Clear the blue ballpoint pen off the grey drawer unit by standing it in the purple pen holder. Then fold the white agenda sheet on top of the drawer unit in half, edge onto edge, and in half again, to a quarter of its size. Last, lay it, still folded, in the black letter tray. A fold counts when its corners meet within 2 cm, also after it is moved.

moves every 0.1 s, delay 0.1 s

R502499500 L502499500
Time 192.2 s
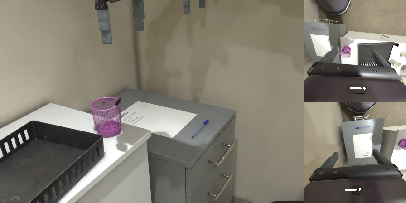C525 R534555547500600500446500416110e613519512 L481546437500600500446500416110e513420396

R502501500 L502500500
R501504500e498503502 L502503500e499506503
R501508501e497508502 L501508500e499510503
R502512501e497513501 L501512500e499514503
R502516500e498517501 L501515501e499518502
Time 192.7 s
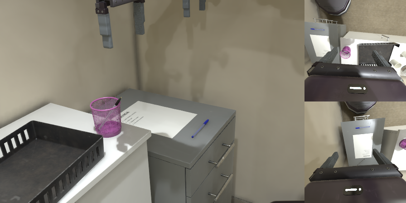C525 R534558547500600500446500416110e613521513 L481549437500600500446500416110e513422397

R501520500e499519502 L502519501e499522502
R501523500e499520503 L502523500e498524503
R502524500e499520503 L501524500e497524504
R502523500e499520502 L501522500e498523504
R501521500e498520502 L502520500e499522502
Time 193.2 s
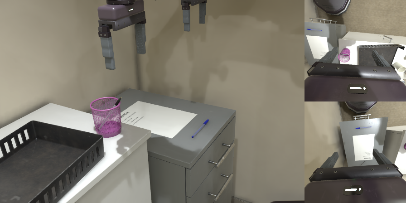C525 R534570547500600500446500416110e614532513 L481561437500600500446500416110e512433397

R501519500e498520502 L502519500e499522502
R502519500e498519502 L501518501e499521502
R502520501e498519502 L501519501e498521503
R501519501e498519502 L502519500e499521502
R501519500e498519502 L502519500e499521502
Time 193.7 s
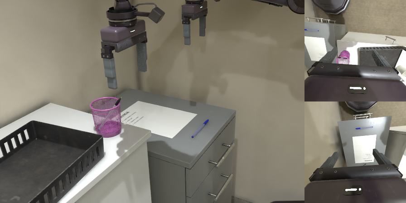C525 R534582547500600500446500416110e614543513 L481573437500600500446500416110e512445397

R501519500e498519501 L502518500e499521502
R502519500e498519501 L501518500e499521502
R502518500e498519501 L501518500e499520502
R501519500e498519501 L502519500e499521503
R501521500e498520502 L502520500e499522503
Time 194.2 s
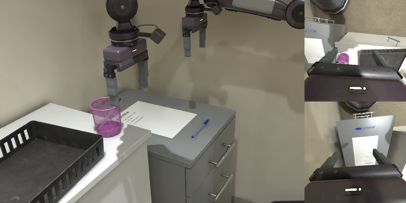C525 R534593547500600500446500416110e614555513 L481584437500600500446500416110e512456397

R501519500e498520501 L501519500e499522502
R501519500e498519501 L501519500e499521502
R501519501e498519502 L501519501e499521502
R502520501e499520502 L502519500e499521502
R502519500e498520501 L502518500e499521502
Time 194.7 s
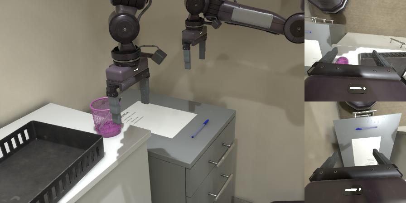C525 R534604547500600500446500416110e614566513 L481595437500600500446500416110e512467397

R501520500e498520501 L501519500e499522502
R501520500e498520502 L501520500e499522502
R501520500e499520502 L501520500e499522503
R501519500e498520501 L501519500e499521502
R502520500e498520501 L501519500e499522502
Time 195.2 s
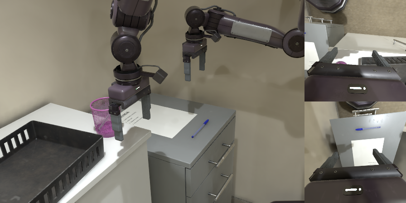C525 R534616547500600500446500416110e614578513 L481607437500600500446500416110e512479397

R501518500e498519501 L502517501e499521501
R501515500e497518501 L502514501e500518501
R501510500e497515500 L501510500e501514501
R501506501e497509501 L501506499e500509502
R501502501 L501502500
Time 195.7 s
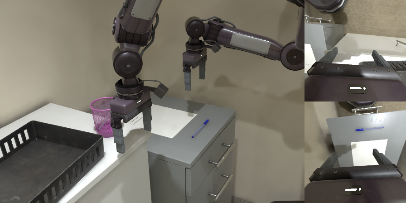C525 R534624547500600500446500416110e613588512 L481615437500600500446500416110e513489396

hold
hold
hold
hold
Le499506496
Le498511491
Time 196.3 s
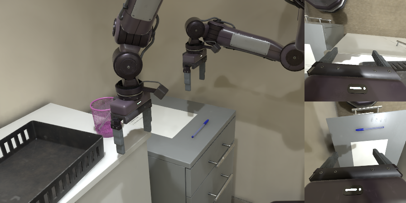C525 R534625547500600500446500416110e613589513 L481616437500600500446500416110e513489397

L501499500500500500460e498512490
L499495498500500501460e501506491
L497490494500499503460
L490482485501497505500
L484476474501496506460
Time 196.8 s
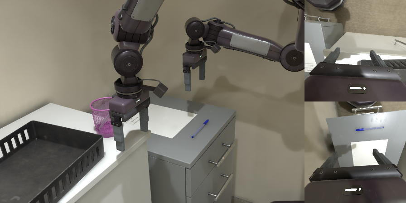C525 R534625547500600500446500416110e613589513 L479613435497600501447499415088e514493390

L481474466501497506460
L481474462501497505466
L484476459501497504500
L487477457501497504500
L492481455502497503500
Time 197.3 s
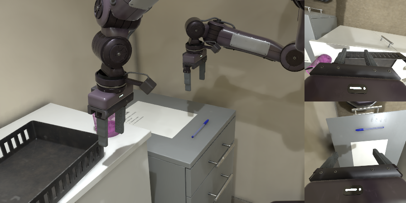C525 R534625547500600500446500416110e613589513 L469599415488599503452497412048e525491372

L497486454503498502500
L507497459504501500500e524502479
L518509467505504499500e520493488
L527521486505506498500
L531529509506508496500
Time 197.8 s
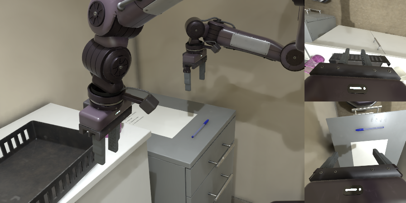C525 R534625547500600500446500416110e613589513 L471598394487599512451504413036e539492358

R501500500 L530531525506509496500
L527529533505510497500
L525526538505510498500
L523523540505510498500
L522522541504510498500
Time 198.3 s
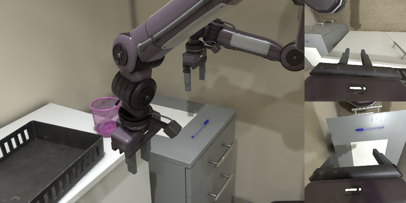C525 R534625547500600500446500416110e613589513 L486615410497597524436516425036e537501356

L520520543504510499500
L519518544504510500500
L520517544504511500500
L519515545504511500500
L518514546504511500500
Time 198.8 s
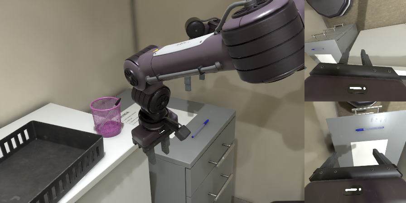C525 R534625547500600500446500416110e613589513 L497626434504595531423523441036e535529356

L519514546504512500500
L519513546504513500500
L518512547504513501500
L518511547504513502500
L518510546504514502500
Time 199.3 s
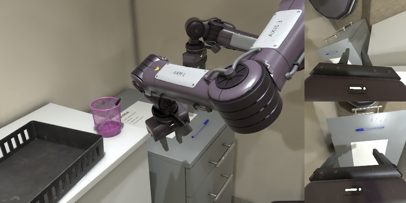C525 R534625547500600500446500416110e613589513 L507634460512592536411526463036e533555368

L517510547504514502500
L517509546504515503500
L518508545504516504500
L517508542504516504500
L516508539504516504500
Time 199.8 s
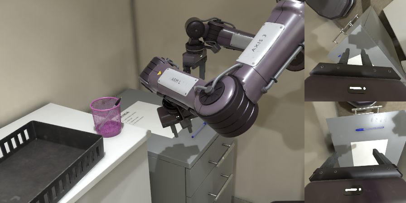C525 R534625547500600500446500416110e613589513 L517639485519590539403523493036e530568387

L515507535503516505500
L514507533503516505500
L512507530503516506500
L511507527503516506500
L510508522503515506500
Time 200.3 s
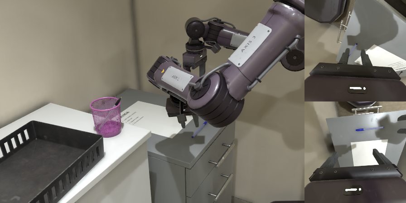C525 R534625547500600500446500416110e613589513 L525644504522590538404513525036e528573405

L509509518503515506500
L507510515503515506500
L506513513502513506500
L505514510501509505500
L503514505501505503500
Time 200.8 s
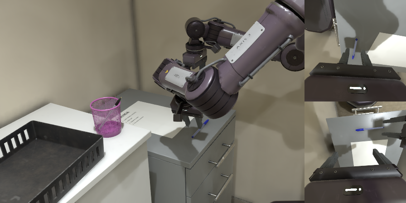C525 R534625547500600500446500416110e613589513 L529651513523591536414502550036e528574415

L501510501501502501500
hold
hold
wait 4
L502499500
hold
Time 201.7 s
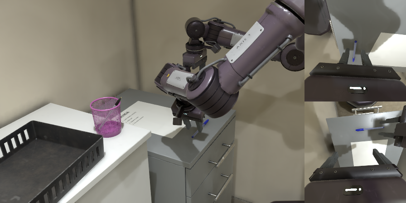C525 R534625547500600500446500416110e613589513 L529654514522591536415500553036e529574417

hold
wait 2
L501502499
L501504499
L501505500
L500505500
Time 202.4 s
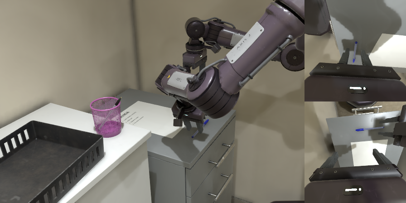C525 R534625547500600500446500416110e613589513 L529655514522591536415500553036e529575417

L500505500
L500505499500501501500
L501505499
L501505500
L501505500
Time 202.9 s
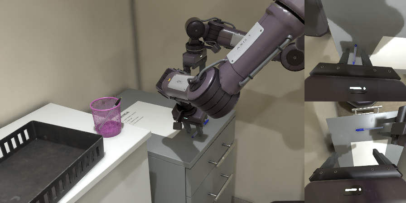C525 R534625547500600500446500416110e613589513 L529659514522591536416499554036e529575418

L500505499
L500506499
L500499500
hold
hold
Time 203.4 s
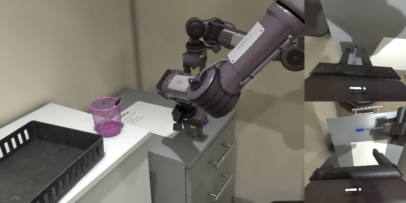C525 R534625547500600500446500416110e613589513 L529659514523591536416500554036e530575419

hold
hold
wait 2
L501499499
hold
hold
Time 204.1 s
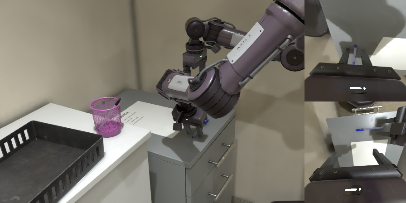C525 R534625547500600500446500416110e613589513 L529659514522591536416499554036e530575419

hold
L500499500500500500464
hold
hold
hold
hold
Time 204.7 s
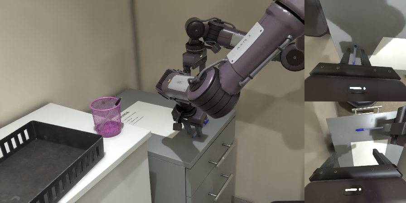C525 R534625547500600500446500416110e613589513 L529659514522591536416499554024e530575419

hold
hold
hold
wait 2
L501492500
L501483499
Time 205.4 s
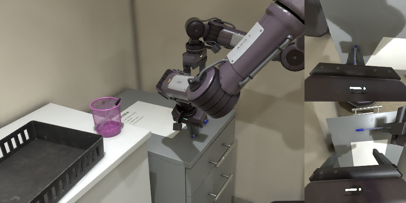C525 R534625547500600500446500416110e613589513 L529659514522591536416500554006e530575419

L501471497499500501500
L503460495499501502500
L502454493499502505500
L502452490499503507500
L500451489498504508500e483481495
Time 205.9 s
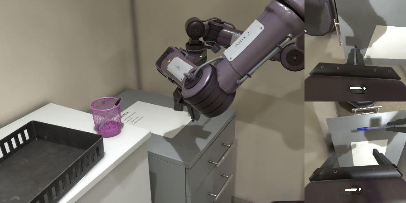C525 R534625547500600500446500416110e613589513 L530639511517592535417495555006e526572414

L499452487498505509500e475469497
L497452485497505510500e471460498
L496453484497505510500e472456500
L494453483497505510500e475452501
L491453482496505510500e478449501
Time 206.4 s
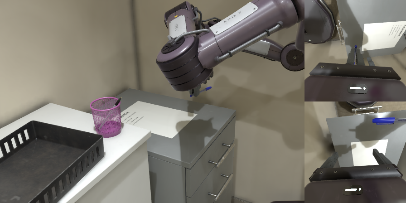C525 R534625547500600500446500416110e613589513 L528612503503595530424482563006e513554411

L488454481495506511500e482446501
L486455480495506511500e487442499
L483456480495506511500e492438495
Re499498502 L480457480495506511500e498438492
L477459479494506512500e503442490
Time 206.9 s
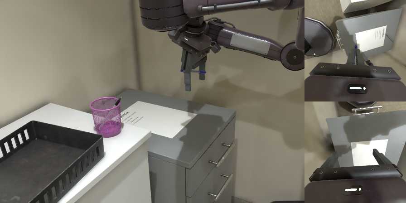C525 R534625547500600500446500416110e613588513 L519587493485596524437472572006e505523409

L474461479494506512500e508450489
L469462480493506512500e511454488
L466465480492506513500e513458489
L462469482492506513500e514464491
L459474483491507513500e514468494
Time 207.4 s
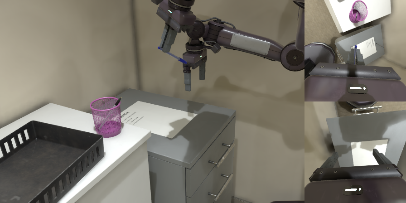C525 R534625547500600500446500416110e613589513 L502567481464592515453469583006e509495402

L458479485490507514500e513472499
L457484488490506514500e508482503
L456490490490505513500e502493506
L456494492490506513500e499498510
L457499495489506512500e497500514
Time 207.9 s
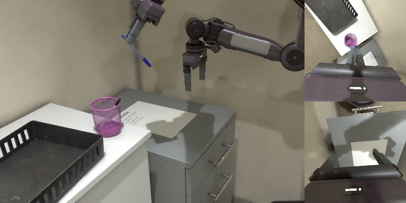C525 R534625547500600500446500416110e613589513 L477559474444583504471476593006e515483401

L459504497489505512500
L462509499488505512500
L465513502488505512500
L470517504489504511500
L476519506490503510500
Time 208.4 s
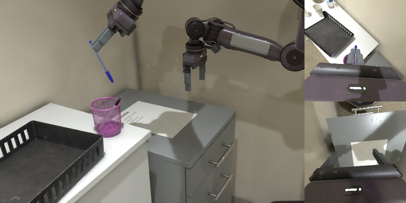C525 R534625547500600500446500416110e613589513 L454563474427568493484492598006e512485410

L484518506493502507500
L492515504496502504500
L498507502
hold
hold
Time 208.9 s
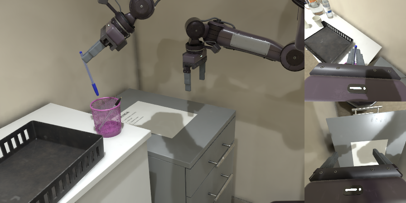C525 R534625547500600500446500416110e613589512 L447570476421560490487500599006e510490420

L502500500
hold
hold
L502502500
L503506500
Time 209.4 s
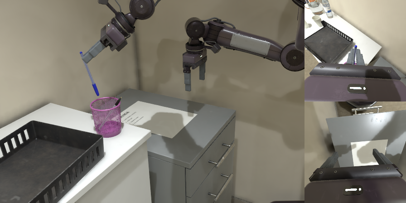C525 R534625547500600500446500416110e613589512 L447571476421560490487500599006e510490420

L504512501e499504509
L505518501
L506521501
L507522501
L507522501
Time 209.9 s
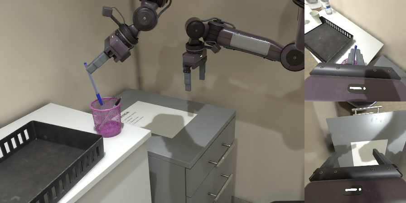C525 R534625547500600500446500416110e613589513 L449580476421560490487500599006e509493423

L506521501e495517505
L506521501e494521502
L506522500
L506521500
L506519501e497518504
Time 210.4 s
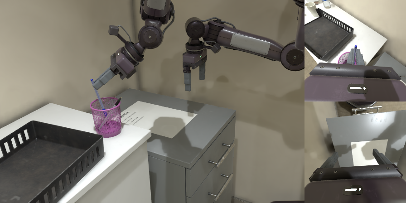C525 R534625547500600500446500416110e613589513 L452593476421560490487500599006e507502426

L505514501e497518499
L503508499e498512498
L502503499
hold
hold
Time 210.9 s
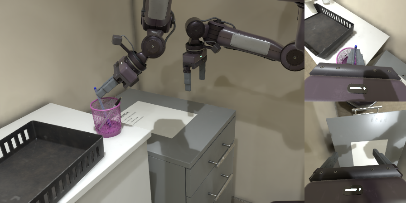C525 R534625547500600500446500416110e613589513 L453598476421560490487500599006e506508426

hold
L501500500500500499518
hold
hold
hold
hold
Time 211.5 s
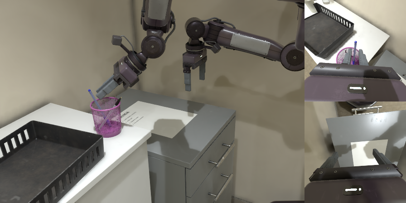C525 R534625547500600500446500416110e613589513 L453599477421561490487500599024e506508426

hold
hold
hold
hold
R499499501501500502460 L505493501
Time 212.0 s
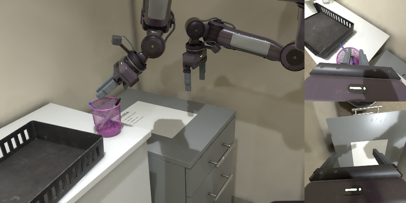C525 R534625547500600500446500416110e613589513 L453599477421561490487500599024e506508426

R496499503503500505460 L509485501
R491499507505500508460 L514473501
R487499509507500511500 L518464501501500500500
R485499510508500513460 L519460500505501496500e505473483
R484499511508500514469 L520460498508501491500e508467472
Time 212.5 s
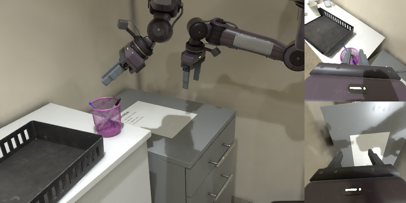C525 R529625550487599509446501416073e617590516 L460586477422562492488499599024e506503424

R483497511509500515500 L527464495509502488500e510471464
R484497510509500514500 L535469492510502487500e512476460
R485496509507500512500 L540474491510501486500e513482460
R487495506504500509500 L543479491510501486500e514487462
R492497498499500500500 L543484491509502486500e515491463
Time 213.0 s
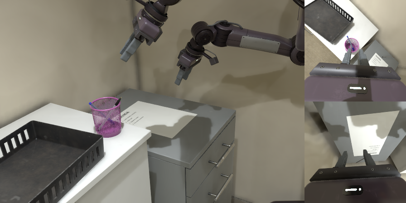C525 R519623556464590524445501416050e626590531 L477568473438579506489483598024e512488403

R497501489494500491500 L541488491509502485500e514499463
R498508483492500487500 L534492492509501485500
R498517479491500486500 L526494495508501487500
R498527479491500486500 L517497498505501490500
R499534482491500486500 L510499500503500493500
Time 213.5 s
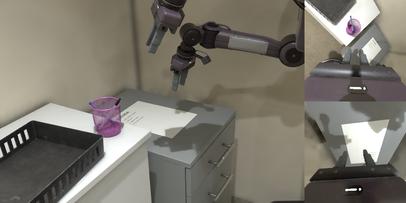C525 R517629548481598512445500416050e615588524 L495563469460589521486471595024e519489383

R500538487492500487500 L505499501
R501538490494500490500
R502529495496500494500
R502517498
R501507500
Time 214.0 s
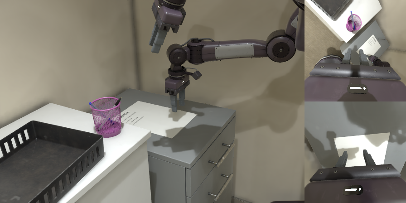C525 R516648543500600500445500416050e603583523 L496563469464591523484470594024e519490381

hold
hold
hold
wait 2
R502499500
hold
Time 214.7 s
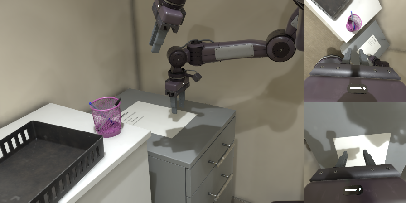C525 R516649543500600500445500416050e603583524 L496563469464591523484470594024e519490380

R502499500
hold
hold
R501502500
R501506500
R501511500
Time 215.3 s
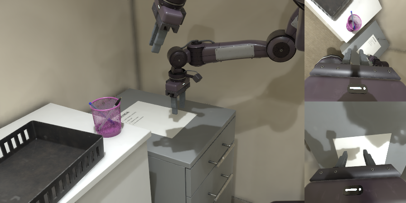C525 R517650543500600500445500416050e604583523 L497563469464591523484470594024e519490381

R501516501
R501518501
R501517500500500500500
R501512500
R501508500
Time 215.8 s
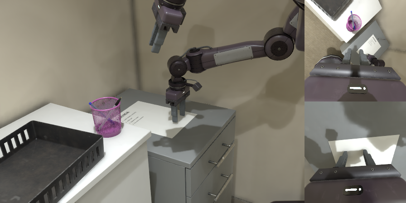C525 R516659543500600500445500416050e602582525 L496563469464591523484470594024e519490381

hold
R502501500
hold
hold
R503501501500498500500
R507500501500496500500
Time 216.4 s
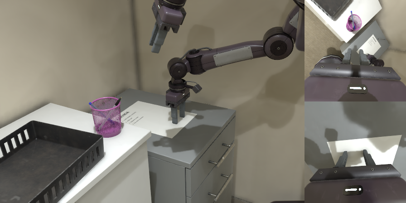C525 R516660543500600500446500416049e601582525 L497563469464591523484470594024e519490381

R512500502500492500500
R518500504500487500500 L502499500
R522501505500485499500
R523501505500483499500
R522501505499482500500
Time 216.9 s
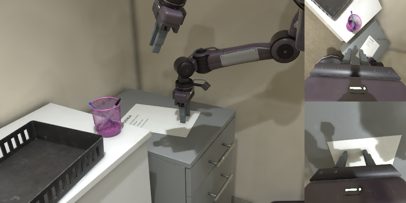C525 R524660544500600500465500406050e608585526 L497563469464591523484470594024e519490380

R521501505500482500500
R520501505500482499500
R519501504500482499500
R518501505500482500500
R517501505500482500500
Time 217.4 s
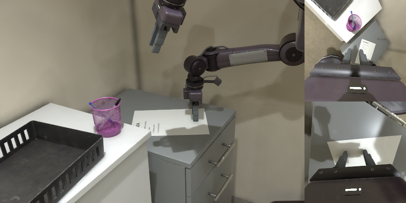C525 R534660547500600500498500400050e616588527 L497563469464591523484470594024e519490380

R515501504500481500500
R514501503500481499500
R513501503500482499500
R513501503500482500500
R512501502500482500500
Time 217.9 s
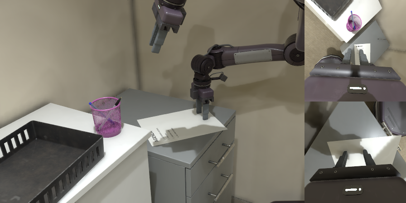C525 R541660548500600500533500406049e621589529 L497563469464591523484470594024e519490380

R511501501500482500500
R509501501500482500500
R509501500500482499500
R508501499500482499500
R507501497500482500500
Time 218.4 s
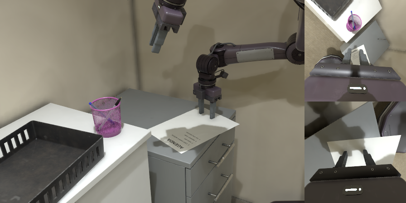C525 R546660549500600500563500422050e624589532 L497563469464591523484470594024e519490380

R506501496500482500500
R506501496499483500500
R505501496499486500500
R504501497500490500500
R502501498500494500500
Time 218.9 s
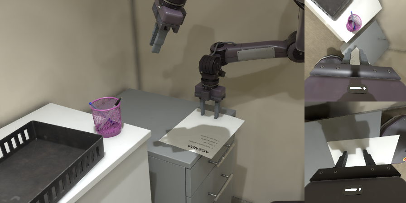C525 R548660547500600500583500444049e625588535 L497563469464591523484470594024e519490380

R502501499
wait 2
R501499500
Re496495509
Re494491519
Re494489522
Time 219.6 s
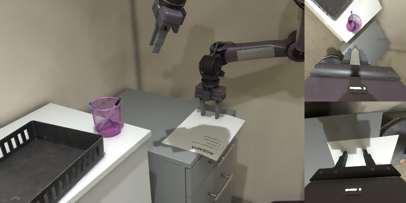C525 R548660546500600500585500447050e625588537 L497563469464591523484470594024e519490380

Re494489521
R500500499
hold
hold
hold
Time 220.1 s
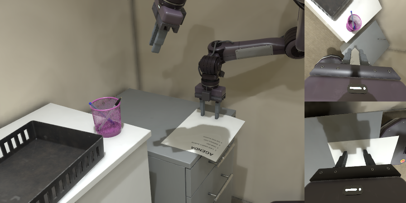C525 R548660546500600500585500447050e625587539 L497563469464591523484470594024e519490381

hold
hold
R498496497500503502500
R494490493500508505500
R491483490499514507500
R489476489499520509500e509509481
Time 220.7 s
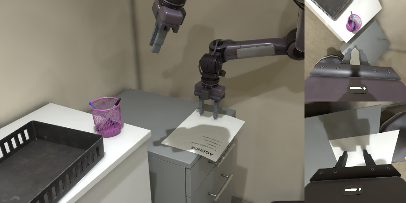C525 R546657544495600500580504440050e626587538 L497563469464591523484470594024e519490380

R490469491499525511500e512510476
R495466496499528511500e515509475
R500465502499530511500
R505466507498530510500
R509470510498527508500
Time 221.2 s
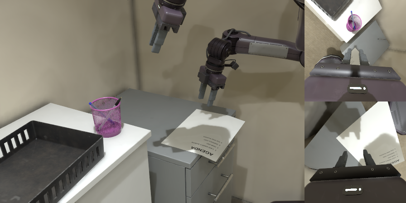C525 R542639542476597506537515408050e634592525 L497563469464591523484470594024e519490380

R511477510499522506500
R509485508499515504500
R505492504500507502500
hold
R501500500500500500500
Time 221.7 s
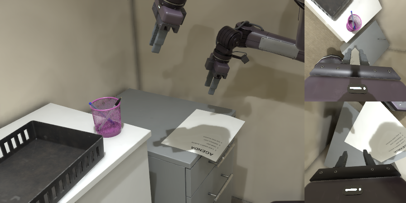C525 R546630546471595512507515401050e639594516 L497563469464591523484470594024e519490380

R501500500
hold
hold
R500501497498501501500
R498504491495503502500
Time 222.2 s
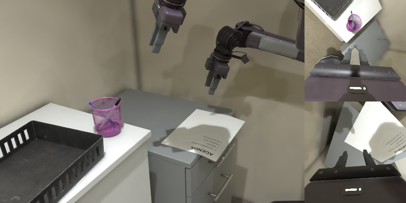C525 R546630546471595512507514401050e639594516 L497563469464591523484470594024e519490380

R496507484492504504500
R495509478489506506500
R493511474486509507500e510500498
R491512470484511508500e510500496
R490512466481513509500e513500491
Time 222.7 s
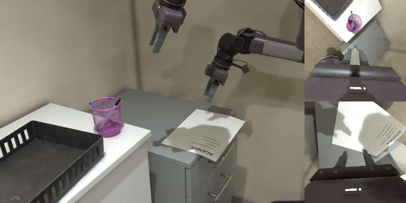C525 R543635535462592497494494400050e642594513 L497563469464591523484470594024e519490380

R488511465479516510500e514499488
R487509466477518511500e516498487
R487508468477520513500e518498485
R488507472476522513500e520497484
R491505478476524513500e521495484
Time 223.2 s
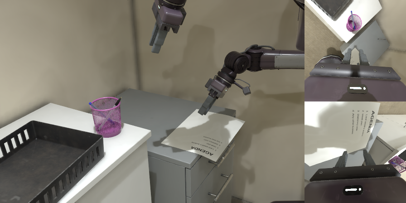C525 R535642516439576478468451419050e651593506 L497563469464591523484470594024e519490380

R494503484477526514500e522493483
R498503491479526514500e522492482
R503502497481527515500e522491482
R510502502483527515500e522490483
R517501506485526515500e521488483
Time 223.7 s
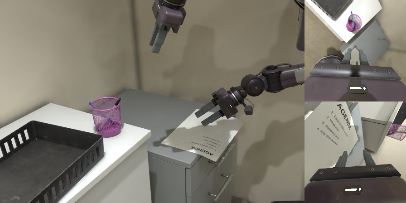C525 R533644510413548490457416466050e663590497 L497563469464591523484470594024e519490381

R522499509488526514500e520487483
R528499509491524514500e519487484
R533497509494522514500e518487485
R536494508496520513500e516487486
R537492505498518512500e514487487
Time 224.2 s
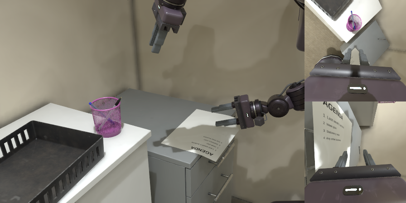C525 R548643515406524526475403499050e674582488 L497563469464591523484470594024e519490381

R536491503500515511500e512487488
R534490501501512510500e510488489
R531490500502510509500e509490491
R527490498502508507500e507491493
R523491497502507506500e506492494
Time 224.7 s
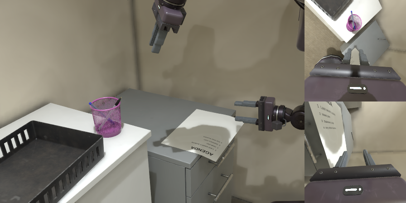C525 R567638515413507548494400502050e681575481 L497563469464591523484470594024e519490381

R518492498502505505500
R512494498501503503500
R506497499501501502500
R503499500
hold
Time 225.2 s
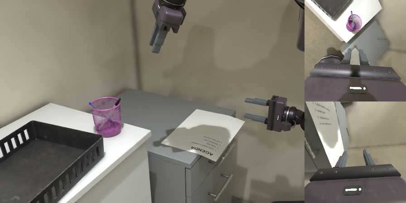C525 R574635514416500554500400500050e683572479 L497563469464591523484470594024e519490381

hold
hold
R501501500
R501504500e500505501 Le501502500
R501507500e500509501 Le502505500
R501510500e500511500 L501498500e502508499
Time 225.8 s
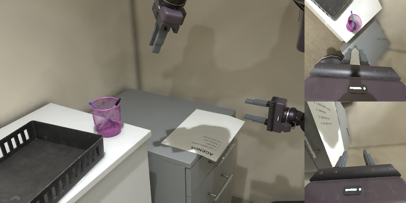C525 R574636514416500554500400500050e683573479 L497563469464591523484470594024e519491381

R501513500e500513500 Le502509499
R501515500e500516500 Le503511500
R500517500e500518500 Le503512500
R501518501e500519500 Le504512500
R501519501e500520500 Le504512501
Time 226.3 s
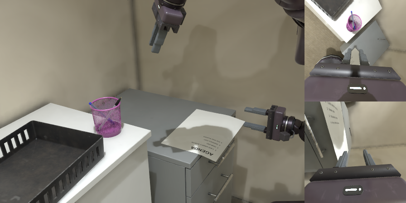C525 R573645514416500554500400500050e683581479 L497563468464591523484470594024e521496380

R501519500e500520500 Le504513501
R501518500e500520500 Le503513501
R501517500e500518500 Le503512501
R501516500e500517500 Le503511501
R501514500e500515500 Le502509501
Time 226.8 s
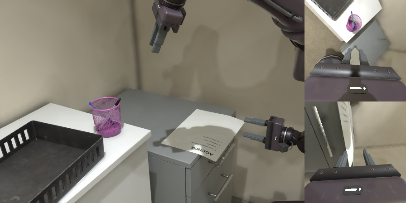C525 R574655514416500554500400500050e683592479 L497563468464591523484470594024e523503380

R501511500e500511500 L502500501e502507501
R501508500e500508500 Le501505501
Re500505500 L501500500
R501501500
hold
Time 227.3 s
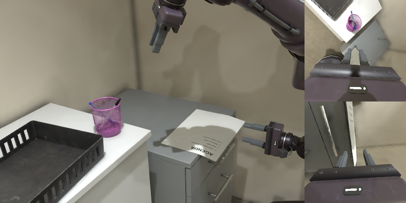C525 R574660514416500554500400500050e683597479 L497563469464591523484470594024e524507381

hold
R497500503
R494500505
R489500508
R484500510
R480500512
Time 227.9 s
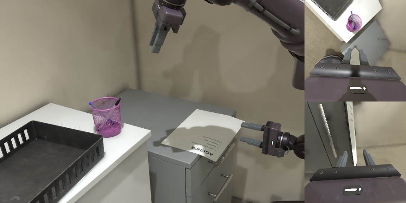C525 R571660516416500554500400500050e682599480 L497563469464591523484470594024e524507381

R479500514
R480500513499501500500
R483499512
R488499509
R492500505
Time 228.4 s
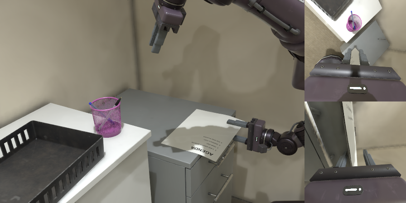C525 R560660523416500554500400500050e675604482 L496563469464591523484470594024e524507381

R497500502
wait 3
R501500500500500500460
R501500500500500500460
R501500500500500500460
hold
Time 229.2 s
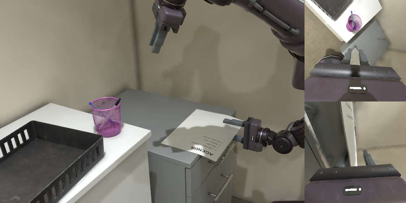C525 R557660524416500554500400500050e673606482 L497563469464591523484470594024e524507381

hold
R501499500500500500465
hold
hold
hold
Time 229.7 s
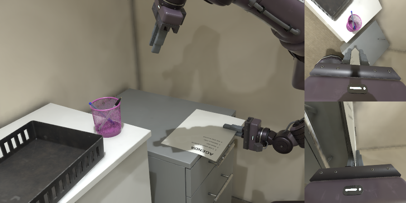C525 R557660524416501554500400500002e674605482 L497563469464591523484470594024e524507381

hold
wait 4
R500497501502500499500
R500493501505499498500
R498489501509499495500
R496486501512500493500
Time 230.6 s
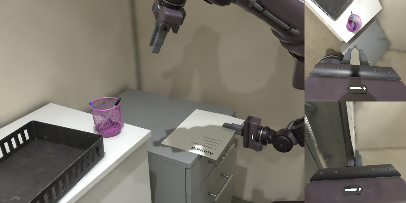C525 R557658524416500554497400495002e674605483 L497563468464591523484470594024e524507381

R493487502514500492500
R491490503515500491500
R489490503515500491500
R489491502514500491500
R491492501514500491500e496506510
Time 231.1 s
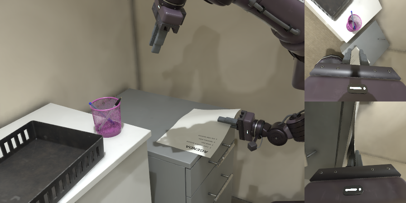C525 R552652526416500554480407469002e675607486 L497563469464591523484470594024e524507381

R492491500515500492500
R493491500515500492500
R493490500515500491500
R494491498515500491500
R495492497515500491500
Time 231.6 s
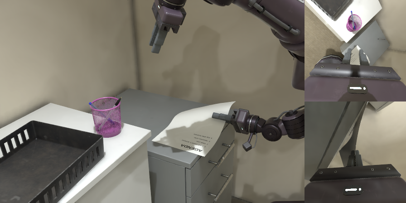C525 R547647526416500554465425444002e673609491 L497563469464591523484470594024e524507381

R495491497514500491500
R496491497514500491500
R497493496515500491500
R497494497515500492500
R496494496515500492500
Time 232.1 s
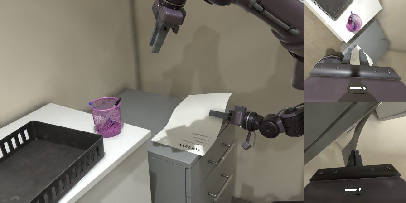C525 R544643524416500554453451426002e672610493 L497563469464591523484470594024e524507381

R497494496515500491500
R498495495514500491500
R498495495514500491500
R497496495515500491500
R498497496515500491500
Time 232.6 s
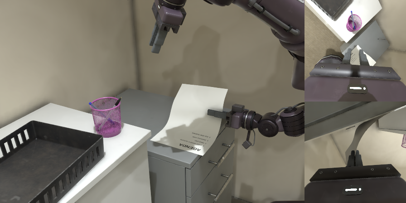C525 R542641521415500553447482417002e671611496 L497563469464591523484470594024e524507381

R498498495515500492500
R498498495515500492500
R497498495514500491500
R498499495514501491500
R498500495515500491500
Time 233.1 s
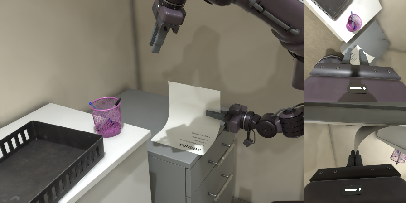C525 R540640518416500553447516417002e668613498 L497563469464591523484470594024e524507381

R498500495515500491500
R498501495515500491500
R498501495514500491500
R497502495514500492500
R497502495515500492500
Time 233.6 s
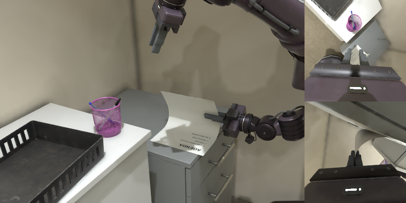C525 R539640515416500554453547426002e666614499 L497563469464591523484470594024e524507381

R498502495515500491500
R498502495514500491500
R498503495514500491500
R498504495515500491500
R497504495515500491500
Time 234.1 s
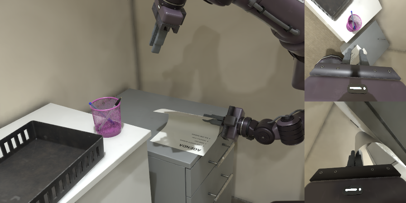C525 R537642512415500553464574443002e662616500 L497563469464591523484470594024e524507381

R497504495515500491500
R498505496515501491500
R498505495514500491500
R498505495514500492500
R499507496515500491500
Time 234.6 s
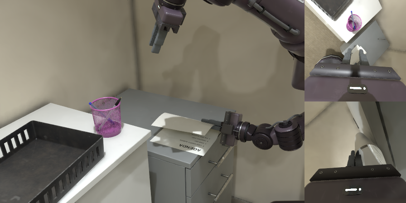C525 R535645510416500554479592467002e658617500 L497563468464591523484470594024e524507381

R498508496515500491500
R498509497514500491500
R500512498514500492500
R500514499513500493500
R500515499509500495500
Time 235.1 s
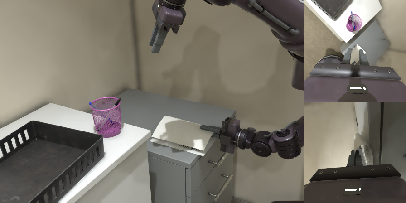C525 R534651508416499554496600494002e653618500 L497563468464591523484470594024e524507381

R501514499504500497500
R501508500
R501502501
hold
hold
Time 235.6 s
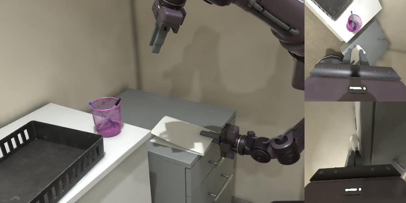C525 R534656508416500554500600500002e650618499 L497563468464591523484470594024e524507381

hold
hold
hold
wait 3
R501499500500500500513 L504502503499502500476
R501498500 L507508506498505501500e500495505
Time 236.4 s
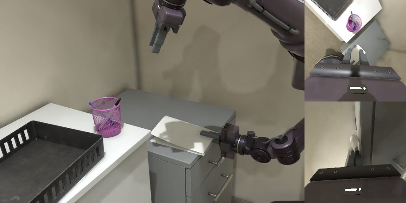C525 R534656508416500554500600500002e650618499 L497563469464591523485470594024e524507381

R501497500e498500504 L513518513496509502500e498493511
R501496500 L519526518495511502500e493494519
R500496501 L523533522495511501500e490495526
R501497500 L525536524495511501500
R506499497 L525537525496510501500
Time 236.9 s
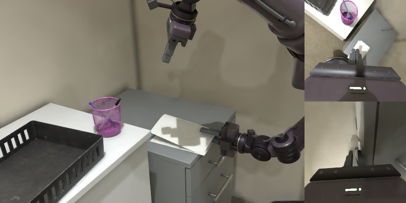C525 R534654508416500554500600500015e650618500 L506577477466592521503478598000e522504389

R512499493 L525537525497509501500
R522499488 L525537524497508501500
R530499484 L525537524497508501500e492502546
R535501486 L525538524497508501500e494505548
R537505493500501500500 L524538523497508501500e496510549
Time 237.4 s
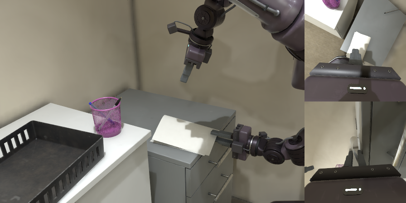C525 R544654502416500553500600500015e656617498 L519598491467592520520485597000e516504413

R531510508500502500500 L523538523497508501500
R523512522501502500500 L523538523497508501500
R515510521 L523539523497508501500
R509506514500501500500 L523540522497509501500
R505502506 L522540520497509501500e508524542
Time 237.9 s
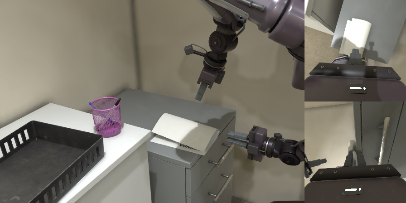C525 R558660508417500555500600500015e666614501 L532621504469593519535492593000e516513441

L521540519497509501500e511524539
L518540518496511501500e511526534
L515538515496511501500e511526528
L510529509498508500500
L505518504499504500500
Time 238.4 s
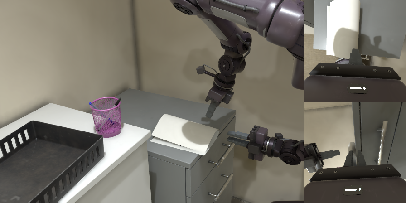C525 R558660509417500556500600500015e666614501 L542643513471594518552500585000e522527462

L502508501
hold
hold
hold
hold
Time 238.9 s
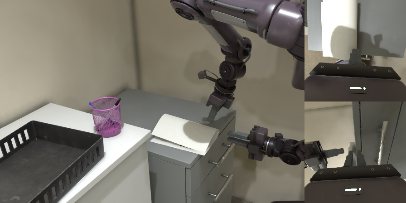C525 R558660509417500556500600500015e666614501 L543647514471594518554500584000e523531464

hold
R499500499
hold
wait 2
L501508499500501500500
L501517499
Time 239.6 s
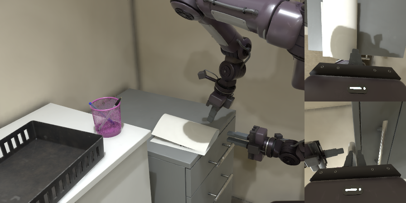C525 R558660509417500556500600500015e666614501 L543647514471594518554500584000e523531464

L499523497
L497525495e493526496
L497520494e492524494
L497512494
L499505496
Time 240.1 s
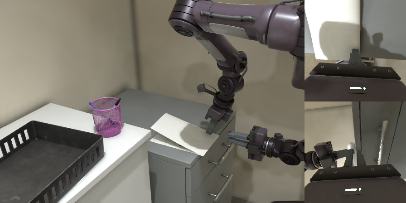C525 R558660509417500556501600500015e666614501 L541659512471594518554500584000e522541464

L500499499
L501489499
L499478501
L491469506
L483469511
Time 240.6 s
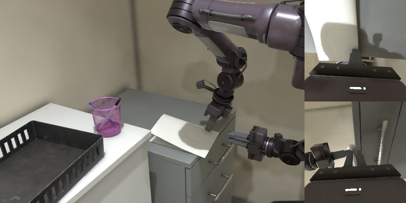C525 R558660509417500556500600500015e666614501 L540653512471594518554500584000e521539462

L476487514
L474509515
L483522510
L495525502
L500521499e498522499
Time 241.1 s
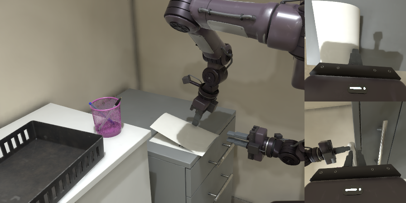C525 R558660509417500556501600500015e666614501 L530654519471594518554500584000e519537460

L500515499e496520497
L500508498e498510498
L500500499e499501500
L501490499e499493500
L499480501
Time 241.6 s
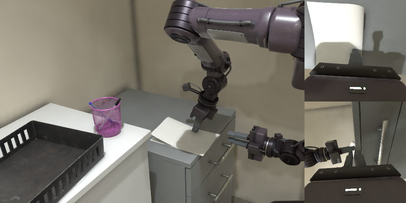C525 R558660509417500556500600500015e666614501 L529659518471594518554500584000e518544459

L491471505
L483471509
L475487513
L473507515
L483521509
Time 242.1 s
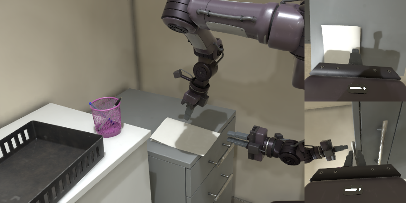C525 R558660508417500556500600500015e666614501 L521649524471594518554500584000e517537457

L495524503
L502521500
L502514500
L500507500
L501500499e498505497
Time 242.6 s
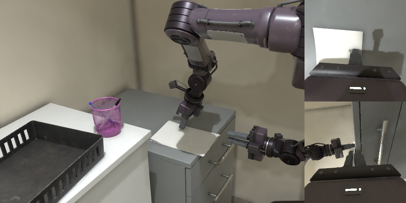C525 R558660509417500556500600500015e666614501 L518659526471594518554500584000e518545459

L501489499e494500493
L497480501e494494493
L483477509e498490497
L472483516e502492502
L474501515
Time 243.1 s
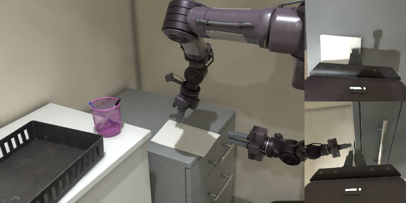C525 R558660508417500556500600500015e666614501 L513651528471594519554500584000e517543457

L483518510e505519507
L492522505e503524503
L498515501e501519499
L501507499e500508498
L501500499
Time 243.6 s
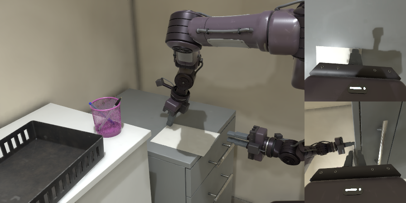C525 R558660509417500556501600500015e666614501 L506659532471594518554500584000e518551459

L501489499
L500479500
L500474500
L501476499
L501485499
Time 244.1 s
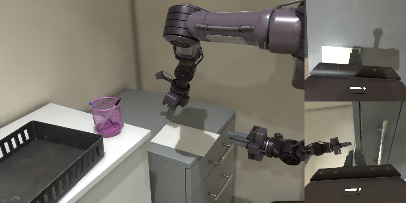C525 R558660509417500556500600500015e666614501 L506650532471594519554500584000e517546457

hold
L500499500
hold
R501500500500500500540 L501499498500500500540
R501500500500500500540 L502497493500500499540
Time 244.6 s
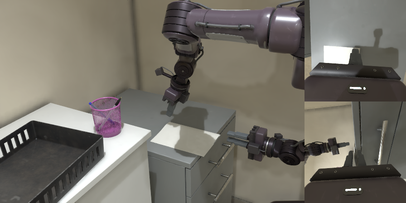C525 R558660509417500556500600500015e666614501 L507648532471594518554500584000e516544457

R501500499500500500540 L503495485499500499540
R500499499500500500540 L507495471499500498540
R500499499500500500535 L509497459498499497540
L509500454498499497539
L509503456498500497500
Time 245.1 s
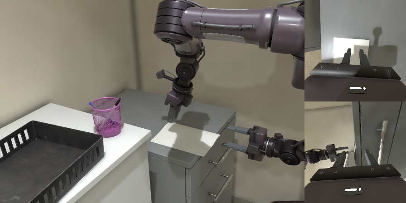C525 R558660508417500556501600500066e666614501 L509646518475595516554500584033e511541447

L507506468498500497500e493498478
L504507481e497500491
L503504492
hold
L500499500
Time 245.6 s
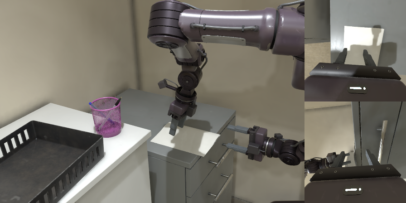C525 R558660508417501556501600500066e666614501 L512649505478596514554500584050e507540437

hold
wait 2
L501502500
L501506499
L501511499
L501514500500500499500
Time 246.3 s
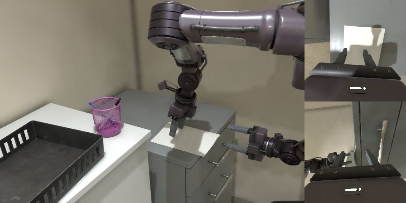C525 R558660508417501556501600500066e666614501 L511651505478596514554500584050e507541437

L500516500
L500515500
L501512499
L501507499
hold
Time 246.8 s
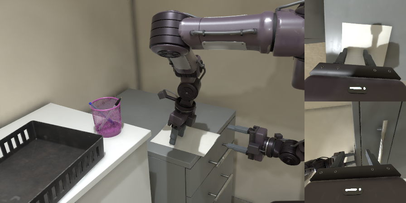C525 R558660508417501556501600500066e666614501 L511659505479597514554500584050e508546439

hold
L501501500
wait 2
L502500501500502500500
L504500503500505500500
L506500506500510500500
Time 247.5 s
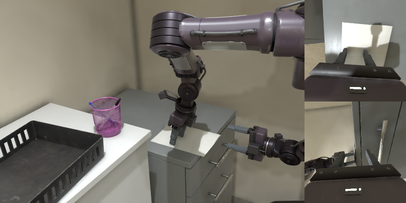C525 R558660508417501556501600500066e666614501 L512659505479597514556500583050e508547439

L508500509500514500500
L510500511500517500500
L510500511500518500500
L510500511500518500500
L511500511500518500500
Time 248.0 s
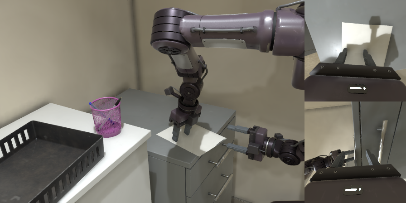C525 R558660508417501556501600500066e666614501 L516659511484597520577500564050e509545441

L511500511500518500500
L512500511500518500500
L512500511500518500500
L512500511500517500500
L513500510500517500500
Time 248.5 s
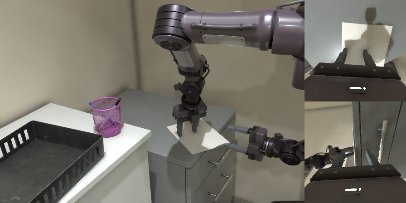C525 R558660508417501556501600500066e666614501 L522659517491597524594500534050e510544445

L513500510501518500500
L513500510501518500500
L513500511500518500500
L514500510500518500500
L515500510500518500500
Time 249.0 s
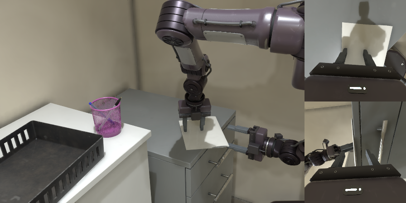C525 R558660508417501556501600500066e666614501 L529659522500597526600500501050e513543450

L514500509500517500500
L515500510500517500500
L515500509500518500500
L515500508500517500500
L515500508500516500500
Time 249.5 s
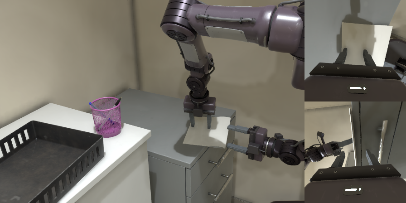C525 R558660508417501556501600500066e666614501 L537659528508597524594500467050e516542456

L514500507500515500500
L510500505500511500500
L506500503500507499500
L503500502501504500500
hold
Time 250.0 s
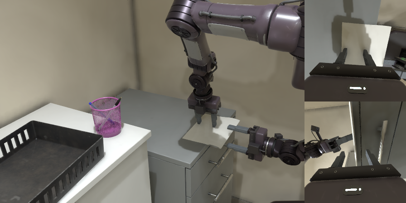C525 R558660508417501556501600500066e666614501 L543659531514597522585500448050e520541461

L501500499500500500500
hold
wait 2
R497499502 L500493500e497501496
R493499505500500501500 L499485499e493500490
R488499508 L491476495502498499500e488491481
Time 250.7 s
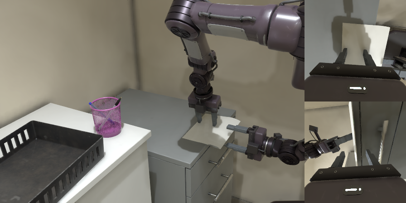C525 R557660509417500556500600500066e666614501 L543657531514597522585500447050e519541461

R484500510 L481472491505495498500e484484472
R486500508 L469479486507492496500
R491499505 L460490482509491495500e478504451
L457496479510491496500e480514446
L459498477509491496500
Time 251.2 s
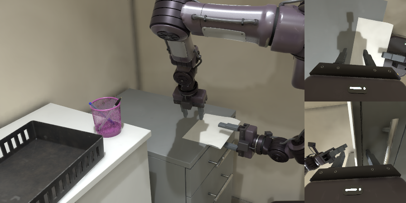C525 R551660514417500556500600500066e661616503 L527648524516592535591500458050e509537442

L464501474506493497500e491510457
R501500500 L472505472503496498500e494512463
L482506477
L490505484
L496502492
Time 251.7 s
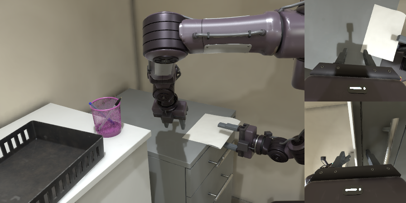C525 R550660513417500556500600500066e661616503 L511649511516588544594499466050e504543420

hold
hold
hold
R501499500500500500460 L501499501501500500460
R501499500500500500460 L501499500501500500460
R501500500500500500460 L501500500500500500460
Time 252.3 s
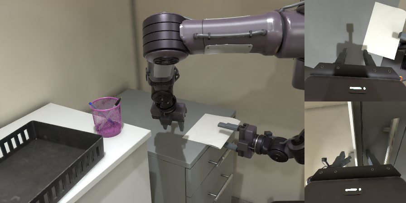C525 R551660514417500556500600500066e661616503 L510650510516588544594499466050e504543418

hold
R500499500500500501460 L501499500500500500462
R500499500500500501460
hold
hold
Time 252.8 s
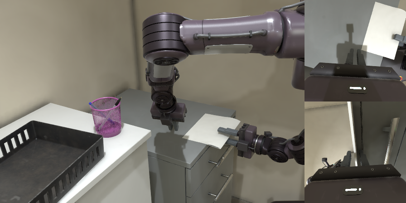C525 R550660514417499556499600500026e661616503 L510650510517588544594499466010e504543418

hold
hold
hold
hold
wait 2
R501497500498500501500
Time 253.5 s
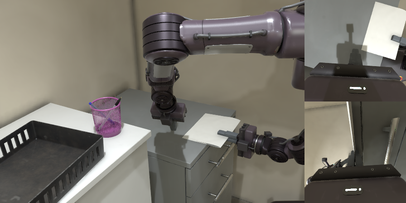C525 R550660514417499556499600500002e661616503 L510650510517588544594499466000e504543418

R500493501496500502500
R499490502492500505500
R497489503489500507500
R494492505487500508500
R492495507486500509500
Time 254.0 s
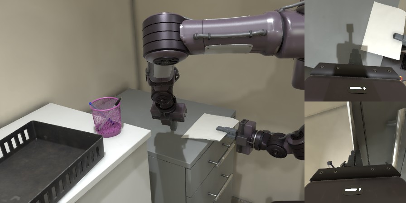C525 R549656515417500556491599486002e663615504 L510650510517588544594499466000e504543418

R491497508486499509500
R491498508486499509500
R492498507486500509500
R493498506486500509500
R495498506486500509500
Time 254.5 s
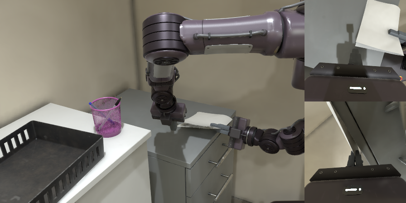C525 R544655519417500555474588461002e662616504 L510650510517588544594499466000e504543418

R496498505486500510500
R497499504486500510500
R498500504486499509500
R499499504486499509500
R500499504486500509500
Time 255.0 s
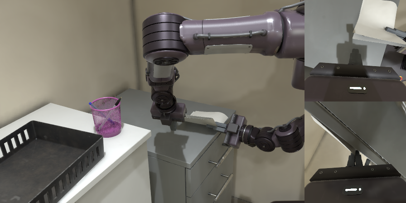C525 R542654522416500555460568439002e662616502 L510650510517588544594499466000e504543418

R500499503486500509500
R500499503486499509500
R500499503487499509500
R501500503489500508500
R501500502491500506500
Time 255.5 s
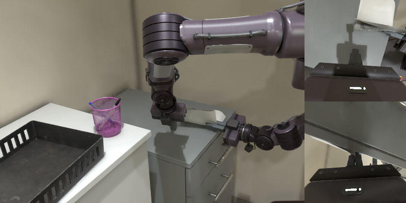C525 R541654523416499554450542424002e663615500 L510650510517588544594499466000e504543418

R501499501494499504500
hold
hold
hold
hold
R501499500498500501500 L503499504499501501500
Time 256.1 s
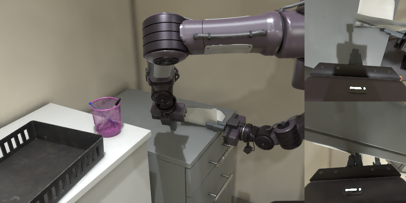C525 R541654524416499554449535421002e664615500 L510650510517588544594499466000e504543418

R501499500495500503500 L505499508
R502499501492500506500 L508498513500500501500
R502499502489500508500 L512498517
R502500502487499509500e501500501 L514498521
R502499502486499510500 L516498523
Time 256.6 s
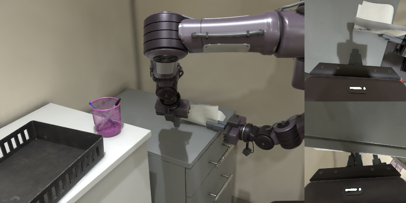C525 R542654524416498554447518417002e664614499 L514649516516589544594500466000e505544423

R503499503486499510500 L516499522
R503499502486499510500 L515499520
R502499502486499510500 L512498519
R502499503486499510500 L511498517
R502499502486498510500 L510499515
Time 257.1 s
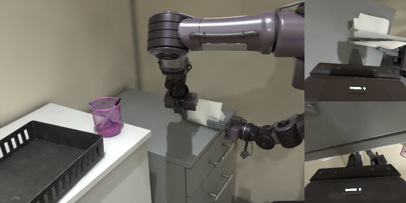C525 R543654526415496553448484416002e665614497 L522649528516589544594500466000e506546434

R502499502486499510500 L510499513
R502499502486499510500 L509500511
R502500502486499510500 L507500510
R502499502486499510500 L507500509
R502499502486499509500 L506500508
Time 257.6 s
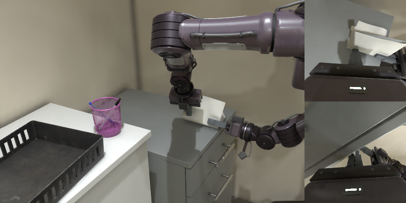C525 R544654527415493553456453424002e666613494 L527649535516589544594500466000e508547440

R502500501486498509500 L505500507
R502500502486499510500 L504499506
R502499501486499510500 L505500506
R502499501486499509500 L505500506
R502500501486499509500 L504500505
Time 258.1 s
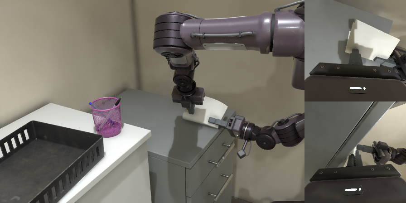C525 R544653528416492553469427439002e666612491 L529650539516589544594500466000e510548444

R502500501486499510500 L504500505
R501500501486499509500 L504500504
R501500501485499508500 L503501503
R501500501485500509500 L502501503
R501500501486500509500 L502501503
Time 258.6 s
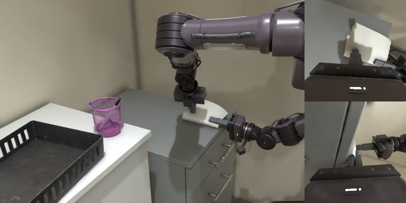C525 R545654529416492554485409462002e666611487 L531650541516589544594500466000e511549447

R501500500486499509500 L503502502
R501500500485499508500 L503502502
R501500500486499508500 L502502502
R501501500487500508500 L501503501
R501501500490500505500 L501503500
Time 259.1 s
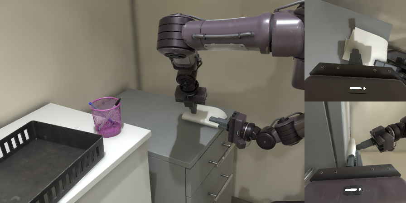C525 R545654529417492555501401488002e665610483 L532651543516589544594500466000e512550448

R501501499494499503500 L501502500
R501500500497500502500
hold
hold
hold
R500500499500499500500 L500500499
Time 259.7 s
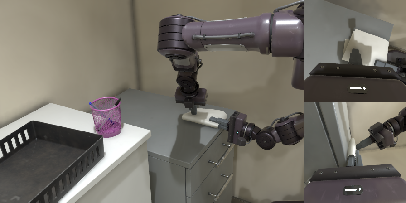C525 R545654529417493556506400496002e664609481 L532652543516589544594500466000e512551449

R500500499500498500500 L499500498
R499499499500496500500e504503511 L498501496
R499499498500495500500 L497502496
R499499498500494500500 L497503496
R499499498500494500500 L497502496
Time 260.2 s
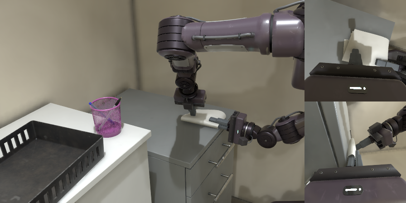C525 R545654529414494551505400497002e666610485 L531653541516589544594500466000e512551448

R499499499500496500500 L498501496501500500500
R500499499500497501500 L499501497
hold
hold
hold
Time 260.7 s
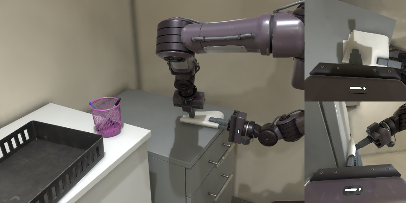C525 R544654528411493545506400497002e668610488 L530654540516588544594500466000e511552446

hold
L501492500
L500484501500501500500
L496478505500505501500
L493478511501509502500
L490486518501513503500
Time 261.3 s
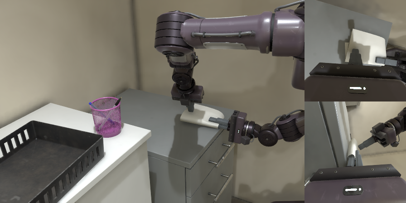C525 R544654528411493545506400497002e668610488 L528647542517588544592502461000e511548446

L487498520501516503500
L487502521501516503500
L488502519502515503500
L492501514502511503500
L495501507501507502500
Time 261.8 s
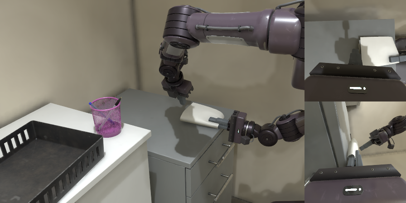C525 R544654529411493545506400497002e668610488 L522646553524588540577507437000e517547457

L498499503
hold
hold
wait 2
L501504499
L502511498
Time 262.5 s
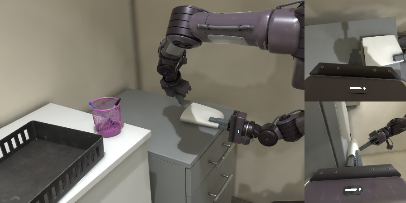C525 R544654528411493545506400497002e668610488 L521646554525588540574509434000e519548460

L503520498
R500498500 L503525497
L503521498
R501499499 L502513499
L501507499
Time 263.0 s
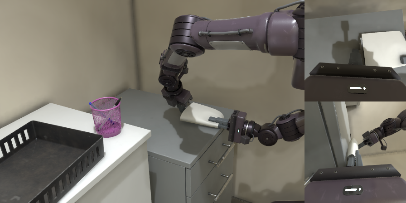C525 R544654529411493545506400497002e668610488 L522657554525588540574508434000e521555462

L500504499
hold
hold
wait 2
L503500501
L506500503
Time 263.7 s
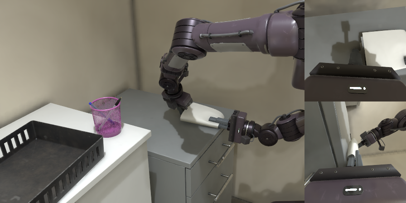C525 R544654528411493545506400497002e668610488 L522659554525588540574509434000e522556462

L508500506
L510500507
L511501507
L512501507
L513501507
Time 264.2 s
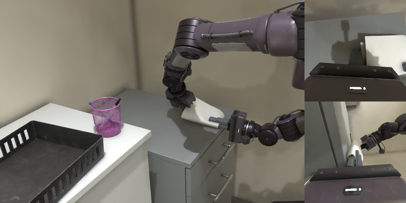C525 R544654529411493545506400497002e668610488 L526659557525588540574509434000e524557465

L513501507
L513501506
L510501505
L507501503
L505501501
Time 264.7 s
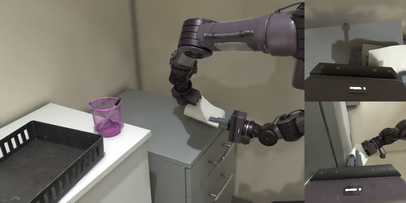C525 R544654529411493545506400497002e668610488 L532659560525588540574509434000e527558468

hold
hold
hold
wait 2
R500500499
R500501499
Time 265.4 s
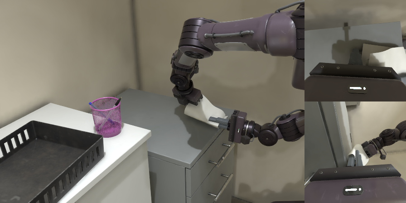C525 R544654529411493545506400497002e668610488 L533659561525588540574509434000e527558468

R500502499500500500500
L502500500
L501498500
R501500499 L499496501
L491495505
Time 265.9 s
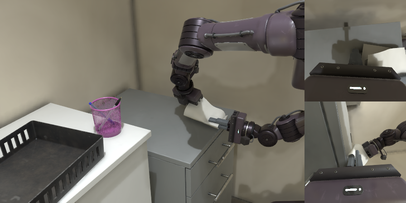C525 R544655528411493546506400497002e668611488 L533659561525588540574509434000e527558468

L484492508
L480482503
L481472496
L485473493
L492481493
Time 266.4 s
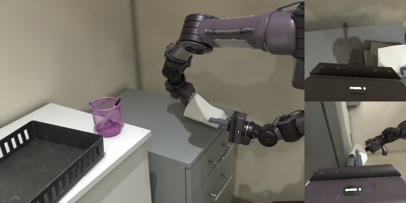C525 R544655528411493545506400497002e668610488 L524651563525588540574509434000e527554468

L497490496
hold
hold
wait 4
L500500498
hold
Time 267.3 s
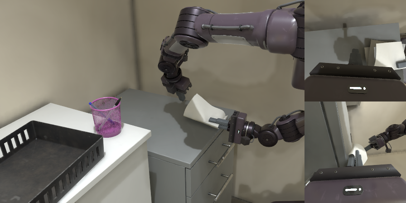C525 R544655528411493545506400497002e668610488 L522646561525588540574509434000e524550466

L500499499
hold
hold
L501492499
L501484498
L505475495500498500500
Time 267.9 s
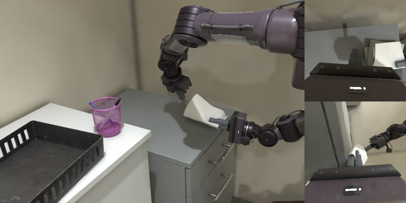C525 R544655528411493545506400497002e668610488 L522644561525588540574509434000e524549466

L511471491499496499500
L521481482497491498500
L529496475496486497500
L532505473497485497500
L528510476497487497500
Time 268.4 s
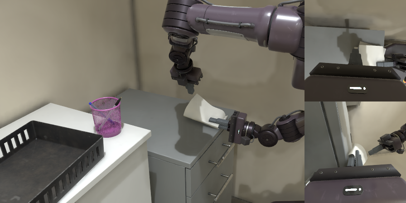C525 R544655528411493545506400497002e668610488 L532636552521589540585504447000e517541457

L517519485498492498500
R500500500 L506526495
L499526500
L496522501
L496519501
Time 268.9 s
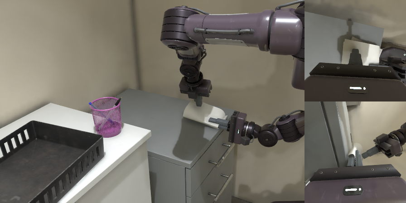C525 R544655529411493545506400497002e668611488 L537648547519590540590501456000e515547454

L497518501500500500500
L497516500
L498513500
L499509501
L500506500
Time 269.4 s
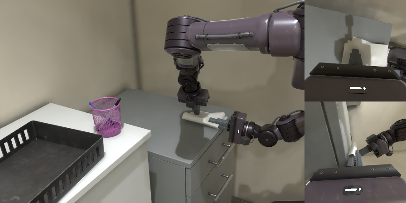C525 R544655528411493545506400497002e668611488 L536657548519590540590501456000e517553456

hold
L500500499
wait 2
R500498500 L499499500500500500522
R501497500 L498499501
R501497499 L498500501
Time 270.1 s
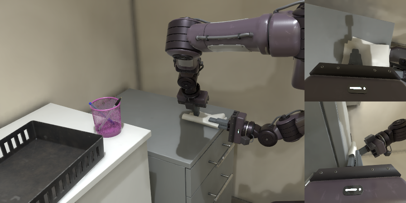C525 R544654529411493545506400497002e668611488 L535658548519590540590500456000e517555457

L498501501499500500500
R500498499 L498502501
L500502500
R501498500 L500502499
hold
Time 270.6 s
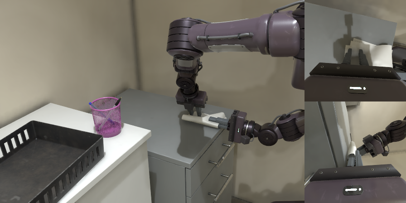C525 R544654528411493546506400497002e668610488 L534659549519590539590500456022e518555458

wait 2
R500499499500500500522 L500502500
L500503499
R501498499 L500503499
R501496501
R503493505500501499500
R504493508499502498500
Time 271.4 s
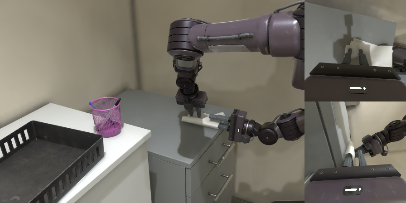C525 R544652529411493545506400497023e669610488 L534659549519590539590500456022e518556458

R506494512499502498500
R507496516499501498500
R508497517499501498500
R508498517500502499500
R508499516500502499500
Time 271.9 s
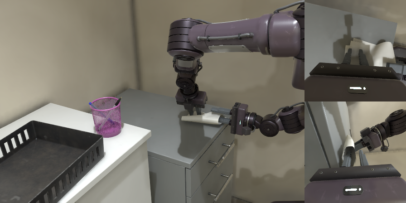C525 R548650536412498548502400499024e673609489 L534659549519590539590500456022e518556458

R507498515
R505498510499501499500
R503499506
hold
hold
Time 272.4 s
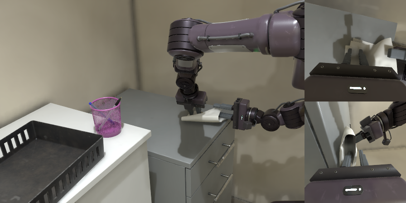C525 R551650543413500550500400500024e675608490 L534659549519590539590500456022e518556458

hold
R500501500
R501502500
L501500498
R500501499 L501496498
L500493499
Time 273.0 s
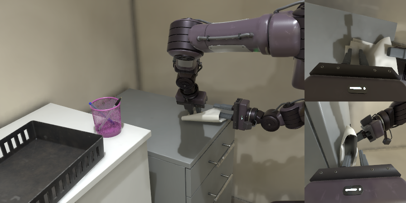C525 R551650543413500550500400500024e674608490 L534659549519590539590500456022e518555458

L500492500
L501494500
hold
hold
hold
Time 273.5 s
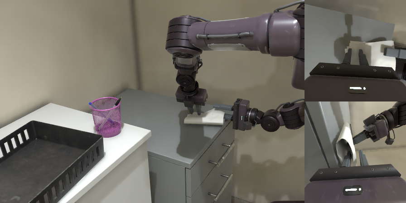C525 R551650543413500550500400500024e674608490 L534656549519590539590500456022e518554458

R501501500
R500503500
R499503500
R497502500
R496501500
R496501500
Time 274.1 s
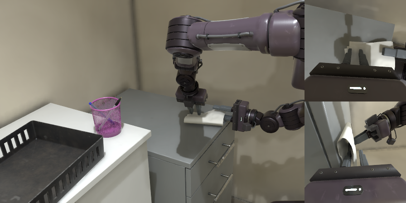C525 R550652543413500550500400500024e673609490 L534656549519590539590500456022e518554458

R496500501
R496500501
hold
hold
R500499499
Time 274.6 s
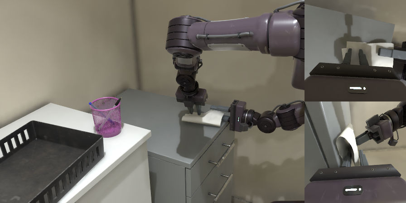C525 R548652544413500550500400500024e671610491 L534656549519590539590500456022e518554458

hold
R500499500500500500485
hold
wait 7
R500500499500500499500
R499501500499500496500
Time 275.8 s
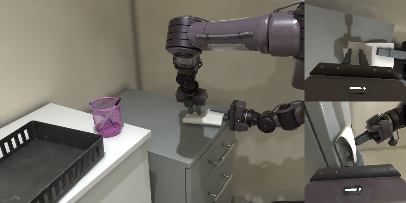C525 R548652544413500550500400500007e671610491 L534656549519590539590500456022e518554458

R497502502497499493500
R495504503495499491500
R494505504494500489500
R494505504494500488500
R496505503495499491500
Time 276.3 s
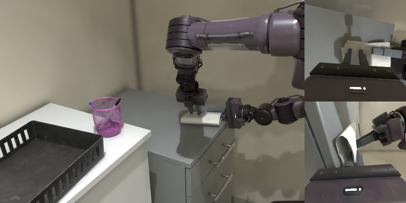C525 R546654546415519549484402509007e671610491 L534656549519590539590500456022e518554458

R497505501496499494500
R499503500
R500501500500500499500
R500501500
hold
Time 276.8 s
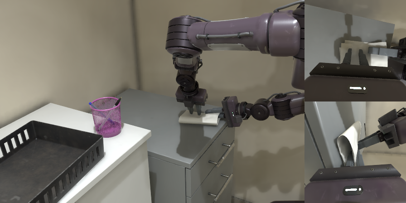C525 R544657546416528547476404513007e670610491 L534656549519590539590500456022e518554458

hold
L500493499500499500517
L500487500500497500500
R501499499 L498487502500491500500
R502498499 L497492504499486500500
R503497498 L496496505498484500500
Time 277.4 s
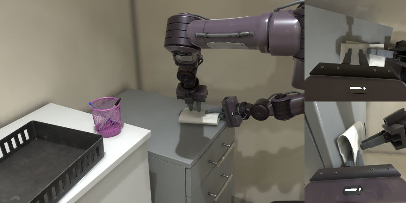C525 R544657546416527547476404513007e670611492 L534652550517590540592500462022e517552457

R505497497499501500500 L497498505498483500500
R507498496e506497501 L497499505498482500500
R508498495500500500500e507497502 L497500504498482500500
R507499495 L497500504498482500500
R506499496 L497499505499483500500
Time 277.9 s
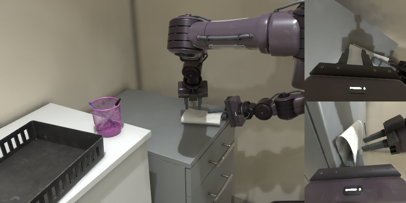C525 R547656545416528547476404514007e673609491 L532652553504592540600499494039e519554459

R505499497 L496500504499483500500
R503500498 L496500504498482500500
L497500504498482500500
R501500499 L497499504498483500500
R501499499 L497500503498484500500
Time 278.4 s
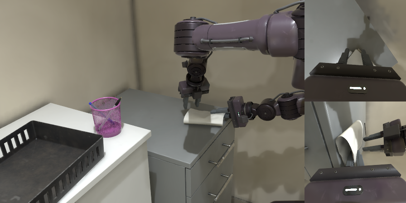C525 R549656544416528547476404514007e675608490 L530652556491593536596499528039e523557464

L498500503498484500500
L498499502499488500500
L499499501500493501500
L500499499500497501500
L501499499500499500500
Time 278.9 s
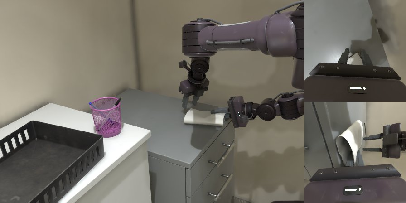C525 R549656544416528547476404514007e675608490 L528652558483594530586500551039e528559469

L500499499
hold
L500499499500500500503
R500501499 L498499497
R500503499 L496500495500499500500
R500503499 L493502493500497500500
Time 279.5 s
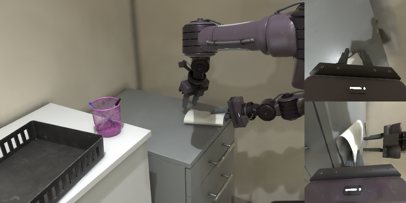C525 R549656544416528547476404514007e675608490 L528652557482594529585500552039e528559469

R500502499 L493504491500497500500
L495508494500498500500
L498511497
L503510500
L505506501
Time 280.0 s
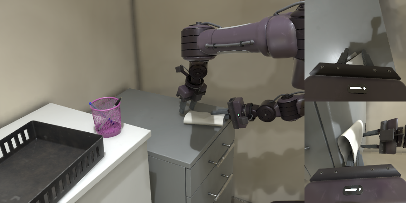C525 R549657544416527547476404514007e675608490 L525656555481594528583500555042e527561467

L506503501
L506501501
L504500500
L502500500
hold
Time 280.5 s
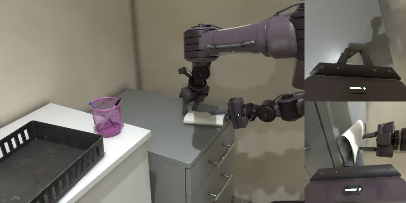C525 R549657544416527547476404514007e675608490 L528658555481594528583500555042e529562468

L501499499
hold
L500499499
hold
L500500499
L501501498
L501502498
L501503499
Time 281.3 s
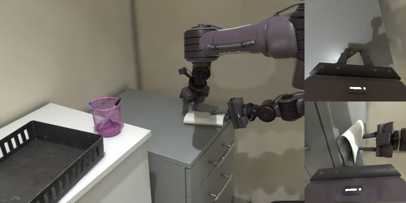C525 R549657544416527547476404514007e675608490 L528659555481594528583500555042e529563468

L500503499
hold
L500502499500499500500
R501500499
R502499498
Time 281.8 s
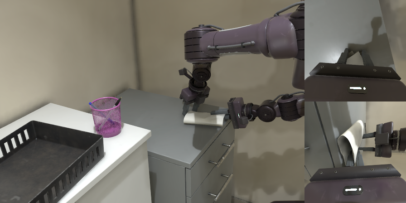C525 R549657544416527547476404514007e675608490 L528659555481594528583500556042e529563468

R504499498
R505499497
R505499497
R504499498
R503499498
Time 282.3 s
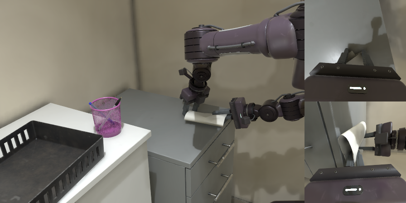C525 R551656543416528547476404514007e676607490 L528659555481594528583500556042e529563468

hold
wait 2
L501502499500500500490
L501502499500500500490
L500502499500500500490
hold
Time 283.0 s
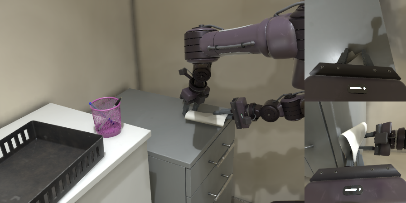C525 R552656542416528547476404514007e677607490 L528659555481594528583500556037e529563468

L500502499500500500497
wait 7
L500502499500500500490
hold
hold
hold
hold
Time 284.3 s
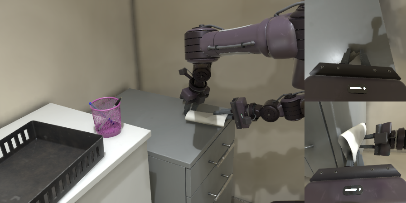C525 R552656542416528547476404514007e677607490 L528659555481594528583500556022e530563469

L500502498500500500497
hold
hold
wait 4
R500498499500500500507
R500497499
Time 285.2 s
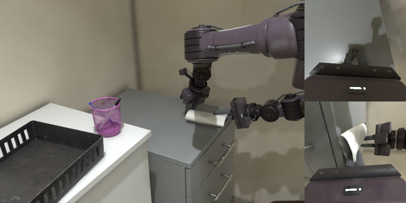C525 R552656542416528547476404514007e677607490 L528659555481594529583500556018e529563468

R501497499
R500498500
R499499501501499501500
R498499502502499503500
R495499503503499505500
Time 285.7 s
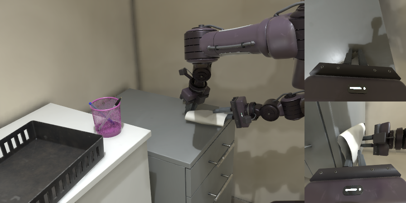C525 R552655543415526547477404513014e677607490 L528659555481594529583500556018e529563468

R493499504503498506500
R492499504503498506500
R491499504503499505500
R491498504503499504500
R492498504502499504500
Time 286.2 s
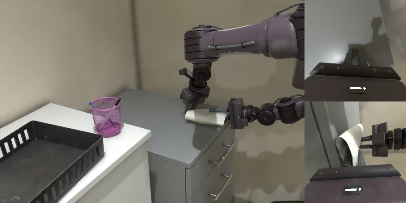C525 R547655545412515546486401507014e674609493 L528659555481594529583500556018e529563468

R494499503501499503500
R497499501501500502500
R499500500
hold
hold
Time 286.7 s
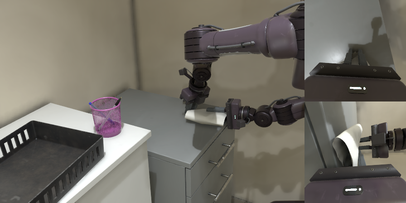C525 R545655547411511545490401505014e671611495 L528659555481594529583500556018e529563468

R501499499501500501500
R502499498501500503500
R504500497501500503500
R506500496
R508501495
R509501495501500501500
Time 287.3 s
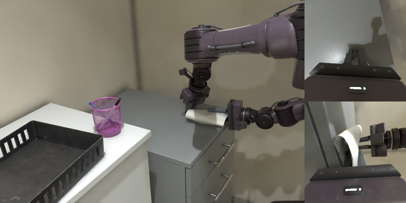C525 R547655546411507545494400503014e672611495 L528659555481594529583500556018e529563468

R508500495502500504500
R507500496503500506500
R505500497503500506500
R503500498502500505500
hold
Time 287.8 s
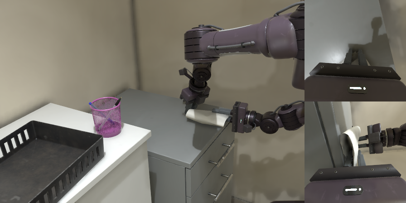C525 R550654544411499545501400499013e673610494 L528659555481594529583500556018e529563468

hold
hold
L500500499
R501503499 L500498499
L500496499
L500495499
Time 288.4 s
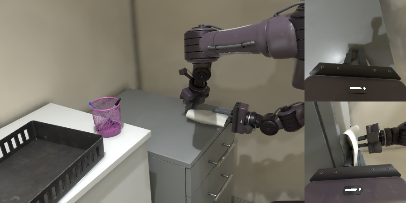C525 R550654544411496545504400499012e673610494 L528659555481594528583500556017e529563468

L500496499
hold
hold
hold
L500498499500500500533
hold
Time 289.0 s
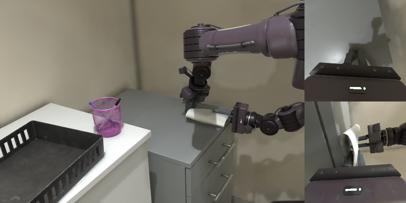C525 R550654544411496545504400499013e673610494 L528658555481594528583500556017e529562468

L500497500
L501497500
hold
L500499499
hold
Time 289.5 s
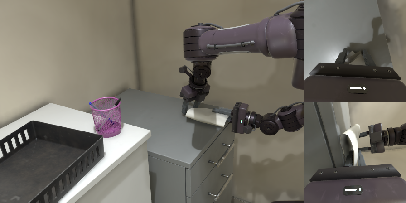C525 R550654544411496545504400499013e673610494 L528657555481594528583500556050e529562468

L500499499
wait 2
R502501499 L500497499
R501500499500500499500 L500494499
R498499500498500495500 L501492499
R495499501496501491500 L501492499
R492500503495501488500 L500494499
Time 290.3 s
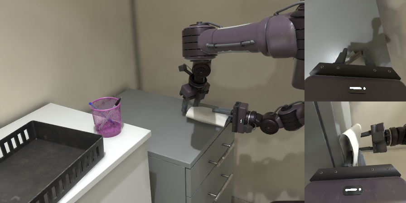C525 R550654544411500545500400501014e673610494 L528655555481594528583500556050e528561468

R491502504494501487500
R490502504494501487500
R490502503494501487500
R492502503495500490500
R494502502496500493500
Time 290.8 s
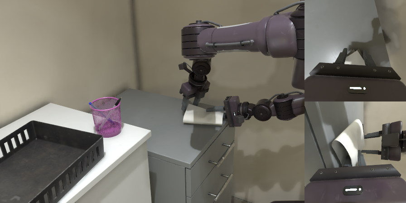C525 R545656546415527546476404512014e672610492 L528653555481594528583500556050e528560468

R497502501498500496500
R499502499
R500503499
hold
hold
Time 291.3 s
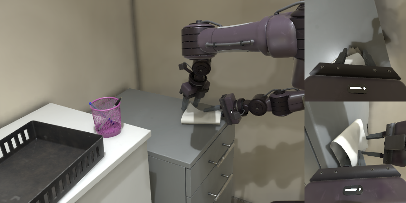C525 R543656547417534545470406516013e670611493 L528653555481594528583500556050e528560468

L499500501500499500488
L497499502500498500500
L493499503500497500500
L490499505500496500500
L489500506501496500500
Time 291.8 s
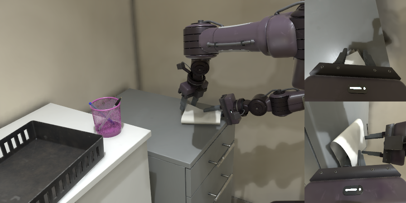C525 R543656547417533545470406516013e670611493 L526653556480594527581500559050e529560469

L490502505501496500500
L495505501500497500500
L501508497
L504508495
L504507495
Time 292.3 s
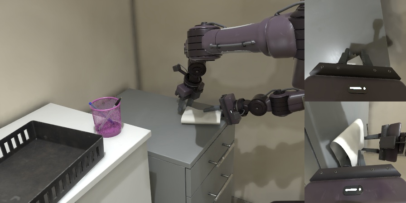C525 R543656547417533544470406516013e670611493 L523656558479594527578500563038e532562471

L503505495
L502504496
L502504497
L501504498
L500503499
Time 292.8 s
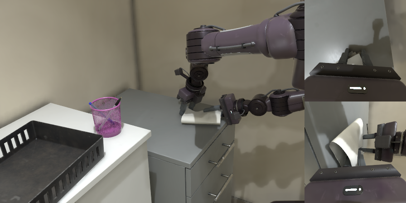C525 R543656547417533545470406516013e670611493 L525659556479594527578500563038e531564470

hold
hold
R501501499
R501500499
R501497499
R502494498
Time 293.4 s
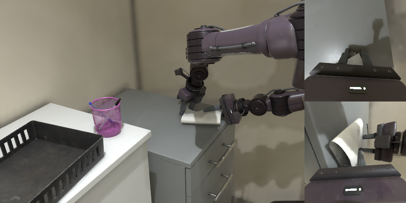C525 R543656547417534544470406516014e670611493 L524659556479594527578500563038e531564470

R503493498
R504494497
R503496497
R502497498
Re501500504
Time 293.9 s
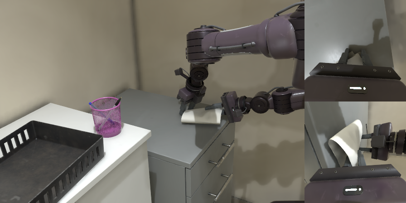C525 R545653546417534544470406516014e672610492 L524659556479594527578500563038e531564470

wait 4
L500503499500500500490
L500503499500500500490
L500503499500500500490
hold
hold
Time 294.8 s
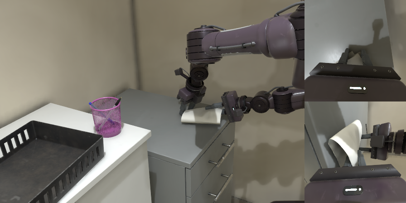C525 R545653546417534544470406516014e672610492 L524659556478594527578500563038e531564470

L500503498500500500490
L500503498500500500490
hold
hold
L501503498500500500497
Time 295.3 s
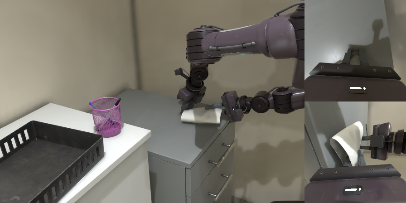C525 R545653546417534544470406516014e672610492 L524659556478594527578500563019e531564470

hold
hold
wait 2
R499499498500500501508
R498498496501499502500
R495497492502499503500
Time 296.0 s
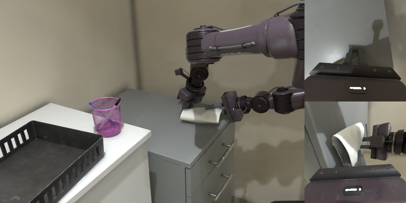C525 R545653546417534544470406516014e672610492 L524659556478594527578500563017e531564470

R493497490502499504500
R491498489502499504500 L500503498
R491500489502498503500
R492502490501498503500
R493504491
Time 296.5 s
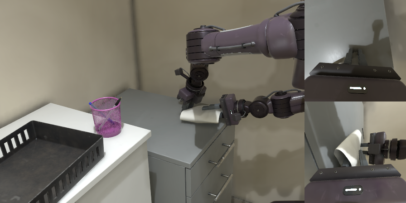C525 R541652541414527543476404512022e670610492 L524659556478594527578500563017e531564470

R495505494
R498505498
R500504499
R501503499
hold
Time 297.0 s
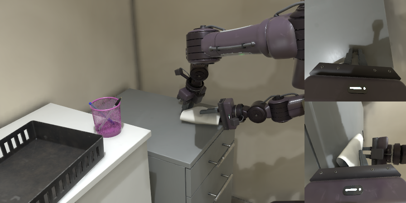C525 R538655539413525543478403511022e668611491 L524659556478594527578500563017e531564470

hold
hold
R501501500
R502501502
R504501504500500499500
R506502507500501498500
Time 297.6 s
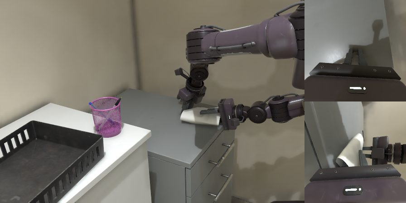C525 R539655539413525542478403511021e668611492 L524659556478594527578500563017e531564470

R506502509499501497500
R507502510499501496500
R507501510499501496500
R508501509498501496500
R508502509498501496500
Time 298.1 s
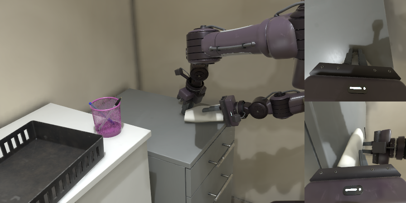C525 R542655544415530543473405513022e670611493 L524659556478594528578500563017e531564470

R509502508498501495500
R510502506498501494500
R511502504498500495500
R512502502498500495500 L500503498499500500500
R511502500498501495500
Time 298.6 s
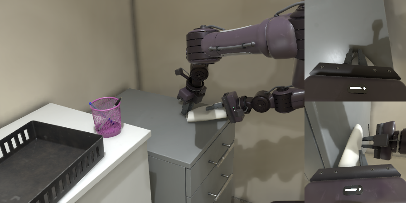C525 R546655547417538542466407517021e673610494 L525659556478594527578500563017e531564470

R509501499
R506501499499500498500
L499503498
hold
hold
L500499499500500500500
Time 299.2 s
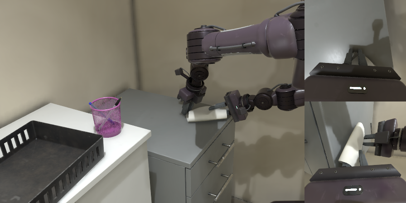C525 R549655547419541541463409519022e675608493 L525659556478594527578500563017e531564470

hold
L500500500
hold
hold
L500499499
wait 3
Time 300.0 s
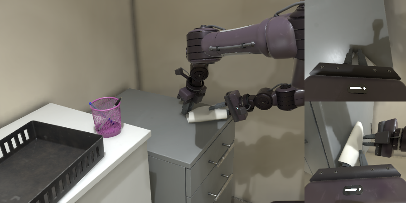C525 R549655547419541541463409519022e675608493 L525659556478594527578500563016e531564470

R502500499501500501488 L500499499500500500520
R503499499502500504500
R503499500504500508500
R503500500506500511500
R503501499506500511500
R503503498504500508500
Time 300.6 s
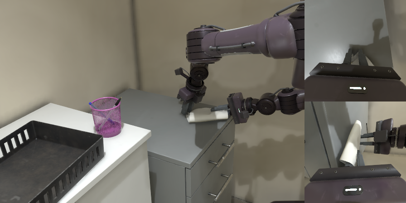C525 R550655547415530543473405513009e677608493 L525659556479594527578500563027e531564470

R502502499502500504500 L500500499
R501501499 L499499499
R500501499 L498494501
L496488503
L497485507500501500500
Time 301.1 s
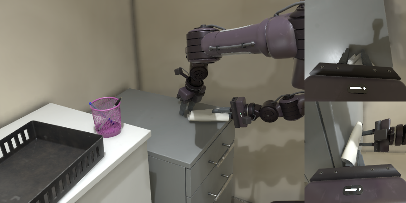C525 R551656547413521544481402509009e676608493 L524658557478594527578500563036e531563470

L498484509500503500500
L502485508500508500500
L506488505500514500500
L508491503500517500500
L508493501500518500500
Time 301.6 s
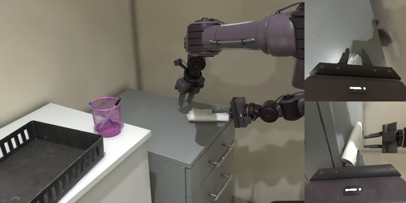C525 R551656547413521544481402509009e676608493 L524651561482594529585500553036e531559471

L509494500500517500500
L508494500500516500500
L507496500500512500500
L504497500500507500500
hold
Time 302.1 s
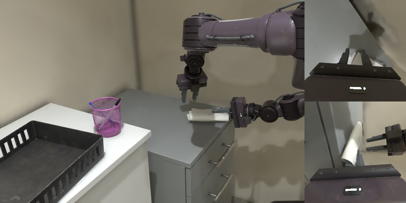C525 R551656547413521545481402509009e676608493 L529648562491594533597500525036e529555470

L500499499501501500500
L501499499
L500499499500500500500
hold
hold
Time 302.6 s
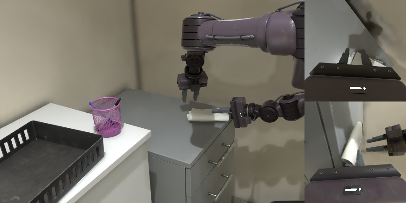C525 R551656547413521545481402509009e676608493 L529647562492594533598500522036e528555470

L499500497500502500464
L498500495500505500500
L497501493500509500500
L496503491500513500500
L495504489501515500500
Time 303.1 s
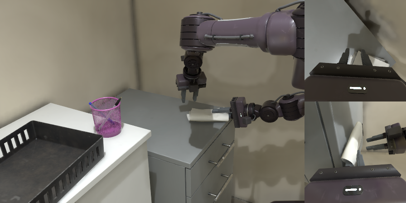C525 R551656547413521544481402509009e676608493 L528648560495594533599500514036e527555468

L494507487501515499500
L494516488500511499500
L495524490500506500500
L497521494
L499513497500501500500
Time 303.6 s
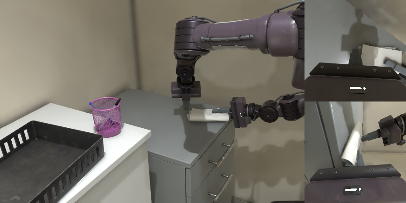C525 R551656547413521545481402509009e676608493 L525655555503594534600500492000e523557464

L501506499
L501503499
L500502499
hold
hold
R500500499500500500495
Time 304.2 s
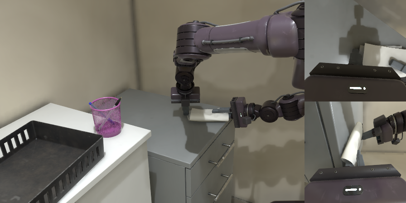C525 R551656547413521545481402509009e676608493 L525659554503594534600500491000e524559464

hold
hold
hold
hold
hold
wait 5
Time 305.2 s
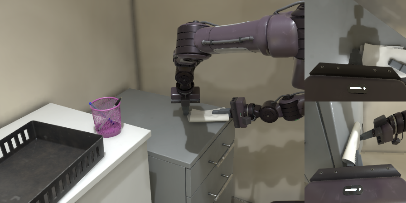C525 R551657547413521545481402509002e676608493 L525659554504594534600500491000e524559464

hold
hold
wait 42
R499500499500499500500
R498499499500497500500
R498499499500497500500
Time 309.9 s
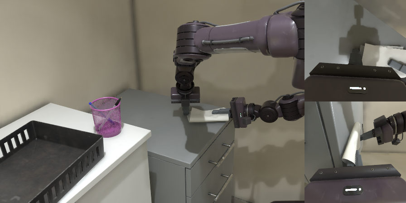C525 R551657546413522543481402509002e676608494 L525659554504594534600500491000e524559464

R498499499500497500500
R498500499500497500500
R499499499500498500500
R500499499
hold
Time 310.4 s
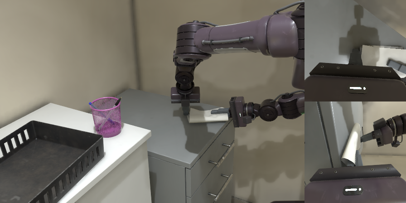C525 R550656546411521539480402509002e677608497 L525659554503594534600500491000e524559464

hold
R500501500
R500503500
R500503499
R501503499
L500500498
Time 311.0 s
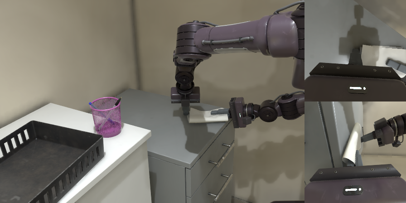C525 R550657546410521539481402508002e676609497 L525659554503594534600500491000e524559464

L501496499
L503487502500499500500
L507481507500498501500
L515489512
L522502515
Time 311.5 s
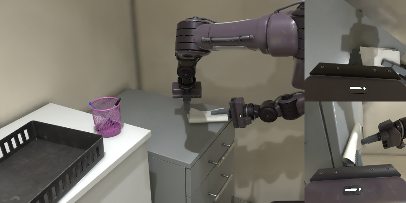C525 R550657546410521539481402508002e676609497 L527654557502594534600501493000e524557465

L515510510
L505512503
L500509499
L500507498
L500505499
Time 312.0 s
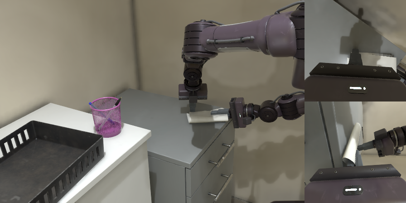C525 R550657546410521539481402508002e676609497 L532659560502594534600501493000e529560469

L500505499
hold
hold
R500501499500500499515
R500499499
R500497499
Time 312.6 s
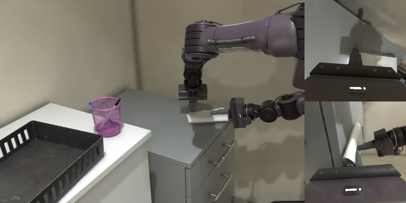C525 R550657546410521539481402508002e676609497 L532659560502594534600501493000e530560469

R501497499
R501500499
R502499499
R504499497
R506499496500501499500
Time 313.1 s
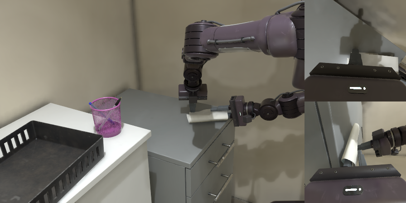C525 R550655546411521539480402508017e677608497 L532659560502594534600500493000e529560469

R511499493500502500500
R516499489500503500500
R520498486500504500500
R524499483500504501500
R527499478501503503500
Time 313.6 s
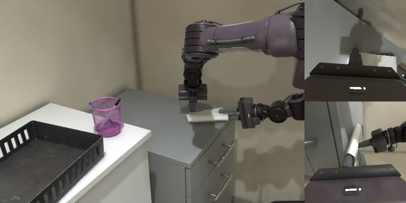C525 R558655541413522544481402510017e682604491 L532659560502594534600501493000e530560469

R528500473502501504500
R524502466503497506500
R518503459504493508500
R514504458504492509500
R512504461503492508500
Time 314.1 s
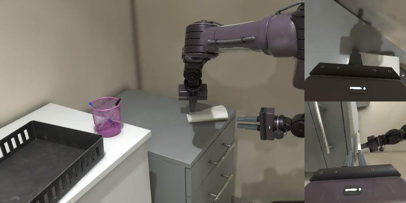C525 R571656522409510540491400504017e690595485 L532659560502594534600501493000e530560469

R509502472502493506500
R505502483501496504500
R502501491501498502500
hold
hold
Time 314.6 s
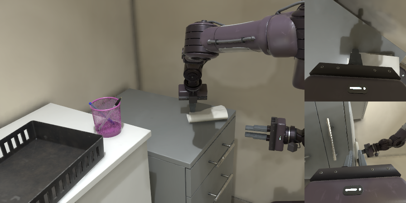C525 R574657511405501533499400500017e691594487 L532659560502594534600501493000e530560469

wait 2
R500500500500500500540 L503505498500503500500
R500500500500500500540 L506505496500506500500
R500499500500500500540 L509505495499508499500
R500499500500500500540 L511505494499509499500
R501500499500500500540 L512505493500510500500
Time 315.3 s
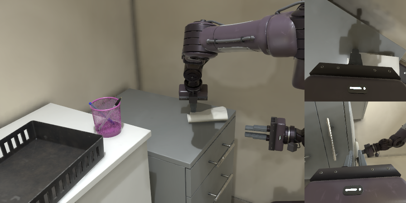C525 R574657511405501532499400500017e691594487 L533659560505594534599501485000e529560469

R501500499500500500538 L512505491500511500500
L512505490499512499500
L512505490499513499500
L512505490499514500500
L512505489499515500500
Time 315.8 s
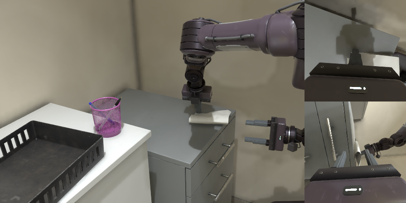C525 R574657511405501532499400500066e691594487 L539659557511594533594501465000e527558468

L512505488499515499500
L512505487499515499500
L512505486499515499500
L510505486499515500500
L510505485499515500500
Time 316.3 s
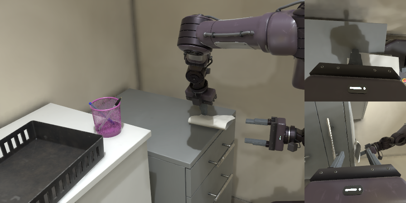C525 R574657511405501532499400500070e691594487 L544659552520594529580501440000e526555467

L509505485499514499500
L508505485499514499500
L508505485499513500500
L508505486499512500500
L506505486499512500500
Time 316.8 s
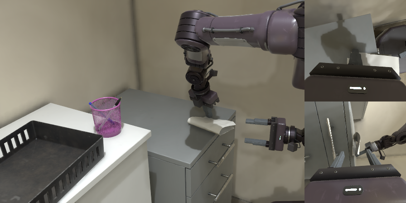C525 R574657511405501532499400500070e691594487 L548659546527594523562501422000e524552466

L505505487499511500500
L505505487499509500500
L504505488498508500500
L503505489498507500500
L503505492499505500500
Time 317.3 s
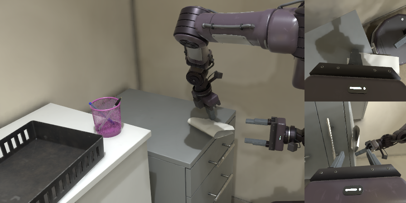C525 R574657511405501532499400500070e691594487 L550659541530594517546501411000e524550466

hold
hold
hold
L503505495
R499500500 L504505495
R496500501 L505505494
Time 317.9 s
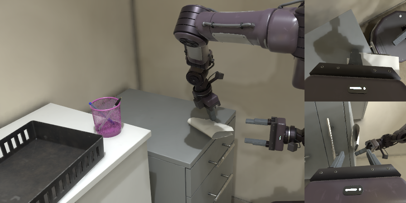C525 R574657511405501532499400500070e691594487 L550659539531594516543501410000e524549466

R493500503e496506504 L506505494
R487500507 L505505494
R481501510 L505505495
R477502511
R477502511501500501500 L503507496
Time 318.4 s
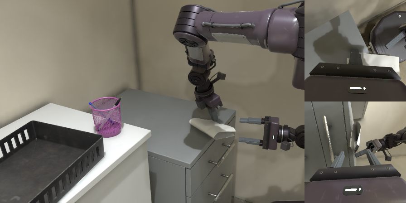C525 R568657514405501532499400500070e688598489 L552659538531594516543501410000e524549466

R480502509
R482503507 L502508496
R485504505
R487502504
R490502503
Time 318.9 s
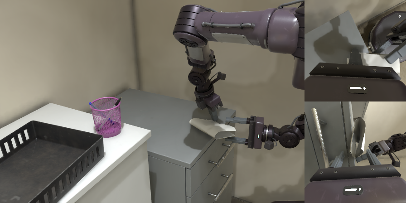C525 R557659519405500532500400499070e680605491 L552659538531594516543501410000e524549466

R494501502 L503509496
R497500501
hold
hold
R501500499500500500497
R501500499500500500496
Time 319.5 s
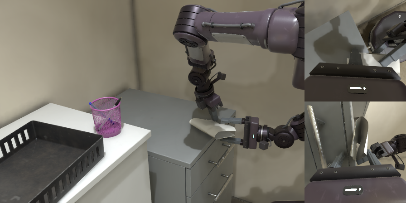C525 R554660520405500532500400499070e678606491 L552659538531594516543501410000e524549466

hold
R500499500
R500499500500500500497
hold
R500500500500500500497
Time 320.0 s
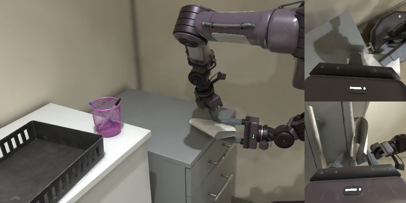C525 R554660520405500532500400499063e678606491 L552659538531594516543501410000e524549466

hold
R500500500500500500497
hold
R500499500500500500497
hold
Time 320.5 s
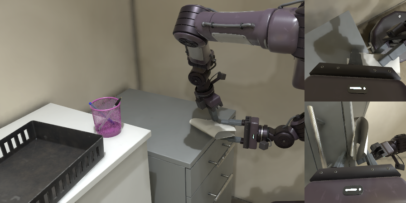C525 R554660520405500532500400499057e678606491 L552659538531594516543501410000e524549466

R501500499500500500497
hold
R500500500500500500497
hold
R500500500500500500497
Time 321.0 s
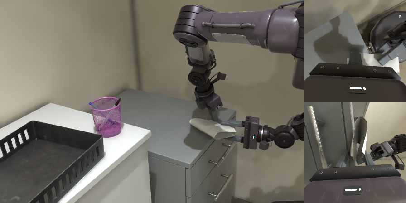C525 R554660520405500532500400500048e678606491 L552659538531594516543501410000e524549466

hold
R500499500500500500497
hold
R500500500500500500497
hold
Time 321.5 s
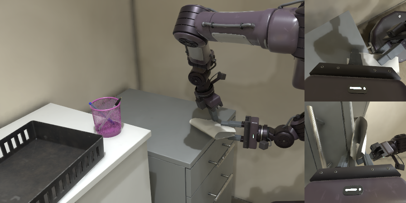C525 R554660520405500533500400500042e678606491 L552659538531594516543501410000e524549466

R500500500500500500497
hold
R501499499500500500497
hold
R500500500500500500497
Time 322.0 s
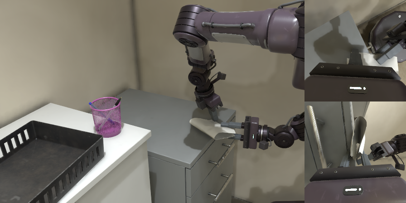C525 R554660520405500533500400500033e678606491 L552659538531594516543501410000e524549466

hold
R500500500500500500497
hold
R500500499500500500497
hold
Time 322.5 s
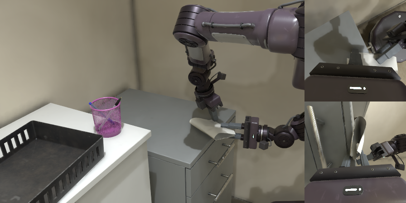C525 R554660520405500532500400500027e678606491 L552659538531594516543501410000e524549466

R500499500500500500497
hold
R501500500500500500497
hold
R500500500500500500497
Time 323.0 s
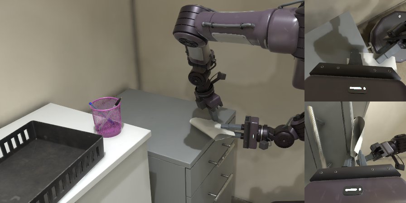C525 R554660520405500533500400500018e678606491 L552659538531594516543501410000e524549466

R500500500
R500500500500500500497
hold
R500500500500500500497
hold
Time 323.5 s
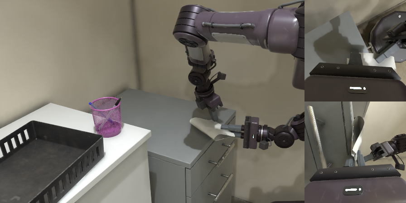C525 R554660520405500533500400500012e678606491 L552659538531594516543501410000e524549466

R500499500500500500497
hold
R501500499
hold
hold
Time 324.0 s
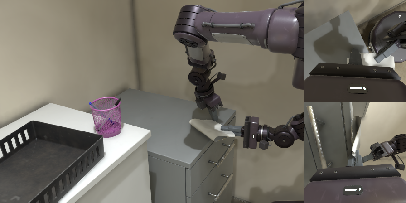C525 R554660520405500533500400500002e678606491 L552659538531594516543501410000e524549466

R500500500500500500496
hold
hold
R501500499500501500508
R502500498
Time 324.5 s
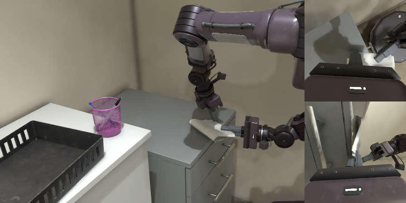C525 R554660520406500533500400500002e678606491 L552659538531594516543501410000e524549466

R502500497500502500500
R503500496
R503500495500502500500
R503500495
R503501495
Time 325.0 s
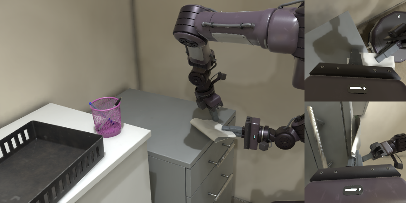C525 R555659520407500536500400499002e677606489 L553659538531594515542501409000e524549466

R503501495499500500500
hold
R502500496500500500500
hold
hold
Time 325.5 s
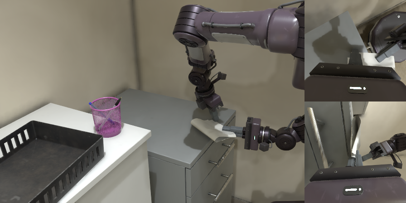C525 R555659519407500538500400499002e677605487 L553659538531594515543500409000e524549466

R502501495
R503501494500500500500
R503500494500501500500
R504501493499501499500
R504501493499501499500
R503501494500501500500
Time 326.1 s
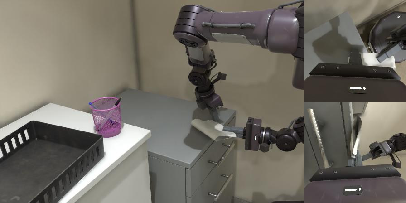C525 R556659518408500539500400500002e677605486 L553659538531594515542500409000e524549466

R503501495
hold
hold
hold
R500500500500500500500
hold
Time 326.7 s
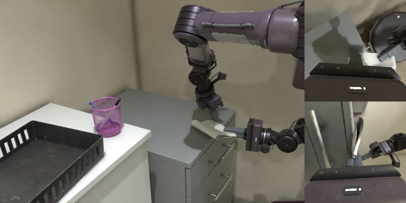C525 R556660518409500541500400499002e677605485 L553659538531594515542500409000e524549466

R501500499
hold
hold
R500500500
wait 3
R501500500500500500540
R501500500500500500540
R500500500500500500540
R500500500500500500540
R500500500500500500540
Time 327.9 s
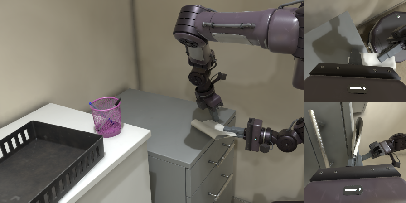C525 R556659518409499541500400499002e677605485 L553659538531594515542500409000e524549466

R501500500500500500536
hold
hold
hold
hold
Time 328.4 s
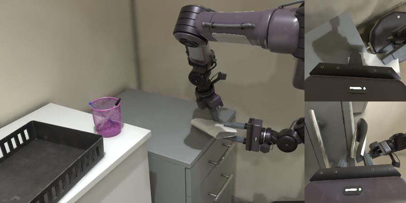C525 R556659518409500541500400499042e677605485 L553659538531594515542500409000e524549466

hold
hold
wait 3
R503500497
R507500495499498500500
R511500495499497500500
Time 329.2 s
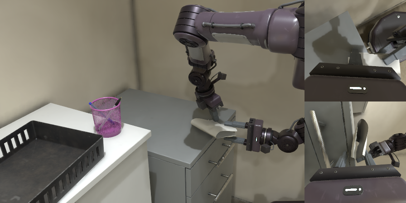C525 R557659517408500540500400499050e677604485 L553659538531594515542500409000e524549466

R515499497500496500500
R516498498500496500500
R515497498499496500500
R512498498499497500500
R508499499500498500500
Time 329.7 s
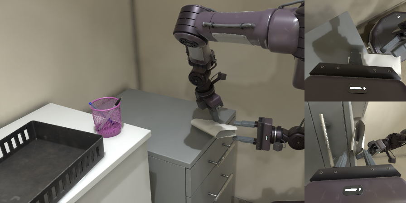C525 R565659515406500533500400501050e685601488 L553659538531594515542500409000e524549466

hold
R501500500
hold
hold
R500498500499500499474
R500496500498500499500
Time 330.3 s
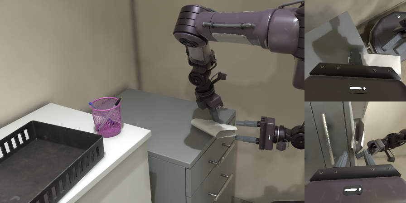C525 R567659515405500532500400501050e686600489 L553659538531594515542500409000e524549466

R501494500496500498500
R501491500494501497500
R501490500493501496500
R501490500494500496500
R501493500496500497500
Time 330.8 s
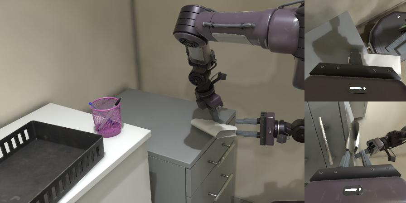C525 R567655515406508533495401510028e690596487 L553659538531594515542500409000e524549466

R500496500497501499500
R498498501
R495500502
R490501503
R486501504
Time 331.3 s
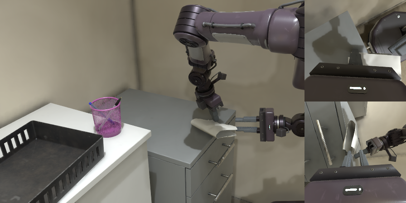C525 R566653516406512533493401515024e690595486 L553659538531594515542500409000e524549466

R484502505
R483502506
R484502505
R485502505
R489502503
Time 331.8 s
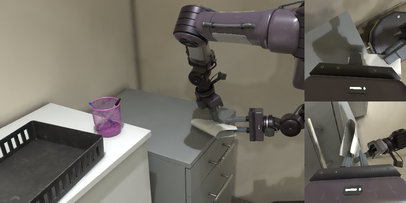C525 R557654519406512533493401514024e684600487 L553659538531594515542500409000e524549466

R494501502
hold
hold
R500500500
hold
hold
hold
R500500500500500500497
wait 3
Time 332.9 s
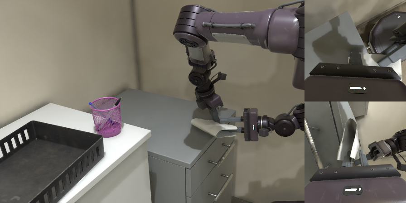C525 R554654520406512533493401514024e682602487 L553659538531594515542500409000e524549466

R500499500500500500497
hold
R501500500500500500497
hold
R500500500500500500497
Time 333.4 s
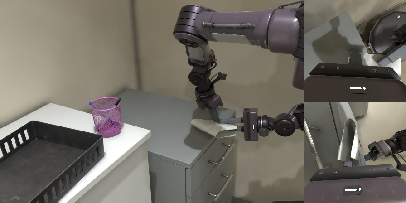C525 R554654520406512533493401514015e682602487 L553659538531594515542500409000e524549466

hold
R500500500500500500497
hold
R500500500500500500497
hold
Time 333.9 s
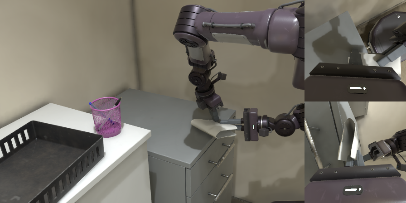C525 R554654520406512533493401514008e682602487 L553659538531594515542500409000e524549466

R500500500500500500497
hold
hold
R501500499500500500507
hold
R500499500
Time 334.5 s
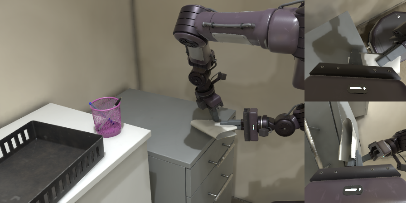C525 R554654520406512533493401514002e682602487 L553659538531594515542500409000e524549466

hold
hold
hold
hold
R501503499
R501505498
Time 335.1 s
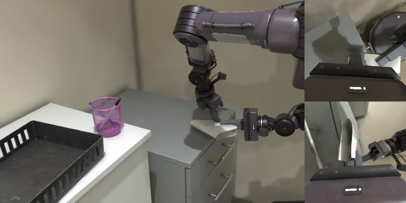C525 R554654520406512533493401514002e682602487 L553659538531594515542500409000e524549466

R501505497
R502505497
R502503497
R503500496
R503499494
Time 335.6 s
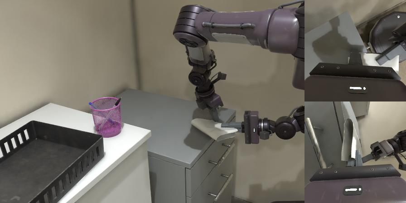C525 R554656519406512533493401514002e681603487 L553659538531594515542500409000e524549466

R504499493
R505499492
R505499491
R504499491
R503499491
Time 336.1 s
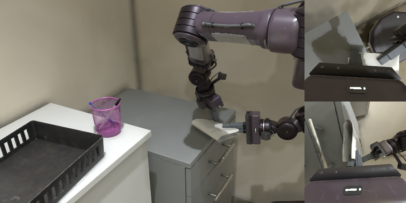C525 R555656518407512534493401514002e682602486 L553659537531594515542500409000e524549466

hold
hold
hold
R502498496499499500518
hold
R501498496
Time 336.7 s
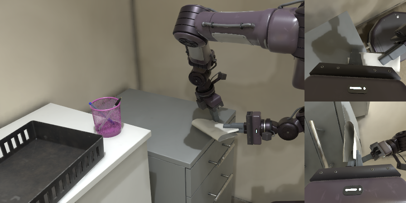C525 R556656517407512534493401515002e682601485 L553659537532594514542500409000e524549466

R501497496
R501497496
R502498499
R503498500
R506498499
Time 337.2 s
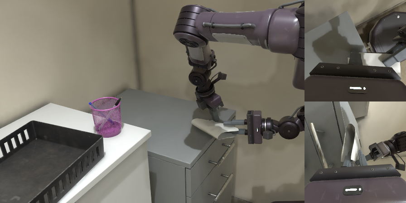C525 R556655516406512533493401515020e683601485 L553659538531594515542500409000e524549466

R512498497
R517498496
R519498495
R517498496
R513499497
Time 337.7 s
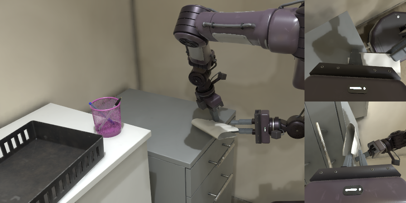C525 R563654514406512533492401515020e688596485 L553659538531594515542500409000e524549466

R508499498
R504499499
R501500500
hold
hold
hold
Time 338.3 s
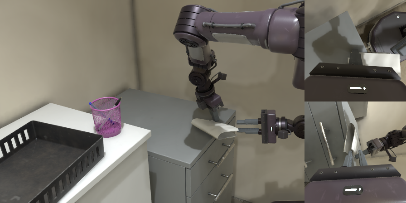C525 R567653513406512533493401515020e691594485 L553659538531594515542500409000e524549466

hold
R504500501500500500540
R507501503501500500540
R506504504503499501540
R503508504506499503540
R501510503508500504540
R499511502508500504530
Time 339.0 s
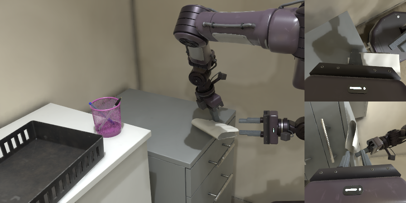C525 R569655515406508532495401510042e691594486 L553659538531594515542500409000e524549466

R498508501506500504500
R498505501504500502500
hold
hold
R498500501
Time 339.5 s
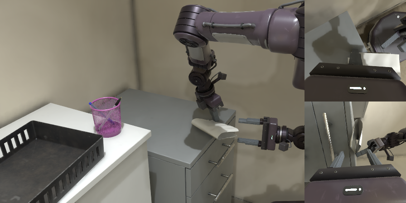C525 R569659515406501533499400500072e687599488 L553659538531594515542500409000e524549466

R494501502
R489501503
R485501504
R482501506
R481501506
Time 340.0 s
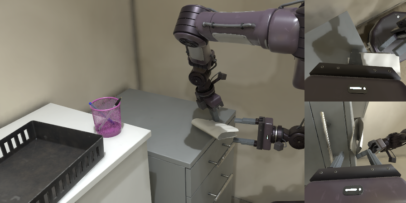C525 R564659517406500533499400500072e684601489 L553659538531594515542500409000e524549466

R481501506
R483501506
R488501504e492507507
R493501502e496504506
R497500501e498502502
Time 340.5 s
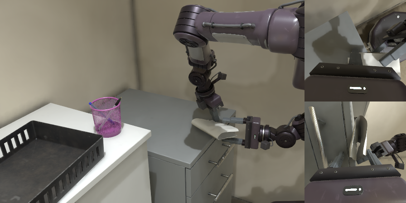C525 R555660520406501533499400500072e678606491 L553659538531594515542500409000e524549466

Re500501500
hold
hold
R501500500500500501496
hold
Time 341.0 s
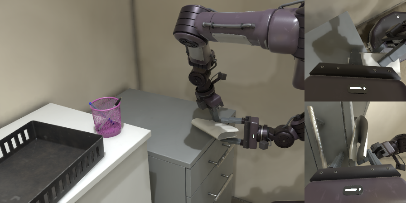C525 R554660520406501533499400500072e678606491 L553659538531594515542500409000e524549466

hold
hold
R500500500500500500496
hold
R500500500500500500496
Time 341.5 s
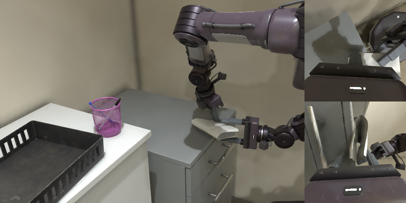C525 R554660520406500533500400500064e678607491 L553659538531594515542500409000e524549466

hold
R500500500500500500496
hold
R500500500500500500496
hold
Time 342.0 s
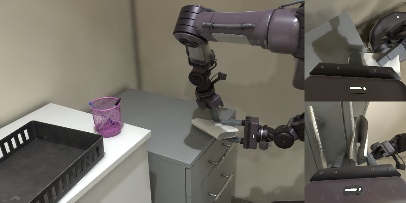C525 R554660520406500533500400500056e678607491 L553659538531594515542500409000e524549466

R500500500500500500496
hold
R501500500500500500496
hold
R500499500500499500496
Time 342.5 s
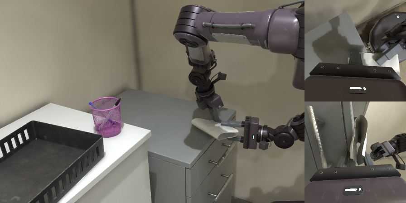C525 R554660520406500533500400500044e678607491 L553659538531594515542500409000e524549466

hold
R500500500500500500496
hold
R500500499500500500496
hold
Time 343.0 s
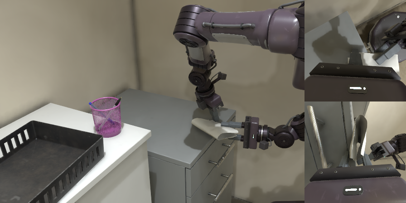C525 R554660520405500532500400500036e678607492 L553659538531594515542500409000e524549466

R500500500500500500496
hold
R501500500500500500496
hold
R500500500500500500496
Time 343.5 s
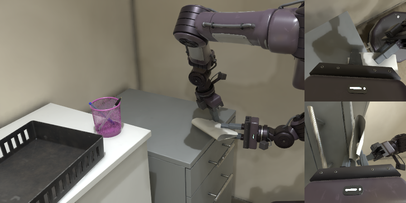C525 R554660520405500532500400500024e678607491 L553659538531594515542500409000e524549466

hold
R500500500500500500496
hold
R500499500500500500496
hold
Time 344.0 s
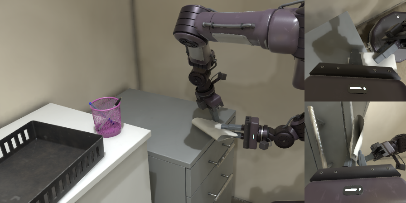C525 R554660520405500532500400500016e678607492 L553659538531594515542500409000e524549466

R501500500500500500497
hold
R500500500500500500497
hold
R500500500500500500497
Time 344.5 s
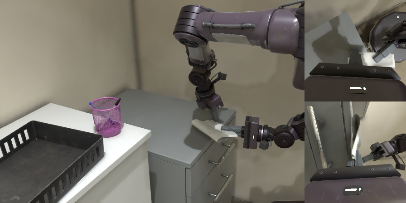C525 R554660520405500532500400500002e678607491 L553659538531594515542500409000e524549466

hold
hold
R500500500500500500506
hold
hold
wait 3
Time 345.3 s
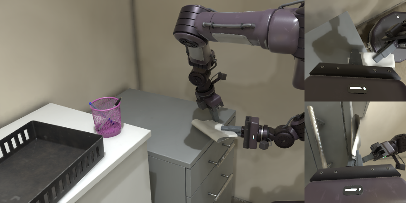C525 R554660520405500532500400500002e678607491 L553659538531594515542500409000e524549466

hold
R501500499 L499510499
R501500498500501500500 L499511499
R502500497
R503501496500501499500
R504501494500501499500
R505501493499501500500
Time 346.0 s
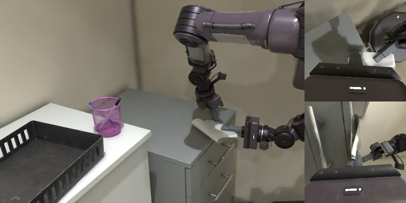C525 R554660520406500534500400499002e678606490 L553659538532594515542500409000e524549466

R505501491499501500500
R505501490
R505501490500500500500
R505501490499500500500
hold
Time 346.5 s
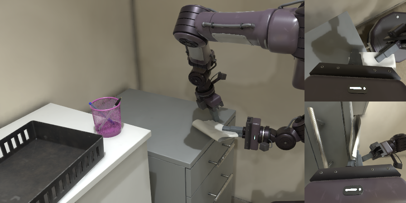C525 R555659519407500537500400499002e678606488 L553659537532594514542499409000e524549466

hold
hold
R504502492
R505502490
R506501489
R506501489
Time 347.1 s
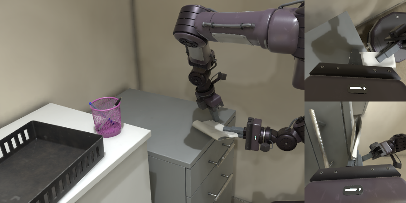C525 R556659518407500538500400500002e678605487 L553659537532594514542499409000e524549466

R506502488
R506502488
R505502489
R505502489
hold
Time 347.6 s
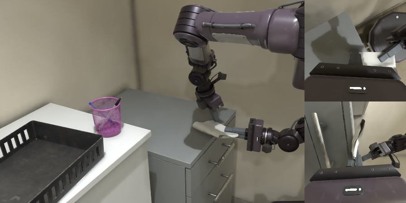C525 R557659517407500538500400499002e678605487 L553659537532594514542499409000e524549466

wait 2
R502501493499498500508
R502501494
hold
R503501493500499499500
R503501492
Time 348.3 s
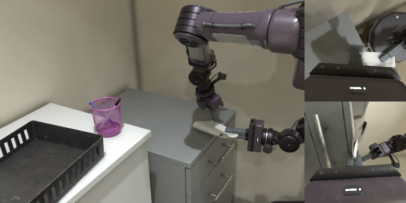C525 R557659516407500537500400500002e679604487 L553659537532594514542499409000e524549466

R504501491
R505502491
R505501491
R505501491
R504501492
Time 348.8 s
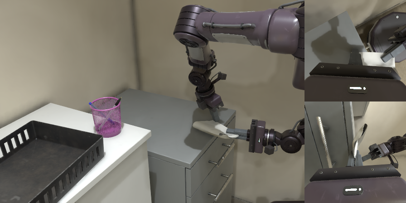C525 R558660514407500537500400499002e679604486 L553659537532594514542499409000e524549466

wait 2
R502501495499499500490
R501501496
R501501497
R501501498
hold
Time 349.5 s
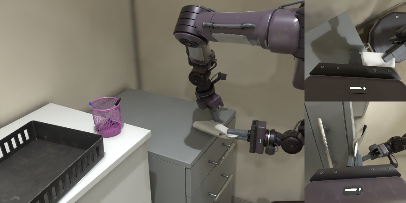C525 R558660513407500537500400500002e679604486 L553659537532594514542499409000e524549466

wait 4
L499509499
L500506498
L500502497
L500498498
L500494498
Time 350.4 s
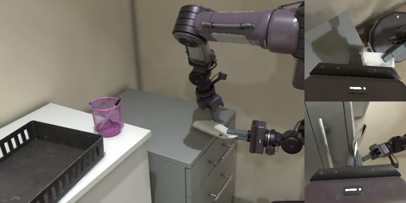C525 R558660513407500537500400500002e680604486 L553659537531594515542500409000e523549465

L500489499
L496481496
L492476492
L487476489
L485479488
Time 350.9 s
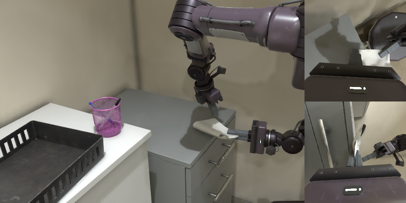C525 R559660513407500537500400500002e680603486 L551651535531594515543500410000e520543462

L488485490
L493491493
L497496497
hold
hold
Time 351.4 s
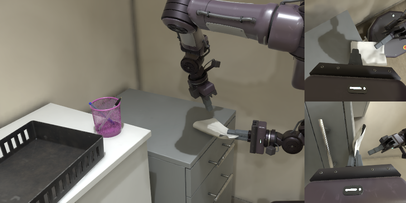C525 R559660513407500537500400500002e680603486 L545644531531594515543500410000e517537457

hold
hold
L495502497500499500500
L489505494500498500500
L480510491500497500500
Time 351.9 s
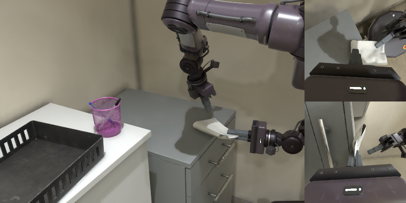C525 R559660513407500537500400500002e680603486 L544645531531594515543500410000e517537457

L475515489500497500500
L480521490500498500500
L489525494
L496522497e500520502
L499516498e500518500
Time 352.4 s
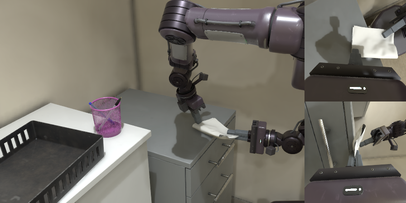C525 R558660513407500537500400500002e680603486 L534656526531594516546500411000e515543454

L499510499e501512499
L499506499500499500500
hold
hold
hold
L500493498500500501500
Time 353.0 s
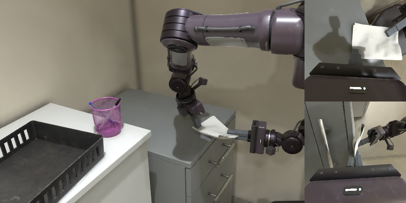C525 R558660513407500537500400500002e679603486 L534659526531594516547500412000e515548454

L501485496
L507492487
L510504477500501501500
L507510483
L502510494
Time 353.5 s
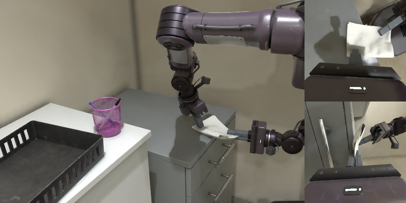C525 R559660513407500537500400500002e680603486 L536657521530594516547500412000e512546449

L501507498
hold
L500497498
L501490497
L508484491
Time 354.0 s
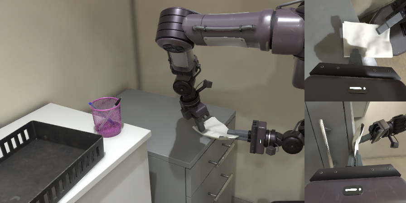C525 R559660513407500536500400500002e680603486 L536658519530594516546500411000e512546448

L513484484
L510500485
L504516492
L500518497
L500511499
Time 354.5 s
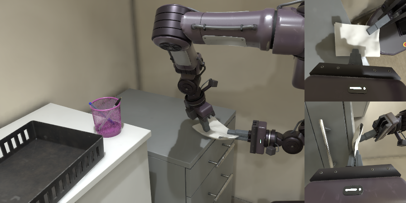C525 R559660513407500537500400500002e680603486 L540657513530594516546500411000e510545444

hold
hold
L499497499
L500488497
L508483491
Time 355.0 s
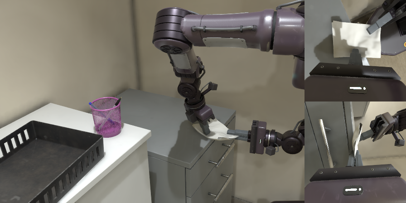C525 R558660513407500537500400500002e679603486 L540658513530594516546500411000e510546444

L514484485
L510501488
L502517495
L499519498
L499511499
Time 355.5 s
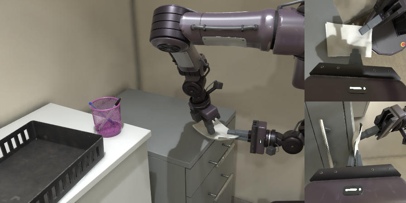C525 R559660513407500537500400500002e680603486 L543657508530594516546500411000e508544440

L499506498
hold
hold
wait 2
R500500500500500500540
R500500500500500500540
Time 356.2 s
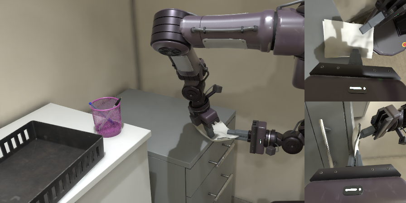C525 R559660513407500537500400500002e679603486 L543659508530594516546500411000e508546441

R501499500500500500540
R501499500500500500540
R500500499500500500538
hold
R500499500
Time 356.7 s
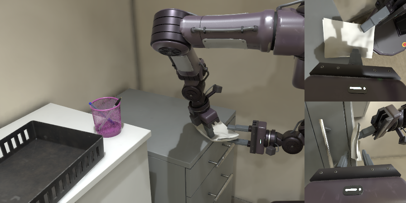C525 R559660513407500537500400500043e679603486 L543659508530594516546500411000e508546441

hold
hold
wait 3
R502500498
R504499497
R509498494
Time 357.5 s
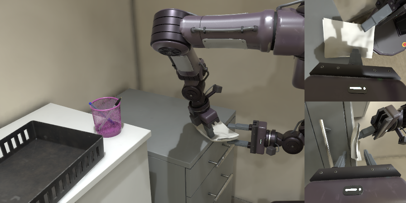C525 R559660513407500537500400500054e680603486 L543659508530594516546500411000e508546441

R514497490
R517497488
R517497488
R514498489
R510499492
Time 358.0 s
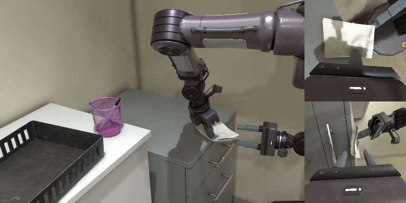C525 R567659507407501537499400500054e684599484 L543659508530594516546500411000e508546441

R506499495
hold
hold
hold
R495500499500498500500
R490500497500496500500
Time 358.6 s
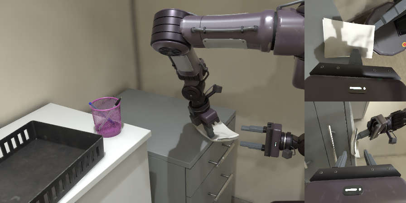C525 R569658505407500537500400500054e686597483 L543659508530594516546500411000e508546441

R483501497500495500500
R477501498501494501500
R475501500
R477501503500498500500
R479501504
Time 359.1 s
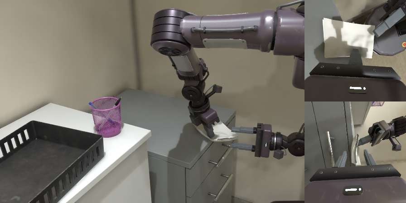C525 R559659505404499529501400499054e681602487 L543659508530594516546500411000e508546441

R481501504
R486500503
R492500502
R497500501
R499500501
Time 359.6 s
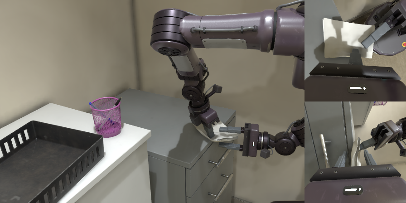C525 R550660507404499528500400500054e675607488 L543659508530594516546500411000e508546441

hold
hold
R501500499500500500460
R501499499500500500460
R500499500500500500460
hold
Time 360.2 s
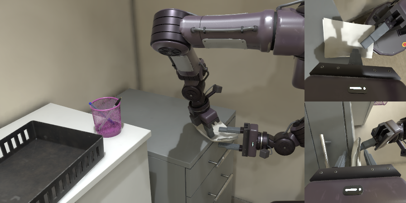C525 R549660507404500528500400500054e675607488 L543659508530594516546500411000e508546441

hold
R501500499500500500460
hold
R500500500
hold
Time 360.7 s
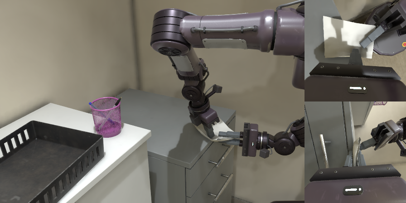C525 R549659507404500528500400500011e675607488 L543659508530594516546500411000e508546441

hold
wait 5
R500500501
hold
hold
R500499501500500500540
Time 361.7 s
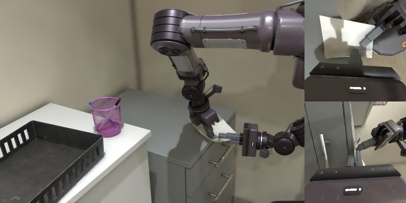C525 R549660507404500528500400500002e675607488 L543659508530594516546500411000e508546441

R500499501500500500540
R500500500500500500540
R500500500500501500540
R500500500500501500540
R501500500500500500540
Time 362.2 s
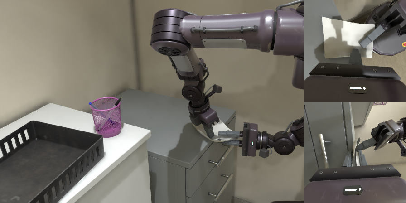C525 R549659507404500528500400500027e675607488 L543659508530594516546500411000e508546441

hold
hold
hold
hold
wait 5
R505499498
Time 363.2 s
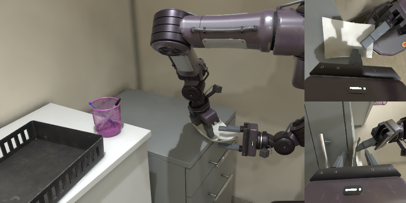C525 R549660507404500528500400500060e675607488 L543659508530594516546500411000e508546441

R511499496
R519499494
R527498493
R532498493
R535498495500502500500
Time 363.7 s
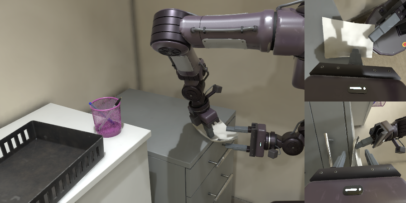C525 R557659505404500527500400500060e681603488 L543659508530594516546500411000e508546440

R537496505500507500500
R537496517500512500500
R530495530500515500500e507486483
R522496540500516500500e500492484
R515496545500516501500e494497485
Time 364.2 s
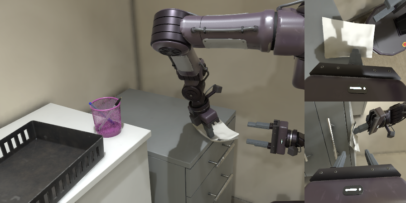C525 R577657511409500542499400500060e689593481 L543659508530594516546501411000e508546440

R510496543500514501500
R506497532500510500500
R504499520500506500500
R502499509500503500500
R501499502
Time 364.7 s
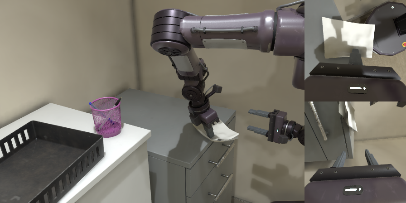C525 R582656530421500561500400500060e686593476 L543659508530594516546500411000e508546440

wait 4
R500500499
hold
hold
hold
L500503499500497500500
L500503499500495500500
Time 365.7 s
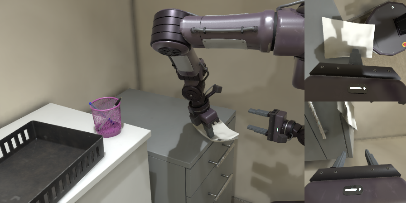C525 R582656531421500562500400500060e686593476 L543659508530594516546500411000e508546440

L500503499500493500500
L499503500499491500500
L499503500499490500500
L499503500500490501500
L499503500500490501500
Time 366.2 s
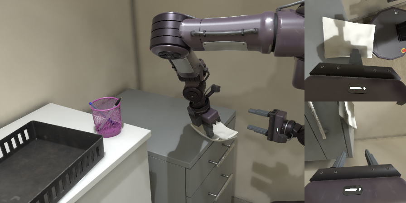C525 R582656531421500562500400500060e686593476 L543659509528594520558500419000e508547438

L499503500500490500500
L499503500500490500500
L499503500500491500500
L499503499500493501500
L500502499500494501500
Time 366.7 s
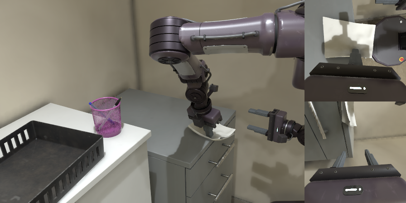C525 R582656531421500562500400500060e686593476 L542659509524594525572500431000e507549435

L500498500499496500500
L500491499
L501480500
L501473500e498482496
L501476500e498483496
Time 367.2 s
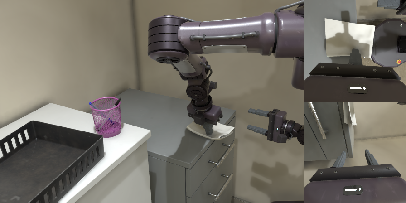C525 R582656531421500562500400500060e686593476 L542655509522594525576500435000e506547433

L500484500e499489497
L500493500
L501498500
hold
hold
hold
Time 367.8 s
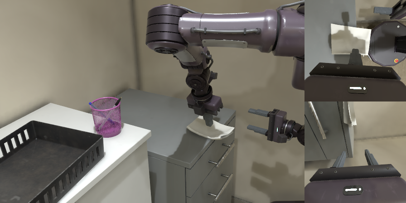C525 R582656531421500562500400500060e686593476 L542648509522594525576500435000e506542432

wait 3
L501499501
hold
hold
L500500499
L497501500499500501500
L492503503497499503500
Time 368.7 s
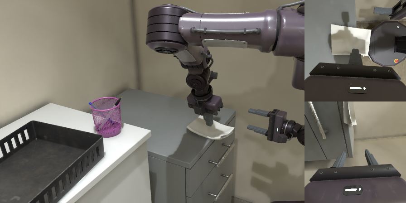C525 R582656531421500562500400500060e686593476 L542648510522594525576500435000e506542432

L485505507494499505500
L478508511491498507500
L473509512489498509500
L471510512488498510500
L474510511489497509500
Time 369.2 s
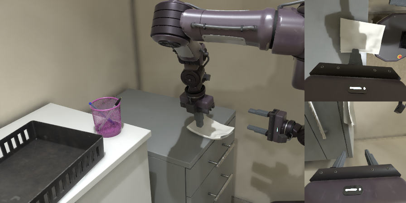C525 R582656531421500562500400500060e686593475 L532651514511599513577500437000e510541444

L481512508492498507500
L488512505495499505500
L495509502
L500507500
L501508499
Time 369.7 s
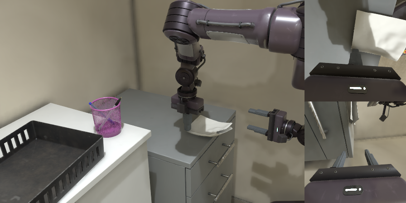C525 R582656531421500562500400500060e686593475 L523658519500600500579500439000e517545458

L500508499
L500508499
L500507499
hold
L500503499
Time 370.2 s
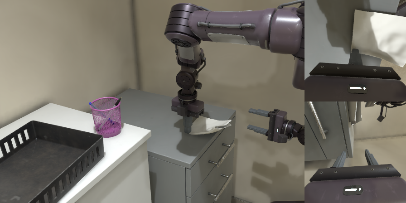C525 R582656531421500562500400500060e686593476 L523660519500600500579501439000e518547459

L500495499
L503490497
L508488493
L512492491
L513500491
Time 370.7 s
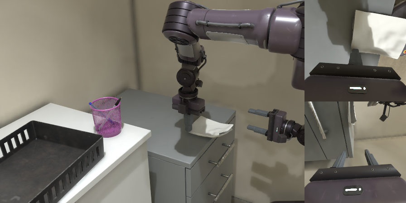C525 R582656531421500562500400500060e686593475 L524657517500600500579500439000e517544457

L510507493
L505511496
L502511499
L501508500
L501507499
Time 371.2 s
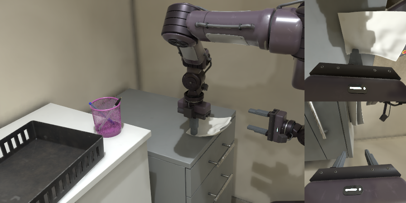C525 R582656531421500562500400500060e686593476 L528660515500600500579501439000e516546456

hold
L501503499
L501496499
L503490497
L508487494
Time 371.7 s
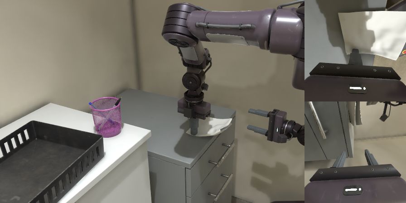C525 R582656531421500562500400500060e686593476 L528659515500600500579500439000e516546456

L513492491
L513501490
L509508493
L504511496
L502510499
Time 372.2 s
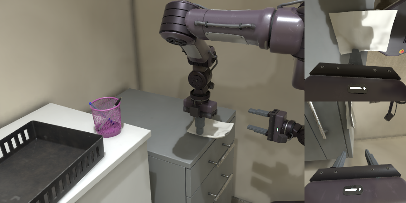C525 R582656531421500562500400500060e686593475 L534658511500600500579501439000e515544454

L501508499
L501507499
hold
L501503499
L501496499
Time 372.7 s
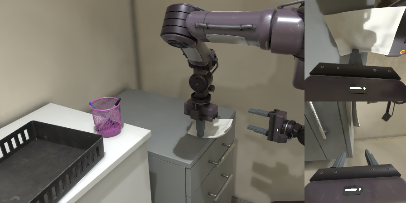C525 R582656531421500562500400500060e686593476 L534660511499600501579501439000e515546454

L503490497
L508488493
L513493490
L514501490
L509507493
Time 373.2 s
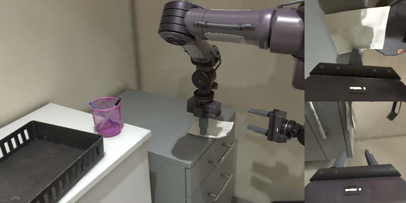C525 R582656531421500562500400500060e686593475 L537656508500600500579500439000e514543453

L504510496
L501510499
L501508499
L501507499
hold
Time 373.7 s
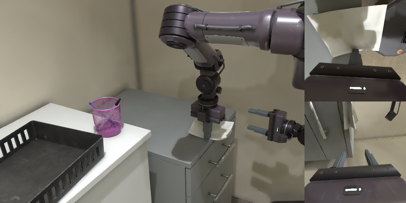C525 R582656531421500562500400500060e686593476 L539660506499600501579501439000e514546453

L501503499
R500500500 L501496499
L501488499
L500481499
L500479499e499485497
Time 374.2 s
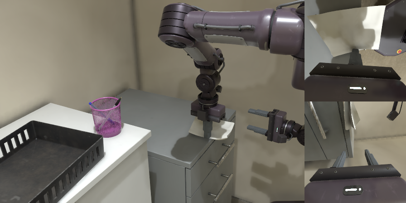C525 R582656531421500562500400500060e686593475 L539658506500600500579500439000e514544452

L501481500e500485499
L501486500
L500492500
L500496499
hold
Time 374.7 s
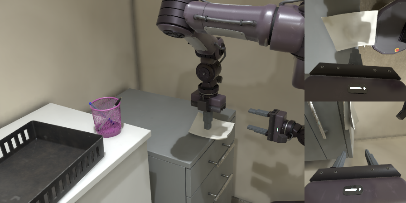C525 R582656531421500562500400500060e686593476 L539649506500600500579500439000e513538451

hold
hold
L500501502500497500520
L500504505500494500500
L500507508500490500500
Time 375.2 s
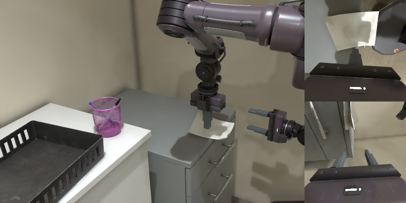C525 R582656531421500562500400500060e686593476 L539649507500600500581500442000e513538451

L501510511500486500500
L500513511500486500500
L500515509500488500500
L500514505500493500500
L500513501
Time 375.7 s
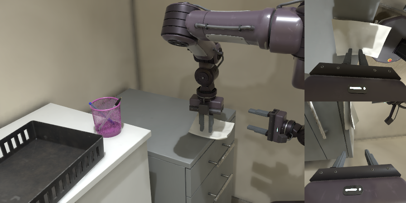C525 R582656531421500562500400500060e686593476 L539656512500600500592500462020e516545455

L501510499
L500506499
hold
L500502499500499500500
L500502500500497500500
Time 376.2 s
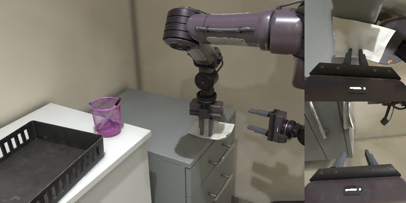C525 R582656531421500562500400500060e686593476 L539660512500600500593500462020e516548456

L501502501500495500500
L502502501500490500500
L502502502500486500500
L502502503500484500500
L502502503500484500500
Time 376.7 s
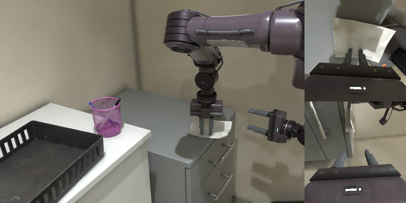C525 R582656531421500562500400500060e686593476 L539660514500600500598500479020e516550456

L502502503500483500500
L502502503501483500500
L502502503501483500500
L502502503500483500500
L502502503500483500500
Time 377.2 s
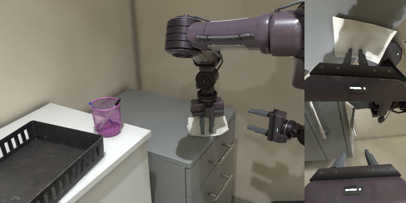C525 R582656531421500562500400500060e686593476 L540660516500600500599500511020e517553456

L502502503500483500500
L502502503500484500500
L503502504500484500500
L503502503500483500500
L502502503500483500500
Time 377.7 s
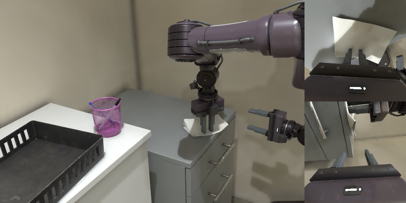C525 R582656531421500562500400500060e686593476 L541660518500600500591500541020e518557457

L502502503500483500500
L502502503500483500500
L503502504500483500500
L502502503500483500500
L502502503500483500500
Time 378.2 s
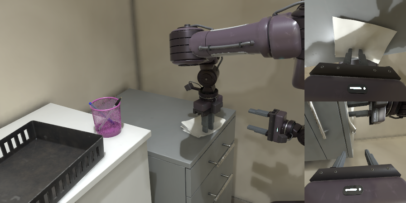C525 R582656531421500562500400500060e686593476 L542660520500600500573500568020e519560458

L502502503500483500500
L502502503500483500500
L502502503500483500500
L502502503500484500500
L502502503500484500500
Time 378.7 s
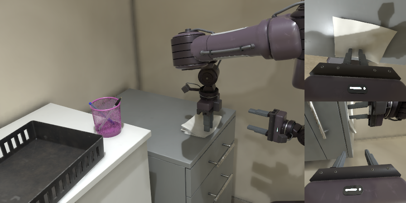C525 R582656531421500562500400500060e686593476 L543660522500600500548500588020e520563458

L502502503500483500500
L502502503500483500500
L502502503500483500500
L502502503500483500500
L503502503500483500500
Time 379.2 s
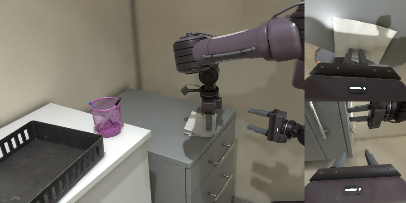C525 R582656531421500562500400500060e686593476 L543660524500600500518500598020e522566459

L502502503500483500500e503502504
L502502503500483500500e502497504
L502502503500483500500e503496506
L502502504500483500500
L502502504500484500500
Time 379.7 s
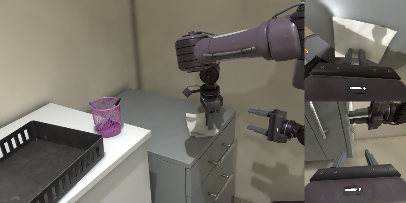C525 R582656531421500562500400500060e686593476 L544660526500600500486500599020e523565461

L502502503500484500500
L502502503500483500500
L502502503500483500500e503500504
L502502503500483500500e502495504
L502502503500483500500
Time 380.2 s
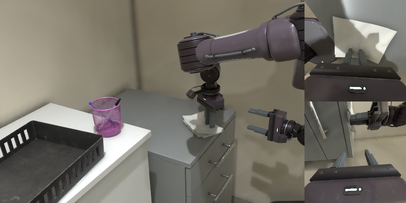C525 R582656531421500562500400500060e686593476 L545660528500600500456500590020e525567462

L502502503500483500500
L502502503500483500500
L502502503500483500500
L502502503500484500500
L502502503500485500500e503499504
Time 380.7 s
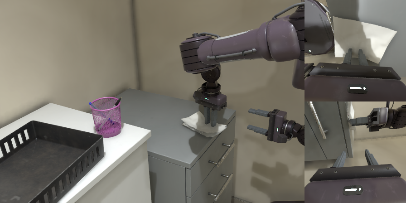C525 R582656531421500562500400500060e686593476 L546660531500600500429500571020e527567464

L501502502500488500500
L501502501500492500500e502498503
hold
hold
hold
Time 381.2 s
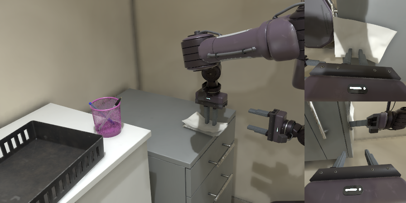C525 R582656531421500562500400500060e686593476 L546660532500600500419500559020e528566465

L499502496
L497502492
L493502485
L490502478
L488502475
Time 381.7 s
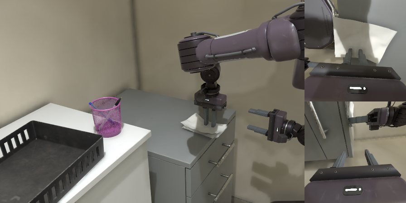C525 R582656531421500562500400500060e686593476 L545660528500600500419500559020e525567463

L488502474
L488502473500501500500
L487502473e485495477
L487502473e487496478
L488502473
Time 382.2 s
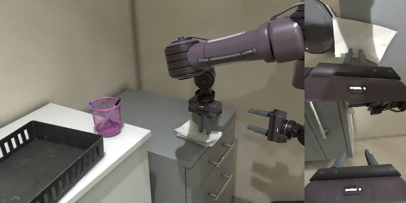C525 R582656531421500562500400500060e686593476 L538660515500600501420500560020e516566450

L489502474499501500500
L490502477
L492502483
L495502488
L498502493
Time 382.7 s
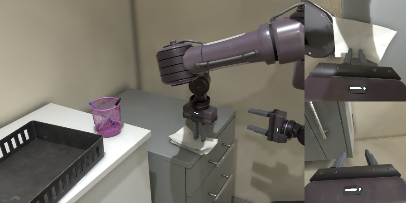C525 R582656531421500562500400500060e686593476 L532660504500600501420500560020e511565439

hold
hold
L500495497e498490502
L499485497e496481503
L499469499e495473503
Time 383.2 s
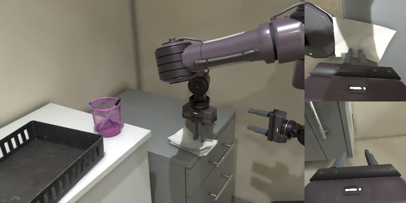C525 R582656531421500562500400500060e686593476 L532658503500600500420500560020e510563438

L502459499500501499500e494472497
L508466502503504495500
L514480504507507489500
L517489505509508487500
L518494505509508487500
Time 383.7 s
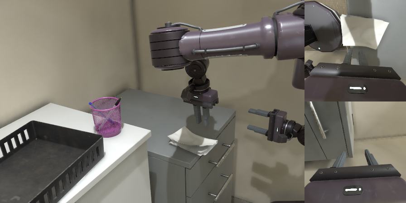C525 R582656531421500562500400500060e686593476 L536643504511599506425504566020e507553434

L520496506510508487500
L521495507512507488500
L523495507512507488500
L523494508513506488500
L523493508513505489500
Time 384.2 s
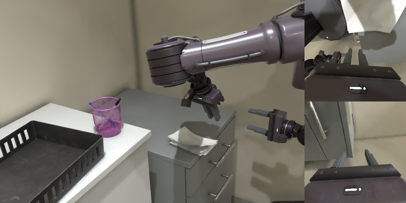C525 R582656531421500562500400500060e686593476 L547640508537590523437506578020e506558423

L523493507514505489500
L523492507515504490500
L523492507515503490500e503510482
L522491508515502491500e504511483
L521490507516500492500e506514481
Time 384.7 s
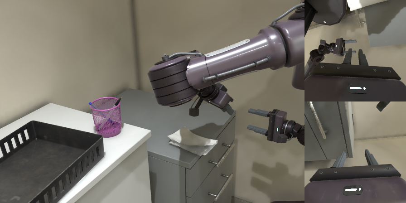C525 R582656531421500562500400500060e686593476 L560636512556572541444496583020e507565413

L520490506517499492500
L518490506517499493500
L516490506516498494500
L514490506517496495500
L511490505517495495500
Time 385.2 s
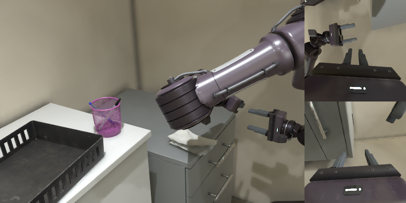C525 R582656531421500562500400500060e686593476 L569630515563547562440479577020e511573403

L509491503516494496500
L507492502516492498500
L504493501516490499500
L500495500515489500500
L498496498514488501500
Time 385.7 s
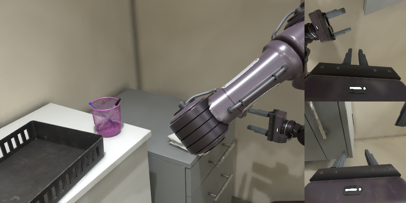C525 R582656531421500562500400500060e686593476 L573626517554522581429461558020e518581393

L496498496512487502500
L494500494511487503500
L492501493510486504500
L490503492509485505500
L489505490508485506500
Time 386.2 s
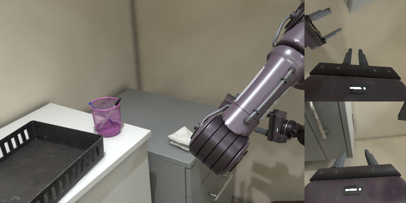C525 R582656531421500562500400500060e686593476 L569626514530505595420447528020e526587384

L488507489507484506500
L487508487505484507500e514509494
L487509485503484508500e513508495
L487511484501484508500
L487512483500484508500
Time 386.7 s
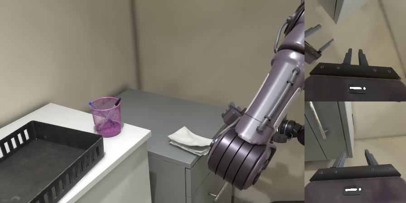C525 R582656531421500562500400500060e686593476 L561631506501497600424435499020e534592379

L487512483499484508500
L487512482498484509500
L487512481497485510500
L487513481496485509500
L488513480495485509500
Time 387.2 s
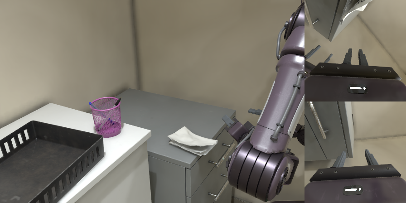C525 R582656531421500562500400500060e686593476 L553638496472498596440422481020e542596376

L490513480494486509500
L490513481493487509500
L490512481492487509500
L491512481491487509500
L492511482490487509500e520508498
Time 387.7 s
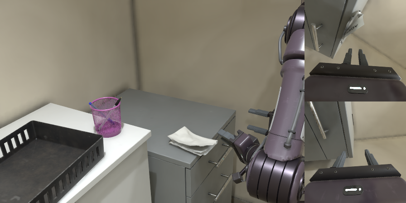C525 R582656531421500562500400500060e686593476 L547645485448503585461410479020e551601375

L492511483489488509500e526507495
L493510484489489509500e529505495
L493509485489489509500e527505497
L494509486488490508500e525506499
L495508488488490508500e524505500
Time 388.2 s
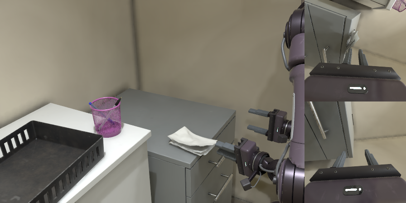C525 R582656531421500562500400500060e686593476 L543651476430508571481402492020e564604373

L495507490489491507500e523505503
L494508494491494505500e517504504
L494508498494496503500e511504504
L496505500497498502500e506503503
hold
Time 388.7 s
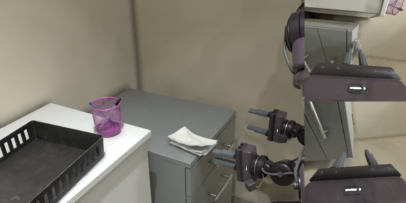C525 R582656531421500562500400500060e686593476 L539655472421511560491401507020e574606374

hold
hold
Re502501504
Re504503511
Re505505516
Re505506518
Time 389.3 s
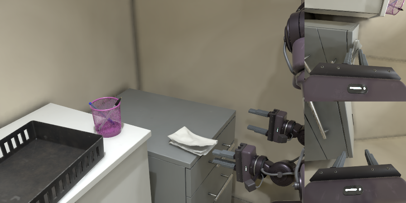C525 R582656531421500562500400500060e687593478 L539655472420511560492401507020e575607374

R500500500500500499500e505505518
R497499499501499497500e504504515
R493497498502499495500e503502511
R488496496503498490500
R483494495504497486500
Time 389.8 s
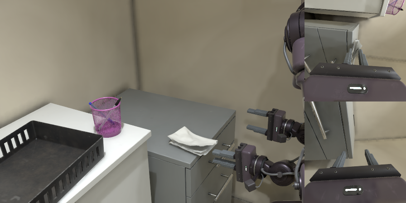C525 R581655530421503561496400498060e690596486 L539655473421511560492401507020e575607374

R481494495505496484500
R480494495505495484500
R480493494505496484500
R481493494505496483500
R481494494505495483500
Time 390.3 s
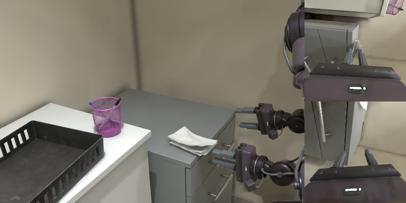C525 R570652527420521556467406489060e690597490 L539655473420511560492401507020e575607374

R481494495505495484500
R480493495504495484500
R480493496503495483500
R480494498501494484500
R479495501499492484500
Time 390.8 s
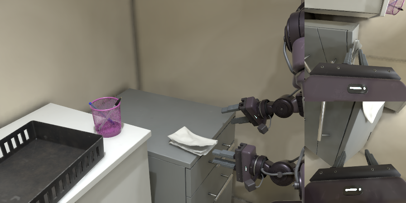C525 R559649525426543551440423477060e684601489 L539655473420511560492401507020e575607374

R479496502496491485500
R480497504493491486500
R481498506491491488500
R483498506491491490500
R491499503494495494500
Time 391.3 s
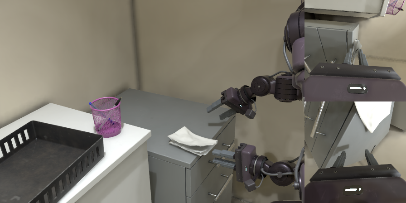C525 R547647527433566534426439472060e670610489 L539655472421511560492401507020e575607374

R499499501
hold
R502500500500500500500
R500500500499499499500
R494500501496495494500
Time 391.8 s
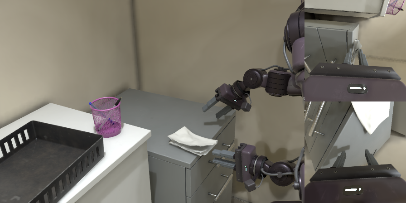C525 R545646528435571528424442472060e666612491 L539655472421511560492401507020e575607374

R489500502493491490500
R489501499494489488500
R493501494496489487500
R496501491498489486500
R498501488500488486500
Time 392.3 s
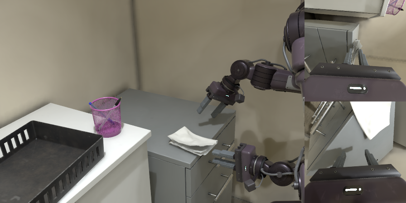C525 R540647527447584511419453465060e653617496 L539656473421511560492401507020e575607374

R501502487502488487500
R502503486503489487500
R503503484503488487500
R503503484502488487500
R503502484502488487500
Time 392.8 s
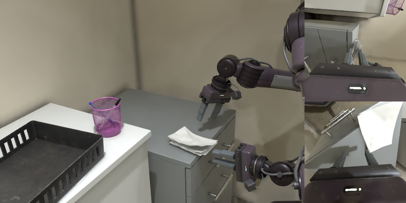C525 R540649519469595504420476445060e643619516 L539655473421511560492401507020e575607374

R502502485503488487500
R503502485503488487500
R503504486503489488500
R502510489502492490500
R502516493501494493500
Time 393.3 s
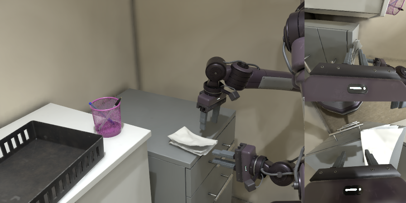C525 R541651511493600505431499427060e631618521 L539655473420511560492401507020e575607374

R502518496
R501517499
R500512500
R501507500
R501503500
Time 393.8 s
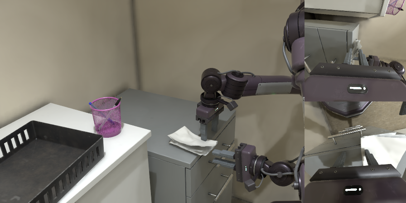C525 R541659509499600506435504424060e629618519 L539655472421511560492401507020e575607374

hold
hold
hold
L501499500500500500528
hold
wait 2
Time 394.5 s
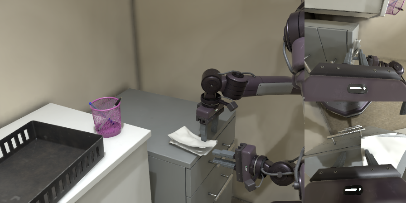C525 R541660509498600505435503424060e630618518 L539655472421511560492401507020e575607374

hold
hold
L500500500
L497499502501500501500
L492498504e503501500
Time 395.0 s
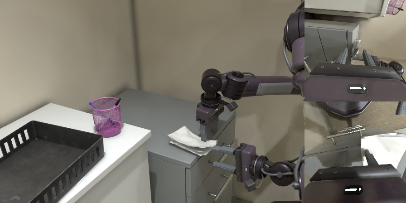C525 R541660509498600505435503424060e630618518 L539655473421511560492401507048e575607374

L487496506502500501500e504501500
L484495507502500502500
L483497508
L485498509
L488499509501500500500
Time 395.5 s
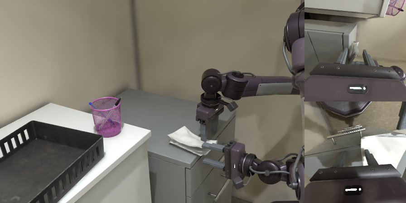C525 R541660509498600505435503424060e630618518 L531654476420507560494400504048e574607375

L489498508
L493495505
L498493502
L500494500
L501496500
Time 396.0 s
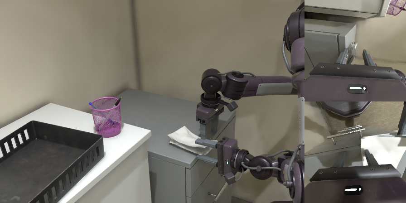C525 R541660509498600505435503424060e630618518 L527652479420507560494400503048e572608377

hold
hold
L501499499500500500464
hold
hold
hold
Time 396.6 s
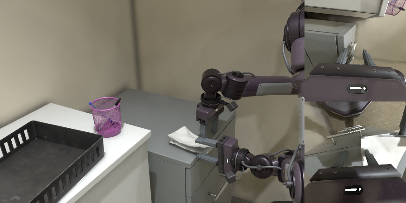C525 R541660509498600505435503424060e630618518 L527651479420507560494400503048e572608376

hold
hold
hold
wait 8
L500500501
L499500503
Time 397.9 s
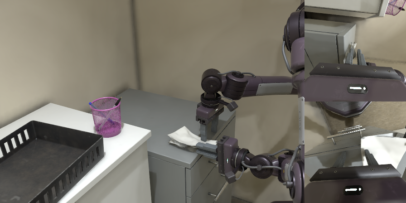C525 R541660509498600505435503424060e630618518 L527651479420507560494400503012e572608376

L497501506
L496502509
L497503512
L500503513501499499500
L503502515503499498500
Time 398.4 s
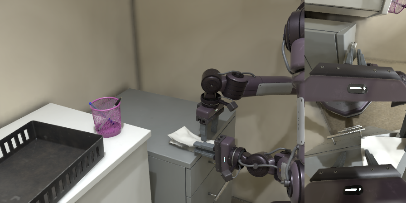C525 R541660509498600505435503424060e630618518 L525652483420507560494400503012e572610379

L505502515504500497500
L505501515505500497500
L505501515505500497500
L506502515504500497500
L506502514504500496500
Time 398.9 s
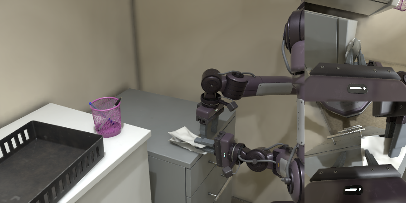C525 R541660509498600505435503424060e630618518 L527654491420506560489401496012e575613386

L505501511503500497500
L503500507502500499500
L502500504501500499500
hold
L501500501
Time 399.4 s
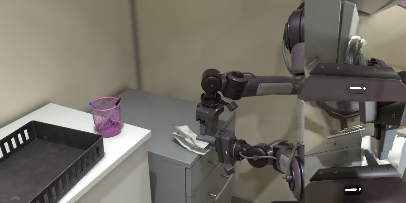C525 R541660509498600505435503424060e630618518 L529654496420507559485402491012e578615390

hold
hold
L501500500500500500497
hold
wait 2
L501500501500500500497
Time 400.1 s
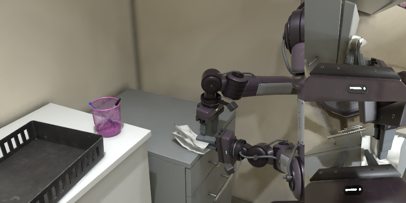C525 R541660509498600505435503424060e630618518 L529654496420507559484402491009e578615390

hold
L500498500
L500497500
hold
L500498500501501500496
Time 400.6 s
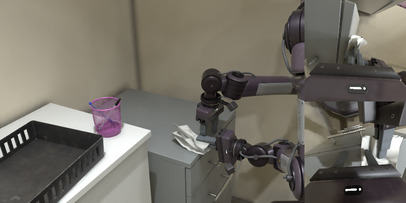C525 R541659509498600505435503424060e630618518 L529654496420507559484402491004e578615390

L500498500501500500497
hold
L500498500500500501500
hold
L500498500501500500509
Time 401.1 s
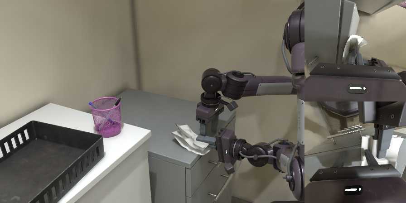C525 R541659509497600505435502424060e630618518 L529654496420507559484402491002e578615390

hold
L501499500500500500509
L500500500
L500500499501500500500
L500500499503500499500
L499501498504500497500
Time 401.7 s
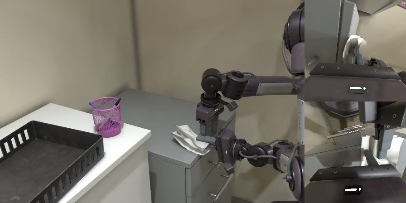C525 R541659509498600505435502424060e630618518 L529654496420507560484402489004e578615390

L499501497505500497500
L499501496505500497500
L499502496505499496500
L499501497506499496500
L499501497505500497500
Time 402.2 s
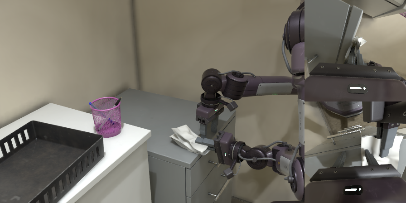C525 R541659509498600505435502424060e630618518 L528655495420507560477405481004e578615389

L499501497505500497500
L499501497504500497500
L499501497502499498500
L499501498501499499500
hold
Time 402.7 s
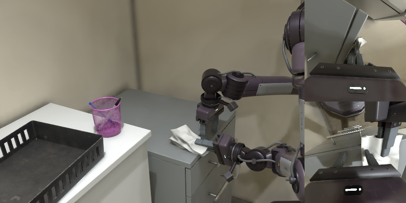C525 R541660509498600505435502424061e630618518 L528656494420507560472408474003e579614388

hold
L500500498500500500510
L500499499500500500509
hold
L501499500
hold
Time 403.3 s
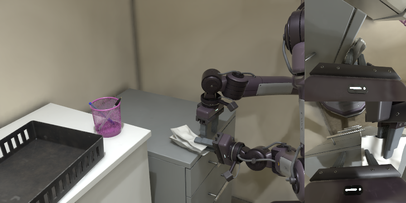C525 R541660509498600505435502424060e630618518 L528655494420507560472408473012e578614388

L502501501
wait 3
L502500500499500501512
L502500500497500502500
L501499501496500502500
L501498501495500503500
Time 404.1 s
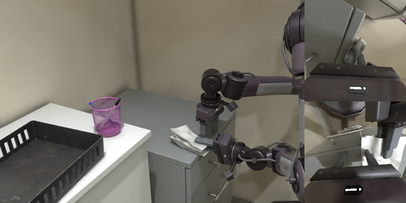C525 R541660509498600505435503424060e630618518 L528655494420506560474407475016e579614388

L502501500493501504500
L501500500493501504500
L500499500493501504500
L500499499493500504500
L501499500495500503500
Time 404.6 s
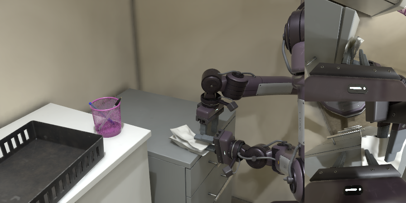C525 R541660509498600505435503424060e630618518 L528653494420507560482403487024e577614388

L502498500497501502500
L503498498
L505499497e498499499
L509499494
L512498491
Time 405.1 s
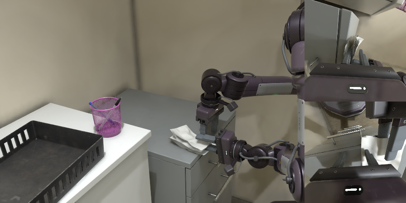C525 R541660509498600505435503424060e630618518 L529653493420508560484402491024e576614387

L516498490
L517497488
L517497488
L517498488
L516498489
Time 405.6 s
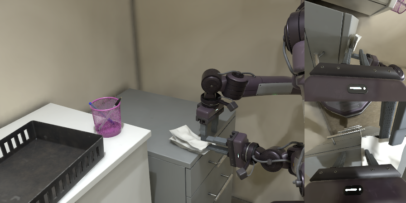C525 R541660509498600505435503424060e630618518 L538652487420508560484402491024e579611382

L515498491
L510498493
L506499495
L503500498
L502500500
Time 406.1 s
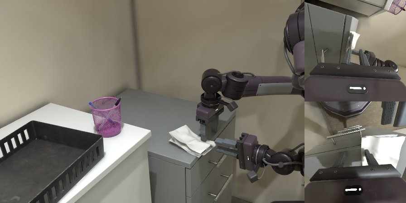C525 R541660509498600505435503424060e630618518 L543651482420508560484402491024e582610379

hold
hold
R502500501
R502499501
R501495501
R501492500
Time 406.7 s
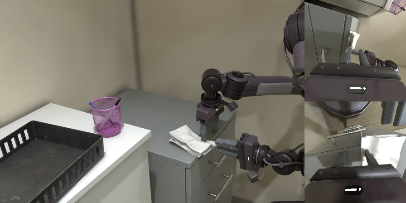C525 R541659509498600506435503424060e630618518 L543651482420508560484402491024e582610379

R500490500
R500490500
R501493500
R501496500
hold
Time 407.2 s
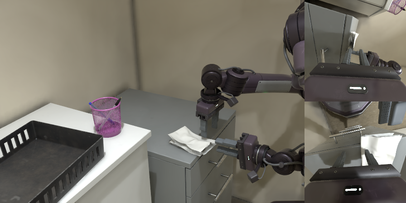C525 R541655509498600506435503424060e629618520 L543651482420508560484402491024e582610379

hold
R501499500
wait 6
R499502502 L499500498499500501510
R498504503 L497501495498500502500
R498507503 L494503490496500504500
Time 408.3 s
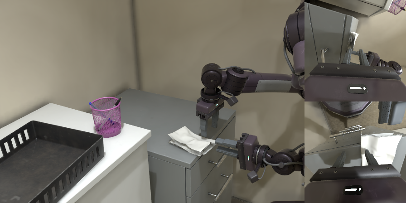C525 R541655510498600506435504424060e629618520 L543652482420508560484402492024e582610379

R498510503 L492504486494500505500
R499509501 L491505485493500506500e501494490
R500506500 L490506485493500505500
L491507489496500503500
L491507493498500502500
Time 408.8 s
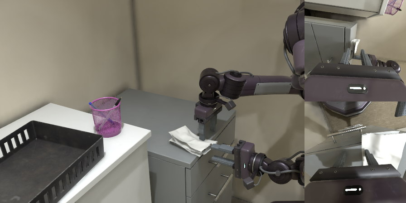C525 R540659511498600506435503424060e629618518 L538654475420507559493400502034e581607375

R502501499 L493505496
R504501499 L496503498
R506501498
R507501496
R507501497
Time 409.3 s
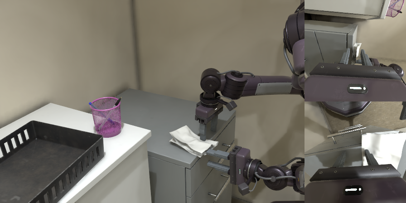C525 R541660510498600506435503424060e630618518 L535657473420506559495400504034e580607374

R505501498
R503501499
hold
hold
L497500502
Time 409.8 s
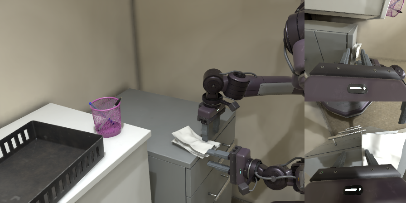C525 R543660509498600506435503424060e631618519 L535657473420507559495400504034e580607375

L493499505
L489499509
L487499511500501500500
L486498510
L489496508
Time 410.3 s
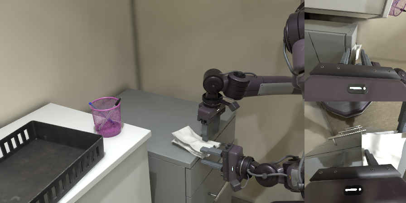C525 R543660509498600506435503424060e631618519 L529657477420506560495400504034e578608376

L494491505
L499488503
L500488502
L499489503
L499493505
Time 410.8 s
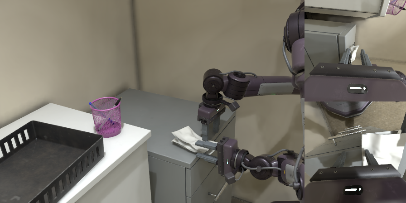C525 R543660509498600506435503424060e631618519 L527652480420507560495400504034e575608376

L499495506500500500500
L500497505
L500498504
L500498502
hold
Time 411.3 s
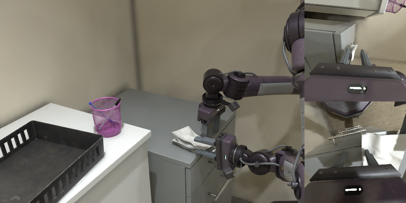C525 R543660509498600506435503424060e631618519 L526650482420507560494400504034e575608377

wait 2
L501500500500500500497
L501500501
hold
L501499500500500500497
hold
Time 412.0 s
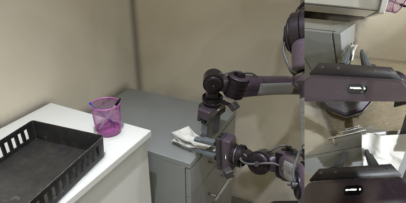C525 R543660509498600506435503424060e631618519 L526650482420507560494400504027e575609377

L501500500500500500497
hold
L500499500500500500497
L501499501
L502500502
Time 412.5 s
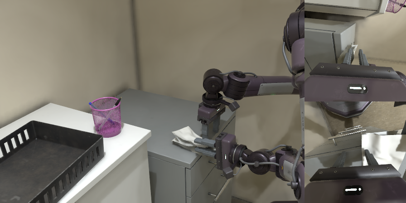C525 R543660509498600506435503424060e631618519 L526650482420507560494400504022e575608377

L502501502
L502502502
L502502502
L502501502
L502500502
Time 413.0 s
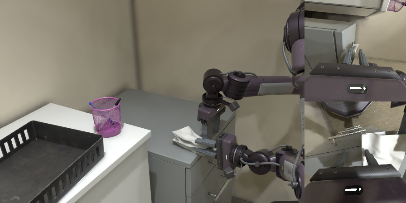C525 R543660509498600506435503424060e631618519 L527651483420507560494400504022e575609378

hold
hold
L501500500
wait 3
L500499500500500500497
L500500500
hold
hold
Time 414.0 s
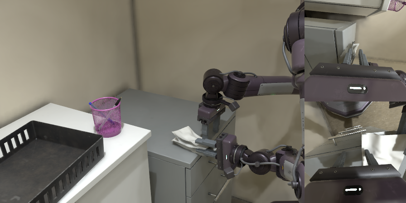C525 R543660509498600506435503424060e631618519 L527651484420507560494400504022e576609379

hold
L501499500500500500497
hold
L501500500500500500497
hold
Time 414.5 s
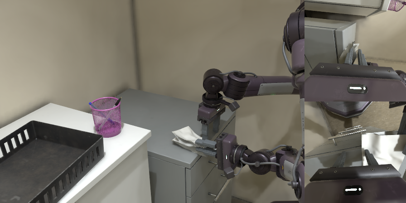C525 R543660509498600506435503424060e631618519 L527651484420507560494400504013e576609379

L501500500
L501501500
L501501500500499501500
L500501500
hold
hold
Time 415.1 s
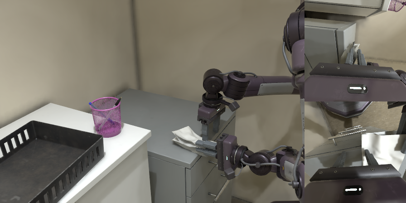C525 R543660509498600506435503424060e631618519 L527652484420507559495400504013e576610379

L501500500
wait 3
L501499500500500500497
L501500500
L501501500
L501501500
L501501500499501500497
L501502500
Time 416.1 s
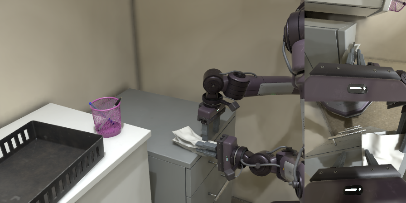C525 R543660509498600506435503424060e631618519 L527653484420507559494400504009e577610380

L501501500500500500497
L501500500
hold
L500500500500500500508
hold
hold
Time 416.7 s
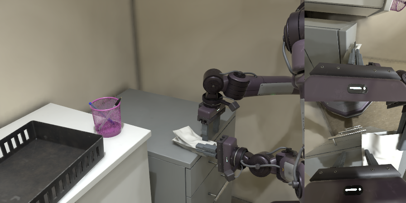C525 R543660509498600506435503424060e631618519 L527654484420507560494400505002e577610380

L501499500
hold
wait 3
L501500500502500499500
L501500500503500498500
L501500500505500496500
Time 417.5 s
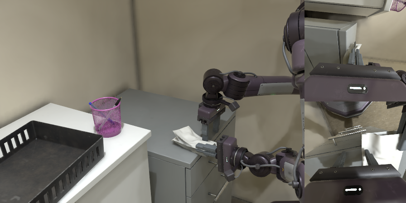C525 R543660509498600506435503424060e631618519 L527654484420507560493400503002e577610379

L501500501508499494500
L502500501510499493500
L502500501510499493500
L501501501510499493500
L501501501511499492500
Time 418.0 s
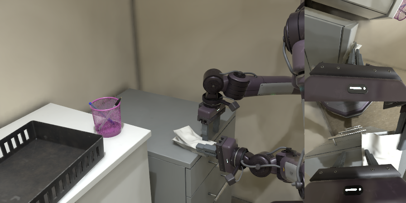C525 R543660509498600506435503424060e631618519 L528654484420507560482402488002e578610380

L502500501511500492500
L502500501510500493500
L501501500510499493500
L501501500511499493500
L502500501510499493500
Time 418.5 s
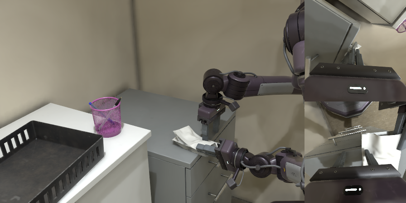C525 R543660509498600506435503424060e631618519 L528655484420507560468410469002e581610380

L502500501510499492500
L501500501511499492500e500500501
L501501501511499493500
L501501501509499493500
L501500501508500494500
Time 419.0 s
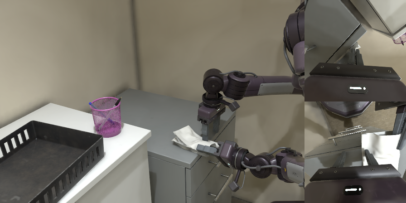C525 R543660509498600506435503424060e631618519 L528655485420507560457424451002e582610381

L501500500507500496500
L501500500504500497500
hold
hold
hold
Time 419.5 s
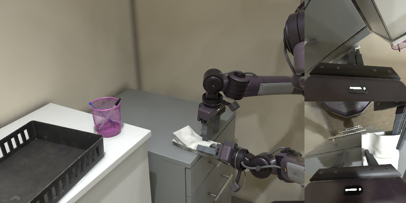C525 R543660509498600506435503424060e631618519 L528656485420507560451433444002e583610380

hold
L501499500502499499500
L501500500504499497500
L502500501507499495500
L502500501510499494500
L502500501511499493500
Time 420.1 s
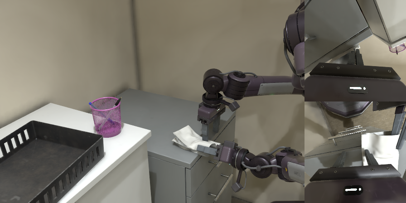C525 R543660509498600506435503424060e631618519 L529656485420507560449441438002e585611381

L501500501511499492500
L501500501511499492500
L502500501511499492500
L502500501511499492500
L502500501511499492500
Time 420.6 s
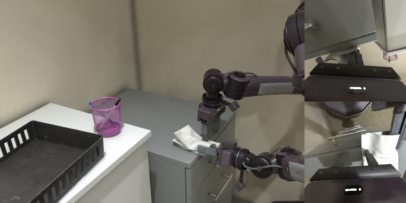C525 R543660509498600506435503424060e631618519 L529656486420507559443464427002e588611382

L501500501511499492500
L501500501510500493500
L502500501508500495500
L501500501505499497500
L501500500
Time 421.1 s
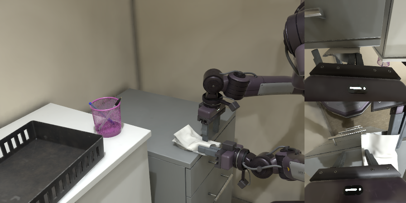C525 R543660509498600506435503424060e631618519 L530656486420507560440485421002e590610382

hold
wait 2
L500499500500500500526
L500499499499501500500
L499499498498501501500
L498498497497500502500
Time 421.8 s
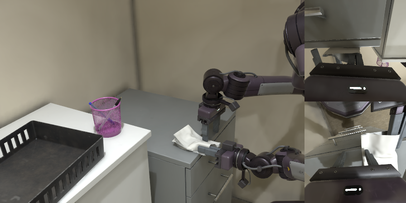C525 R543660509498600506435503424060e631618519 L529656486420507560440485421004e590610382

L498498496497500503500
L498498496496501503500
L497498496496501503500
L498498497497500502500
L499499498498500502500
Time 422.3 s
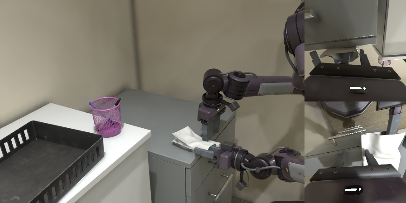C525 R543660509498600506435503424060e631618519 L528656484420507560440477423028e588610380

L500500498
hold
L500499499499500500500
L500499500
hold
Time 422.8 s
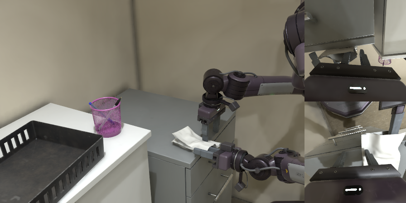C525 R543660509498600506435503424060e631618519 L527655483420507560440475424028e588609379

hold
L503499499
L505499497
L508499494
L510498493
L512498492
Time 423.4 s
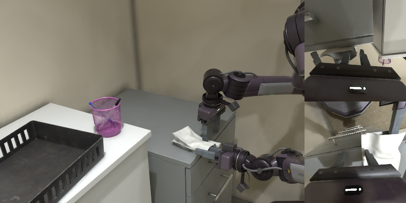C525 R543660509498600506435503424060e631618519 L529655482420507560440474424028e589609378

L513499491
L514499491499500501500
L514498491497500503500e500496494
L511497494492501506500e497498495
L507498497487501509500
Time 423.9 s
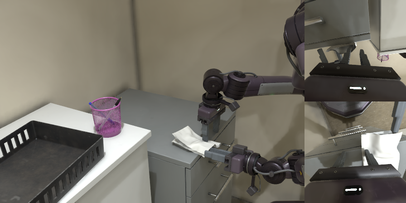C525 R543660509498600506435503424060e631618519 L536655477420507560441472425028e591606375

L506498498486501511500
L505498498486501511500
L505498499486501511500
L504498500486501511500
L504498500486501510500
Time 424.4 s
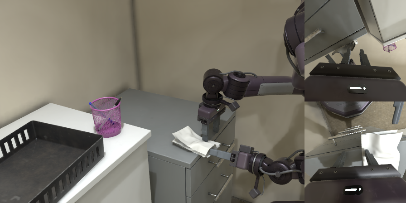C525 R543660509498600506435503424060e631618519 L539654476420507560448442437028e589606374

L505498499485501510500
L505498499485501511500
L504498500486502510500
L504498500486502510500
L504498499486501511500
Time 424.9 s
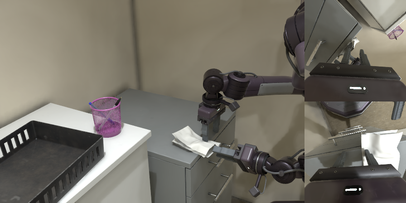C525 R543660509498600506435503424060e631618519 L541653475420507560461418458028e588606373

L505498499486501511500
L505498499486501510500
L504498499486501510500
L505498500486501510500
L505498500486501510500
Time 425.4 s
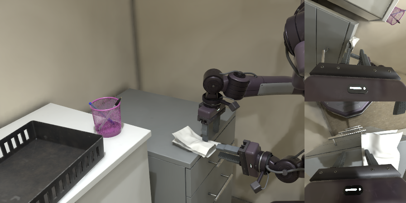C525 R543660509498600506435503424060e631618519 L543652475420507560479404483028e587606373

L504498499488501510500
L503498499491501507500
L502499500494501504500
L501499500497500502500
hold
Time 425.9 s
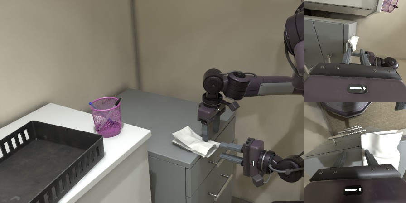C525 R543660509498600506435503424060e631618519 L545651475420507560494400504028e586606373

hold
L501500500
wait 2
R502502500e501493499 L501500500e498496504
Re502487498 Le500492507
Re502485496 Le503489508
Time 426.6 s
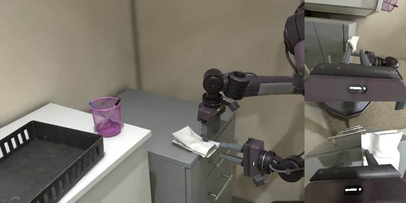C525 R543660509498600506435503424060e631617518 L545651475420507560494400504028e586605374

Re502484495 L500501500e504488509
Re502483495 Le504488509
Re502484496 Le504488509
R501501500e501486496 L501499500e503489508
Re501489497 Le502491506
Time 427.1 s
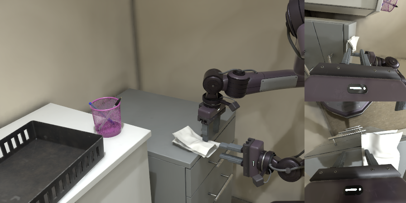C525 R543660509498600506435503424060e632608516 L545652475420507560494400504028e588599378

L501499500
hold
hold
hold
R502501501
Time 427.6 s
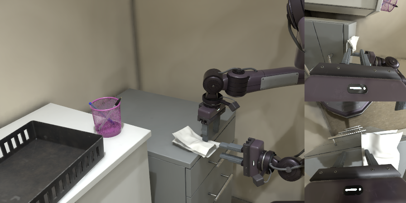C525 R543660509498600506435503424060e633606515 L545651475420507560494400504028e589596380

hold
hold
Re502498500
hold
hold
hold
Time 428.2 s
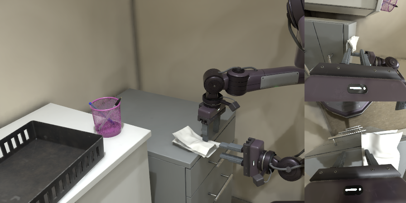C525 R543660509498600506435503424060e633605514 L545651475420507560494400504028e589596380

Re500500497
hold
R502501500
R501501500501499500464e494500498
R498501499501497499500e490499498
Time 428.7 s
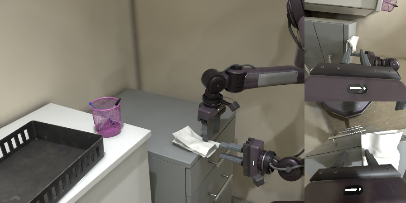C525 R543660509498600506435503424060e634605514 L545651475420507560494400504028e589596380

R495501498500494499500
R491501498500489500500
R489501499501486500500
R487500499501484500500
R487501498500483500500
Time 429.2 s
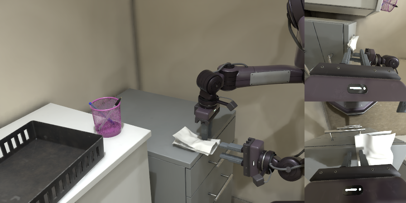C525 R538660508497600506450503413024e628605513 L545651475420507560494400504028e589596380

R488501497500482500500
R489501497500482500500
R489501499501483500500
R490501500501483500500
R491501500500482500500
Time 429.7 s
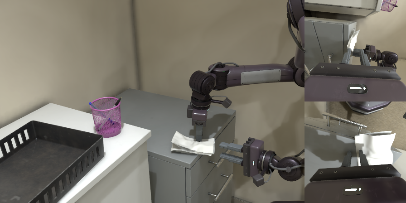C525 R531660507496600505482504402024e621603514 L545651475420507560494400504028e589596380

R491501501500482500500
R491501501500483500500
R491501500500483500500
R491501500501483500500
R492501500501483500500
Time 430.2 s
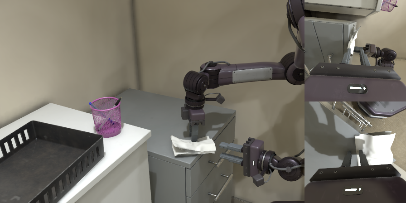C525 R526660507495600502515503401024e615601515 L545651475420507560494400504028e589596380

R492501499500482501500
R492501499500482501500
R493501499500483500500
R493501499500483500500
R493501498500483500500
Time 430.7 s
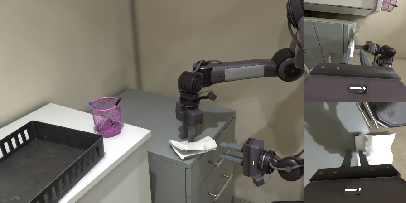C525 R522660506495600500546502411024e608598517 L545651475420507560494400504028e589596380

R493501497501482501500e486492509
R494501497501482501500
R495501498500483500500
R495501497500483500500
R495501496500482501500
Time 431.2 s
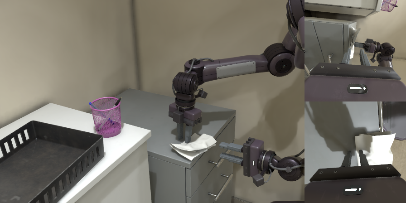C525 R518660504495600499573502431024e601594520 L545651475420507560494400504028e589596380

R495501496500482501500
R496501496500483500500
R497501496500483500500
R497501496500482501500
R497501495500482501500
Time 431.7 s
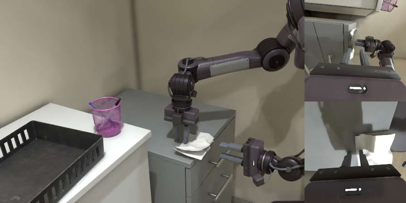C525 R515660502496600497591502459024e596590522 L545651475420507560494400504028e589596380

R498501495500483500500
R498501494500483500500
R498501494500483501500
R499501494500482501500
R500501494500482500500
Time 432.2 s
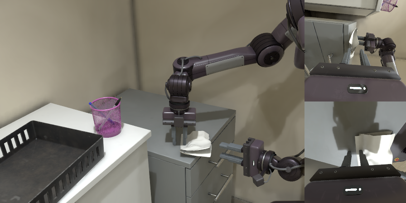C525 R514660499497600496600502491024e591586522 L545651475420507560494400504028e589596380

R500501494500483500500
R500501494500483501500
R500501493499482501500
R501501493499482500500
R501501493500483500500
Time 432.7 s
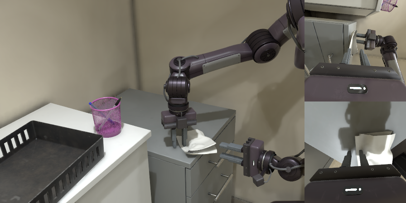C525 R513660495499600495597502524024e587582522 L545651475420507560494400504028e589596380

R501501494500483501500
R502501493499482501500
R503501493499482500500
R503501493500483500500
R502501493500483500500
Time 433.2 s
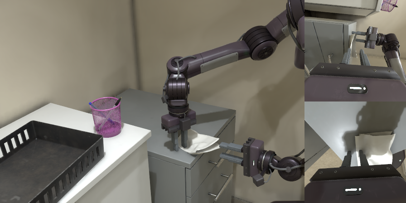C525 R514660492501600495584502555024e584579521 L545651475420507560494400504028e589596380

R503501494500483500500
R503501494499484501500
R502501495499488501500e496495500
R502501498500493500500e495493500
R502501499500496500500
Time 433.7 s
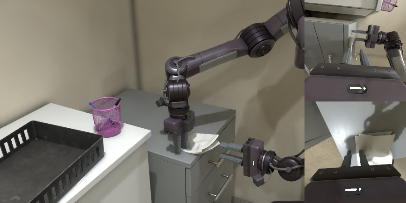C525 R515660489502600495566502575024e582577520 L545651475420507560494400504028e589596380

hold
R501501500
hold
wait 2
L501499501500502499497
L501498503500505498496
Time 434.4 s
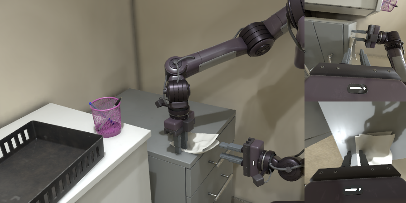C525 R515660488503600496565502576024e581576520 L545651475420507560494400504028e589596380

L501497505500508496500
L501496507500511494500
L501495508501514493500
L502495508501515493500
L502495508500515493500
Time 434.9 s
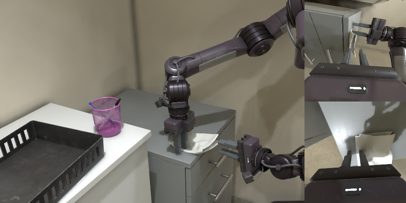C525 R515660488503600496565502576024e581576520 L545650478435514575485401505024e579592372

L502495509500515493500
L500497510500512494500
L498498511500509495500
L497500511
L496501511500502500500
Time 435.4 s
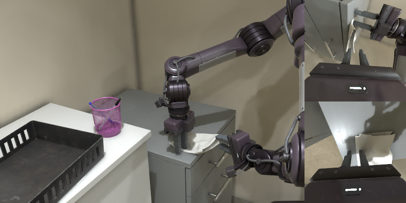C525 R515660488503600496565502576024e581576520 L545648483455521587475404510024e565585366

L495502511
L495502510
L495502510
L495502509
L496502509
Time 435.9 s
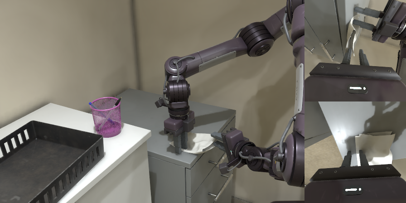C525 R515660488503600496565502576024e581576520 L542649489455520587476404510024e564588370

L496502510
L496501510
L496501509
L498501506
L499501503
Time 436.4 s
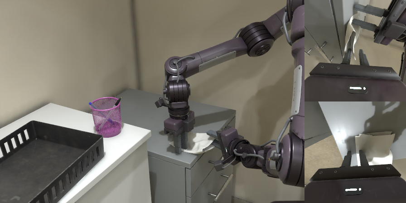C525 R515660488503600496565502576024e581576520 L539650494455520587476404510024e564591374

L500500502
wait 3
L501500500500500500497
L501500500500500500496
L501500500
hold
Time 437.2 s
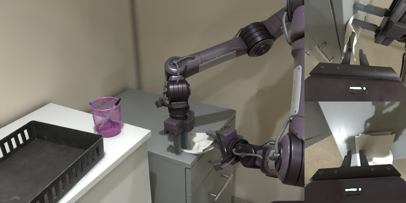C525 R515660488503600496565502576024e581576520 L539651495455521587476404510024e564591374

L501500500500500500497
hold
L501499500500500500497
hold
L501500500500500500497
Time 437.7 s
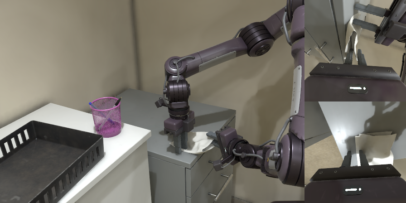C525 R515660488503600496565502576024e581576520 L539651495456521587475404510014e564591374

hold
L501499500500500500497
hold
L500500500500500500497
hold
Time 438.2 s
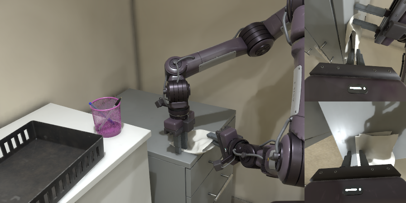C525 R515660488503600496565502576024e581576520 L539651495456521587475404510006e564591374

L501499501
hold
L501500500
L501501500
L502502500
L502502500
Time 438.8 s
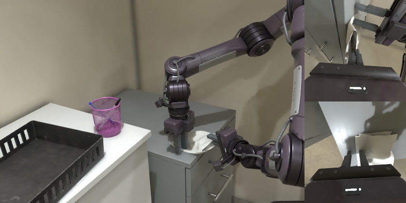C525 R515660488503600496565502576024e581576520 L539651495456521587475404510002e564591374

L502502499
L501502499
L501501500
L501501500
hold
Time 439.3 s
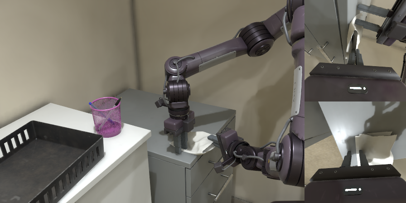C525 R515660488503600496565502576024e581576520 L540653494456521587475404510002e564592375

hold
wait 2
R501498500
R501495500
R501490501
R502486500499500500500
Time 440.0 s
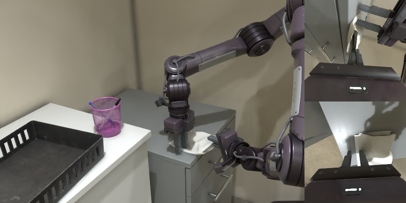C525 R515659488503600495565502576024e581576520 L540653494456521587475404510002e564592375

R505485499
R508485497498500501500
R510489496497500501500
R510492495497500501500e499494515
R513494494497500500500e495486522
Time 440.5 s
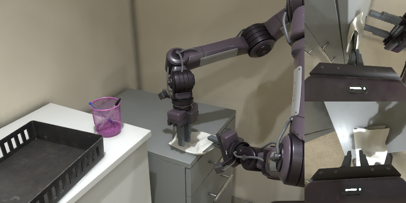C525 R518652487501600492565506576024e583578523 L540653494456521587475404510002e564592375

R516495495496500499500e499491520
R516496494496500500500e504498516
R515495494496500500500e505500514
R515497494497500500500e505500512
R514501494498500500500e505501509
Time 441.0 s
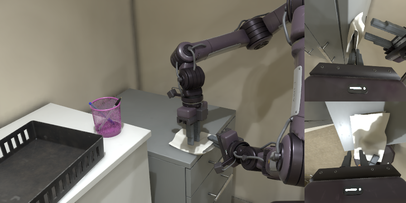C525 R526649483501599485565511575024e584575534 L540653494456521587475404510002e564592375

R512503494e504502506
R511505496499500500500e503501505
R508504497e501499504
R505503498e499498502
R503502499e499498501
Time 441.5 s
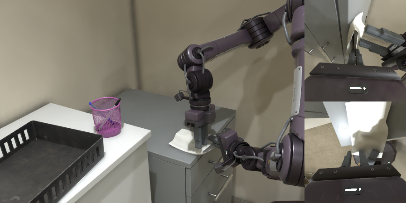C525 R531651480501599483565512575024e587575538 L540653494456521587475404510002e564592375

hold
hold
hold
L501499501499500502500
L501499501498500504500
L501500500496501506500
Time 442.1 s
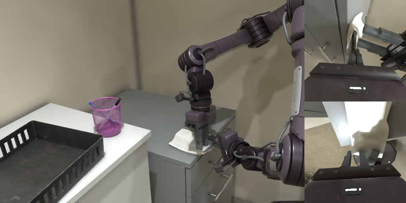C525 R531652480501599483565512575024e586575538 L540653494455521587477403511002e564592375

L501500499495502509500
L500500500494503511500
L500501500493503512500
L501500500494503512500
L501500500494503511500
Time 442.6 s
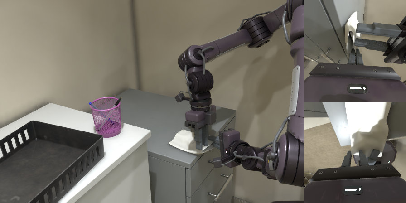C525 R531652480501599483565512575024e586575538 L540653494455521587496402522002e563592375

L501500500494503511500
L501500500494503512500
L500500500494502512500
L500500500493502512500
L501500500493503512500
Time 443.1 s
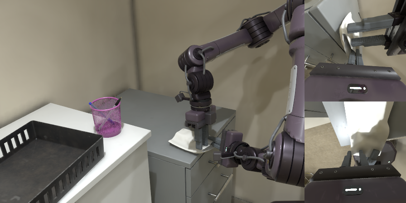C525 R531652480501599484565512575024e586575538 L540653494455521587519407532002e561592376

L501500500494503511500
L501501499494503511500
L501500499494503512500
L500500500494503512500
L500500500494503512500
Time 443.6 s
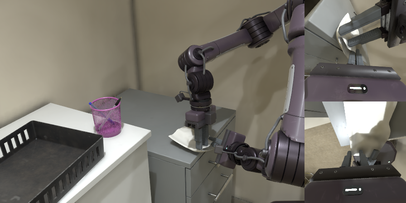C525 R531652480501599484565512575024e586575538 L540654494455521587541419541002e559591377

L501500500494502512500
L501500500494502511500
L501500501494503511500
L501500500494503510500
L501500500496502507500
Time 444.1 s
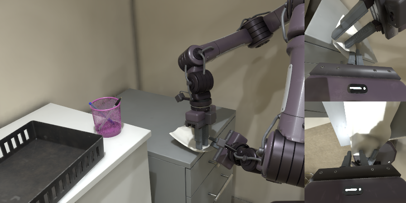C525 R531652480501599484565512575024e586575538 L539654494455521587560435547002e558592378

L501499500498501505500
hold
hold
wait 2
L501499501500500499500
L501499501502499496500
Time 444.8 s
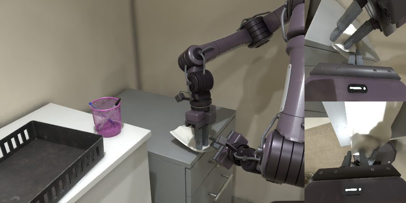C525 R531652480501599484565512575024e586575538 L539654494455521587564439548002e557592378

L501499500504498493500
L502499500505498491500
L501499501506498489500
L501499501506497488500
L501499501506497489500
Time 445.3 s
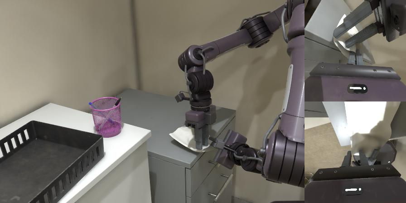C525 R531652480501599483565512575024e586575538 L540654494455521587550426544002e558592377

L501499500506497489500e499500500
L501499500506497488500
L501498501507497488500
L502499501507497488500
L502499500506497489500
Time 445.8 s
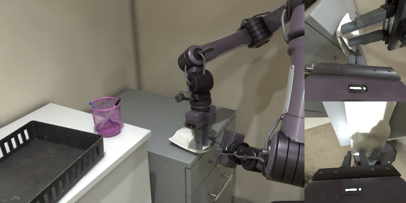C525 R531652480501599483565512575024e586575538 L540654494455521587529411536002e559592377

L501499500506498489500
L501499501506498490500
L501499501504498493500
L501499500502499495500
L501499500
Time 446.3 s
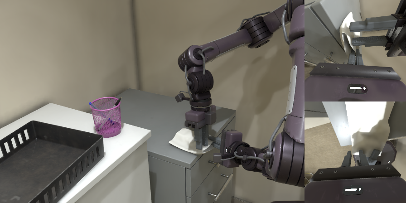C525 R531652480501599483565512575024e586575538 L540654494455521587511405529002e561592376

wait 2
L501499500500500500518
L501498501501499500500
L501498501501499499500
L501497501
L501496501501500499500
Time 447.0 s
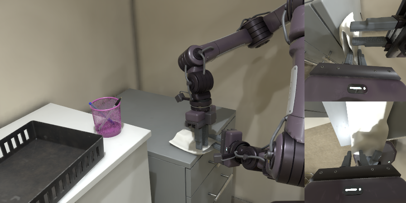C525 R531652480501599483565512575024e586575538 L540653494455521587508404527020e562592376

L501497501501500499500
L501498501501500499500
L500498501
hold
hold
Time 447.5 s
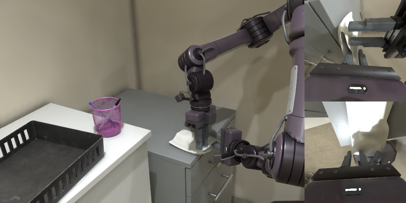C525 R531652480501599483565512575024e586575538 L540652495455521587506404526020e561592376

L501499500
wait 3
R499498502
R496497503e494492501
R492495505e490486501
R488495507501500500500e487483499
R485497508502500500500e485482494
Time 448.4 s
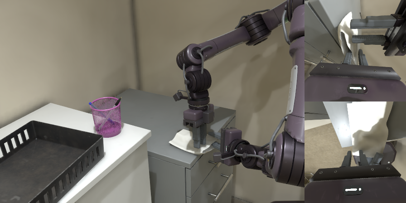C525 R529651482501599484565512575024e584571539 L540652495455521587506404526020e561592376

R484501508504500500500e484482489
R484503508505500500500e484483485
R484505508505500499500
R484506508504500500500
R487506507504500500500
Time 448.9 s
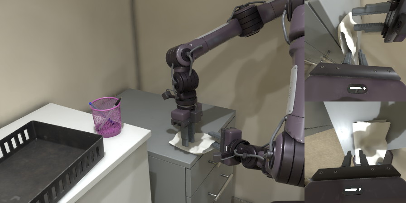C525 R520652486502600491565505576024e576563532 L540652495455521587506404526020e561592376

R492507505503500500500
R496508502
R499508501501500500500
R501507501
R502506500
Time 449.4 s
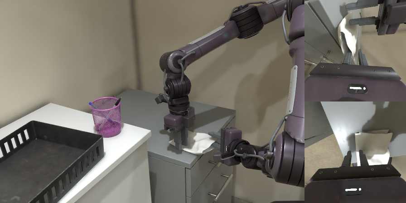C525 R515657489503600495565502576024e574562524 L540652495455521587506404526020e561592376

R501506500
R501504500
R501502500
hold
hold
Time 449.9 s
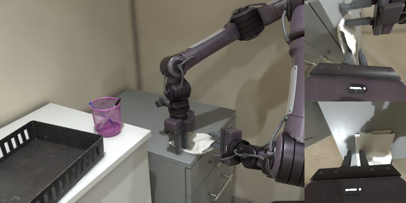C525 R515660488503600496565501576024e574563523 L540652495455521587506404526020e561592376

L502499498
L503499496
L505498493
L507497490
L508497488
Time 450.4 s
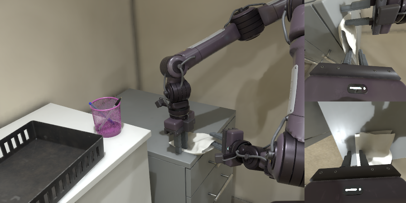C525 R515660488503600496565501576024e574563522 L541651492455521587506404526020e562591375

L508496488
L507496488500499500500
L508497488
L508499487502496499500
L507502486504492498500
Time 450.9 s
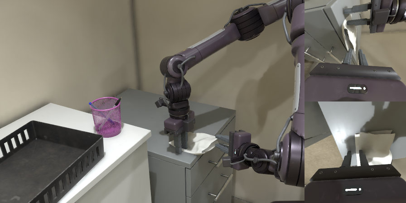C525 R515660488503600496565501576024e574563522 L545650485454520586506404526020e563588370

L506505487505489497500
L505507489507486496500
L504508490507484496500
L504507490506485496500
L503505492505489497500
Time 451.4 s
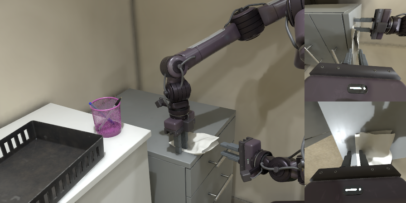C525 R515660488503600496565501576024e574563523 L548653479436515575493401514020e576592373

L503504495503494498500
L501502498501497499500
hold
hold
L501498501500503500503
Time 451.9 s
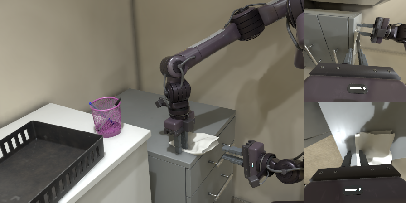C525 R515660488503600496565501576024e574563522 L548655476430514570489401510020e583594376

L500497502500506499500
L498496503500510498500
L498494504499514498500
L498493505499517497500
L499493505499518497500
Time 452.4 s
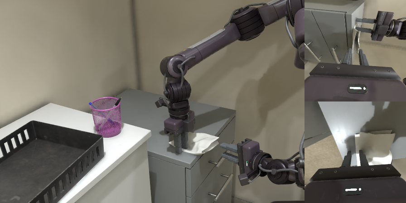C525 R515660488503600496565501576024e574563522 L547653478444517581488401513023e574590370

L499493504499518497500
L499493504499518497500
L499493504500518497500
L499493504500518497500
L499495507499516497500
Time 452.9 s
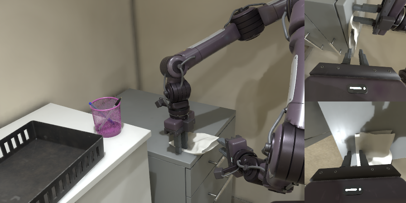C525 R515660488503600496565501576024e574563523 L546649480476521595488402518023e556580364

L498497511499512498500
L499499513500507499500
L499501514
L500502514
L499502513
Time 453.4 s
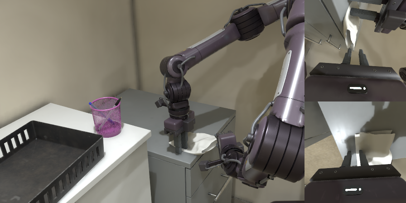C525 R515660488503600496565501576024e574563523 L545649487491522597488403521023e549578366

L500502513
L499502513
L499502513
L499503512
L500502513
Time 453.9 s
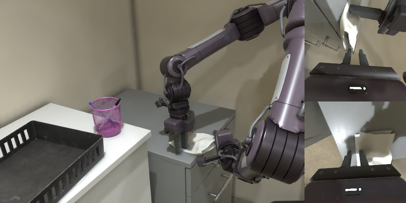C525 R515660488503600496565501576024e574563523 L544651494491522597488403521023e549582370

L499502512
L500501508
L500501505
hold
hold
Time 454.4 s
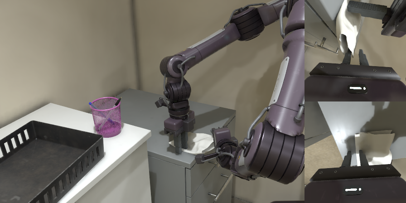C525 R515660488503600496565501576024e574563523 L544652499491522597488403521023e549585374

hold
L501500500499501500497
hold
L502501500500500500500
L502502499500500500496
L502502499
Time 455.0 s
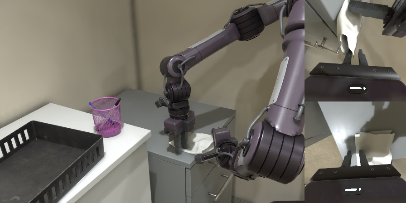C525 R515660488503600496565501576024e574563523 L544652498491522597488403521019e549585374

L501502499500500500497
hold
L501500500500500500497
L501500500
L501500500500500500497
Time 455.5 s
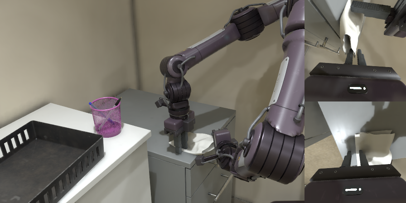C525 R515660488503600496565501576024e574563523 L544653498492523597488403521013e549585374

hold
L501499500500500500497
hold
L501499500500500500497
hold
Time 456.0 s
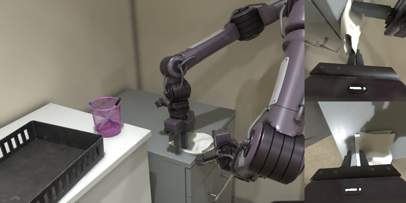C525 R515660488503600496565501576024e574563523 L544653498492523597487403521002e549585374

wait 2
R502497500
R502494501 L501500500500500500509
R501490501
R502487501
R506486501499500500500
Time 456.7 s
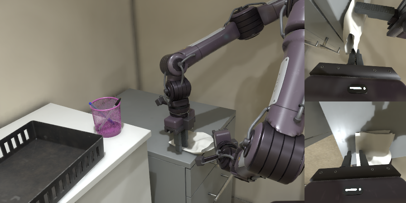C525 R515657489503600496565501576024e574562524 L544653498492523597487403521002e549585374

R509486502497500499500
R512489503496500498500
R514493502496500498500
R516496502496501498500e505500516
R517497503496500498500e505496518
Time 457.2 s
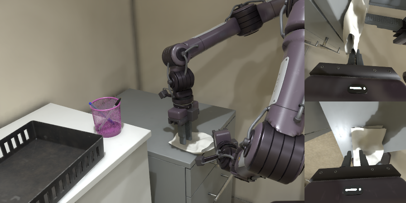C525 R520651489505599491565504576024e576562533 L544653498492523597487403521002e549586374

R517497503495500498500e506498517
R516497503495500498500e506498516
R515498502496500498500e505498513
R515500502497500498500e505499511
R513504501 L501499500
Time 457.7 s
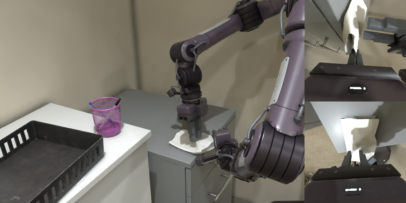C525 R528650491508598482565508575024e580561543 L544653498492523597487403521002e549586374

R510505501
R507504501
R505503500
hold
hold
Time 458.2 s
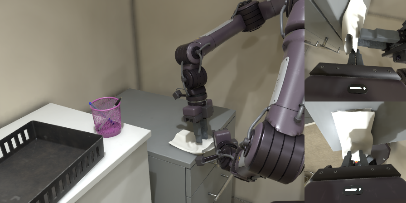C525 R533653491509598481565508575024e582562546 L544653498492523597487403521002e549585374

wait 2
L501499500499501502500
L501500500499501505500
L500500500499502509500
L500500500499503511500
L500500500499503513500
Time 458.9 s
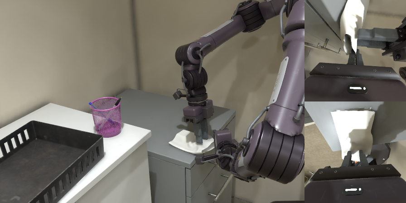C525 R533653491510598481565508575024e582562546 L544653498492523597495403523002e549585374

L501501500499503514500
L501500500498503514500
L500500500498503514500
L500500500499503514500
L500500500499503514500e493499504
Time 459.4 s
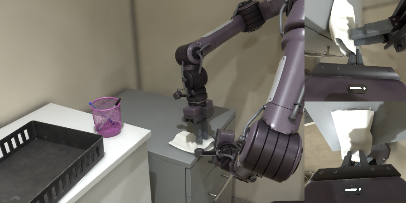C525 R533653491510598481565508575024e582562546 L544654498492523597522405525002e547585375

L500501500498503515500
L500501500498504515500
L500500500499504514500
L500500500499503514500
L500500500498503514500
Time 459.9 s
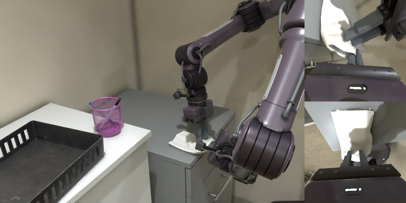C525 R533653491509598481565508575024e582562546 L544655497492523597548416524002e544584376

L501500500498503514500
L501500500499503514500
L500500501499503514500
L500500501499504514500
L501500500499504514500
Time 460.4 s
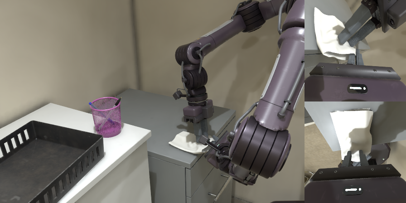C525 R533653491510598481565508575024e582562546 L543655497491523597570433523003e543584377

L501499500498503515509
L500500500498503515500
L500500500499503513500
L500500500499503512500
L501500500499502509500
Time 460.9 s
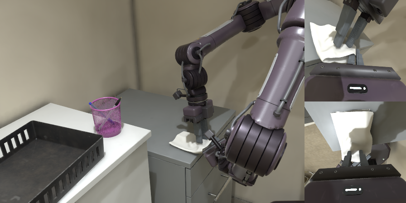C525 R533653491510598481565508575024e582562546 L543656497491523597587455519003e542584378

L501500500499501506500
L501499500500501503500
hold
hold
L501499501500499498500
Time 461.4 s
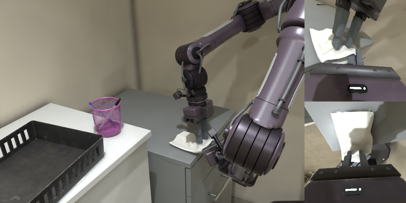C525 R533653491510598481565508575024e582562546 L543656497491523597592464517003e541584379

L501499501500499495500
L501499501501498492500
L501499500502497489500
L502498500502497487500
L502499501501497486500
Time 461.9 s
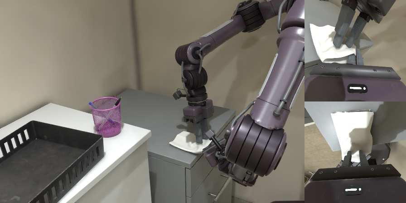C525 R533653491510598481565508575024e582562546 L543656497491522597586453519003e542584378

L502499501501497486500
L502499500502496486500
L501499500502496486500
L502499501501497486500
L502498501501497486500
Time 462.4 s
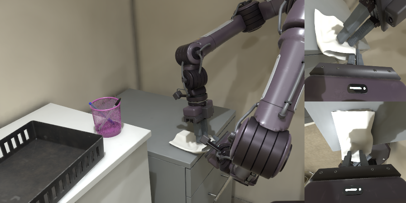C525 R533653491509598481565508575024e582562546 L544655497491522597568430522002e544585377

L501499500501497487500
L502499500501498491500
L502499500501499495500
hold
L500499500500500499500
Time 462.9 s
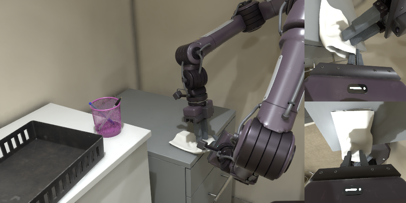C525 R533653491510598481565508575024e582562546 L544655498491523597552418524002e545585377

hold
hold
L501499501500500501518
L502499501500499500500
hold
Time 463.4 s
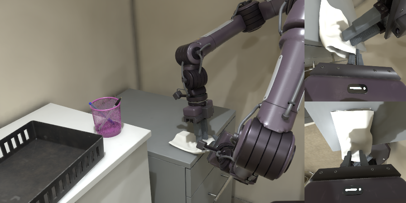C525 R533653491509598481565508575024e582562546 L544655498491523597551417524002e545585377

L502498501
L502497501500500499500
L503497501
L502498501500500499500
L502498501
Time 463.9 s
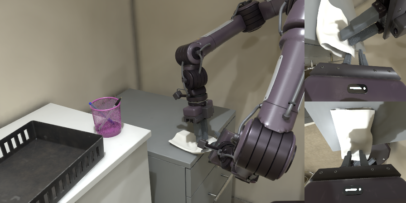C525 R533653491510598481565508575024e582562546 L545654498491523597549416524020e545585376

L502498501
hold
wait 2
L501500500500499500497
hold
L500500499500500500496
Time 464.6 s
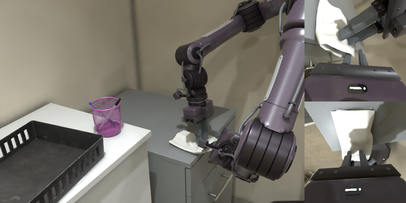C525 R533653491510598481565508575024e582562546 L545654498491523597549416524020e545585376

L500501499
L500501499500500501497
L500501500500500502500
L499502499500501502497
hold
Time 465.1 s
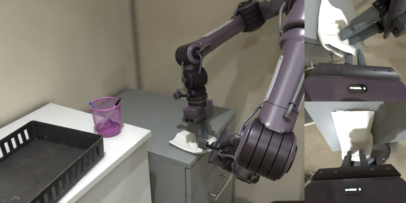C525 R533653491510598481565508575024e582562546 L545654498490523597550417524013e546585376

L500501499500500500497
hold
L501500500500500501497
hold
L501499501500500500500
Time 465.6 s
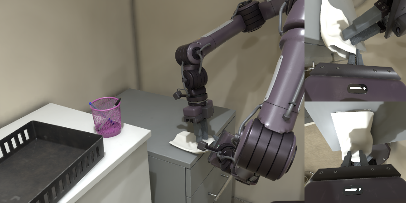C525 R533653491509598481565508575024e582562546 L544655497491522597551417524002e546585377

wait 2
L500499500500500500509
hold
L500499500500500503500
L501500500500501505500
L501500500499502509500
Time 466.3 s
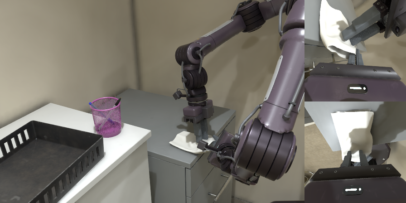C525 R533653491509598481565508575024e582562546 L544655497491522597553418524002e545585377

L500500500498503512500
L500500500498503514500
L501500500498503515500
L500500500499504515500
L500500500499504515500
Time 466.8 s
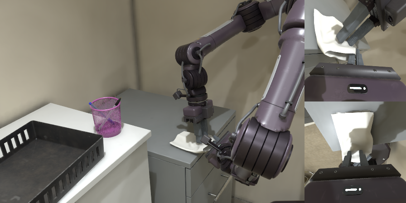C525 R533653491510598481565508575024e582562546 L544655497491522597572435522002e544585377

L500500500498503515500
L500500500498503515500
L501500500498504515500
L500500500498504515500
L500500500498503515500
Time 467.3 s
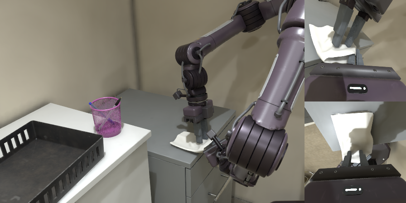C525 R533653491510598481565508575024e582562546 L543656497491522597589459518003e542584378

L501500500499503515500
L501499500499504515500
L500499500498504515500
L500500500498503514509
L500500500499503513500
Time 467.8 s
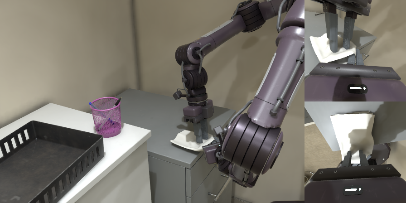C525 R533653491510598481565508575024e582562546 L543656497491522597598487512003e541584379

L501500501499502510500
L501500501499501506500
L501499500500501503500
hold
L500499500500500499500
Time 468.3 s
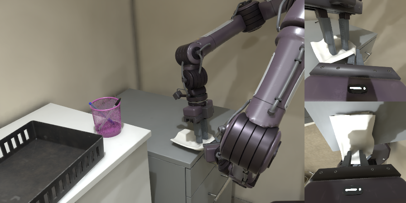C525 R533653491510598481565508575024e582562546 L543656497491522597600500509003e540584380

L501499500500499496500
L501499500501498493500
L501499500501497490500
L502499501501497488500
L502499501501497487500
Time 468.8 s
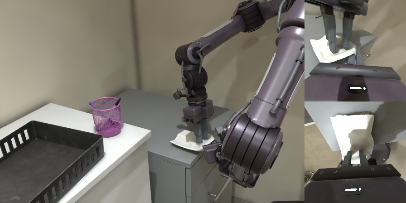C525 R533653491509598481565508575024e582562546 L543656497491522597598487512003e541584380

L502499500502497487500
L502499500502497487500
L501499501501497487500
L501499501501497487500
L502499500501497487500
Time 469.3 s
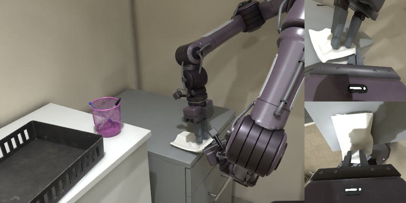C525 R533653491509598481565508575024e582562546 L543656497491522597591462517003e542584379

L502499500502497487500
L501499500502497487500
L502499500501497487500
L502499500501497487500
L501499500501497489500
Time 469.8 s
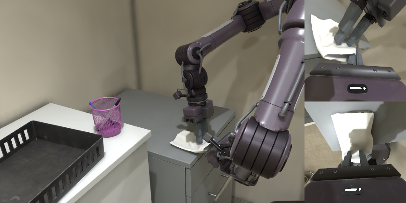C525 R533653491510598481565508575024e582562546 L544656497491522597577439521002e544585378

L501499501501498492500
L501499501501499495500
L501500500
hold
hold
L502499500500500500518
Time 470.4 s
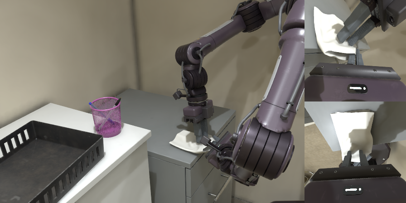C525 R533653491510598481565508575024e582562546 L544656497491522597569431522002e545585377

hold
L502498500500500499500
L503498501500500498500
L503498501
L503498501500500498500
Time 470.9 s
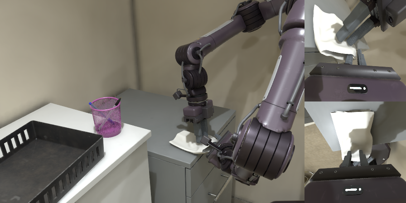C525 R533653491510598481565508575024e582562546 L545655498491522597567430522019e545585377

L503498501
L503497501500499499500
L503498501500499499500
hold
hold
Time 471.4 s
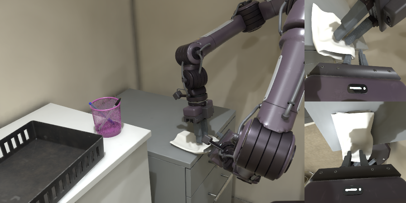C525 R533653491509598481565508575024e582562546 L546654498491522597565428523020e545585377

L501499500e495498502
Le495498502
hold
hold
R499498500
R496496500
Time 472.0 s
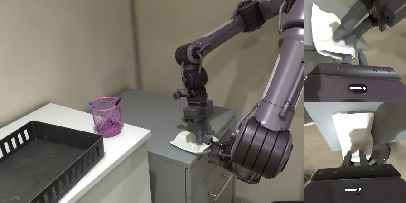C525 R533653491509598481565508575024e582562546 L546654498491522597565428523020e544585377

R491494499
R487494498501500501500
R484498497504500502500
R483501497505500503500
R483503497505500503500
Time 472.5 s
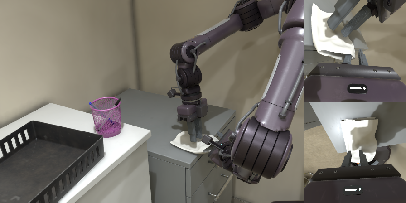C525 R527651490508598484565507575024e578560541 L546654498491522597565428523020e544585377

R483504498506500503500
R484505498506500503500
R487506498505500503500
R492506498
R497507499501500501500
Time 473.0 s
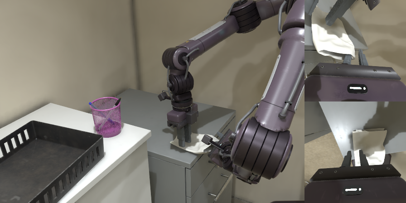C525 R517654489504600494565502576024e573558529 L546654498491522597565428523020e544585377

R499507500
R501507501
R502507500
R501506500
R501503500
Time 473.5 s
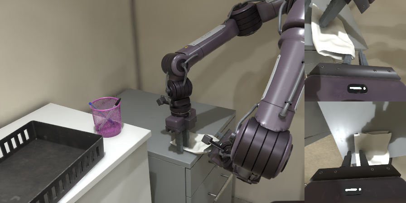C525 R516658489503600495565502576024e573560526 L546654498491522597565428523020e544585377

R501502500
hold
hold
L501499498
L501498495
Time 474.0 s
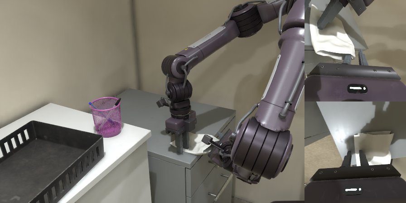C525 R516660488503600495565502576024e573561525 L546654498491522597565428523020e544585377

L502497491
L503497488
L503496486
L502496485
L502496485
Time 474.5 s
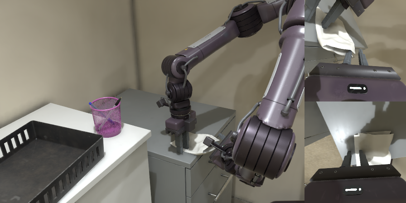C525 R516660488503600495565502576024e573561525 L547653493491522597565428523020e544582374

L502496486500500499500
L502497485501498498500
L503497485502495496500
L502499488504491493500
L502501491506489491500
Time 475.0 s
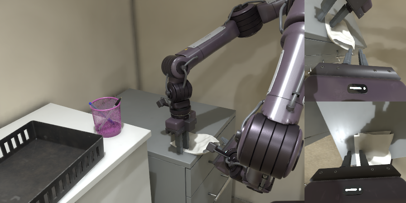C525 R516660488503600495565502576024e573561525 L547651484488522597562425524020e545578368

L502502493507487490500
L501502494507487490500
L502502495507487490500
L501503495506487490500
L501503494506487489500
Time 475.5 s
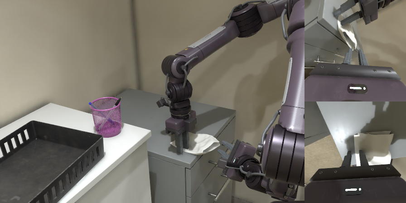C525 R516660488503600495565502576024e573561525 L547652480469514594540412526020e556584368

L501503493506487489500
L501503493507486490500
L501504494507486490500
L502503494506487489500
L502503493506487490500
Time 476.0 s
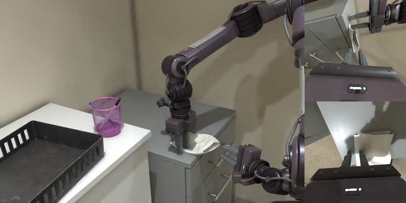C525 R516660488503600495565502576024e573561525 L547654476449511585514403521020e569589370

L501503493506488490500
L501503494506489491500
L502503496504491493500
L502502498502494496500
L501500499501497498500
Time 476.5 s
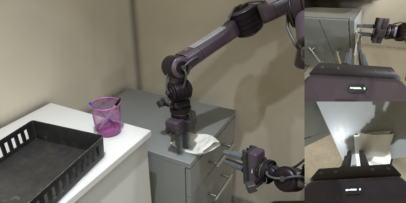C525 R516660488503600495565502576024e573561524 L548656473434514574492401512020e579592373

hold
hold
hold
R501496500 L499499501499500500522
R501491500 L497498502498500500500
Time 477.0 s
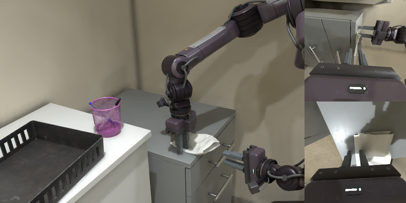C525 R516659488503600495565502576024e573561524 L548657472432515572490401511020e581592373

R501484501 L495496503497501500500
R501478503 L493495503495501499500
R499472512 L492494504494500499500
R495470523 L491493505493500499500
R492472534 L491494505493500499500
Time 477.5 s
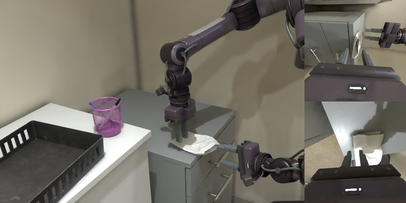C525 R515648492503600495565502576024e573556530 L544654474433522571489403520042e577591371

R490475542 L492495504494500499500
R489476546e500475518 L495495503496500499500
R489477546e499468515 L497497502
R490477543e499468511 L499499501499500500500
R491479540e498472506
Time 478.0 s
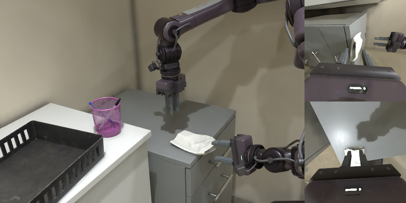C525 R509635516503600495565502576024e573544542 L540653476433529569487405527042e573589369

R493484531e499482502 L501499500
R496490519
R499495509 L501499500
hold
hold
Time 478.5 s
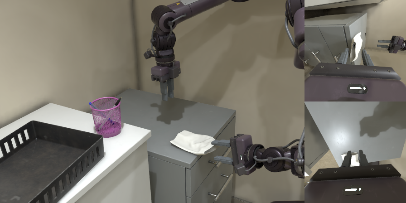C525 R506629528503600495565502576024e573535544 L540652476433529569487405528042e573589369

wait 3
R502500500
hold
R502499500
hold
hold
L500500501
L498501503500500501500
L495502506
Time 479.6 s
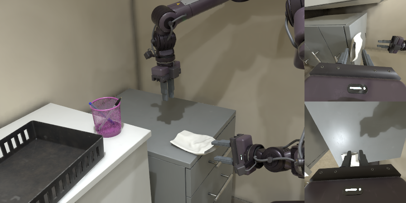C525 R507629528503600495565502576024e573535544 L540652476433529569487405528042e573589369

L493503508501501501500
L492504509501501502500
L492504509
L491504509500500501500
L491505509500500502500
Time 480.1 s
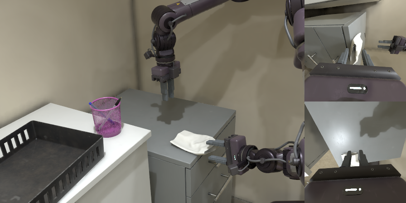C525 R507629528503600495565502576024e573535544 L536655480433526570490404527042e572592373

L492504509
L493503509501500501500
L495502506
L497501504
hold
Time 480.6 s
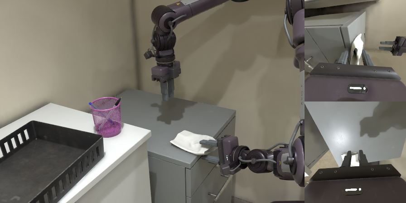C525 R507629528503600495565502576024e573535544 L531657485433524570492404526042e572595378

hold
hold
L501500500500500501497
hold
L501499500
hold
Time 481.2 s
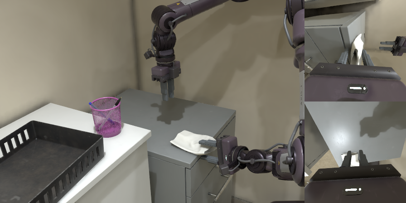C525 R507629528503600495565502576024e573535544 L531657485432524570493404526040e572595378

L501500500500500500497
hold
L501499500500500500497
hold
L501499500500500500497
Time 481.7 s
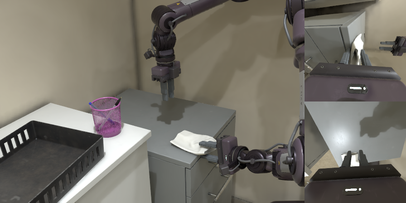C525 R507629528503600495565502576024e573535544 L531657485432524570492404525033e572595378

hold
L501500500500500500497
hold
L501499500500500500497
hold
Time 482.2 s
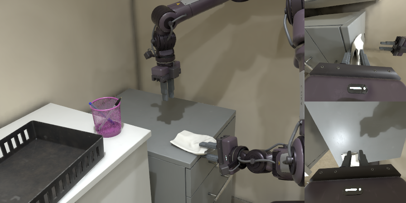C525 R507629528503600495565502576024e573535544 L531657485433524570492404525027e572595378

L501499500500500500497
hold
L500500500500500500497
hold
L501499500500500501497
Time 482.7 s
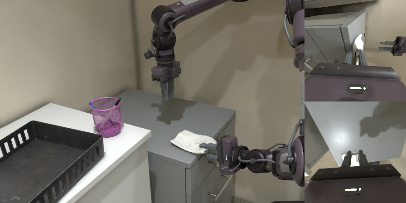C525 R507629528503600495565502576024e573535544 L531657485433524570492404525018e572595378

hold
L501499500500500500497
hold
L501500500500500500497
hold
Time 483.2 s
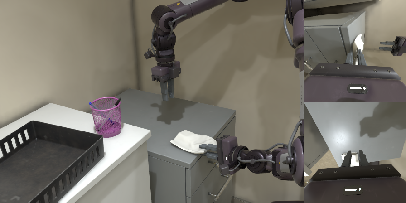C525 R507629528503600495565502576024e573535544 L531657485432524570492404525013e572595378

L501499501500500500497
hold
L500499500500500500497
hold
hold
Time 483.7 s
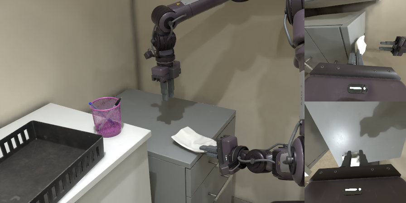C525 R507629528503600495565502576024e573535544 L531657485433524570492404525002e572595378

hold
hold
L501500500499500500508
hold
hold
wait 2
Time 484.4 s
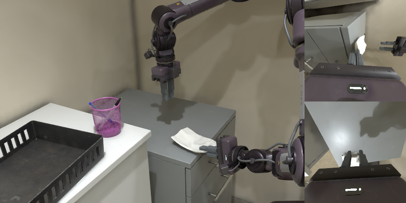C525 R507629528503600495565502576024e573535544 L531657485433525570492404526002e572595378

hold
L501499500500500501524
hold
hold
hold
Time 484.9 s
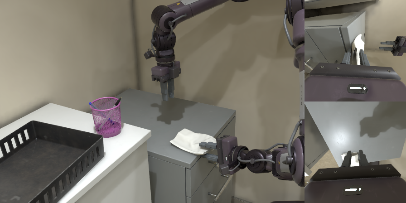C525 R507629528503600495565502576024e573535544 L531657485432524570493404526026e572595378

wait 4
L501499501500500500497
hold
L501499500
hold
L501500500500500500497
hold
L501499500500500500497
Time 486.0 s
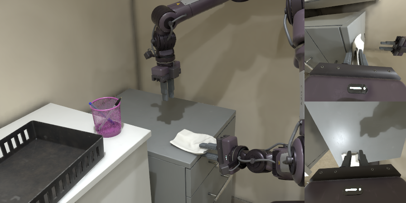C525 R507629528503600495565502576024e573535544 L531657485432524570492404526020e572595378

hold
L501499500500500500497
hold
L501500500500500500497
hold
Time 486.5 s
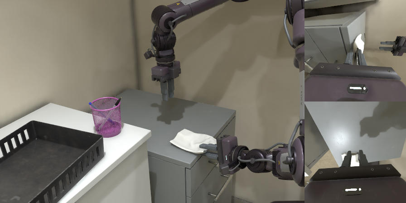C525 R507629528503600495565502576024e573535544 L531657485433524570492404526014e572595378

L500499500500500500497
hold
L501499500500500500497
hold
hold
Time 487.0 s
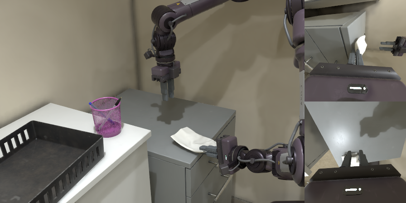C525 R507629528503600495565502576024e573535544 L531657485433525570492404526002e572595378

hold
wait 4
R502498500 L501498501
R502492500e500493499 L501492501e497494502
R501485500e499485498 L501485500e497485502
R501479500e499481498 L500479499e498480501
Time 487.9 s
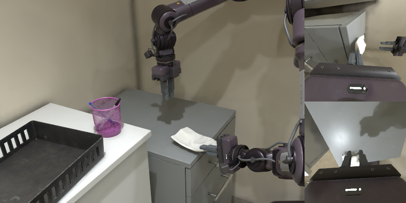C525 R507628527503600495565502576024e574534544 L531656485433525570492404526002e571594378

R502474500e500479499 L501475500e498479499
R502474501e500478500 L501475501e499479499
R501478501e499480498 L501478500e500480500
R501481500e499482498 L501481500e500481501
R501480499e499482498 L500480500e499481501
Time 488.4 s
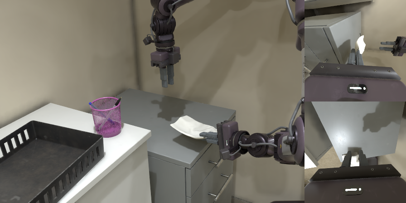C525 R507615528503600495565502576024e574522545 L531643485433525570492404526002e571582377

R502481500e499482498 L501480500e499481501
R502480500e499481498 L501479500e500481501
R502480500e499481498 L501480501e500481501
R501481500e499482498 L501482500e500481502
R501486500e499485497 L501486500e501482504
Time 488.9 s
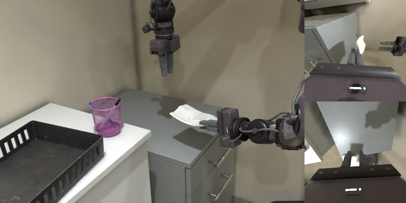C525 R507604527503600495565502576024e574511545 L531632485433525570492404526002e571571377

R502492500e499492497 L501492500e501489504
hold
hold
hold
hold
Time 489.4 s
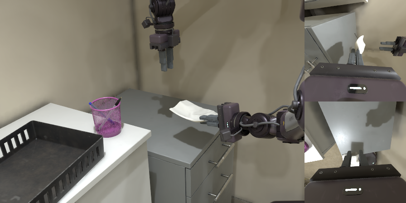C525 R507600527503600495565502576024e574507544 L531629485433525570492404526002e571566378

R501499500
hold
L499497496499499502500
L495493490497498503500
L490487480494496505500
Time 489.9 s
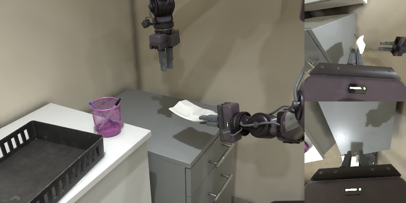C525 R507600528503600495565502576024e573507544 L530628484431524569493404527002e571566378

L484481470491493507500
L481477464489491509500
L480476461487491510500
L479475461487491510500
L479474461488491510500
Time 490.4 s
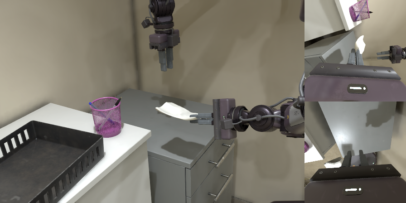C525 R507600527503600495565502576024e573507544 L520617466419525553502411546002e569560369

L480474460488490510500
L479474460487490510500e507488486
L480474460487491510500e518488486
L481474460488491510500e522489487
L479473462487491510500e522490490
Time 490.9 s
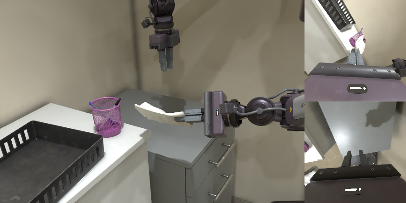C525 R506600527503600495565502576024e573507544 L507603443407519532508426566002e572551360

L477473464486491509500e518490491
L475473466485491506500e504488491
L473474470484492503500e500489492
L472475476483494501500e497490493
L472476481483494499500
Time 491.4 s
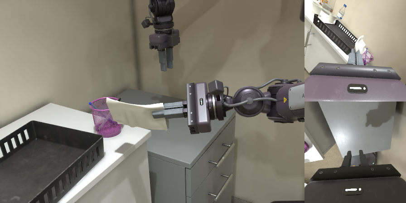C525 R506600527503600495565502576024e573507544 L493588425402514513504449586002e578544354

L471477486483495496500
L470479489483496494500
L470480492484496493500
L471481494484496493500
L472481496484496492500e473498504
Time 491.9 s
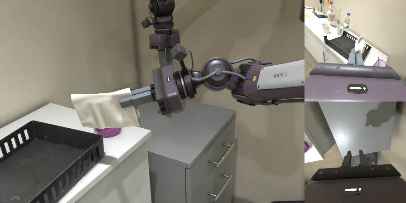C525 R506600527503600495565502576024e573507544 L475577418403525499493479598002e569540351

L472482496484496491500e471498506
L472482495484496491500e474500508
L472482496484497492500
L472481496485497492500e470495509
L473482496485497491500e468487507
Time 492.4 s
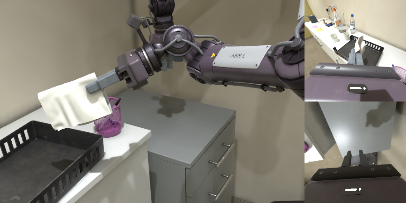C525 R506600527503600495565502576024e574506544 L458567416409537483486512598002e554539355

L473483496484497491500e473489507
L473485495484497491500e480498510
L474490496484498491500
L474495497484500491500
L475502498484501491500
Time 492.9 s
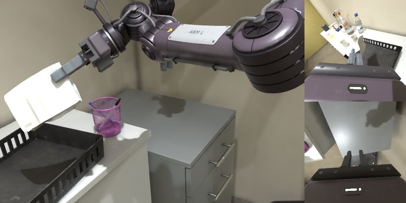C525 R506600527503600495565502576024e574506545 L442560414417543465486545588002e540534360

L475508499485501491500
L475512499485502491500e482501517
L476517499485504491500e482499516
L477521498485504491500
L477525500485504491500
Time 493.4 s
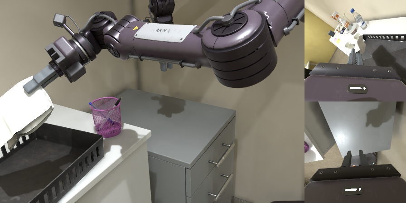C525 R506600527503600495565502576024e574506545 L427567413423545454499571571002e531535369

L477526500485505491500
L477527500485505491500e480496525
L477527500486505491500e479496529
L477525499486505491500e479497533
L478525500486504490500e481497537
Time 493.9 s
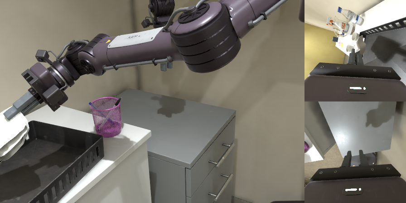C525 R506600528503600495565502576024e574506545 L413583413427543447517587546002e520534382

L479523500486504491500e482497541
L484518500489504493500e486498537
L490511500493502496500e492500529
L496504500497501498500e496501518
hold
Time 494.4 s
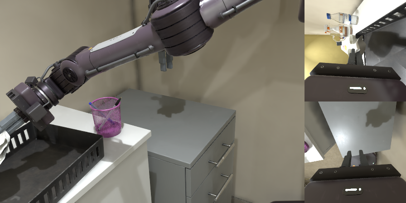C525 R506600528503600495565502576024e574506545 L403593413429540442531592526002e512532400

hold
hold
hold
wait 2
L504498501
hold
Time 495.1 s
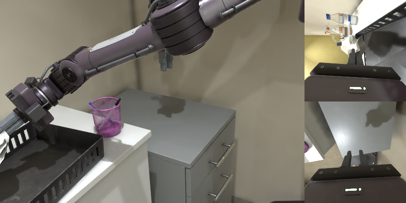C525 R506600528503600495565502576024e574506545 L403593413429541443531591526002e512532401

hold
hold
L503499499
L506501498
L510503496
L512505496499500500500
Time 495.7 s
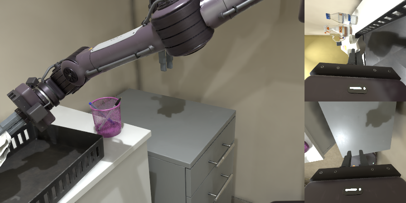C525 R506600528503600495565502576024e574506545 L404594412429541443531591526002e513532399

L512506495
L512508496
L508509498
L504509499
L503508500
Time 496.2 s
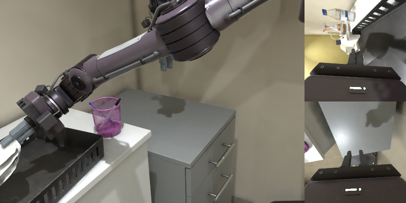C525 R506600527503600495565502576024e574506545 L409599410429540442531592525002e514534396

L502507501
L502504500
L502501499
L502500500
L502499500
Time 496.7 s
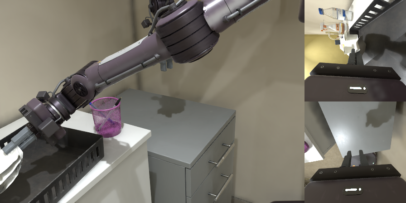C525 R506600527503600495565502576024e574506545 L409603410429540442531592525002e514535398

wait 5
L501498500
hold
L502498500
hold
hold
L502499501501500499540
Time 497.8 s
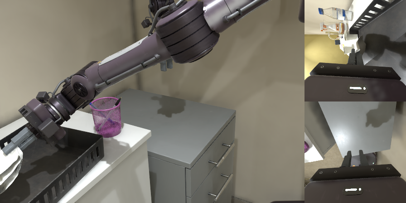C525 R506600527503600495565502576024e574506545 L409603410429540442531592525002e514535398

L504501502501500498540
L506505503502500497540
L507507504504500495540
L507509505505500494540
L508510505505500494534
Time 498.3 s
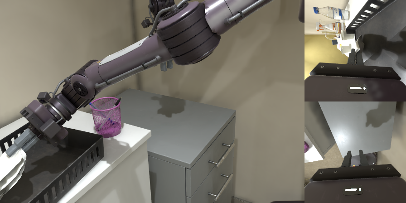C525 R506600527503600495565502576024e574506545 L411605411431546444536589529010e515536397

L508510506505500494500
L507510506506500494500
L507511504506500493500
L507510503506500493500
L506510504507500492500
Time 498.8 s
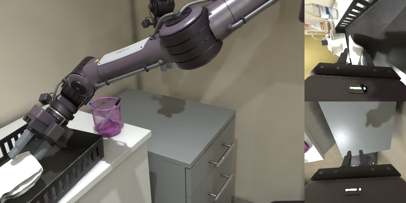C525 R506600528503600495565502576024e574506545 L414612414438560449547580538044e516538398

L506510504507500492500
L506509503506500492500
L505508502506500493500
L503505502505500495500
L503503501503500497500
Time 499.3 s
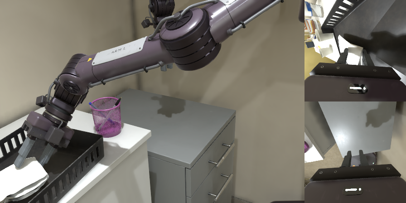C525 R506600527503600495565502576024e574506545 L416618415448574458558567547044e516539401

hold
hold
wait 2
L503498502500500500506
L505498503501500499500
L508498506501500498500
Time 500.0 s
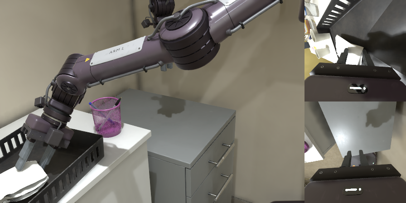C525 R506600527503600495565502576024e574506545 L416619416450577460560564548044e516539401

L511498507501500498500
L513499509502499498500
L513499509502499498500
L512499509502500498500
L511499508502500498500
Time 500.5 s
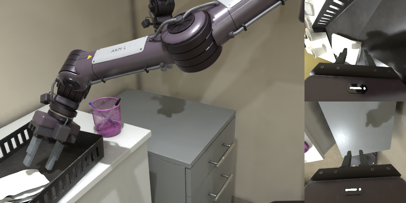C525 R506600527503600495565502576024e574506545 L421619420454580462562560551050e517540400

L509499506
L506498504501500499500
L503498502e501503504
hold
hold
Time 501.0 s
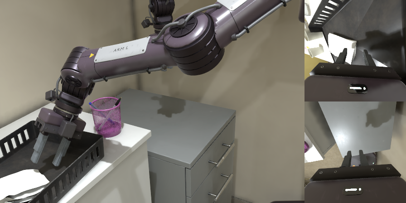C525 R506600528503600495565502576024e574506545 L425619422456582464563557552050e518541399

hold
L502492500
L502484500501500499500
L502473500502500498500
L502464500502500497500
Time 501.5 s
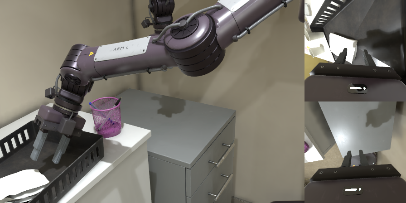C525 R506600527503600495565502576024e574506545 L425616423456582464564557552050e518541398

L502459500503500497500
L502457500503500496500
L502458500503500496500
L502462501502500497500
L502471501501500498500
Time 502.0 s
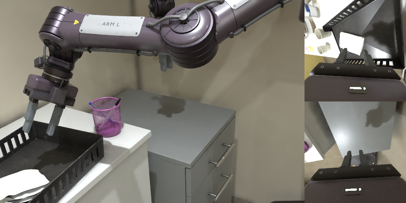C525 R506600527503600495565502576024e574506545 L425595422461587469567550555050e515536398

L502481500501500498500
L502490500e498499507
hold
hold
hold
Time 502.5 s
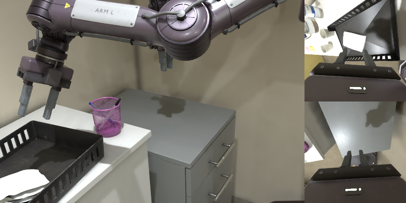C525 R506600527503600495565502576024e574506545 L425586423464588470569547555050e513534400

hold
hold
hold
hold
hold
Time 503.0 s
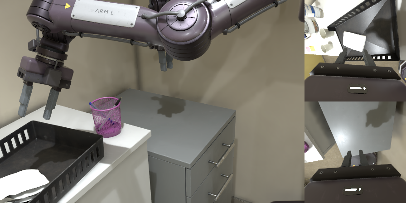C525 R506600527503600495565502576024e574506545 L425586423464588470569547555050e513534400

hold
hold
hold
hold
hold
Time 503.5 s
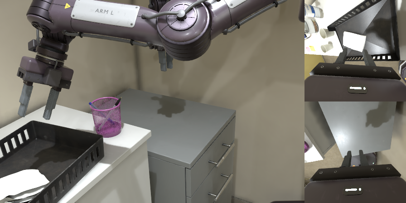C525 R506600527503600495565502576024e574506545 L425586423464588470569547555050e513534400

done
